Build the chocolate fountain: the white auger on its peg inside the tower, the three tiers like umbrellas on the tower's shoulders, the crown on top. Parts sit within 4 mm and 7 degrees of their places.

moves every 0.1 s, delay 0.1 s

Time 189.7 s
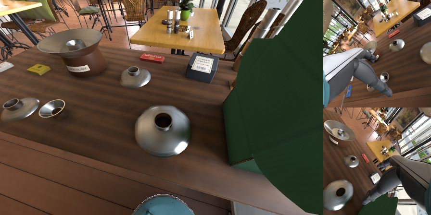C554 R512487292500600500494500600096t515488623i521606624m504606625e575478268 L435514276500600500506500400096t515512623i521394624m504394625e378506235 E497553

hold
R503500501t500506501i500494501m500494500
R507501502500500501500t500511501i500489501m500488500
R516502505500501503500t500511501i500488501m500488500
R526503509500502505500t500512500i500489500m500488500
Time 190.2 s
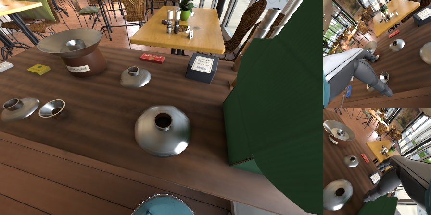C554 R515488293498600500495500600083t515497624i521595626m504596625e579479269 L435515276500600500506500400096t515512623i521394624m504394625e378506235 E497553

R537503512500502506500t500506501i500497500m500499500
R544504514499502507500t500517501i500490501m500495500
R549505516499502508500t500502500i500498500
R552505517500503508500t500510500i500494500m500495500
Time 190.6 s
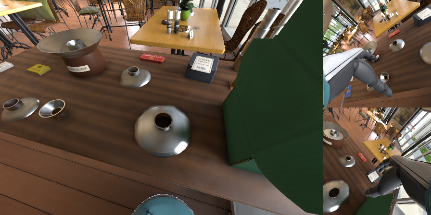C554 R533489299488599500498500600063t515510625i521586626m504590625e596488270 L435515276500600500505500400096t515512623i521394624m504394625e378506235 E497553

R554505517500503509500t500495499i500502499m500498500
R554506516500502509500e542528488
R554506517500502508500e537526486
R554506517500503508500e532525485
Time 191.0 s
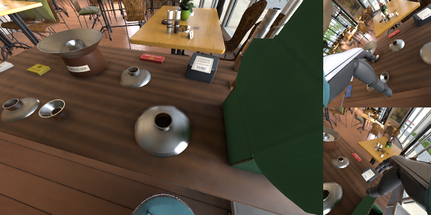C554 R555492306475597500501500600067t515506625i521588625m504588625e613499265 L435515276500600500505500400096t515512623i521394624m504394625e378506235 E497553

R553505517500503509500
R553506517500503509500
R553506517501503508500
R554506517501503508500
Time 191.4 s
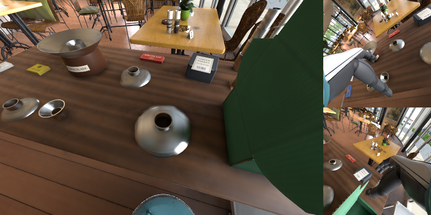C554 R577494313462593502506500600068t515506624i521588625m504588625e624510260 L435514276500600500505500400096t515512623i521394624m504394625e378506235 E497553

R554507517501503509500
R553508517501503509500
R551511518501504510500
R549514520501504511500
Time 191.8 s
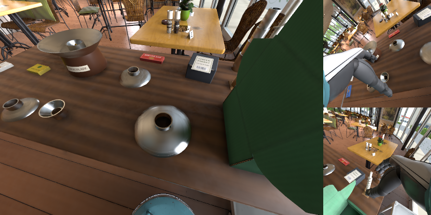C554 R599497321449586505510500600068t515506624i521588625m504588625e629516255 L435514276500600500506500400096t515512623i521394624m504394625e378506235 E497553

R543522521502504512500
R532530521502504513500
R516537519502505514500e513524481
R498542517503505513500
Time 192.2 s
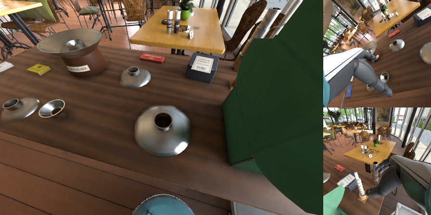C554 R612509330434575510516501599068t515506624i521588625m504588625e633525251 L435515276500600500505500400096t515512623i521394624m504394625e378506235 E497553

R483543513503504511500
R473540511502503509500
R471533508501502506500
R473526505
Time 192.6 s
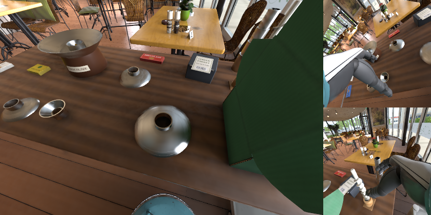C554 R603525335426565515520500598068t515506624i521588625m504588625e637533242 L435515276500600500506500400096t515512623i521394624m504394625e378506235 E497553

R479518503500500502500
R487511502
R494506501
hold
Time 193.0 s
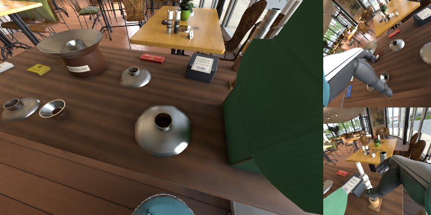C554 R597531336425564516520500598068t515506624i521588625m504588625e637534241 L435515276500600500506500400096t515512623i521394624m504394625e378506235 E497553

hold
R498501500t500501500i500499500
R493504502t500506500i500493500m500494500
R488508504t500512500i500488500m500488500
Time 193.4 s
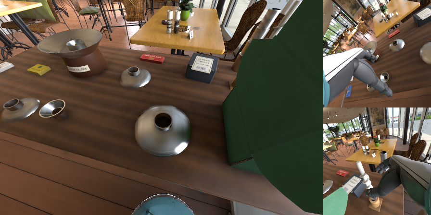C554 R596531336425564516520500598065t515507624i521587625m504587625e637534241 L435515276500600500506500400096t515512623i521394624m504394625e378506235 E497553

R485511504t500512500i500488500m500488500
R485511503t500511500i500488500m500488500
R487510503t500510500i500488500m500488500
R489509503t500509500i500488500m500488500
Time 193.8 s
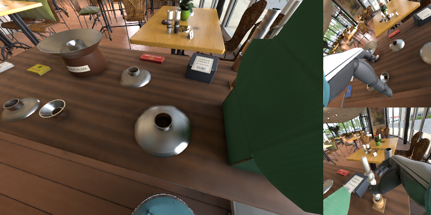C554 R589536338425564515520500598037t515520625i521571625m504572626e637535242 L435515276500600500506500400096t515512623i521394624m504394625e378506235 E497553

R494506501t500510500i500489500m500489500
Rt500510500i500495500m500494500
R500500500t500501499m500499499
Rt501506497i500496498m500499498
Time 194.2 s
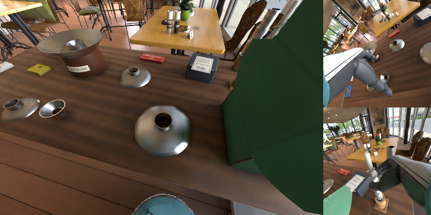C554 R588537338425564516520500598022t515527625i521564626m504564626e637535242 L435515276500600500506500400096t515512623i521394624m504394625e378506235 E497553

Rt501512496i499491497m500496498
Rt501514496i499491497
Rt501514497i499491497m500495499
Ri500490497
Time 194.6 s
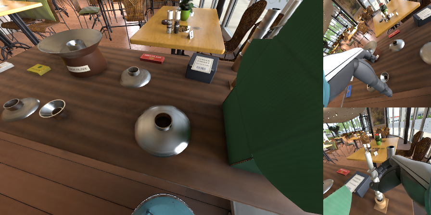C554 R588537338425564515520500598021t515528624i521563625m504563625e637535242 L435515276500600500506500400096t515512623i521394624m504394625e378506235 E497553

R500499500m500495498
R500496500
R500490500
R500482500
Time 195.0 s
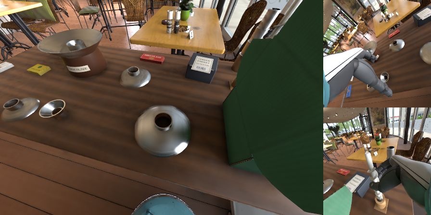C554 R588535338425564516520500598020t515527624i521562625m504563625e637535242 L435515276500600500506500400096t515512623i521394624m504394625e378506235 E497553

R500475500
R500469500
R500465500
R500461500e494486516
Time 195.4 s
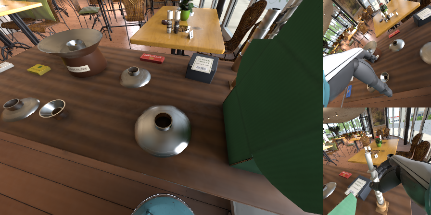C554 R588523338425564515520500598020t515527624i521562625m504563625e635532247 L435515276500600500506500400096t515512623i521394624m504394625e378506235 E497553

R499458500
R499456500
R500457500
R500463500
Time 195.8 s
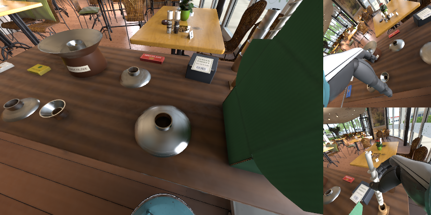C554 R588505338425564515520500598020t515527624i521562625m504563625e631525255 L435515276500600500506500400096t515512623i521394624m504394625e378506235 E497553

R500469500
R499479500
R500488500
R500495500
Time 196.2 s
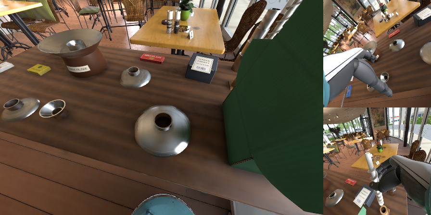C554 R588495338425564515520500598020t515527624i521562625m504563625e628520260 L435515276500600500506500400096t515512623i521394624m504394625e378506235 E497553

hold
hold
R500500500
hold
hold
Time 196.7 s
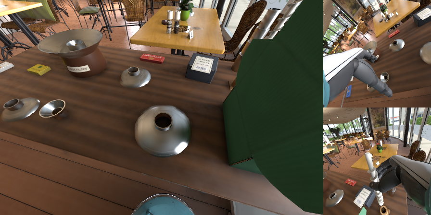C554 R588495338425564515520500598020t515527624i521562625m504563625e628520260 L435515276500600500506500400096t515512623i521394624m504394625e378506235 E497553

R500500501e500497498 L500501500
Re501496496 Le499499499
R500500500t502515496
Re502497496 Le499496496
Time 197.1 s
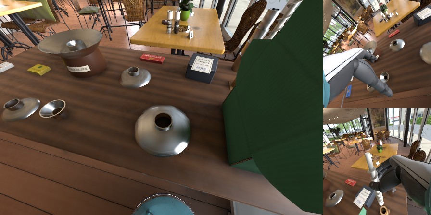C554 R588496339425564515520500598020t515527624i521562625m504563625e628520259 L435516277500600500505500400096t515512623i521394624m504394625e377507235 E497553

Re502496495 L500501501e498496495
Re502494494 Le498495495
Re502494494 Le498495495
R500501500e502494493 Le497494494
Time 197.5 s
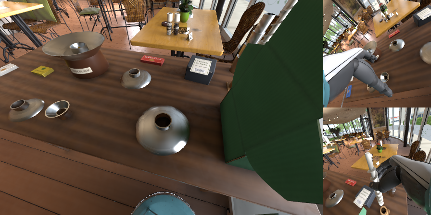C554 R588500341425564515520500598020t515527624i521562625m504563625e629522259 L435520279500600500506500400096t515512623i521394624m504394625e377509236 E497553

Re502493493 Le497493493
Re502491492 Le497493493
Re502491492 Le497493492
R501501501e502489491 Le497491492
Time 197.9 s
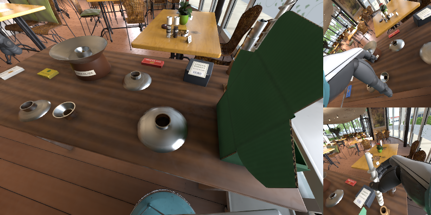C554 R587506345425564515520500598020t515527624i521562625m504563625e629525260 L435526283500600500506500400096t515512623i521394624m504394625e375512236 E497553

Re502489491 Le497490491
Re502487490 Le497490491
Re502487490 Le498490491
Re502487491 L500501501e498489491
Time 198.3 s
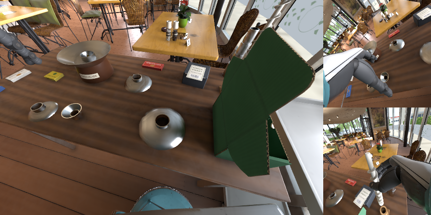C554 R587515349425564515520500598020t515527624i521562625m504563625e630527260 L435534287500600500505500400096t515512623i521394624m504394625e374515237 E497553

Re502487491 Le498488491
Re502486491 Le498488491
Re501487492 Le498489492
Re501486492 Le498488492
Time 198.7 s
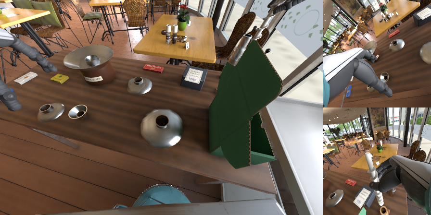C554 R587523354425564515520500598020t515527624i521562625m504563625e631530261 L435543291500600500505500400096t515512623i521394624m504394625e373519238 E497553

Re501484491 Le498486491
R500500499e501484491 Le498486491
Re501484492 Le499486492
Re500485493 Le499487493
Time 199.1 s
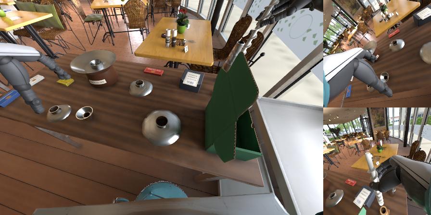C554 R587532358425564515520500598020t515527624i521562625m504563625e631532262 L434552296500600500506500400096t515512623i521394624m504394625e372522239 E497553

R500500500e500485494 Le499486493
Re500484494 Le499486493
Re500486495 Le499487495
Re500485495 Le499486495
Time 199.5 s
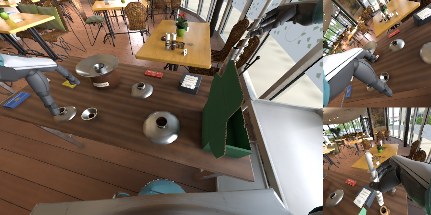C554 R587541362425564515520500598020t515527624i521562625m504563625e631535263 L434561300500600500506500400096t515512623i521394624m504394625e372525240 E497553

Re499484495 Le500485495
Re499483495 Le500484495
Re499483495 Le500483495
Re499483496 Le500483496
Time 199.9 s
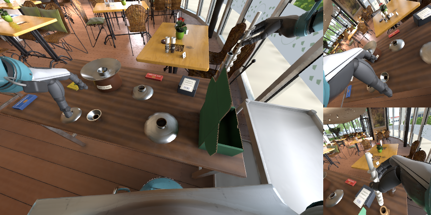C554 R586551367425564515520500598020t515527624i521562625m504563625e630538265 L434570304500600500505500400096t515512623i521394624m504394625e371528243 E497553

Re499484496 Le500484496
Re499486497 Le500486497
Re499488498 L500499499e500488498
R500499500e499489498 Le500488499
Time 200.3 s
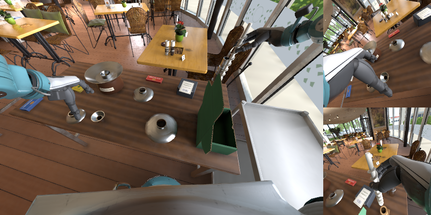C554 R586559370425564515520500598020t515527624i521562625m504563625e629539267 L434578307500600500506500400096t515512623i521394624m504394625e372529245 E497553

Re498489498 Le501488499
Re498486498 Le501485499
Re498486498 Le501485499
Re498488498 Le501487500
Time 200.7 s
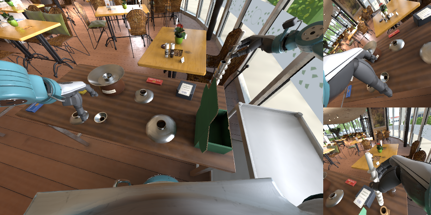C554 R586566372425564515520500598020t515527624i521562625m504563625e628542269 L434586310500600500505500400096t515512623i521394624m504394625e372531247 E497553

Re498488499 Le501487500
Re498488499 Le501487500
Re498490499 Le502489500
R500499499e498490499 L500499500e501489501
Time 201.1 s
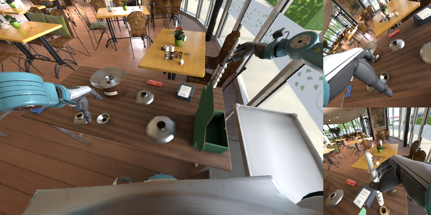C554 R586573374425564515520500598020t515527624i521562625m504563625e627544271 L433593312500600500505500400096t515512623i521394624m504394625e372533249 E497553

Re497490499 Le502488501
Re496488500 Le502485502
Re496488500 Le502485502
Re497490500 Le502489502
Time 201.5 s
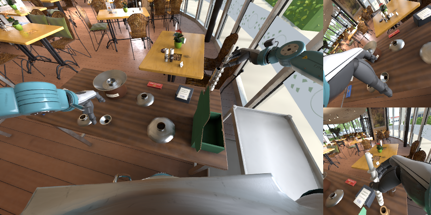C554 R586581377425564515520500598020t515527624i521562625m504563625e626548274 L433601315500600500506500400096t515512623i521394624m504394625e373536253 E497553

Re498493500 Le501492501
Re498495500 Le501493501
hold
R500498500e499495500 Le501495501
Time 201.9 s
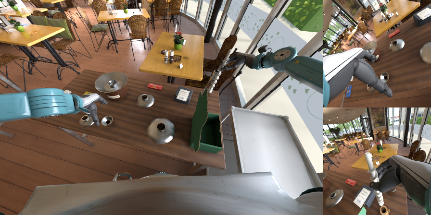C554 R586586378425564515520500598020t515527624i521562625m504563625e625550275 L433605315500600500506500400096t515512623i521394624m504394625e374537254 E497553

Re499495500 L500499500
hold
hold
hold
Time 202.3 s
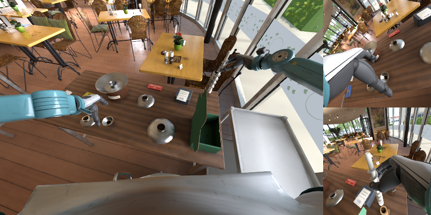C554 R586587378425564515520500598020t515527624i521562625m504563625e624550275 L433607316500600500505500400096t515512623i521394624m504394625e374537255 E497553

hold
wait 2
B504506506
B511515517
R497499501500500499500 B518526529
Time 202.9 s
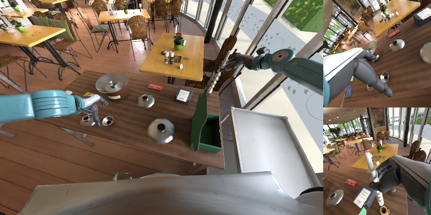C554 R585587378425564516520500598020t515527624i521562625m504563625e622550278 L433606316500600500506500400096t515512623i521394624m504394625e371537255 E497553

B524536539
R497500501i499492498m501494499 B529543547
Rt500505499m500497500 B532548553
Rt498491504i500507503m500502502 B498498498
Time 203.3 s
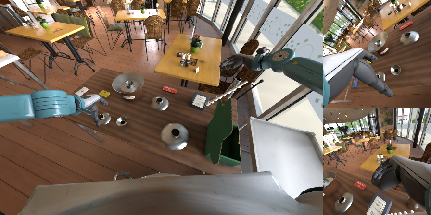C554 R585587378425564516520500598000t517541621i521553623m504558624e620550280 L433607316500600500506500400096t515512623i521394624m504394625e370537254 E497553

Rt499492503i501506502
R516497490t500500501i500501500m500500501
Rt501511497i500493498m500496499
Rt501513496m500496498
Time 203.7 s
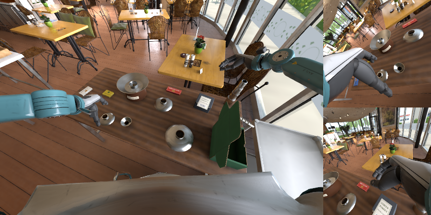C554 R585587379424563517521499598007t516536623i521557624m504559625e620550278 L432605317499600501505501400096t515512623i521394624m504394625e369537258 E497553

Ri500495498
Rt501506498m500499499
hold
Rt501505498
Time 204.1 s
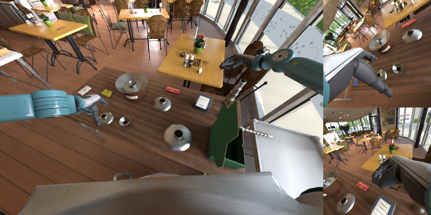C554 R586587378425564516521500598000t516544621i521554623m504556623e624550275 L433606316500600500505500400096t515512623i521394624m504394625e373537255 E497553

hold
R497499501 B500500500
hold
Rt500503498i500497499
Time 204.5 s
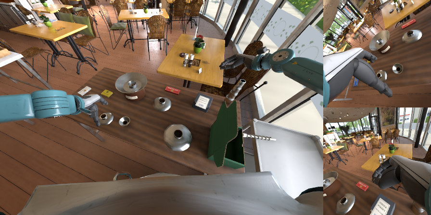C554 R586587378425565516520500598000t516544621i521554623m504556623e625550275 L433607316500600500505500400096t515512623i521394624m504394625e374537255 E497553

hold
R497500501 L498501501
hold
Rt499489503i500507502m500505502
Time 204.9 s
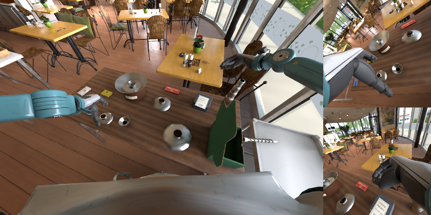C554 R586587378425565516520500598000t516544620i521554623m504556623e625550275 L433607316500600500506500400096t515512623i521394624m504394625e374537255 E497553

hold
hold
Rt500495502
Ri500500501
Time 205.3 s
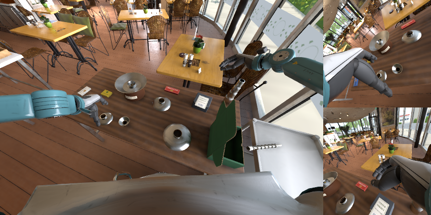C554 R586587378425564516520500598012t515534623i521561625m504560625e625550275 L433607316500600500506500400096t515512623i521394624m504394625e374537255 E497553

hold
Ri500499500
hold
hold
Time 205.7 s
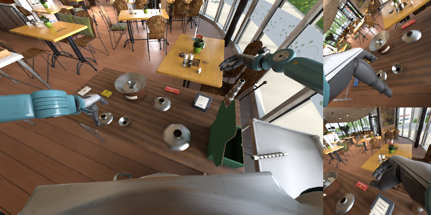C554 R586587378425564516520500598013t515533624i521560626m504560625e625550275 L433607316500600500506500400096t515512623i521394624m504394625e374537255 E497553

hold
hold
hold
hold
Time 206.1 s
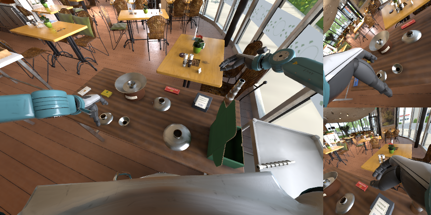C554 R586587378425564516520500598013t515533624i521560625m504560625e625550275 L433607316500600500506500400096t515512623i521394624m504394625e374537255 E497553

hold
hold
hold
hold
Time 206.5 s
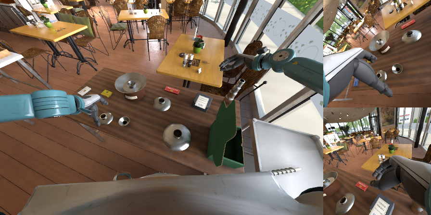C554 R586587378425564516520500598013t515533624i521560625m504560625e625550275 L433607316500600500506500400096t515512623i521394624m504394625e374537255 E497553

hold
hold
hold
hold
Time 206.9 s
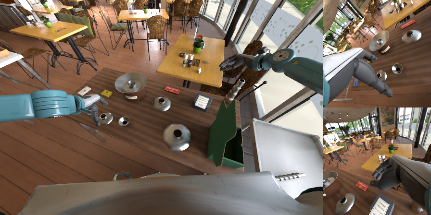C554 R586587378425564516520500598013t515533624i521560625m504560625e625550275 L433607316500600500506500400096t515512623i521394624m504394625e374537255 E497553

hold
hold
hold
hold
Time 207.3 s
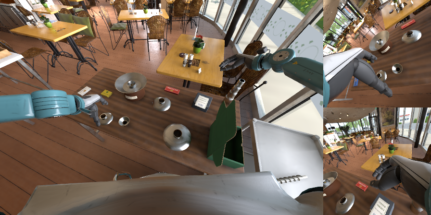C554 R586587378425564516520500598013t515533624i521560625m504560625e625550275 L433607316500600500506500400096t515512623i521394624m504394625e374537255 E497553

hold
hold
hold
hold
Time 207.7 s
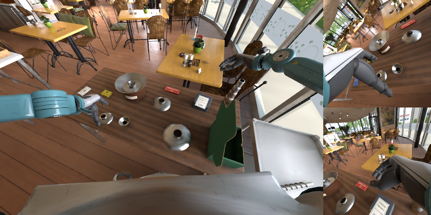C554 R586587378425564516520500598013t515533624i521560625m504560625e625550275 L433607316500600500506500400096t515512623i521394624m504394625e374537255 E497553

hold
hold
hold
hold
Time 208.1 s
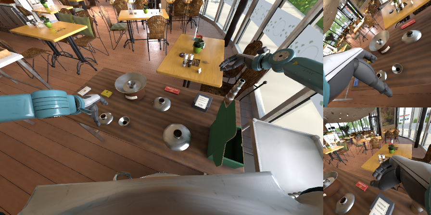C554 R586587378425564516520500598013t515533624i521560625m504560625e625550275 L433607316500600500506500400096t515512623i521394624m504394625e374537255 E497553

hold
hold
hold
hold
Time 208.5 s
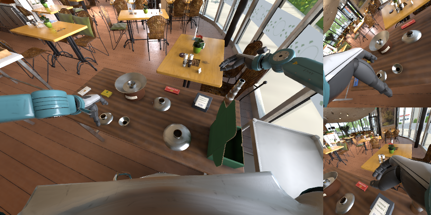C554 R586587378425564516520500598013t515533624i521560625m504560625e625550275 L433607316500600500506500400096t515512623i521394624m504394625e374537255 E497553

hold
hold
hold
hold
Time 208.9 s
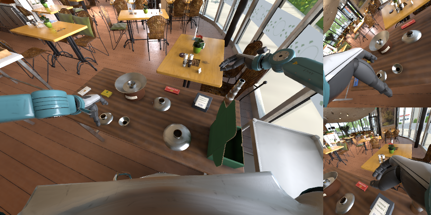C554 R586587378425564516520500598013t515533624i521560625m504560625e625550275 L433607316500600500506500400096t515512623i521394624m504394625e374537255 E497553

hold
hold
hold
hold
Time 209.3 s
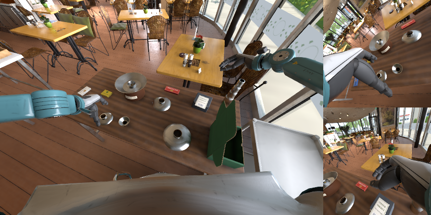C554 R586587378425564516520500598013t515533624i521560625m504560625e625550275 L433607316500600500506500400096t515512623i521394624m504394625e374537255 E497553

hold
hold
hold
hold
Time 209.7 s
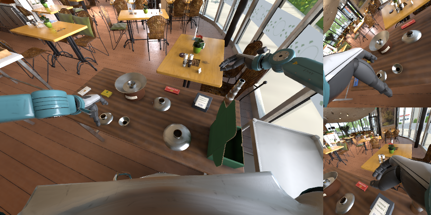C554 R586587378425564516520500598013t515533624i521560625m504560625e625550275 L433607316500600500506500400096t515512623i521394624m504394625e374537255 E497553

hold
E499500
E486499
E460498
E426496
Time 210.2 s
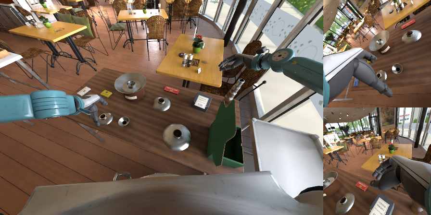C554 R581587380425564513517500598013t515533624i521560625m504560625e623550279 L430607314500600500509500400096t515512623i521394624m504394625e373537251 E495553

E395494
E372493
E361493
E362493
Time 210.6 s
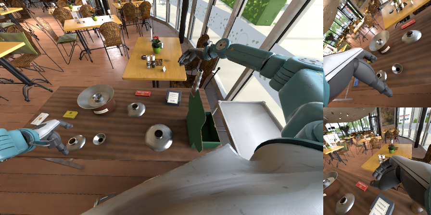C553 R505587399427564479472500596013t515533624i521560625m504560625e588550326 L400607272500600500552500415096t515512623i521394624m504394625e376538190 E469552

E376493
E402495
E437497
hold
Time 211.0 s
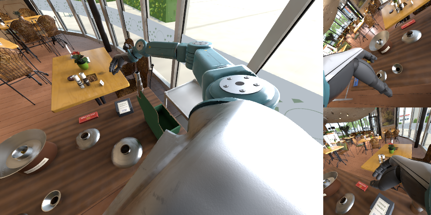C551 R420588376447564445428500569013t515533624i521560625m504560625e527551355 L391608214500600500588500452096t515512623i521394624m504394625e411538131 E439550

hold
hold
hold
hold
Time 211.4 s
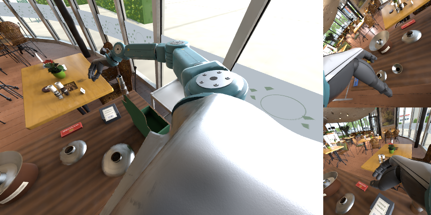C551 R409588370451564441423500564013t515533624i521560625m504560625e518551356 L392608206500600500591500458096t515512623i521394624m504394625e418538125 E435550

hold
R509500502502501498500t500499500i500502500m500502500
R520501505504502495500t500494500i500507500m500507500
R533500508506503491500t500488500i500513500m500513500
R543500510507504489500t500484500i500517500m500516500
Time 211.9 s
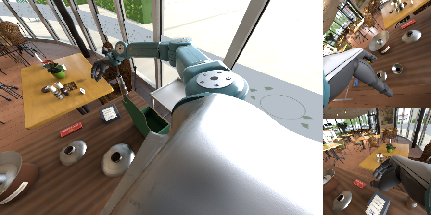C551 R417589372454571446425502566024t515528624i521566625m504566625e525548357 L392608206500600500591500458096t515512623i521394624m504394625e419538125 E435550

R550500511508505487500t500481500i500518500m500517500
R553501512508505485500t500483500i500516500m500516500
R553501512508504485500i500511500m500511500
R553502512508504485500
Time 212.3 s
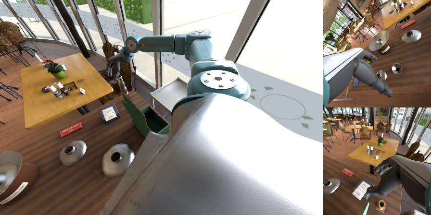C551 R439589378466585459431508572063t515508625i521586625m504586625e541542356 L392608206500600500591500458096t515512623i521394624m504394625e418538125 E435550

R554502513508504484500
R554501513508503484500
R553501513507503484500
R553502513506503484500
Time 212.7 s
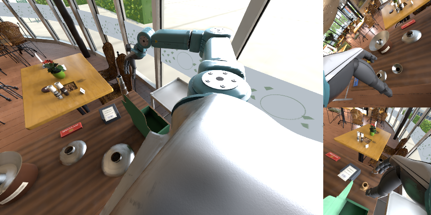C551 R463590384484594471438514577068t515506624i521588625m504588625e554540353 L392608206500600500591500458096t515512623i521394624m504394625e418538125 E435550

R553502513506503484500
R553503513506502483500
R553502513506502483500
R552503513505502483500e518499491
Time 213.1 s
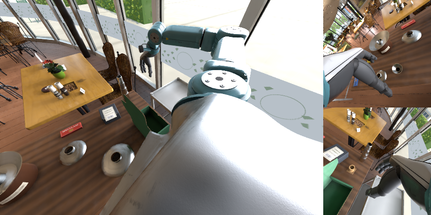C551 R487592390506598480445520581068t515506624i521588625m504588625e563539348 L392608206500600500591500458096t515512623i521394624m504394625e418538125 E435550

R553503513505502484500e516501491
R553503514505502484500
R553503513504501483500
R552503513504501483500
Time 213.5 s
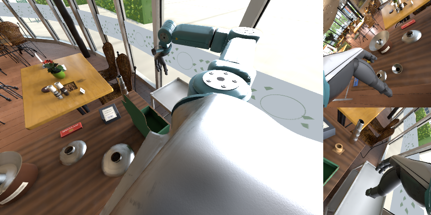C551 R510593396529595486453526584068t515506624i521588625m504588625e570538344 L392608206500600500591500458096t515512623i521394624m504394625e418538125 E435550

R549503513503501484500
R544503512503501486500
R534502509502500490500
R522502506501500493500e504501497
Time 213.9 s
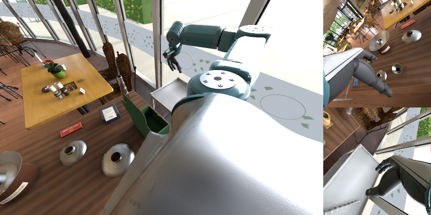C551 R529594401546588490459532586068t515506624i521588625m504588625e574536341 L392608206500600500591500458096t515512623i521394624m504394625e418538125 E435550

R511501503
hold
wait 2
L500499500
R500499500e500504500 Le500502499
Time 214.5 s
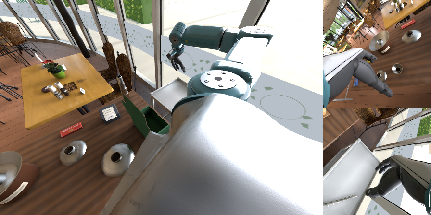C551 R532594402549587490461533586068t515506624i521588625m504588625e575537341 L392608206500600500591500458096t515512623i521394624m504394625e418538125 E435550

Re500508499 L500499500e501506498
Re500512499 Le501509497
Re500514499 Le501511497
Re499516500 Le501512497
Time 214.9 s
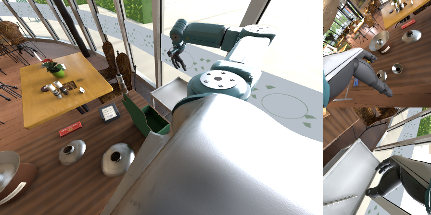C551 R533589401549587490461533586068t515506624i521588625m504588625e576537340 L393603205500600500591500458096t515512623i521394624m504394625e420537123 E435550

Re499518500 Le501514497
Re498517500 Le501514497
Re498518500 Le501515497
Re497518501 Le500515498
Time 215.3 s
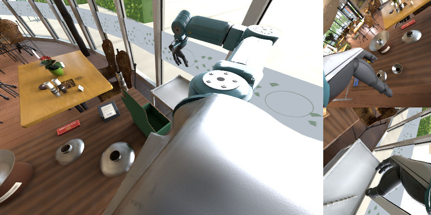C551 R535582400549587490460532586068t515506624i521588625m504588625e577537339 L395596205500600500591500458096t515512623i521394624m504394625e422536121 E435550

Re497516501 L500500500e500512498
R500501500e497512501 L500501500e500510499
Re498510501 Le500507499
hold
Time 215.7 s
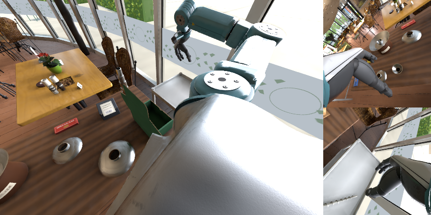C551 R537575399549587490461532586068t515506624i521588625m504588625e578536338 L397589204500600500591500458096t515512623i521394624m504394625e424533120 E435550

hold
hold
hold
hold
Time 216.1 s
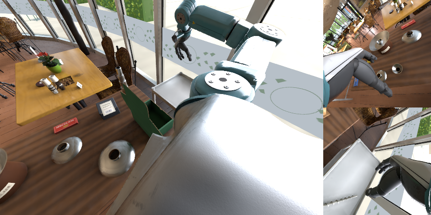C551 R537575399549587490461533586068t515506624i521588625m504588625e578536338 L397589204500600500591500458096t515512623i521394624m504394625e424533120 E435550

hold
R501503500500502500500
R501506500501504500500
R503511500501507501500
R505517500501511502500
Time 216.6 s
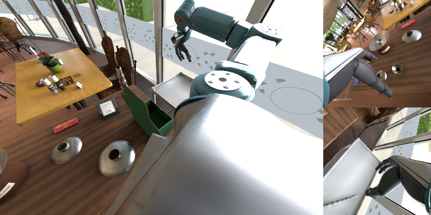C551 R537577399548587488465532588068t515506624i521588625m504588625e578536338 L397589204500600500591500458096t515512623i521394624m504394625e424533120 E435550

R507522500501515503500
R508526499501518504500
R508528499502519504500
R509529499503519504500
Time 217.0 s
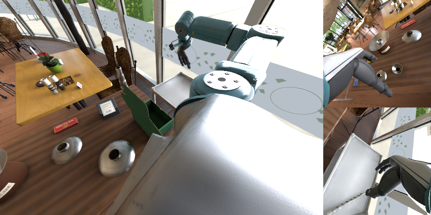C551 R540588399539589478487529595068t515506624i521588625m504588625e579536338 L397589204500600500591500458096t515512623i521394624m504394625e424533120 E435550

R509529499503519504500e501505499
R509529499503520504500
R508529499503520503500
R508529498503519503500
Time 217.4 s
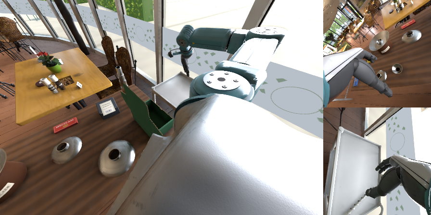C551 R544600398527592472514525596068t515506624i521588625m504588625e580536337 L397588204500600500591500458096t515512623i521394624m504394625e424533120 E435550

R509529498504519503500
R510529498504520503500
R510528498504520503500e499505501
R511526497504519502500e499505501
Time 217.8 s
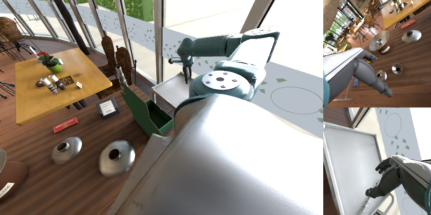C551 R547612397515595471540521589068t515506624i521588625m504588625e579537338 L397588204500600500591500458096t515512623i521394624m504394625e424533120 E435550

R513524497504519502500e499504501
R515523496504519501500e499503501
R516522495505519501500
R518520495505519501500
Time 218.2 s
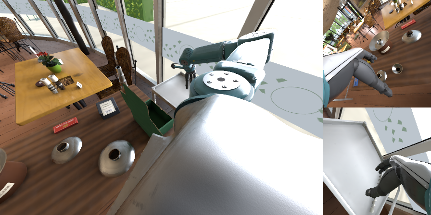C551 R553622395505597474563517576068t515506624i521588625m504588625e578539339 L397588204500600500591500458096t515512623i521394624m504394625e424533120 E435550

R520519495505519501500
R521517494505519500500
R522515493504519500500
R524513493504519500500e504505497
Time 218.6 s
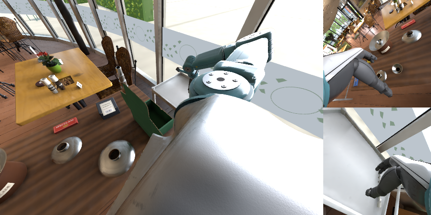C551 R562630393498598481582513556068t515506624i521588625m504588625e578539338 L397588204500600500591500458096t515512623i521394624m504394625e424533120 E435550

R526512493505519500500
R527512492505519499500
R527511492504519498500
R527510492504519498500
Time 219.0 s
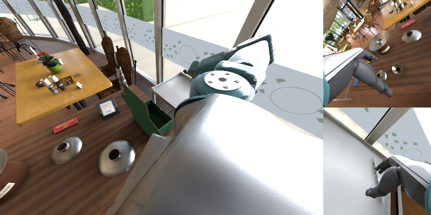C551 R573636390494599489594509532068t515506624i521588625m504588625e580541337 L397589204500600500591500458096t515512623i521394624m504394625e424533120 E435550

R528509492504519498500
R529509491504519498500e503504497
R528509492504519498500e503507497
R527510492504519498500
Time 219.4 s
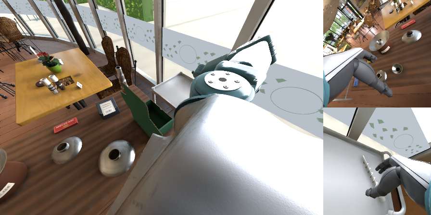C551 R585639387495600496600505504068t515506624i521588625m504588625e581542336 L397588204500600500591500458096t515512623i521394624m504394625e424533120 E435550

R527510492504519497500
R527510492503518497500
R522512494502515497500
R517513495501512498500
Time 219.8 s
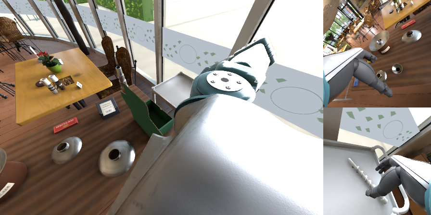C551 R596644384498600502598502478068t515506624i521588625m504588625e579545337 L397588204500600500591500458096t515512623i521394624m504394625e424533120 E435550

R514513497501510498500e477497520
R511511499501507498500e462491530
R508514499501505498500e458499528
R505517498501504499500
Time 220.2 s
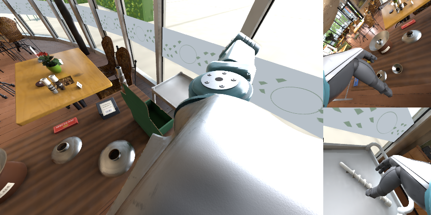C551 R601650383501600503595500467068t515506624i521588625m504588625e566544347 L397588204500600500591500458096t515512623i521394624m504394625e424533120 E435550

R504516498500503499500
R503512499
R502508500500501500500
R500504500
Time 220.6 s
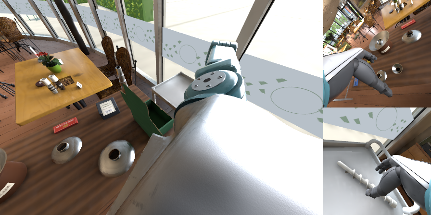C551 R602655383502600504594500465068t515506624i521588625m504588625e558550350 L397588204500600500591500458096t515512623i521394624m504394625e424533120 E435550

hold
hold
hold
R500507500t500506500i500495500m500495500
R499515499t500511500i500490500m500489500
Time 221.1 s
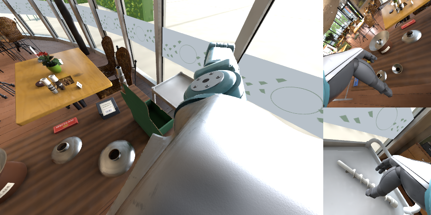C551 R602656383502600504593500464068t515506624i521588625m504588625e556551351 L397588204500600500591500458096t515512623i521394624m504394625e424533120 E435550

R499519499t500512500i500488500m500488500e489523500
R499520500t500511500i500488500m500488500e493524497
R500518500t500510500i500488500m500488500e495523496
R500514500t500509500i500488500m500488500e497519496
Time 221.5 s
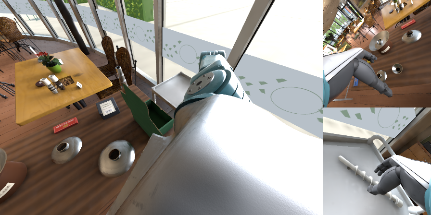C551 R602664383502600504593500464041t515519625i521575626m504574625e552561350 L397588204500600500591500458096t515512623i521394624m504394625e424533120 E435550

R500508500t500510500i500488500m500488500
Rt500510500i500494500m500495500
Rt500501500i500495500
Rt501504499i500497499m500498499
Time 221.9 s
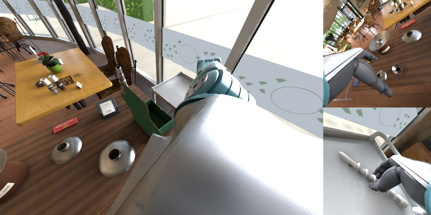C551 R602666383502600504593500464023t515527625i521564626m504564626e552564349 L397588204500600500591500458096t515512623i521394624m504394625e424533120 E435550

Rt501510497i499492498m500495498
Rt502516495i499491496m500494497
Rm500495498
Rt502517496i500489497m500493498
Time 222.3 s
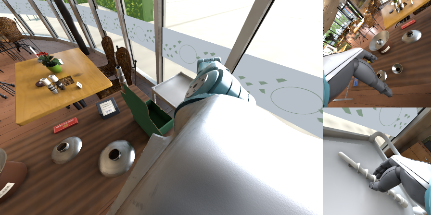C551 R602667383502600504593500464021t515527624i521563625m504564625e552564349 L397588204500600500591500458096t515512623i521394624m504394625e424533120 E435550

R500499500t501516496
R500495500499500500500
R500490500
R501481500
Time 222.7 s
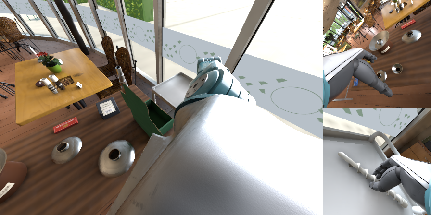C551 R602665383502600503594499465021t515527625i522563626m504563626e552561350 L397588204500600500591500458096t515512623i521394624m504394625e424533120 E435550

R501472500500499501500
R499464502500496501500
R498458504499493501500
R493455508499489502500
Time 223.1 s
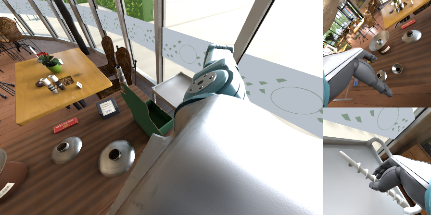C551 R601653383501600503595500468021t515527625i522563626m504563626e563544348 L397588204500600500591500458096t515512623i521394624m504394625e424533120 E435550

R488453511500486502500e521455487
R480454514502483501500
R472455516503480500500
R466458517506481501500
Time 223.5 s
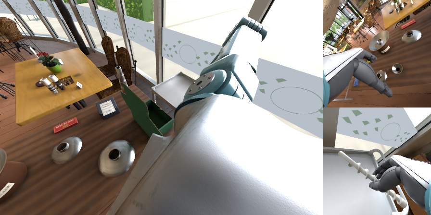C551 R595633388499600504599502489021t515527625i522563626m504563626e571526342 L397588204500600500591500458096t515512623i521394624m504394625e424533120 E435550

R464463515507482501500
R461465515508483502500
R459467515509484502500e507482487
R457469514510484502500e507486488
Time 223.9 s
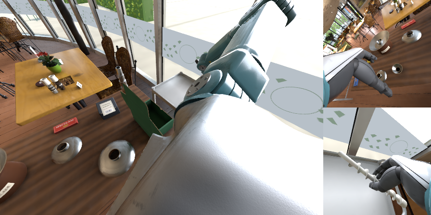C551 R579617395495599514599503516021t515527625i522563626m504563626e574516337 L397588204500600500591500458096t515512623i521394624m504394625e424533120 E435550

R456470514510484503500
R456471515510484504500
R456471515510485504500
R456471515510485505500
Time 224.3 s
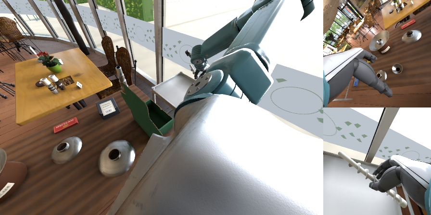C551 R560604402486595527592502539021t515527625i522563626m504563626e575511334 L397588204500600500591500458096t515512623i521394624m504394625e424533120 E435550

R456471515509484506500
R456471514509484506500e504500496
R456471515509485506500e504503498
R456472515509485507500
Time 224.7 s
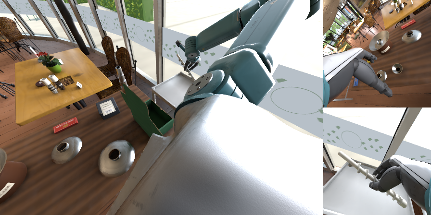C551 R540591408472589535581502559021t515527625i522563626m504563626e576510332 L397588204500600500591500458096t515512623i521394624m504394625e424533120 E435550

R456472516509484508500
R457471515508484508500
R457471515507484508500
R457472515507485509500
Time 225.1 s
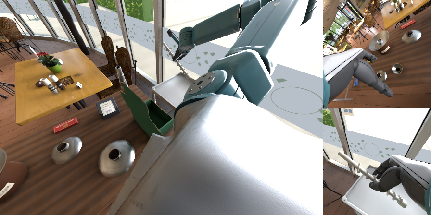C551 R521579415454581537565502576021t515527625i522563626m504563626e576512333 L397588204500600500591500458096t515512623i521394624m504394625e424533120 E435550

R456472514507485510500
R457471512507485511500
R457471510507485511500
R457471508506486512500
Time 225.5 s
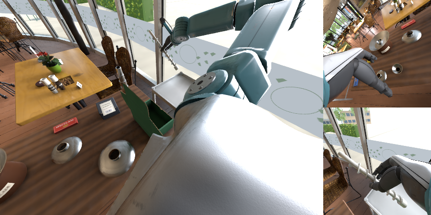C551 R502566420436570532546502589021t515527625i522563626m504563626e574516337 L397588204500600500591500458096t515512623i521394624m504394625e424533120 E435550

R456472506505486513500
R456473503505487513500
R457473501505487514500
R457473499504488515500
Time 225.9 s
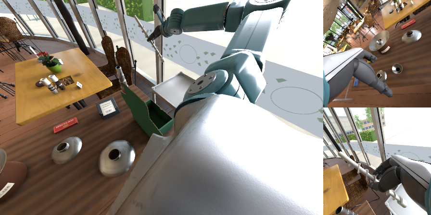C551 R482554422419554522527502596021t515527625i522563626m504563626e569521342 L397588204500600500591500458096t515512623i521394624m504394625e424533120 E435550

R458473497503488515500
R458474495503489515500
R458474493503489516500
R458474491502490517500i499489496m501493497
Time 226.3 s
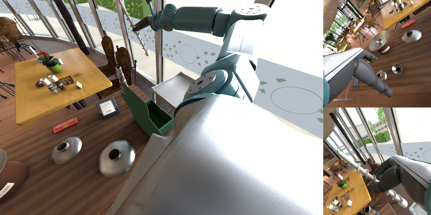C551 R463542420406534508509501600021t515527625i522563626m504563626e563529348 L397588204500600500591500458096t515512623i521394624m504394625e424533120 E435550

R458475491501490517500
R459476491500490516500
R461477491500491515500
R466480492500492513500
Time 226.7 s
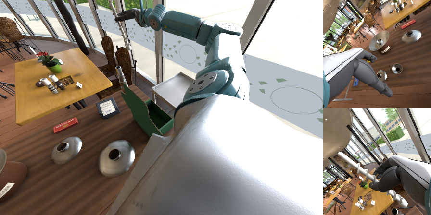C551 R446530415401511494494501600021t515527625i521562625m504563625e551542353 L397588204500600500591500458096t515512623i521394624m504394625e424533120 E435550

R473484493499493511500
R482489496499496508500
R490494498500498504500
R496497499500499502500
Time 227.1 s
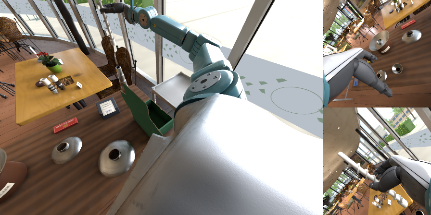C551 R435524412401497486486500599021t515527625i521562625m504563625e542548355 L397588204500600500591500458096t515512623i521394624m504394625e424533120 E435550

hold
hold
hold
B501502500
B504508501
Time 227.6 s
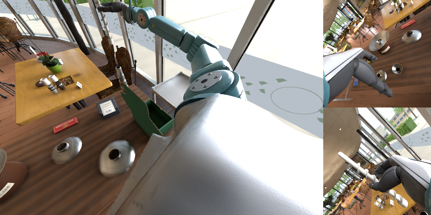C551 R435523412401496485485500599021t515527625i521562625m504563625e542548355 L397588204500600500591500458096t515512623i521394624m504394625e424533119 E435550

B508516502
B513525502
B517533503
B520540504
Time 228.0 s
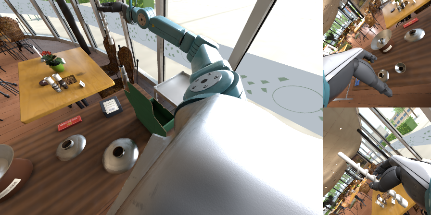C551 R435523412401496485485500599021t515527625i521562625m504563625e540548354 L397588204500600500591500458096t515512623i521394624m504394625e422533118 E435550

B523546505
B525551505
B527555505
B529558506
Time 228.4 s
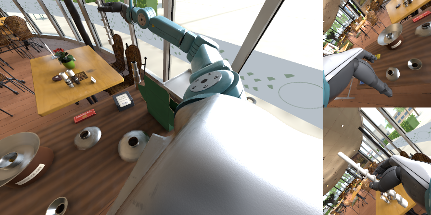C551 R435523412401496485485500599021t515527625i521562625m504563625e539548353 L397588204500600500591500458096t515512623i521394624m504394625e421533117 E435550

B530559506
B530560506
B530559506
B528557506
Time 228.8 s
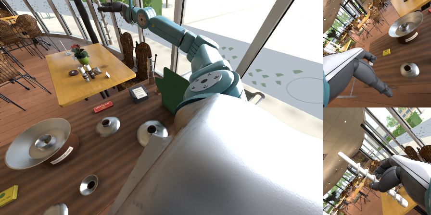C551 R435523412401496485485500599021t515527625i521562625m504563625e539548353 L397588204500600500591500458096t515512623i521394624m504394625e421533117 E435550

R500500500 B526553505
B525549505
B522543504
B518537504
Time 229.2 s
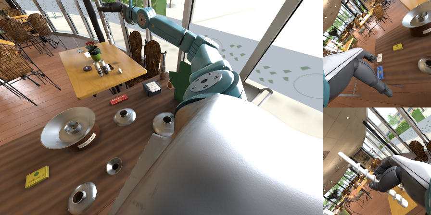C551 R435523412401496485485500599021t515527625i521562625m504563625e540548354 L397588204500600500591500458096t515512623i521394624m504394625e422533118 E435550

B515530503
B511522502
B507513501
hold
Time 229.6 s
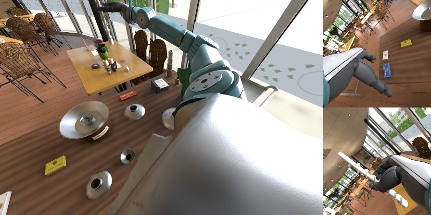C551 R435523412401496485485500599021t515527625i521562625m504563625e542548355 L397588204500600500591500458096t515512623i521394624m504394625e424533120 E435550

hold
hold
hold
hold
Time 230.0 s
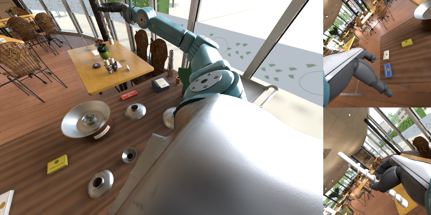C551 R435523412401496485485500599021t515527625i521562625m504563625e542548355 L397588204500600500591500458096t515512623i521394624m504394625e424533119 E435550

hold
hold
E502499
E515498
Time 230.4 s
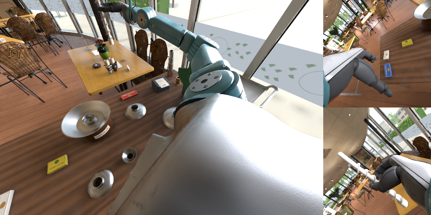C551 R435523412401496485485500599021t515527625i521562625m504563625e542548355 L397588204500600500591500458096t515512623i521394624m504394625e424533120 E435550

E540496
E572492
E604489
E629486
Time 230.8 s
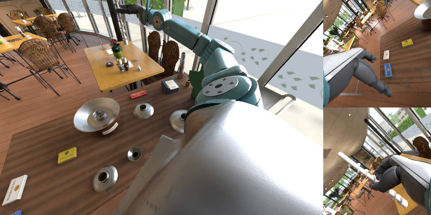C550 R473524422400496505505500600021t515527625i521562625m504563625e567548345 L395589225500600500581500441096t515512623i521394624m504394625e404534137 E446549

E645485
E650484
E645485
E630486
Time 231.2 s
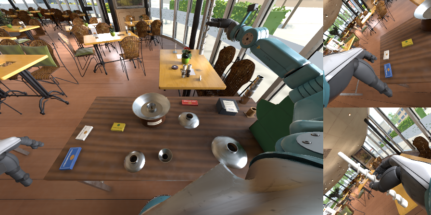C546 R593525402422496563563500578021t515527625i521562625m504563625e624550284 L415590288500600500531500405096t515512623i521394624m504394625e371535212 E482545

Rt502517495i499490497 E606489
E574492
hold
hold
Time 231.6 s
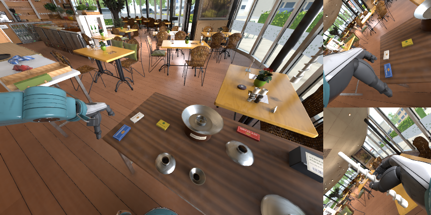C543 R661527345457496590590500543021t515527624i521562626m504563625e638551226 L451591320500600500486500401096t515512623i521394624m504394625e378536270 E508542

hold
hold
hold
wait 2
R496501501500499500500
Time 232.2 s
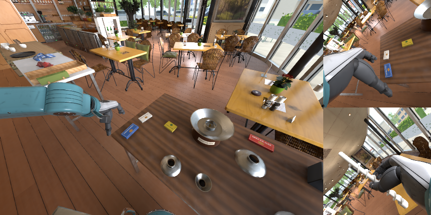C543 R665527340460496592592500540021t515527624i521562626m504563625e638551221 L454591322500600500483500401096t515512623i521394624m504394625e380536274 E510542

R491503501500498500500
R482506503500497500500
R473510504500495500500
R466517505500493500500
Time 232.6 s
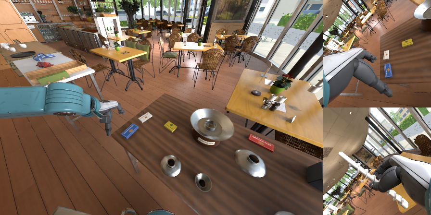C543 R657529341456496590590500544021t515527624i521562626m504563625e638552220 L454591322500600500483500401096t515512623i521394624m504394625e380536274 E510542

R462523506500492500500
R461530507500491500500
R462535507500490500500
R465539505500490500500
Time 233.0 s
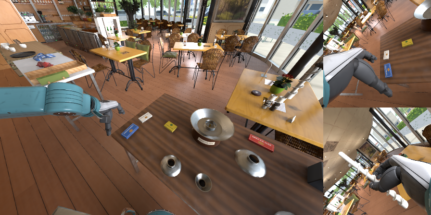C543 R641541343445496583583500555021t515527624i521562626m504563625e637556219 L454592322500600500483500401096t515512623i521394624m504394625e380536274 E510542

R467542505500490500500
R470545505500490500500
R473545504500491500500
R475546504500491500500
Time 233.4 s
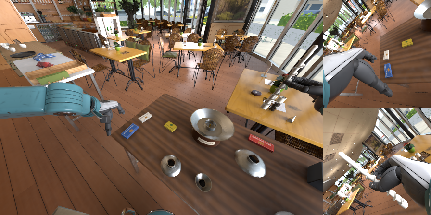C543 R628560345434496575575500566021t515527624i521562626m504563625e637559222 L454591322500600500483500401096t515512623i521394624m504394625e380536274 E510542

R475547504499491500500
R475542505499491500500
R473536505500491500500
R470526505500492500500
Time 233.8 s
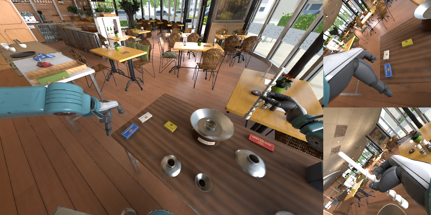C543 R617578347425496566566500576021t515527624i521562626m504563625e634564228 L454591322500600500483500401096t515512623i521394624m504394625e380536274 E510542

R469517505500493500500
R469509505500494500500
R470505505500495500500
R471503505500495500500
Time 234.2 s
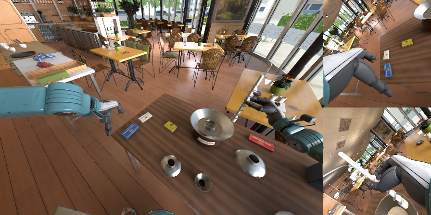C543 R603583348419496558558500581021t515527624i521562626m504563625e632568232 L454591322500600500483500401096t515512623i521394624m504394625e380536274 E510542

R471502505499495500500
R471501505500495500500
R471502504500495500500
R472503504500495499500
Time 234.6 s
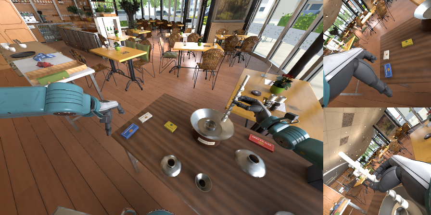C543 R591584350415496552552500585021t515527624i521562626m504563625e630571236 L454592322500600500483500401096t515512623i521394624m504394625e380536274 E510542

R474504504500496500500
R478508504500497500500
R483512503500497500500
R490515502
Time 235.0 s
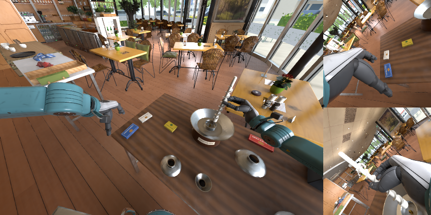C543 R581587352412496548548500588021t515527624i521562626m504563625e627574240 L454592322500600500483500401096t515512623i521394624m504394625e380536274 E510542

R496516500500499500500
R499514500
R500509500
hold
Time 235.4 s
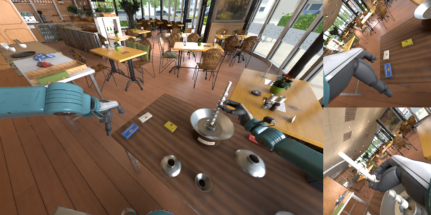C543 R580593352412496547547500588021t515527624i521562626m504563625e626577241 L454591322500600500483500401096t515512623i521394624m504394625e380536274 E510542

hold
R499500500
hold
R500500500
R500500500500499500500
hold
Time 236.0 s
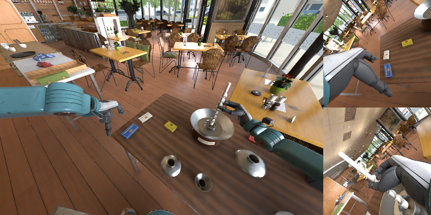C543 R580593352412496547547500588021t515527624i521562626m504563625e626577241 L454592322500600500483500401096t515512623i521394624m504394625e380536274 E510542

R500501500500498500500
R500501500500498500500
R500501501501498500500
R500501501501498500500
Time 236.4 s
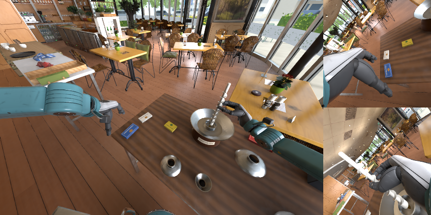C543 R580593352410496544544500590021t515527624i521562626m504563625e626575243 L454592322500600500483500401096t515512623i521394624m504394625e380536274 E510542

R500502500500498500500
R500503500
R500504500
R499505500
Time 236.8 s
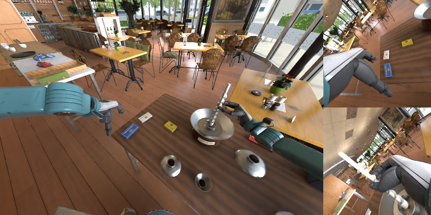C543 R580595352410496542543500591021t515527624i521562626m504563625e625575244 L454591322500600500483500401096t515512623i521394624m504394625e380536274 E510542

R500506500
R500506500
R500506500
R500506500t501516496i500490497
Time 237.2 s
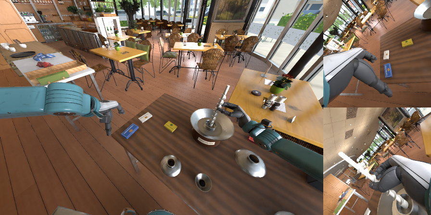C543 R580597352410496543543500590021t515527624i521562626m504563625e624576244 L454591322500600500483500401096t515512623i521394624m504394625e380536274 E510542

R500505500
R500505500
R500506500
R500506500
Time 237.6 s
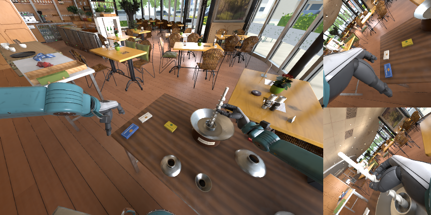C543 R580599352410496543543500590021t515527625i521562626m504563625e624577244 L454591322500600500483500401096t515512623i521394624m504394625e380536274 E510542

hold
hold
Rt500513497i500492498m500495499 L503495504500498498500
R501501500t500504499i500497499m500498499 L506490508499495496500
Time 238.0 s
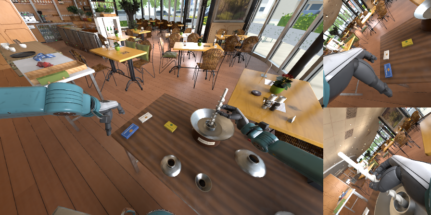C543 R580600352410496542543500591021t515527625i521562626m504563625e623578245 L454591322500600500483500401096t515512623i521394624m504394625e380536275 E510542

R502501499t500499500i500501500m500501500 L509483513499491494500
R503501499t500499500i500501500m500501500 L512477517499488492500
R509501496t500498500i500502500m500502500 L514473520500486490500
R517501492t500498500i500502500m500503500 L515471521501485489500
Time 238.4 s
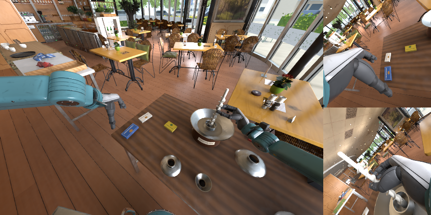C543 R581601351410496542542500591024t515525625i522564626m504564626e624577244 L459583328510599499498500400096t515512623i521394624m504394625e384532280 E510542

R526500488t500495500i500507500m500506500 L516470521501485489500
R531496485500500499500t500491500i500512500m500511500 L516470521501485489500
R527483485499501497500t500487500i500516500m500515500 L516470521502485490500e516484513
R519468487497503494500i500513500m500513500 L515471521503485490500
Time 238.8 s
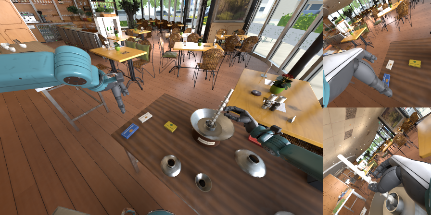C543 R592600346410498543543499590039t515519625i522573626m504572626e629571238 L466571337526596505520499402096t515512623i521394624m504394625e390527285 E510542

R508455490496505492500 L515473519503486490500
R498447493495506490500 L513477517503487491500
R489445494493507489500 L510483513503490494500
R485446492492507488500 L506488509503494496500
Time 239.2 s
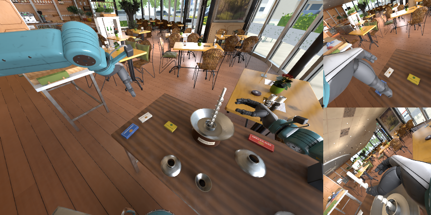C543 R594581343414512550550500587057t515511625i522583626m504583626e636558228 L472560346537592515539499408096t515512623i521394624m504394625e396523290 E510542

R481453489491508486500 L503494504502497498500
R477461487491508486500
R473470486490508487500 L500500500
R472478485490509487500
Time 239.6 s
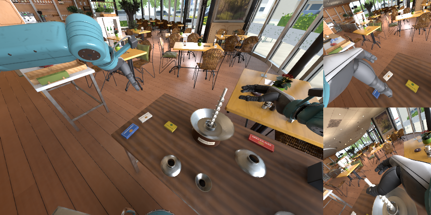C543 R586562338425534556560500580058t515510625i522583626m504583626e637550226 L474557347538591518543500410096t515512623i521394624m504394625e397522291 E510542

R472485485490508488500
R474491486491507490500
R480496489492505492500
R486499493494503494500
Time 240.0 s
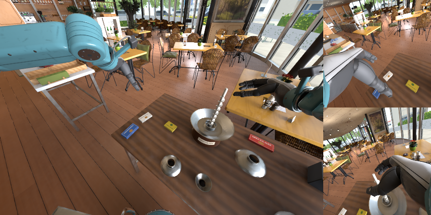C543 R575557332438553558569500573058t515510625i522583626m504583626e636549234 L474557347538591518543500410096t515512623i521394624m504394625e397522291 E510542

R493500497497502497500
hold
hold
hold
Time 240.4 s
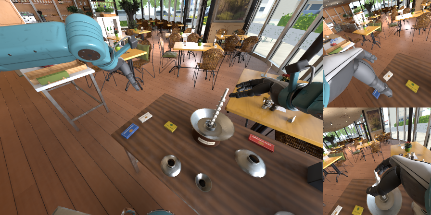C543 R573557330442558558571500571058t515510625i522583626m504583626e635548237 L474557347538591518543500409096t515512623i521394624m504394625e397522291 E510542

hold
hold
B500498497
B498491489
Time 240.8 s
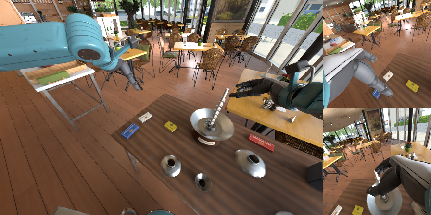C543 R573557330442558558570500571058t515510625i522583626m504583626e635548237 L474557347538591518543500409096t515512623i521394624m504394625e398522291 E510542

B496482476
B494473462
B493464451
B491457441
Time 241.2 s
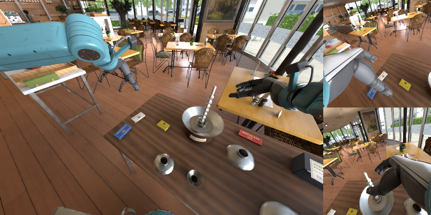C543 R573557330442558558571500571058t515510625i522583626m504583626e638548233 L474557347538591518542500409096t515512623i521394624m504394625e401522292 E510542

B489453434
B488450429
B488448428
B488448428
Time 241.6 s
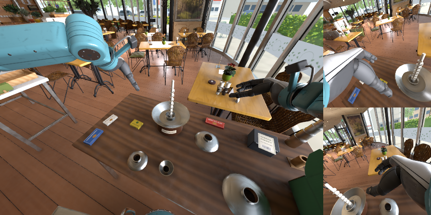C543 R573557330442558558571500571058t515510625i522583626m504583626e639548232 L474557347538591518542500409096t515512623i521394624m504394625e402522292 E510542

B488450431
B489455436
B491461445
B493468455
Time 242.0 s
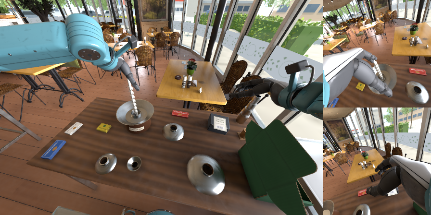C543 R573558330442557558570500571058t515510625i522583626m504583626e637548234 L473557347538591518543500410096t515512623i521394624m504394625e400522292 E510542

B495476467
B497485480
B499494491
B503495491
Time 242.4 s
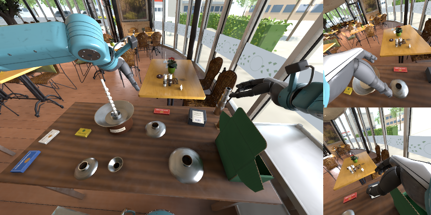C543 R573558330442557558570500571058t515510625i522583626m504583626e634548237 L473557347538591518543500410096t515512623i521394624m504394625e397522291 E510542

B506488481
B510477467
L506499500 B513468454
B515461444
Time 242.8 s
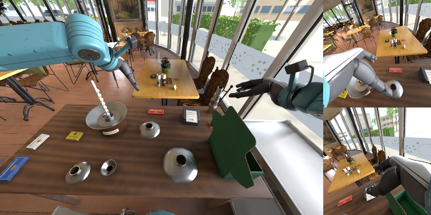C543 R573557330442558558571500571058t515510625i522583626m504583626e638548235 L474557347539590518542500409096t515512623i521394624m504394625e401522293 E510542

B516456436
R500500499 B517452431
B518450428
B518450427
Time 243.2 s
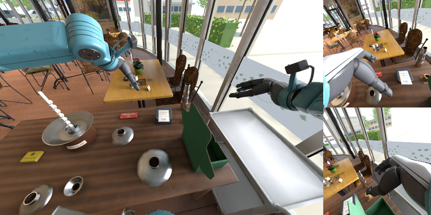C543 R573557330442558558571500571058t515510625i522583626m504583626e639548234 L474557347538591518542500409096t515512623i521394624m504394625e403522294 E510542

B518452429
B517455434
B515460441
B513467450
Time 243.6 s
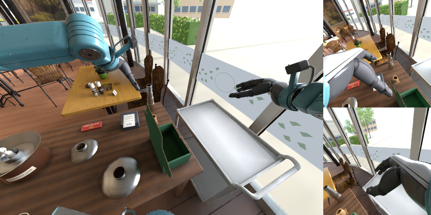C543 R573558330442558558570500571058t515510625i522583626m504583626e637548234 L474557347538591518543500410096t515512623i521394624m504394625e401522293 E510542

B510474461
B507482474
B504491487
hold
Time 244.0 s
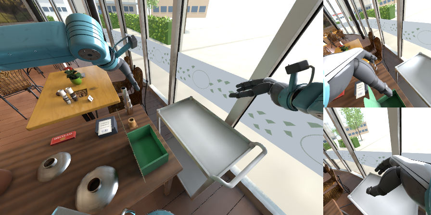C543 R573558330442557558570500571058t515510625i522583626m504583626e635548237 L473557347538591518543500410096t515512623i521394624m504394625e397522291 E510542

hold
hold
hold
hold
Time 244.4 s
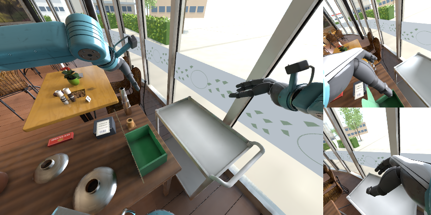C543 R573557330442558558570500571058t515510625i522583626m504583626e635548237 L474557347538591518543500409096t515512623i521394624m504394625e397522291 E510542

hold
hold
L496500503t500497501i500503501m500503500
L492500507501500498500t500496501i500505501m500505500
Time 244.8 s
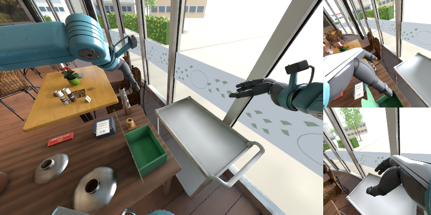C543 R573557330442558558570500571058t515510625i522583626m504583626e635548237 L474557348538591518542500409096t515512623i521394624m504394625e397522290 E510542

L484501513502499496500t500496501m500505500
L475501519502498495500t500496501i500506500m500505500
L467502525503498494500i500501500m500501500
L462502530504498493500t500491502i500505501m500502500
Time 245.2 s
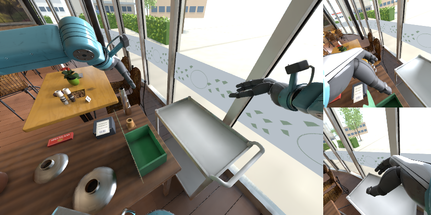C543 R573557330442558558570500571058t515510625i522583626m504583626e635548237 L466557354543588521544500410092t515507624i521402625m504400625e391527286 E510542

L459505533504497492500t500498500i500501500m500502500
L458509533504497491500t500497500i500503500e485513485
L458514532505497491500t500491501i500507501m500504500
L459518532506497491500t500501499i500499500m500501500
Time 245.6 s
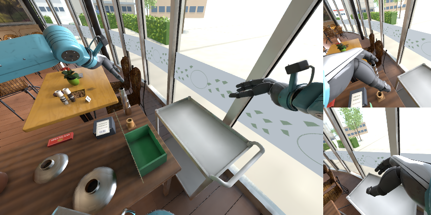C543 R573557330442558558570500571058t515510625i522583626m504583626e635548237 L449560368552581527547499412085t516503625i521404626m504402625e384533280 E510542

L461525530506497491500
L464531528506497490500
L468537525506496490500
L472541522506496490500
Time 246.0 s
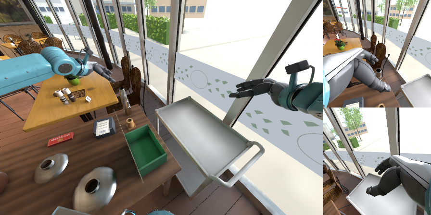C543 R573557330442558558570500571058t515510625i522583626m504583626e635548237 L433571381562570536551500414086t515503624i521403626m504403625e381541277 E510542

L476546519506497491500
L479549517506497491500e505517506
L482551515506497492500
L486551514505497492500
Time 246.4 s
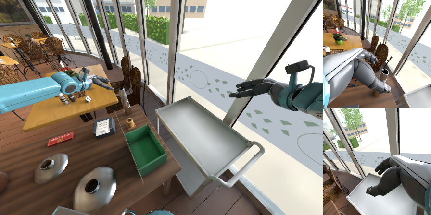C543 R573558330442558558570500571058t515510625i522583626m504583626e635548237 L423590389568558544554500416086t515504624i521403626m504403625e383549280 E510542

L492550514504497493500
L498545515504498494500
L505537515503498496500
L510527514
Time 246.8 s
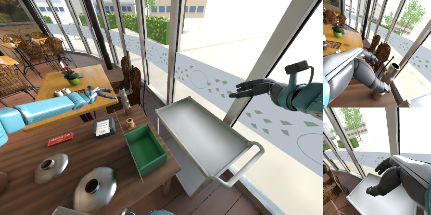C543 R573558330442558558570500571058t515510625i522583626m504583626e635548237 L421610395572549549557500418086t515504624i521403626m504403625e391563285 E510542

L509517510501499499500
L507507507
L504503504
hold
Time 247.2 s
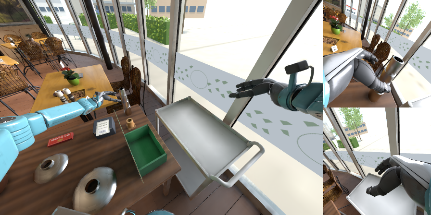C543 R573558330442558558570500571058t515510625i522583626m504583626e635548237 L424616399572547551557500418086t515504624i521403626m504403625e396567289 E510542

hold
hold
L505503504t500493500i500504500m500506500
L510507507t500488500i500510500m500511500
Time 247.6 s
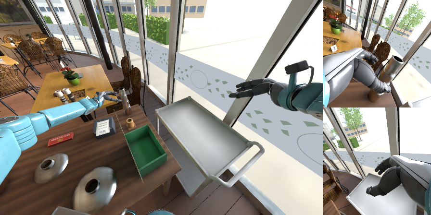C543 R573558330442558558570500571058t515510625i522583626m504583626e635549237 L424616399572547551558500418086t515504624i521403626m504403625e397568289 E510542

L514509510t500487500i500511500m500512500
L514510510499499500500t500488500i500510500m500512500
L513508509t500488500i500510500m500512500
L510507507t500489500i500511500m500512500
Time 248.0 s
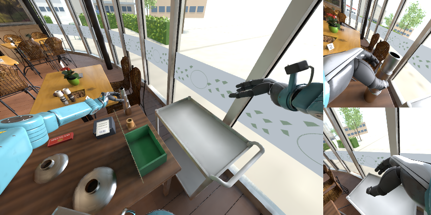C543 R573558330442558558571500571058t515510625i522583626m504583626e635548237 L430620403572547551558500418058t516489624i521415626m504417625e404570293 E510542

L506504505t500490500i500511500m500512500
Lt500492500i500505500m500505500
Lt500503500i500506500m499500500
Lt500497499i500504499m500502499
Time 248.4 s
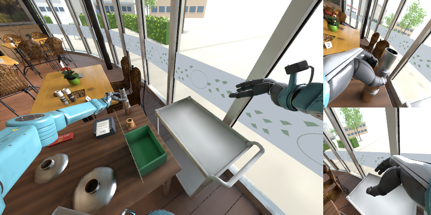C543 R573558330442558558570500571058t515510625i522583626m504583626e635548237 L432622405572547551558500419041t515481625i521425626m504426626e406571295 E510542

Lt501486497i500511498m500506498
Lt502474494i500515496m501509497
Lt502474494i500515496
Lt502473493i499517495m500510497
L500498500m500510498
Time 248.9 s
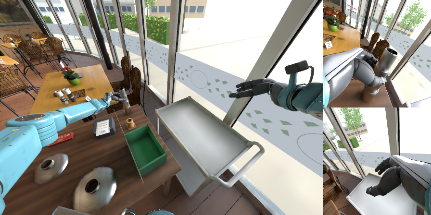C543 R573558330442558558570500571058t515510625i522583626m504583626e635548237 L432622405572547551558499419038t515480624i522428625m504428625e406571295 E510542

L500495500i499517496
L500490500t503474493
L500480499t503475494i500515497m500509498
L500471496t503477495m500508498
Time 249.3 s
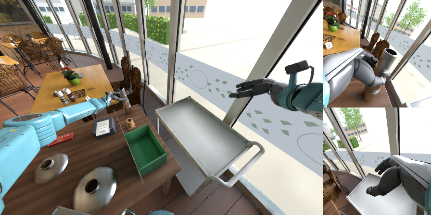C543 R573558330442558558570500571058t515510625i522583626m504583626e635548237 L432619404572547551558499419037t514480624i521428625m504428625e404569294 E510542

L500463489t503479495i499513497
L501459482t503481496i499512497m501507498
L501456475t503482496i499511497e468488475
L502455470t503483497m501506498e469483475
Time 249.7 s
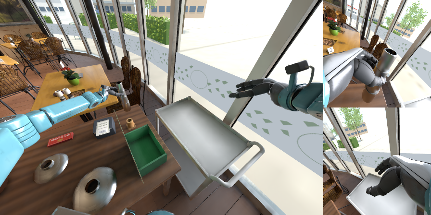C543 R573558330442558558570500571058t515510625i522583626m504583626e635548237 L432604399571548551558500419038t515481624i521428626m504428625e392566285 E510542

L503455467t502484497i500510498e471481474
L503457467t502483497e475479475
L503459468t502481496i500511498
L503461470
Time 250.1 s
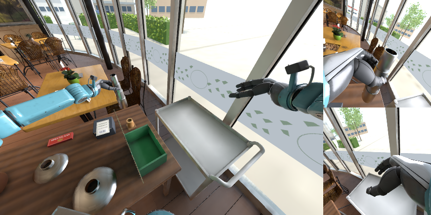C543 R573558330442558558570500571058t515510625i522583626m504583626e635548237 L433585386571547552559500419038t515481624i521428625m504428625e381557275 E510542

L503467475
L502473480
L501482487
L500489492
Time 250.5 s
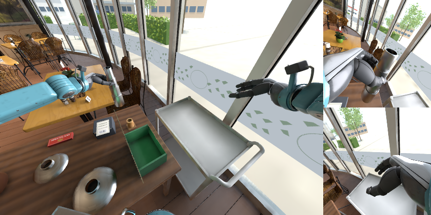C543 R573558330442558558570500571058t515510625i522583626m504583626e635549237 L434572376571547551559500419038t515481624i521428626m504428625e377552268 E510542

hold
L501499499
hold
hold
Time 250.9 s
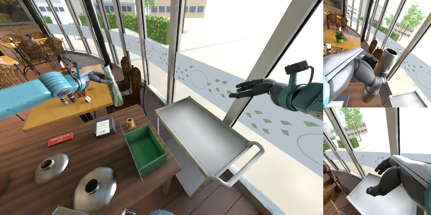C543 R573558330442558558570500571058t515510625i522583626m504583626e635549237 L434570375572547551558500419038t515481624i521428626m504428625e376551268 E510542

hold
B499501506
B498502516
B498504527
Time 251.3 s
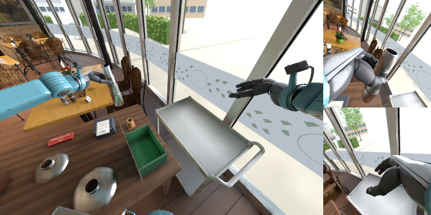C543 R573558330442558558570500571058t515510625i522583626m504583626e634548238 L434570375572547551558499419038t515481624i521428626m504428625e375551267 E510542

B497505537
B495506547
B494507555
B494508562
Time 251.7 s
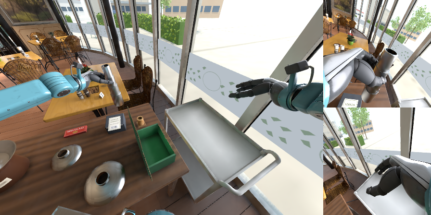C543 R573558330442558557570500571058t515510625i522583626m504583626e634548239 L434570375572547551558499419038t515481624i521428626m504428625e374551265 E510542

B494509568
Lt503481496m500507498 B493510573
B492510576
B492510577
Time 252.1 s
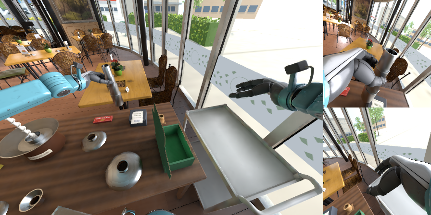C543 R573558330442558557570500571058t515510625i522583626m504583626e633548240 L434571375572547551558499419038t515481624i521428626m504428625e374551263 E510542

B493510577
B493509575
L500499500 B493509571
B493508565
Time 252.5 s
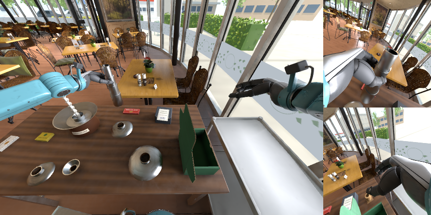C543 R573558330442558557570500571058t515510625i522583626m504583626e634548240 L434571375572547551558499419038t515481624i521428626m504428625e374551264 E510542

B494508559
B495507551
B496505542
B497504533
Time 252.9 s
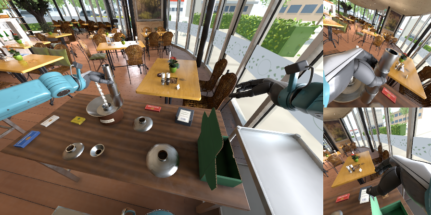C543 R573558330442558558570500571058t515510625i522583626m504583626e635548239 L434570375572547551558499419038t515481624i521428626m504428625e376551266 E510542

B498503522
B499502511
hold
hold
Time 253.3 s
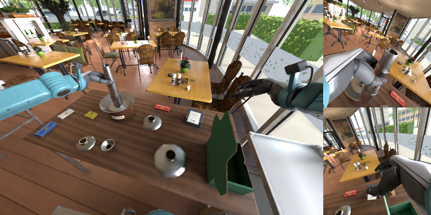C543 R573558330442558558571500571058t515510625i522583626m504583626e635548237 L434570375572547551558499419038t515481624i521428626m504428625e377551268 E510542

hold
hold
hold
L499495501
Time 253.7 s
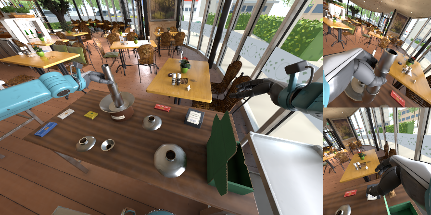C543 R573558330442558558570500571058t515510625i522583626m504583626e635548237 L434570375572547551558499419038t515481624i521428626m504428625e376551268 E510542

L499489502
L497478504
L496468507
L494458510
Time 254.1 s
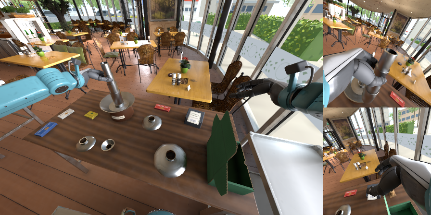C543 R573558330442558558570500571058t515510625i522583626m504583626e635548237 L433564376572547551558499419038t516481624i521428626m504428625e377550269 E510542

L494451511
L493446512
L493445512
L492446513
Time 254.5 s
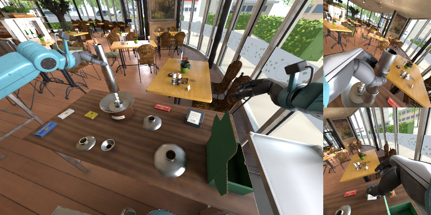C543 R573558330442558558571500571058t515510625i522583626m504583626e635549237 L431543381572547551558499419038t516481624i521428626m504429625e381546276 E510542

L491448515e516483523
L489457519
L486469523
L484484527
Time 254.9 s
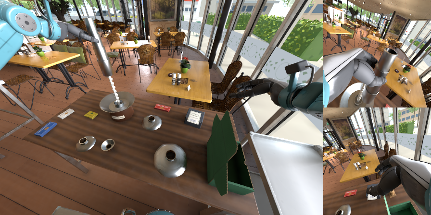C543 R573557330442558558571500571058t515510625i522583626m504583626e635548237 L426524388572548550558499418038t516481624i521428626m504429625e388540286 E510542

L484494528
L486503524
L489508519
L493509512
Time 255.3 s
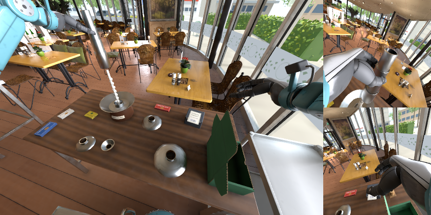C543 R573557330442558558571500571058t515510625i522583626m504583626e635548237 L420522399572547550558499418038t516481624i521428626m504429625e395538293 E510542

L496507506
L498503502
L499500501
hold
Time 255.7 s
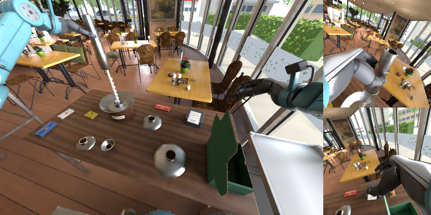C543 R573557330442558558570500571058t515510625i522583626m504583626e635548237 L418525402572547551558499419038t516481624i521428626m504429625e396538293 E510542

hold
L500499499
hold
L501502499
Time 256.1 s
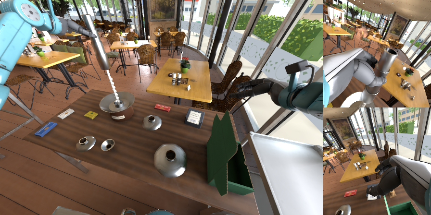C543 R573557330442558558570500571058t515510625i522583626m504583626e635548237 L418525402572547551558500419038t516481624i521428626m504429625e396538293 E510542

L502508498501500501500
L502513498
L501517498501500500500
L500518499
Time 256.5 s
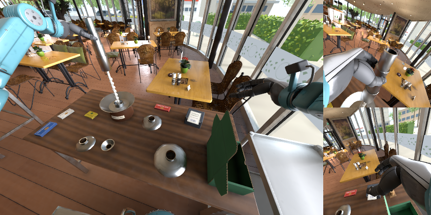C543 R573557330442558558570500571058t515510625i522583626m504583626e635548237 L419529402571547552558501419038t516481624i521428626m504429625e394542292 E510542

L500518500
L500516500
L500513499
L500511499
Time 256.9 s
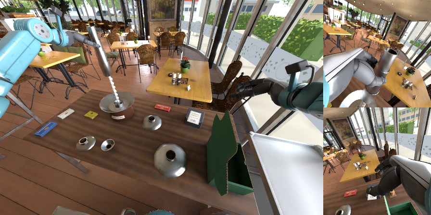C543 R573557330442558558570500571058t515510625i522583626m504583626e635548237 L419536402571547552558501419038t516481624i521428626m504429625e392545290 E510542

L500512499
L500517500
L500524500e495507494
L500529500e495508494
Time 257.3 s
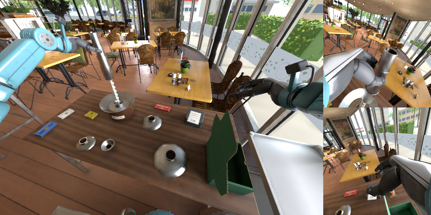C543 R573557330442558558570500571058t515510625i522583626m504583626e635548237 L419543402571547552558501419038t516481624i521428626m504429625e391548288 E510542

L500532499e495510494
L500534499
L500534500
L501533500
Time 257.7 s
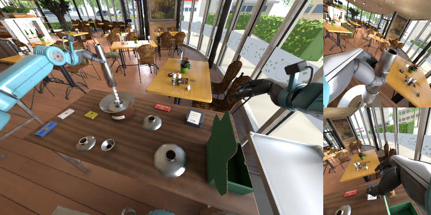C543 R573558330442558558570500571058t515510625i522583626m504583626e635548237 L419558402571547552558501419038t516481624i521428626m504429625e389553286 E510542

L501532500
L500533500
L500533500
L500533500
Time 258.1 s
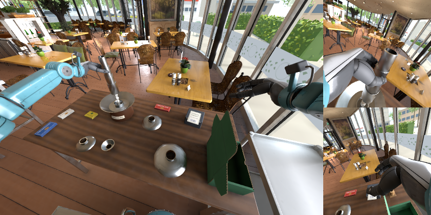C543 R573558330442558558570500571058t515510625i522583626m504583626e635548237 L419572402572547552558501419038t516481624i521428626m504429625e389559285 E510542

L500533500
L500531499
L501528499
L500522500
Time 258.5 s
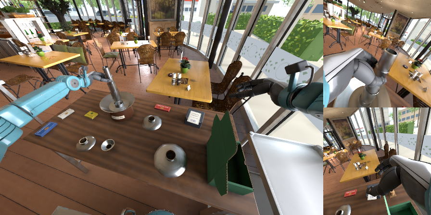C543 R573558330442558558570500571058t515510625i522583626m504583626e635548237 L420586402572547552558501419038t516481624i521428626m504429625e391564285 E510542

L500516500
L500513500
L500511500e502501501
L500510500
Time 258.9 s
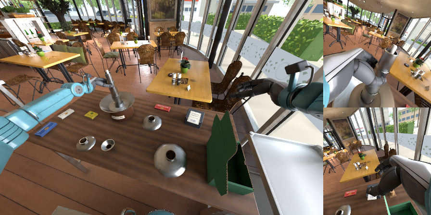C543 R573558330442558558570500571058t515510625i522583626m504583626e635548237 L420593402572547552558501419038t516481624i521428626m504429625e392566285 E510542

L499508500
L500506499
hold
hold
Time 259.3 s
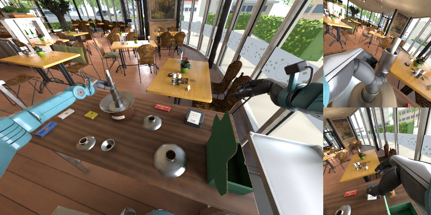C543 R573558330442558558570500571058t515510625i522583626m504583626e635549237 L420597402572547552558501419038t516481624i521428626m504429625e393567285 E510542

hold
Lt500490498i500506499m500503499
L499500499t499500500i500501500m500501500
L499499499t500501500i500499500m500499500
L498499499t500501500i500498500m500498500
L496498497t501501500i500497500m500497500
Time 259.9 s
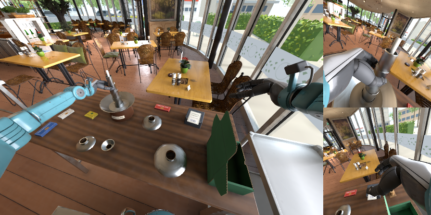C543 R573558330442558558570500571058t515510625i522583626m504583626e635549237 L419596402572547552558501419041t515483625i521427626m504428625e392567285 E510542

L492497494t500502500i500497500m500497500
L485495488t500507500i500491500m500491500
L480493483t500512500i500487500m500487500
L483494476500502501500t500516500i500484500m500483500
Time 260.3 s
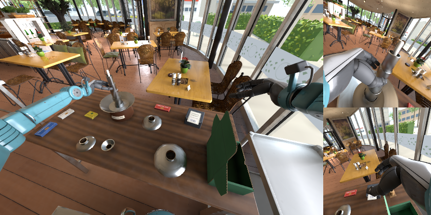C543 R573558330442558558570500571058t515510625i522583626m504583626e635549237 L414595398571547552558501419051t515487625i521420626m504421625e387565280 E510542

L491497470500504501500t500518500i500483499m500482500
L505503464500506500500t500517499i500486500m500482500
L519507461499508500500
L530511460499509500500t500505499i500495500
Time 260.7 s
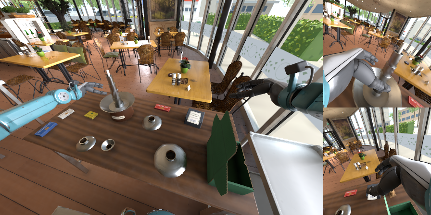C543 R573558330442558558570500571058t515510625i522583626m504583626e635549237 L413595385574548547553502415093t515508624i521400626m504399626e379561269 E510542

L535513461499510500500i500497500
L538515461499510500500
L539515461499510501500
L539515460500510501500
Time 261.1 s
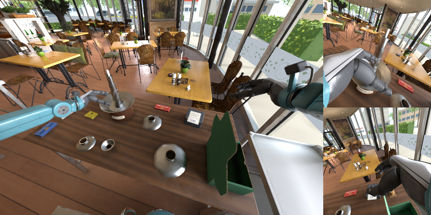C543 R573558330442558558570500571058t515510625i522583626m504583626e635549237 L427600368579549536541501409096t515510624i521397625m504396625e375559262 E510542

L539515460500510500500
L538515460499510500500
L537515461499510501500
L537516462500510501500
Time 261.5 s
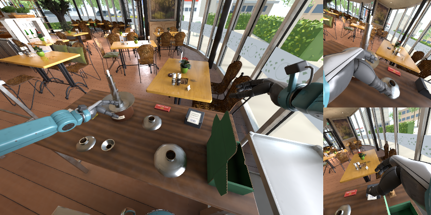C543 R573558330442558558570500571058t515510625i522583626m504583626e635549237 L444606351583550525528501404096t515510624i521396625m504396625e375566255 E510542

L538517462500510500500e503515491
L538518464499510501500e504516494
L539519466499510501500e507519496
L539522469500510501500
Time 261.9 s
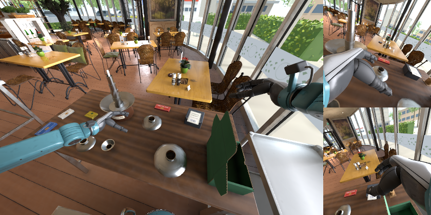C543 R573558330442558558570500571058t515510625i522583626m504583626e635548237 L460613335585551513514501401096t515510624i521396625m504396625e377574252 E510542

L540524471500510501500
L540527474499511501500
L540529478499511501500
L540531482500510500500
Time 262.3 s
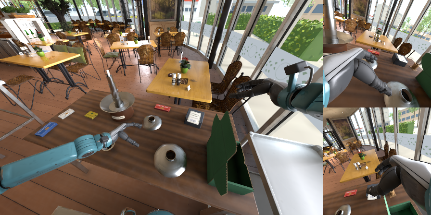C543 R573558330442558558570500571058t515510625i522583626m504583626e635549237 L477625323585552499499500400096t515510624i521396625m504396625e383585254 E510542

L541533485500509501500
L540533489500508501500
L537531493500507501500
L532526494
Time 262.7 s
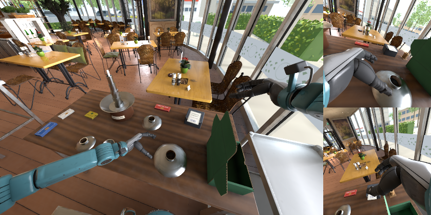C543 R573558330442558558571500571058t515510625i522583626m504583626e635549237 L494638317584553489486500401096t515510624i521396625m504396625e395596259 E510542

L526520495500502500500
L518514496
L511507499
L504503500
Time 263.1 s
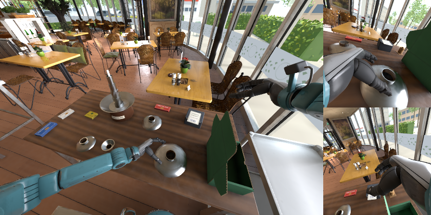C543 R573558330442558558570500571058t515510625i522583626m504583626e635549237 L504646315584553486483500401096t515510624i521396625m504396625e402602259 E510542

L501501500
hold
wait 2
Li499499500m500506500
Lt500501500i497499500m500529494
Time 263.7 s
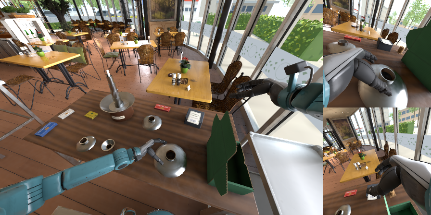C543 R573558330442558558570500571058t515510625i522583626m504583626e635549237 L505647315584553486483500401096t515510624i521396625m504396625e403602259 E510542

Li496499500m501553474
Lt500502499i495499499m502551456
Lm504531459
Lm503511475
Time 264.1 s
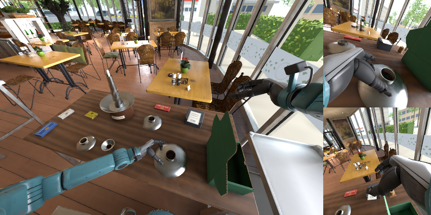C543 R573558330442558558570500571058t515510625i522583626m504583626e635549237 L505647315584553486483500401073t515511623i516396624m506451593e403602259 E510542

Lm500503492
Lm500501494
hold
L504502499t500488502i500506501
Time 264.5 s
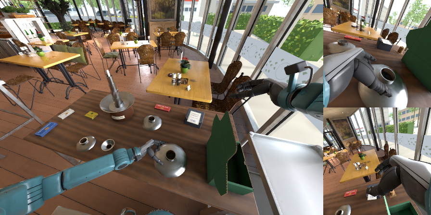C543 R573558330442558558570500571058t515510625i522583626m504583626e635549237 L505647315584553486483500401071t515512623i515397625m506456576e403602259 E510542

L510505498t500483502i500512501
L515509498t500483501i500511500
L517510497t500487500
L516510497499501501500t500488500i500507499
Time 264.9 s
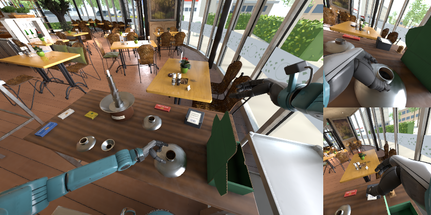C543 R573558330442558558570500571058t515510625i522583626m504583626e635549237 L510649314584553486483500401048t515496624i515410626m506456574e408606258 E510542

L513508497t500492500i500511500
L509505499500500500500t500493500i500513500
L505503499t500499500i500501500
L501501500t500494500i500502500m500500499
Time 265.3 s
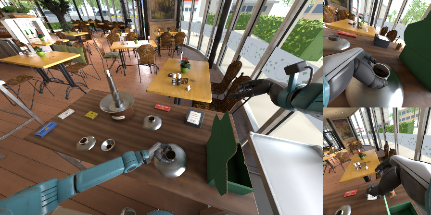C543 R573558330442558558570500571058t515510625i522583626m504583626e635549237 L515652313583553485483500402036t515488624i515419625m506456574e412608259 E510542

Lt500487499i501509500m500500497
Lt501481497i502516498
Li501516498m500500497
Lt501480497i501519497m500500497
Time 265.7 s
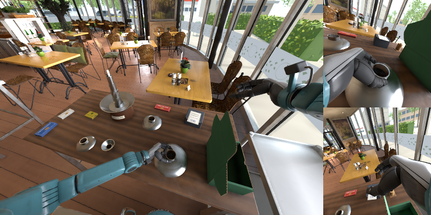C543 R573558330442558558570500571058t515510625i522583626m504583626e635549237 L515652313583553485483500402033t516485624i516418625m506456571e412608258 E510542

L500497500m500500497
L500493500t501481497m500500497
L500485502m500500497
L499477503500499500500
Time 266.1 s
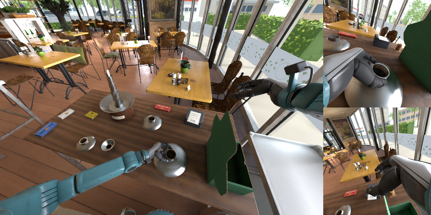C543 R573558330442558558570500571058t515510625i522583626m504583626e635549237 L515649313583553485483500401033t515485624i515419625m506456567e411608258 E510542

L496470509500498500500m500500497e491495504
L492466517500496500500e490492508
L488465526500494500500e492491510
L484466534500492500500m500499498e494491511
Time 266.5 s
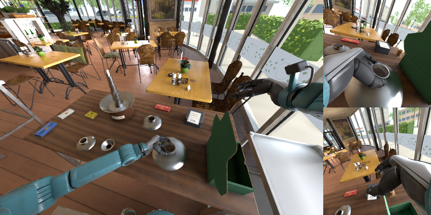C543 R573558330442558558570500571058t515510625i522583626m504583626e635549237 L511636320584553490489499401033t515485624i515419625m506456565e408605261 E510542

L482467539500491500500e496491514
L482467541501490500500e497491515
L482467541501490499500
L482467540500490499500
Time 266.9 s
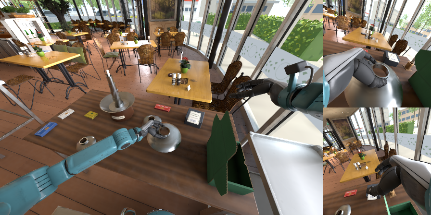C543 R573558330442558558570500571058t515510625i522583626m504583626e635549237 L504622338585553502502500400033t515485624i515419625m506455563e406601267 E510542

L481466539500490500500
L480466538500490500500
L479465537500490500500
L477464535500490500500
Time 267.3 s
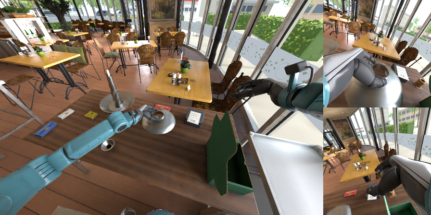C543 R573558330442558558570500571058t515510625i522583626m504583626e635549237 L495608354584553514517499401033t515485624i515419625m506455563e406596274 E510542

L476463532500490500500
L475462531500489500500e498484517
L474461529501489500500
L473460526501490500500
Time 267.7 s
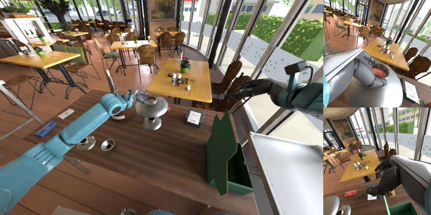C543 R573558330442558558570500571058t515510625i522583626m504583626e635549237 L484591368581553527532500405033t515485624i515419625m506455563e406590281 E510542

L471459524500490500500
L470458522500490500500
L469458519500490501500
L469458517500490500500
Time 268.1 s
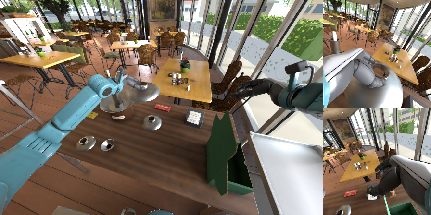C543 R573558330442558558570500571058t515510625i522583626m504583626e635548237 L472574378576553538545500411033t515485624i515419625m506455563e404582287 E510542

L468459516500490500500e495478511
L466460515501490500500e494477510
L465464515501490500500e495479508
L464470515500490500500
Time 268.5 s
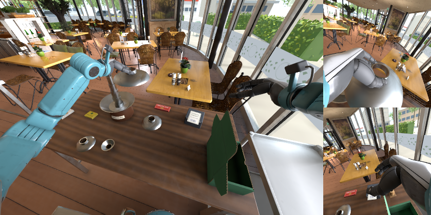C543 R573558330442558558570500571058t515510625i522583626m504583626e635548237 L457557385569553549558500418033t515485624i515419625m506455563e402573291 E510542

L462479516500490500500
L461489516500491500500
L461496517500492500500
L462500517500492500500
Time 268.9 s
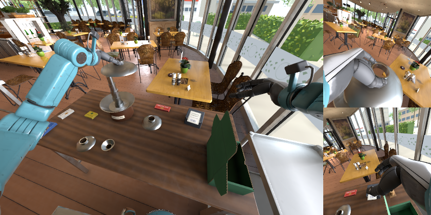C543 R573558330442558558570500571058t515510625i522583626m504583626e635548237 L440552392563553557568499426033t515485624i515419625m506455563e401568292 E510542

L463502516501492501500
L464504515501493501500
L468509513500494500500
L475515511500495500500
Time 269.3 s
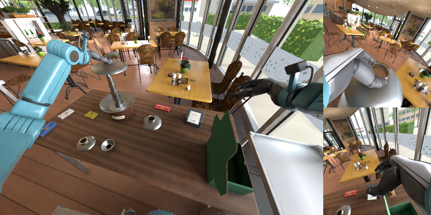C543 R573558330442558558570500571058t515510625i522583626m504583626e635549237 L425554399556553563575500433033t515485624i515419625m506455563e400567292 E510542

L484521507500496500500e496504495
L492526503
L497530501
L500530500
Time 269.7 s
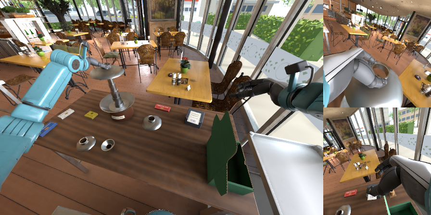C543 R573558330442558558570500571058t515510625i522583626m504583626e635549237 L420565401554553565577500436033t515485624i515419625m506455563e398570289 E510542

L501530500
L500530500
L500529500
L500526500
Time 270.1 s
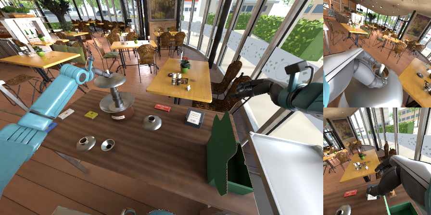C543 R573558330442558558570500571058t515510625i522583626m504583626e635549237 L420578401554553565577500436033t515485624i515419625m506455563e399576286 E510542

L500521499
L500515499
L500508500
hold
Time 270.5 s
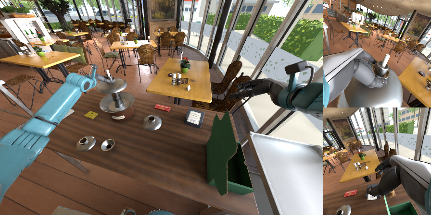C543 R573558330442558558570500571058t515510625i522583626m504583626e635549237 L420585401554553565577500436033t515485624i515419625m506455563e400579285 E510542

L500500500
hold
hold
L500508500
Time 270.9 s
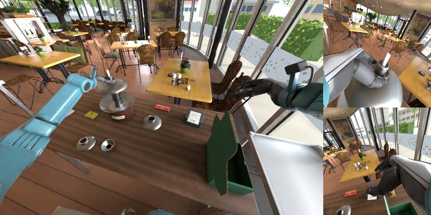C543 R573558330442558558570500571058t515510625i522583626m504583626e635549237 L420585401554553565577500436033t515485624i515419625m506455563e400579285 E510542

L500516500
L500523500
L500525500e501507496
L500522500
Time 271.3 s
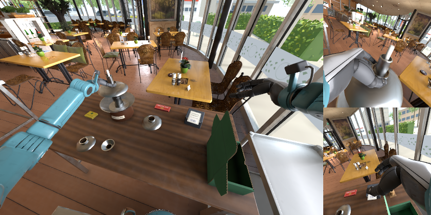C543 R573558330442558558570500571058t515510625i522583626m504583626e635548237 L421594401554553565577500436033t515485624i515419625m506455563e401582284 E510542

L499518499
L500514499
L500511500
L500514500
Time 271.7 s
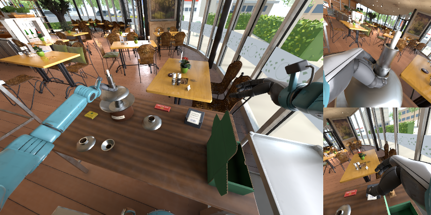C543 R573557330442558558570500571058t515510625i522583626m504583626e635548237 L420600401554553565577500436033t515485624i515419625m506455563e401584283 E510542

L500520500
L500523500
L500523500
L500518499
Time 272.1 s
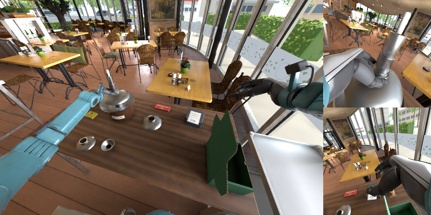C543 R573557330442558558570500571058t515510625i522583626m504583626e635548237 L420610401554553565577500436033t515485624i515419625m506455563e404587282 E510542

L501513499
L500506500t503481497
hold
hold
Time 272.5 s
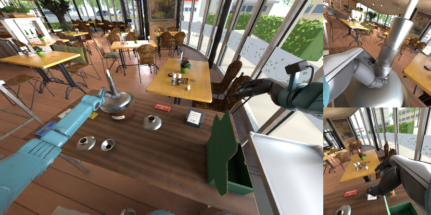C543 R573557330442558558570500571058t515510625i522583626m504583626e635548237 L420613401554553565577500436034t515485624i515419625m506455563e405588282 E510542

hold
Lt501490499i501509499
L499500499t499500500i500500501
L499499499t500501500i500499500
L498499498t500502500i500499500
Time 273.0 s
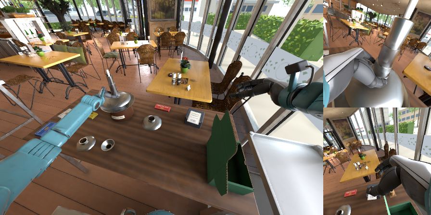C543 R573557330442558558570500571058t515510625i522583626m504583626e635548237 L420613401554553565577500436036t515487624i514417626m506455563e405588282 E510542

L497498496t500502500i500499500
L494497492t500503500i500498500
L489494486t500509500i500492500m500501504
L485490480t500514500i500487500m500502507
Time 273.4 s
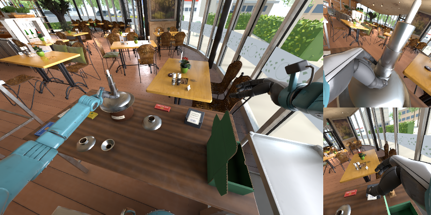C543 R573558330442558558570500571058t515510625i522583626m504583626e635548237 L418611398554553565577500436041t515490625i514414626m506456564e401588279 E510542

L487484475t500517500i500487500m500501509e473492478
L493478472i501490500
L506472472499500501500m500499504
L518468474m500500502
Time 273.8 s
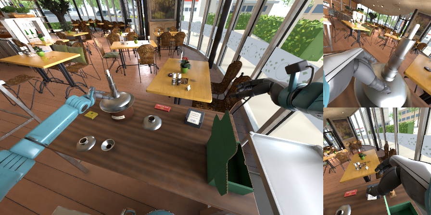C543 R573558330442558558570500571058t515510625i522583626m504583626e635548237 L415603387554554565577500436064t515507625i515400625m506457572e391585269 E510542

L529466476498501501500m500500502
L536467477498501501500
L541473478498500501500e504500506
L545482479498500501500e509504509
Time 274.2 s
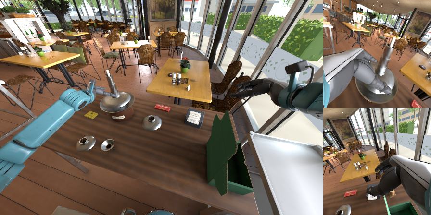C543 R573558330442558558570500571058t515510625i522583626m504583626e635548237 L429589377553556564577500436064t515507624i515401626m506457574e390584268 E510542

L546497481498501502500
L546511484498501502500
L542525488498500502500
L537535492498500501500
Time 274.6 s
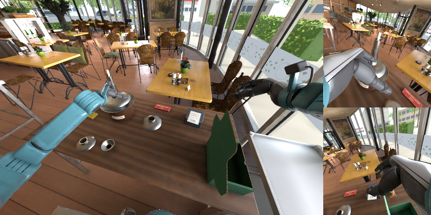C543 R573558330442558558570500571058t515510625i522583626m504583626e635549237 L448593370551559562577500436064t515507624i515401626m506457574e398591272 E510542

L532543495498500501500e522521497
L528547497498500501500e521519495
L525549499e522519494
L524550500499500501500e523518493
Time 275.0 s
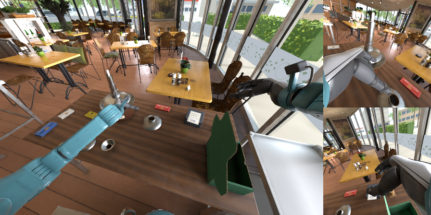C543 R573558330442558558570500571058t515510625i522583626m504583626e635549237 L460613368550562561577500436064t515507624i515401626m506457574e408600270 E510542

L523550500499500501500e524517494
L523549501499500501500e525515496
L523547504499500501500
L522542507499500501500
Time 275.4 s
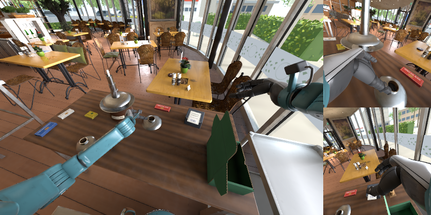C543 R573558330442558558571500571058t515510625i522583626m504583626e635549237 L470633369549563560577500436064t515507624i515401626m506457574e419607269 E510542

L519534509
L516526510
L510517509
L506509507
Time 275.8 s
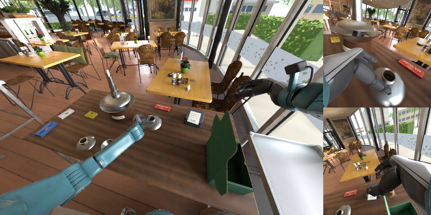C543 R573558330442558558571500571058t515510625i522583626m504583626e635549237 L477645373549564559577500436064t515507624i515401626m506457574e429609271 E510542

hold
L501501501
hold
L500500500
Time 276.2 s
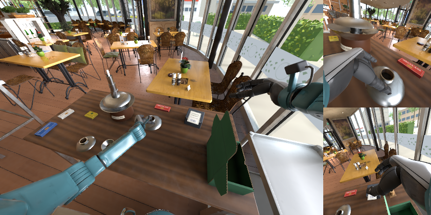C543 R573558330442558558570500571058t515510625i522583626m504583626e635549237 L478646374549564559577500436064t515507624i515401626m506457574e431609271 E510542

L500500501t500498500i500500499
L503504505t500493500i500505500
L507509509499500501500t500489500i500508500
L509512511t500490500
L509513511t500490500i500502498
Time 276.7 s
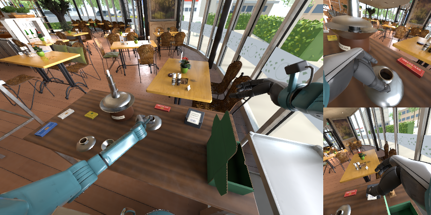C543 R573558330442558558571500571058t515510625i522583626m504583626e635549237 L480649376548565559577500436051t515499625i515409627m506457574e435608274 E510542

L508512510t500490500i500505499
L507509508t500490499i500508499
L505505504t500491500i500510500
Lt500491500i500511500
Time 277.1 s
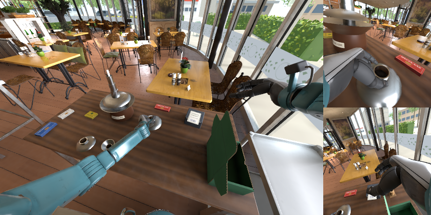C543 R573558330442558558571500571058t515510625i522583626m504583626e635549237 L483653380549565559577500436036t515487624i516416626m506457574e441607277 E510542

L500500500t500501500i500501500
Lt500497499i500504499m500500499
Lt501490498i501510498m500500497
Lt501484498i501516498
Lt501485498i501514498m500500497
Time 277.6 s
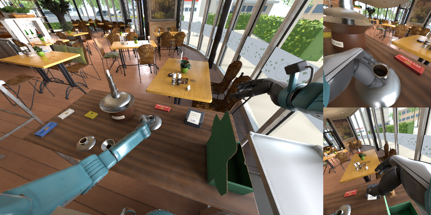C543 R573558330442558558570500571058t515510625i522583626m504583626e635549237 L483654380548565559577500436030t515484624i516422625m506456572e441607277 E510542

Lt501481497i501518497m500500497
L500499500i502519497m500500497
L500495500t502481497m500500497e495498502
L500490500m500500497
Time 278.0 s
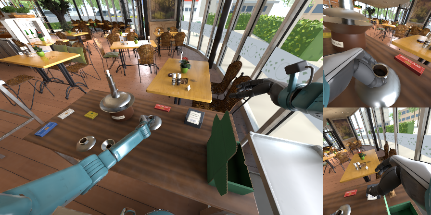C543 R573558330442558558570500571058t515510625i522583626m504583626e635549237 L483653380548565559577500436029t515483624i516423625m506456568e440606277 E510542

L499481501
L498472501m500500497
L496462501
L493456502m500500497e482494505
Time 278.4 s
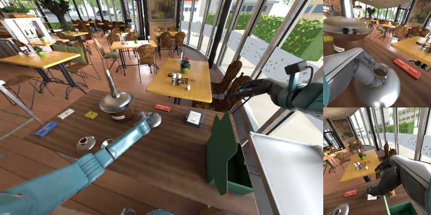C543 R573558330442558558570500571058t515510625i522583626m504583626e635549237 L482642381548565559577500436029t515483624i516423625m506456565e436606278 E510542

L491450503e481491509
L488447504e482489510
L487445505m500499499e485487512
L486445505e487485513
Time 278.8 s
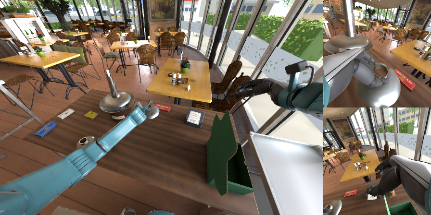C543 R573558330442558558570500571058t515510625i522583626m504583626e635548237 L477620382548565559577500436029t515483624i516423625m506456563e429601282 E510542

L486445506e488484515
L486446506e489482516
L485446506e490480516
L483446506
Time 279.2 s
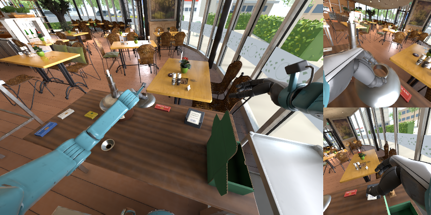C543 R573558330442558558570500571058t515510625i522583626m504583626e635548237 L471597385548565559577500436029t515483624i516423625m506455563e424594288 E510542

L482447506
L480448506
L478448507e491474516
L476449508e491472515
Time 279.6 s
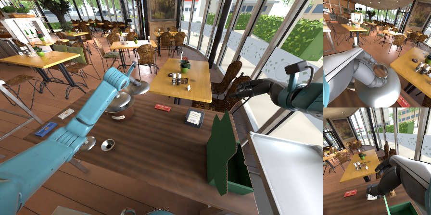C543 R573558330442558558570500571058t515510625i522583626m504583626e635549237 L463574387549565559577500436029t515483624i516423625m506455563e421584295 E510542

L473452510e491472513
L470457511e491473511
L465466512e488477507
L462476513
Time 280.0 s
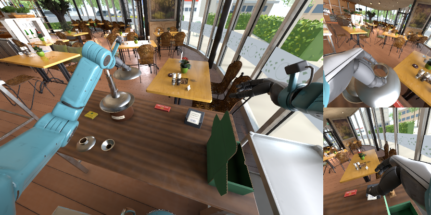C543 R573558330442558558570500571058t515510625i522583626m504583626e635548237 L450556392548565558577500436029t515483624i516423625m506455563e416573299 E510542

L460487513
L459495513
L459501514
L461504514
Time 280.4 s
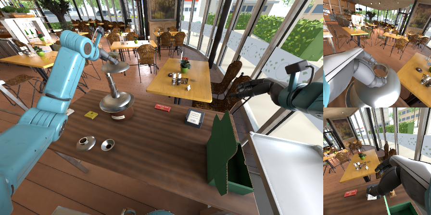C543 R573557330442558558570500571058t515510625i522583626m504583626e635548237 L433553398549565558577500436029t515483624i516423625m506455563e411568299 E510542

L467509511
L473514509
L483522506
L491528503
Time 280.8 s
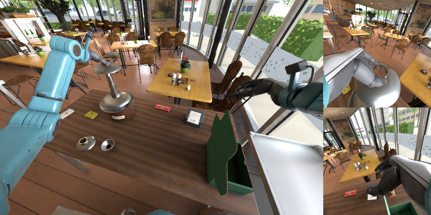C543 R573557330442558558570500571058t515510625i522583626m504583626e635548237 L421559402549565558577500436029t515483624i516423625m506455563e408569297 E510542

L497531501e494513490
L499530500e495513490
L500530499
L500531499
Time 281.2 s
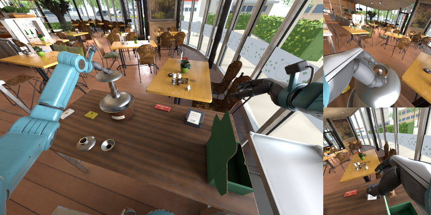C543 R573558330442558558570500571058t515510625i522583626m504583626e635549237 L420573402548565559577500436029t515483624i516423625m506455563e406575293 E510542

L501528500
L500525500
L500518500
L500512500
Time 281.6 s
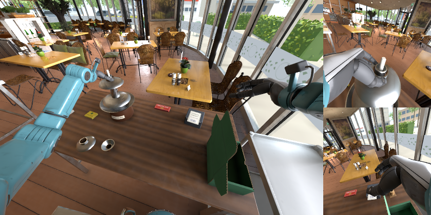C543 R573558330442558558570500571058t515510625i522583626m504583626e635548237 L420583402548565559577500436029t515483624i516423625m506455563e407580290 E510542

L500506500
hold
Lt503481496
hold
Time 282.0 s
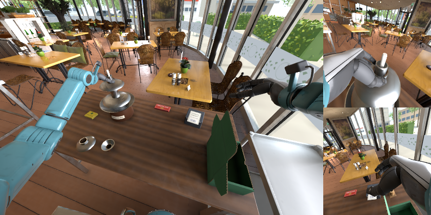C543 R573558330442558558570500571058t515510625i522583626m504583626e635548237 L420585402548565559577500436029t515483624i516423625m506455563e407580290 E510542

hold
L500502499
L500506499
L500508500
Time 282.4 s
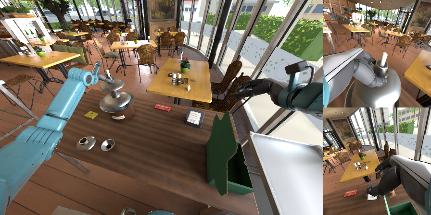C543 R573558330442558558570500571058t515510625i522583626m504583626e635548237 L420586402548565559577500436029t516483624i516423625m506455563e407581289 E510542

L500510500
L500514500
L500518500
L500520500
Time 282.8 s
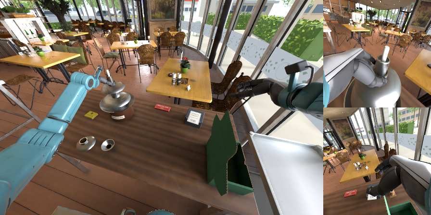C543 R573558330442558558570500571058t515510625i522583626m504583626e635548237 L420592402548565559577500436029t516483624i516423625m506455563e407583288 E510542

L500521500
L500516500
L500511499
L500505499
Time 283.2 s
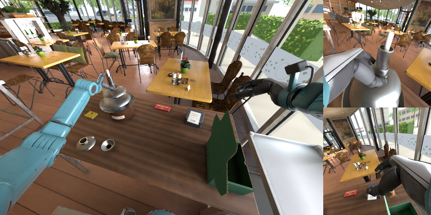C543 R573558330442558558570500571058t515510625i522583626m504583626e635548237 L420599402548565559577500436029t516483624i516423625m506455563e408586287 E510542

L500501500
hold
hold
Lt501486498i501514498
L499499499t500495500i500505500
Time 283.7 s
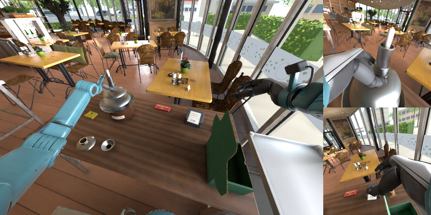C543 R573558330442558558570500571058t515510625i522583626m504583626e635548237 L420600402548565559577500436029t516483624i516423625m506455563e408586287 E510542

Lt500501500i500499500
L498498499t500501500i500499500
L497497496t500502500i500498500
L494496492i500498500
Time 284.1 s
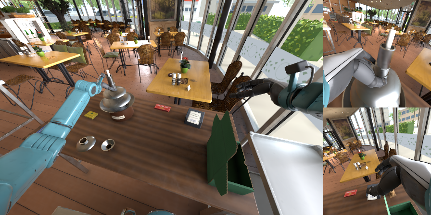C543 R573558330442558558570500571058t515510625i522583626m504583626e635548237 L420599401548565559577500436032t516485625i516421626m506455563e407586286 E510542

L489493486t500506500i500495500m500500502
L484490481t500511500i500490500m500501506e478497484
L479489474t500515500i500485500
L476490468t500514500i500487500m500500506
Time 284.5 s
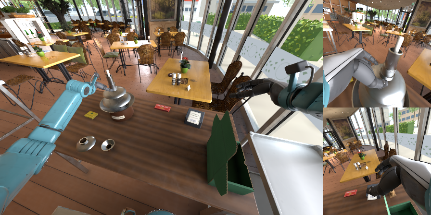C543 R573558330442558558570500571058t515510625i522583626m504583626e635549237 L413595393548565559577500437046t516495625i515411626m506456567e399585279 E510542

L474494463m500500506
L473499459m500500505
L472505456
L472510455
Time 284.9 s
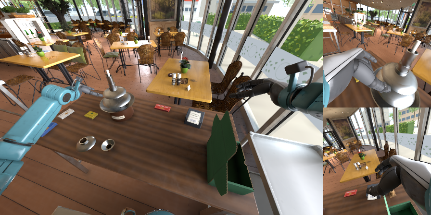C543 R573558330442558558570500571058t515510625i522583626m504583626e635549237 L402594376548565559577500437059t515504625i515403626m506456573e386584262 E510542

L473515455m500500501
L474519456
L474524458
L474528459
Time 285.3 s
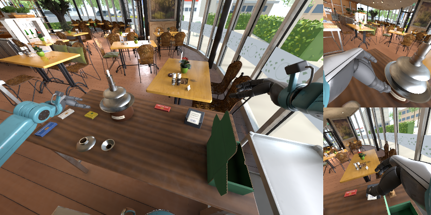C543 R573558330442558558570500571058t515510625i522583626m504583626e635549237 L391602357548565559577500436059t516504625i515403626m506457574e380584241 E510542

L475532461
L476535463
L478538465
L479540466
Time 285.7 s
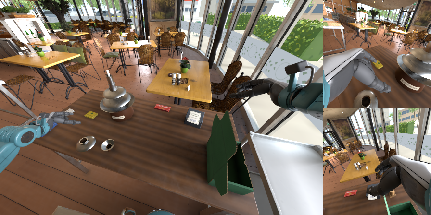C543 R573558330442558558570500571058t515510625i522583626m504583626e635549237 L381616341548565559577500436059t516504625i515403626m506456574e383586225 E510542

L480541468500501499500e498489476
L482542471e493484484
L486543476500500500500e492485493
L491541483e492488504
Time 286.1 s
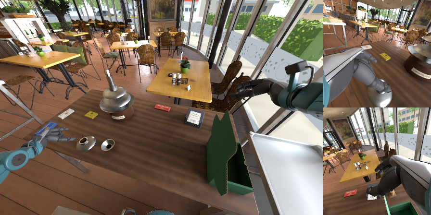C543 R573557330442558558570500571058t515510625i522583626m504583626e635548237 L374634329549564559577500436059t516504625i515403626m506456574e381581218 E510542

L497536492
L502529500
L505520504
L505511505
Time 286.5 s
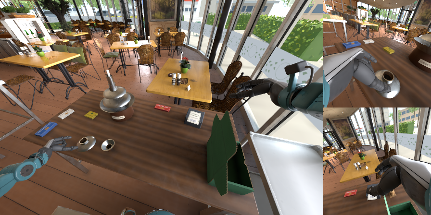C543 R573558330442558558570500571058t515510625i522583626m504583626e635549237 L374646328549564559577500436059t516504625i515403626m506456574e380581222 E510542

hold
L501501501
hold
hold
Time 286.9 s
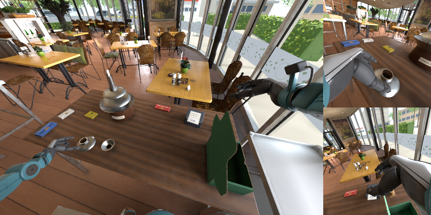C543 R573558330442558558570500571058t515510625i522583626m504583626e635549237 L375648328549564559577500436059t516504625i515403626m506456574e381583223 E510542

L503505505t500498500i500502500
L506510509t500493500i500507500
L509513511t500489500i500511500
L509513511t500490500i500510500
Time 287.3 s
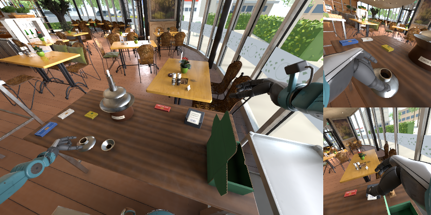C543 R573558330442558558570500571058t515510625i522583626m504583626e635549237 L377651332549564559577500436050t516498625i515409626m506456574e383587225 E510542

L508512510t500490500i500510500
L506509509t500490500i500510500
L504506505t500490500i500511500
Lt500491500i500511500
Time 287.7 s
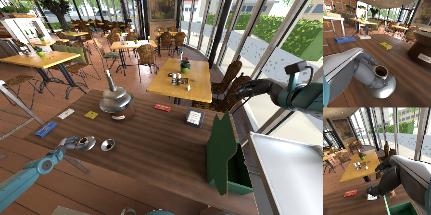C543 R573558330442558558570500571058t515510625i522583626m504583626e635549237 L380655335549564559577500436032t516486625i515422626m506456574e386591229 E510542

Lt500491500i500506500
Lt499500500i500502500
Lt500497499i500507498m500500499
Lt500490498i501515497m500500497
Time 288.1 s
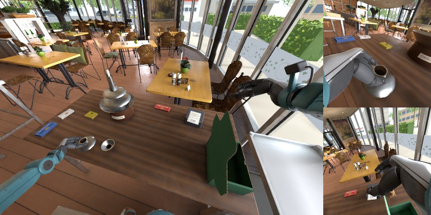C543 R573558330442558558570500571058t515510625i522583626m504583626e635549237 L380655335549564559577500436027t515483625i515427626m506456574e386591229 E510542

Lt501484496i502519495
Lt501483497i502516496m500500497
L500499500t501480496i502519496m500500497
L500495500m500500497
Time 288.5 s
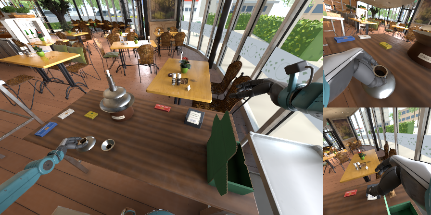C543 R573558330442558558570500571058t515510625i522583626m504583626e635549237 L380655335549564559577500436025t515483624i515429625m506456570e386591229 E510542

L500489500t502480496m500500497
L501481502m500500497
L501473505500499500500t502481496i503518495m500500497
L501466513
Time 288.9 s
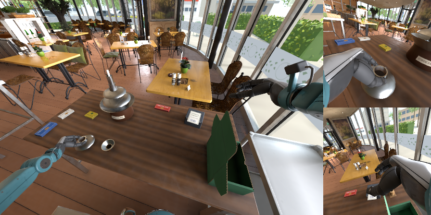C543 R573558330442558558570500571058t515510625i522583626m504583626e635549237 L380648336549565559577500436025t515482624i515429626m506456567e389594225 E510542

L501463521500498500500t501483497m500500497
L502462531500498500500
L503462537501497500500t502481496m500499498
L503460540501497500500
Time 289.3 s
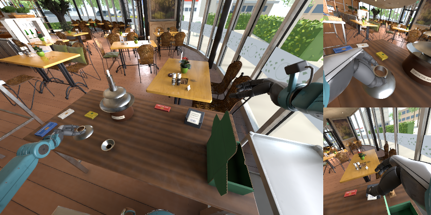C543 R573558330442558558570500571058t515510625i522583626m504583626e635549237 L381632348547564560579500439025t515483624i516430626m506456564e391597233 E510542

L503460539500497500500
L504459538500497500500
L505459537500497500500e498490538
L506457535500497500500e498488538
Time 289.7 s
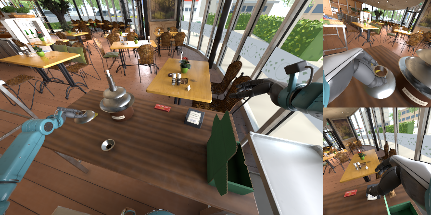C543 R573558330442558558571500571058t515510625i522583626m504583626e635549237 L382615365545564562582500442025t515483624i516430626m506455563e391596249 E510542

L507455533500497500500e500487538
L509454530500497500500e502486537
L510452528500496501500e503483536
L511451524500496500500
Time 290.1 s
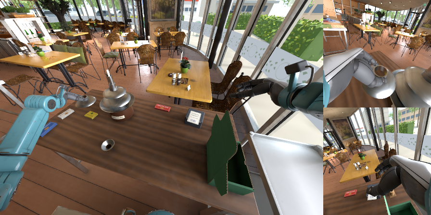C543 R573558330442558558571500571058t515510625i522583626m504583626e635548237 L386595378541565564584500446025t515483624i516430626m506455563e392589265 E510542

L512450521501497500500
L514449519501497500500
L515449516500497500500
L517450514500497500500
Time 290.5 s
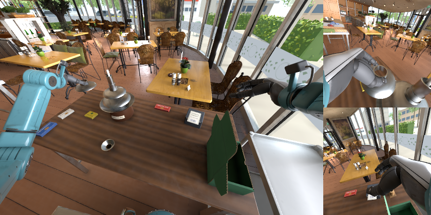C543 R573558330442558558571500571058t515510625i522583626m504583626e635548237 L391574386538564566587500451025t515483624i516430626m506455563e395581279 E510542

L520452513500497500500
L524461513
L527471514500498500500
L528483514501497500500
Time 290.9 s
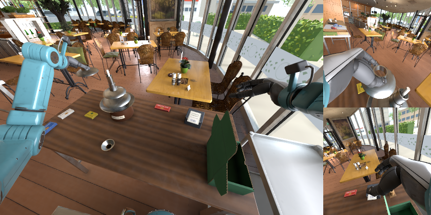C543 R573558330442558558571500571058t515510625i522583626m504583626e635548237 L401557392536565567589500454025t515483624i516430626m506455563e401572291 E510542

L529492515
L529499515500498500500
L528502514500498500500
L525505512
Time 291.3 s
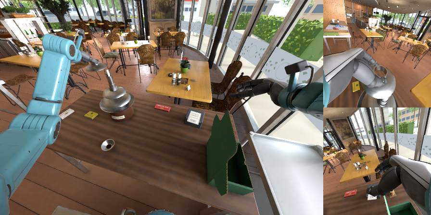C543 R573558330442558558571500571058t515510625i522583626m504583626e635548237 L413555398533564569590500457025t515483624i516430626m506455563e410570297 E510542

L522509510500499500500
L516513508e508503502
L510517505
L504519502
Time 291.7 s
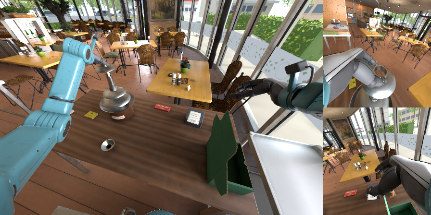C543 R573558330442558558570500571058t515510625i522583626m504583626e635549237 L420561402532564569591500458025t515483624i516430626m506455563e414572299 E510542

L502519501
L500518500
L500518500
L499513500
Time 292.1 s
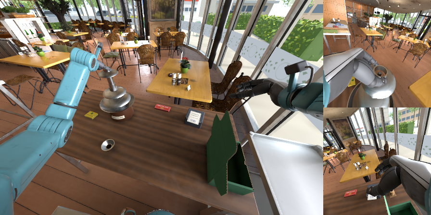C543 R573558330442558558570500571058t515510625i522583626m504583626e635549237 L420569402533564569591500458025t515483624i516430626m506455563e414576297 E510542

L500509500
L500504500
hold
hold
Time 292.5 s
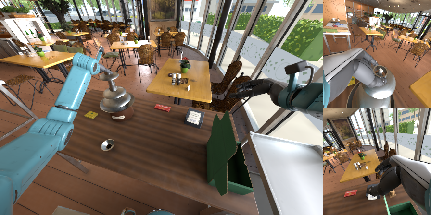C543 R573558330442558558570500571058t515510625i522583626m504583626e635549237 L420571402533564569591500458025t515483624i516430626m506455563e414577296 E510542

L500504499
L499507499500499501500
L499509500
L500510500
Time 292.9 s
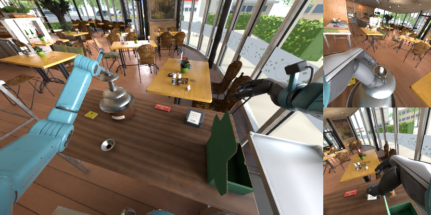C543 R573558330442558558570500571058t515510625i522583626m504583626e635549237 L420574402531565570591501458025t515483624i516430626m506455563e414579295 E510542

L500515500
L500520500
L500523500
L500523500
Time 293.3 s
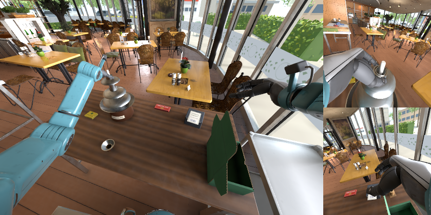C543 R573558330442558558570500571058t515510625i522583626m504583626e635549237 L420582402531565570591501458025t515483624i516430626m506455563e415582293 E510542

L500518500e497506494
L500512500
L500506500
hold
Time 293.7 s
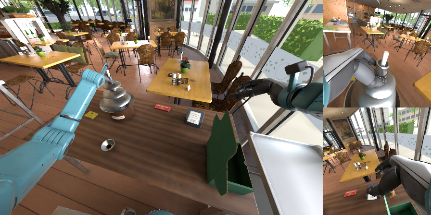C543 R573558330442558558570500571058t515510625i522583626m504583626e635548237 L420587402531564570591501458025t516483624i516430626m506455563e414584292 E510542

L500501500500501500500
hold
L500500499500500500500
hold
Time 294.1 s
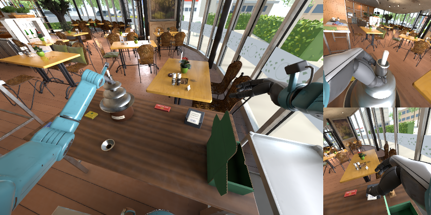C543 R573558330442558558570500571058t515510625i522583626m504583626e635549237 L420587402532564570591501458025t516483624i516430626m506455563e414584291 E510542

L500500500
Lt501485498i501514497
Lt500495499i500505499
L499500500t500501500i500499500
L499500499t500501500
L499499498t500501500i500498500
L498497495t500502500i500498500
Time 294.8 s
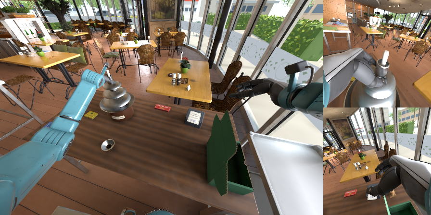C543 R573558330442558558570500571058t515510625i522583626m504583626e635549237 L420587402532564570591501458028t516485624i515428626m506455563e413584291 E510542

L496495491t500505500i500493500m500500502
L493492484t500510500i500487500m500501506
L490490476t500514500i500483500m500502507
L487491467500501500500t500516500i500482500m500501507
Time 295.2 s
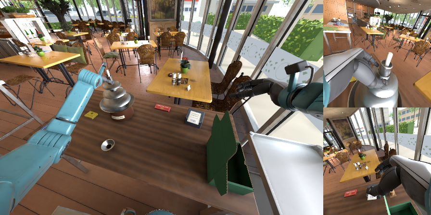C543 R573558330442558558570500571058t515510625i522583626m504583626e635548237 L418585397532564570591501458039t516491624i515418626m506456567e409586287 E510542

L487494461500503500500m500500505
L489502455501505499500t500505500m500499504e467508461
L491510452501507499500
L493519450501508499500i500499500
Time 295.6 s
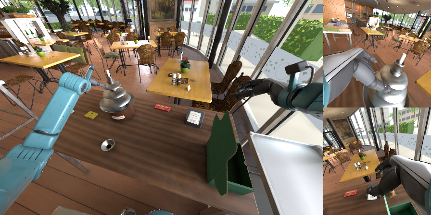C543 R573558330442558558570500571058t515510625i522583626m504583626e635549237 L413584379535563569589501454060t516504624i515403626m506457573e396590271 E510542

L495525450500509499500
L496530452500509499500
L496533455501509499500
L495537457501509499500
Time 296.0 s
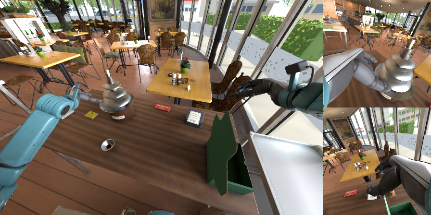C543 R573558330442558558570500571058t515510625i522583626m504583626e635548237 L411595359544562565582501443060t516504625i515402626m506456574e389594246 E510542

L495539459501509499500
L495541461501509499500e500497447
L496543464501509499500e499491453
L496546467501508498500e498488461
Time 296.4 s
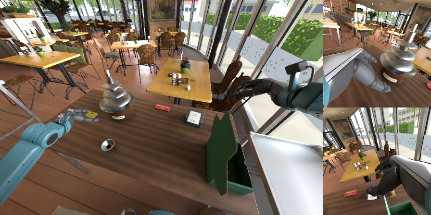C543 R573558330442558558570500571058t515510625i522583626m504583626e635548237 L409611341553561559574501433060t516504625i515402626m506456574e389593223 E510542

L496547468500508498500e496486470
L496548469500508499500e493483479
L497548472501508499500
L501547476501508499500
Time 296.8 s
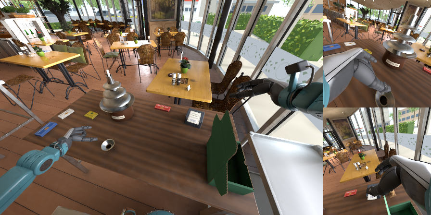C543 R573558330442558558570500571058t515510625i522583626m504583626e635548237 L408631327561559553565500424060t516504625i515402626m506456574e386587213 E510542

L505544482500507499500
L510537492500505499500
L513529499500503499500
L511519503
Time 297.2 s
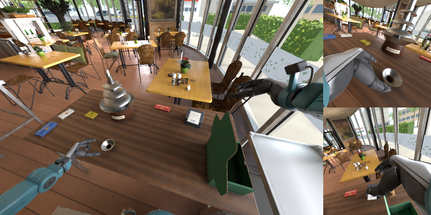C543 R573558330442558558570500571058t515510625i522583626m504583626e635549237 L411649321566557548558500419060t516504625i515402626m506456574e386588217 E510542

L508511504
hold
hold
hold
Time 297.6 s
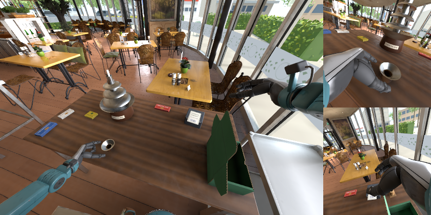C543 R573558330442558558570500571058t515510625i522583626m504583626e635549237 L414653322567557547558500419060t516504625i515402626m506456574e387591218 E510542

hold
L505504504t500495500i500504500
L510509507t500490500i500510500
L513511509t500489500i500510500
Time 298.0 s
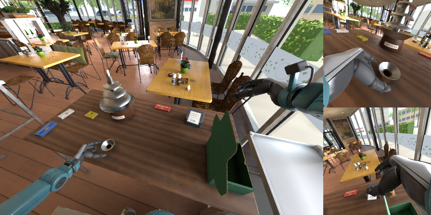C543 R573558330442558558570500571058t515510625i522583626m504583626e635549237 L416654324567557547558500418053t516499625i515407626m506456574e389593219 E510542

L513511509500501501500t499490500i500509500
L512510509t499490500i500509500
L510509507500500500500t500490500i500509500
Lt500491500i500509500
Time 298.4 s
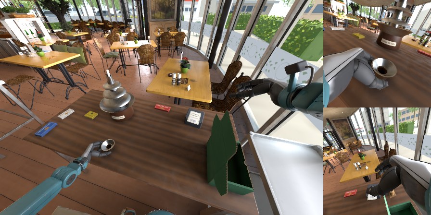C543 R573558330442558558570500571058t515510625i522583626m504583626e635548237 L421659327567558547557500418035t515487625i515419626m506456574e393598222 E510542

Lt500491500i500511500
L500500500t500491500i500506500
Lt500502499i500503499
Lt501497499i501508498m500500499
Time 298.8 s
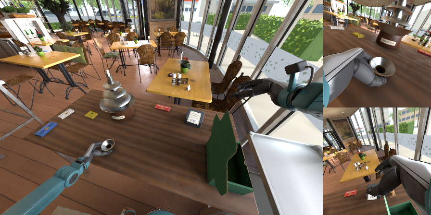C543 R573558330442558558570500571058t515510625i522583626m504583626e635549237 L422659328567558547557500418026t515481625i515425626m506456574e394598223 E510542

Lt501491498i502514497m500500497
Lt501484497i502517496
Li501515497m500500497
L500499500t501483497i501515497m500500497
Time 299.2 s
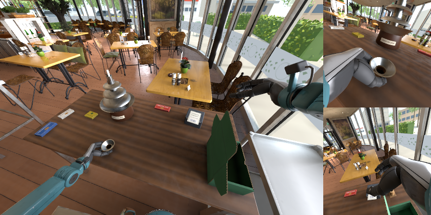C543 R573558330442558558570500571058t515510625i522583626m504583626e635549237 L422659327567558547557500418025t515482624i516428625m506456571e394598223 E510542

L500495500m500500497
L500489500m500500497
L500481501m500500497
L500472504
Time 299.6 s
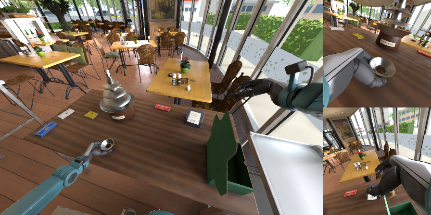C543 R573558330442558558570500571058t515510625i522583626m504583626e635549237 L422655328567558547558500418025t515482624i515428625m507456567e393597221 E510542

L500464509500499500500m500500497
L500459515500498500500
L500454522500497500500m500500497
L500452527500497500500
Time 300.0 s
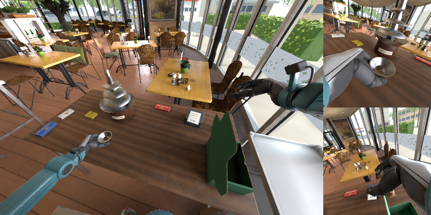C543 R573558330442558558570500571058t515510625i522583626m504583626e635549237 L421638334565558549560500420025t515482624i515428625m507456564e392597221 E510542

L500451529500497500500
L500451530501497500500e495499526
L500451530501496500500e494497530
L499451529500496500500e494495534
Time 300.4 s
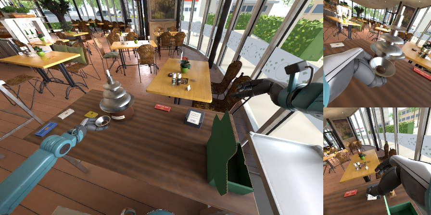C543 R573558330442558558570500571058t515510625i522583626m504583626e635549237 L421617347563558552564500423025t515482624i515428625m507456563e390597232 E510542

L499452529500497500500e494493537
L500451529500497500500e494490539
L500451530500496500500e495487541
L500451530500496500500
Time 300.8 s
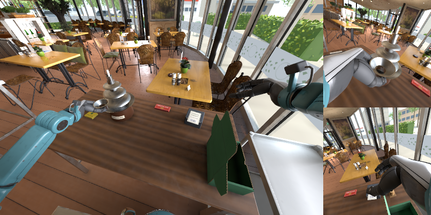C543 R573558330442558558571500571058t515510625i522583626m504583626e635549237 L421596359560558555567500426025t515482624i515428625m507456563e388593248 E510542

L500452529501497500500
L500452529501497500500
L499451529500496500500
L499451530500496500500
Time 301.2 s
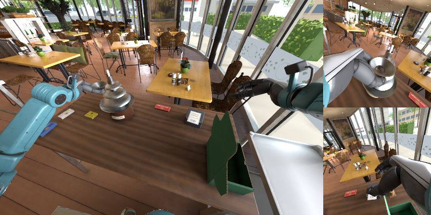C543 R573558330442558558571500571058t515510625i522583626m504583626e635549237 L421576372557558558571500430025t515482624i515428625m507456563e389584266 E510542

L500456531500497500500
L500463533501497500500
L500473534501497500500
L500483535501497500500
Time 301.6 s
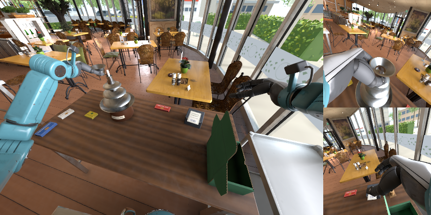C543 R573558330442558558571500571058t515510625i522583626m504583626e635549237 L420560386555558560574500433025t515482624i515428625m507456563e395576283 E510542

L500493534501497500500
L500501531
L500509525501498500500
L500514519
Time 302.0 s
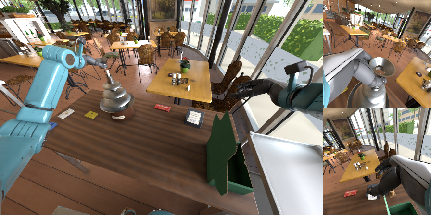C543 R573558330442558558571500571058t515510625i522583626m504583626e635549237 L420560399553558562576500435025t515482624i515428625m507456563e403572292 E510542

L499518512
L499519506500499500500
L500520501
L500518500
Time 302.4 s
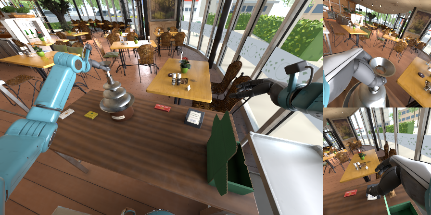C543 R573558330442558558570500571058t515510625i522583626m504583626e635549237 L420568402552558563577500436025t515482624i515428625m507456563e405575292 E510542

L500514500
L500510500e497502497
hold
hold
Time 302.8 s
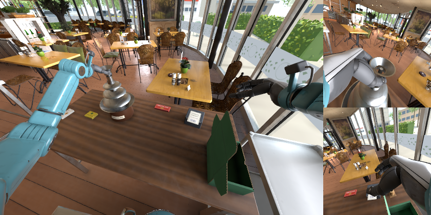C543 R573558330442558558570500571058t515510625i522583626m504583626e635549237 L420572402552557563577500436025t515482624i515428625m507456563e404576290 E510542

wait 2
L500501500
L500503500
L500504500500500501500
L501505500
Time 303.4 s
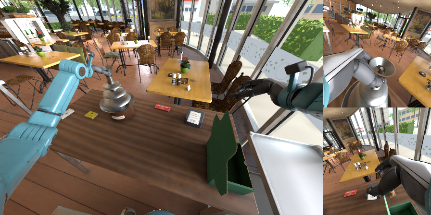C543 R573558330442558558570500571058t515510625i522583626m504583626e635549237 L420573402552558563577500436025t515482624i515428625m507456563e404577290 E510542

L501505500
L500505500
L499505500
L500506500
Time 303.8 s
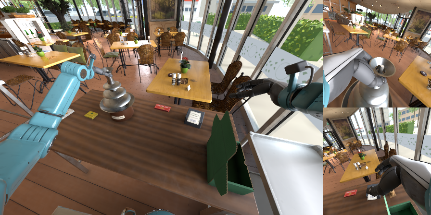C543 R573558330442558558570500571058t515510625i522583626m504583626e635549237 L420575402552558563577501436025t515482624i515428625m507456563e405578290 E510542

L500506500
L500505500
L500505500
L500505500
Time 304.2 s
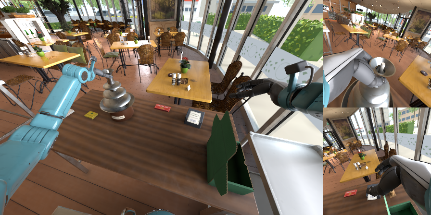C543 R573558330442558558570500571058t515510625i522583626m504583626e635549237 L420578402552558563577500436025t515482624i515428625m507456563e405579289 E510542

L500505500
hold
hold
L500501500500500500500t500488498i501512498m500499500
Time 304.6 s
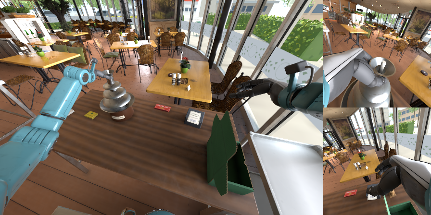C543 R573558330442558558570500571058t515510625i522583626m504583626e635549237 L420579402552558563577501436025t515482624i515428625m507456563e405580289 E510542

L499501500t500496500i501504500
L499500499t500501500i500499500m500501500
L498500498t500501500i500499500m500501500
L494497493t500502500i500498500
L489493487t500502500i500498500
L484489481t500506500i500493500m500500502
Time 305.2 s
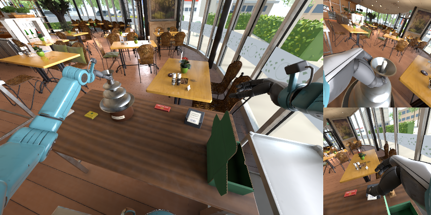C543 R573558330442558558570500571058t515510625i522583626m504583626e635549237 L418578400552558563577501436028t515484624i515426626m507456563e402580286 E510542

L480487475t500510500i500488500m500500506
L480486468t500514500i500484500
L482485462t500510500m500500506
L486486460m500500506e471493467
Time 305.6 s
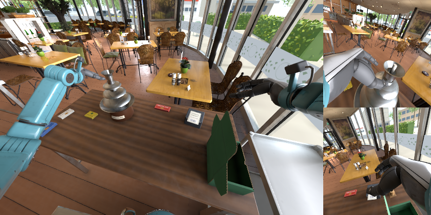C543 R573558330442558558570500571058t515510625i522583626m504583626e635549237 L410573388552558563577501436046t515495625i515412626m507457568e391579276 E510542

L491488461e474492468
L495490470e481494475
L497494480
L499497490
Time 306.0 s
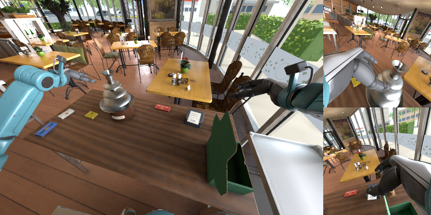C543 R573558330442558558570500571058t515510625i522583626m504583626e635549237 L407568374552558563577501436052t515499624i515408626m507457574e383577265 E510542

hold
hold
hold
hold
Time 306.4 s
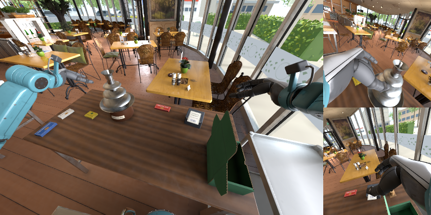C543 R573558330442558558570500571058t515510625i522583626m504583626e635548237 L407567372552558563577501436052t515499624i515408626m507457574e383576265 E510542

hold
hold
hold
hold
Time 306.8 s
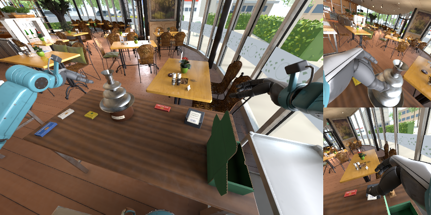C543 R573558330442558558570500571058t515510625i522583626m504583626e635548237 L407567372552558563577501436052t515499624i515408626m507457574e383576265 E510542

hold
hold
hold
hold
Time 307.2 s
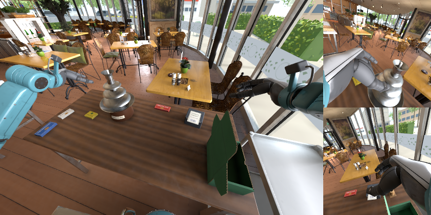C543 R573558330442558558570500571058t515510625i522583626m504583626e635548237 L407567372552558563577501436052t515499624i515408626m507457574e383576265 E510542

done
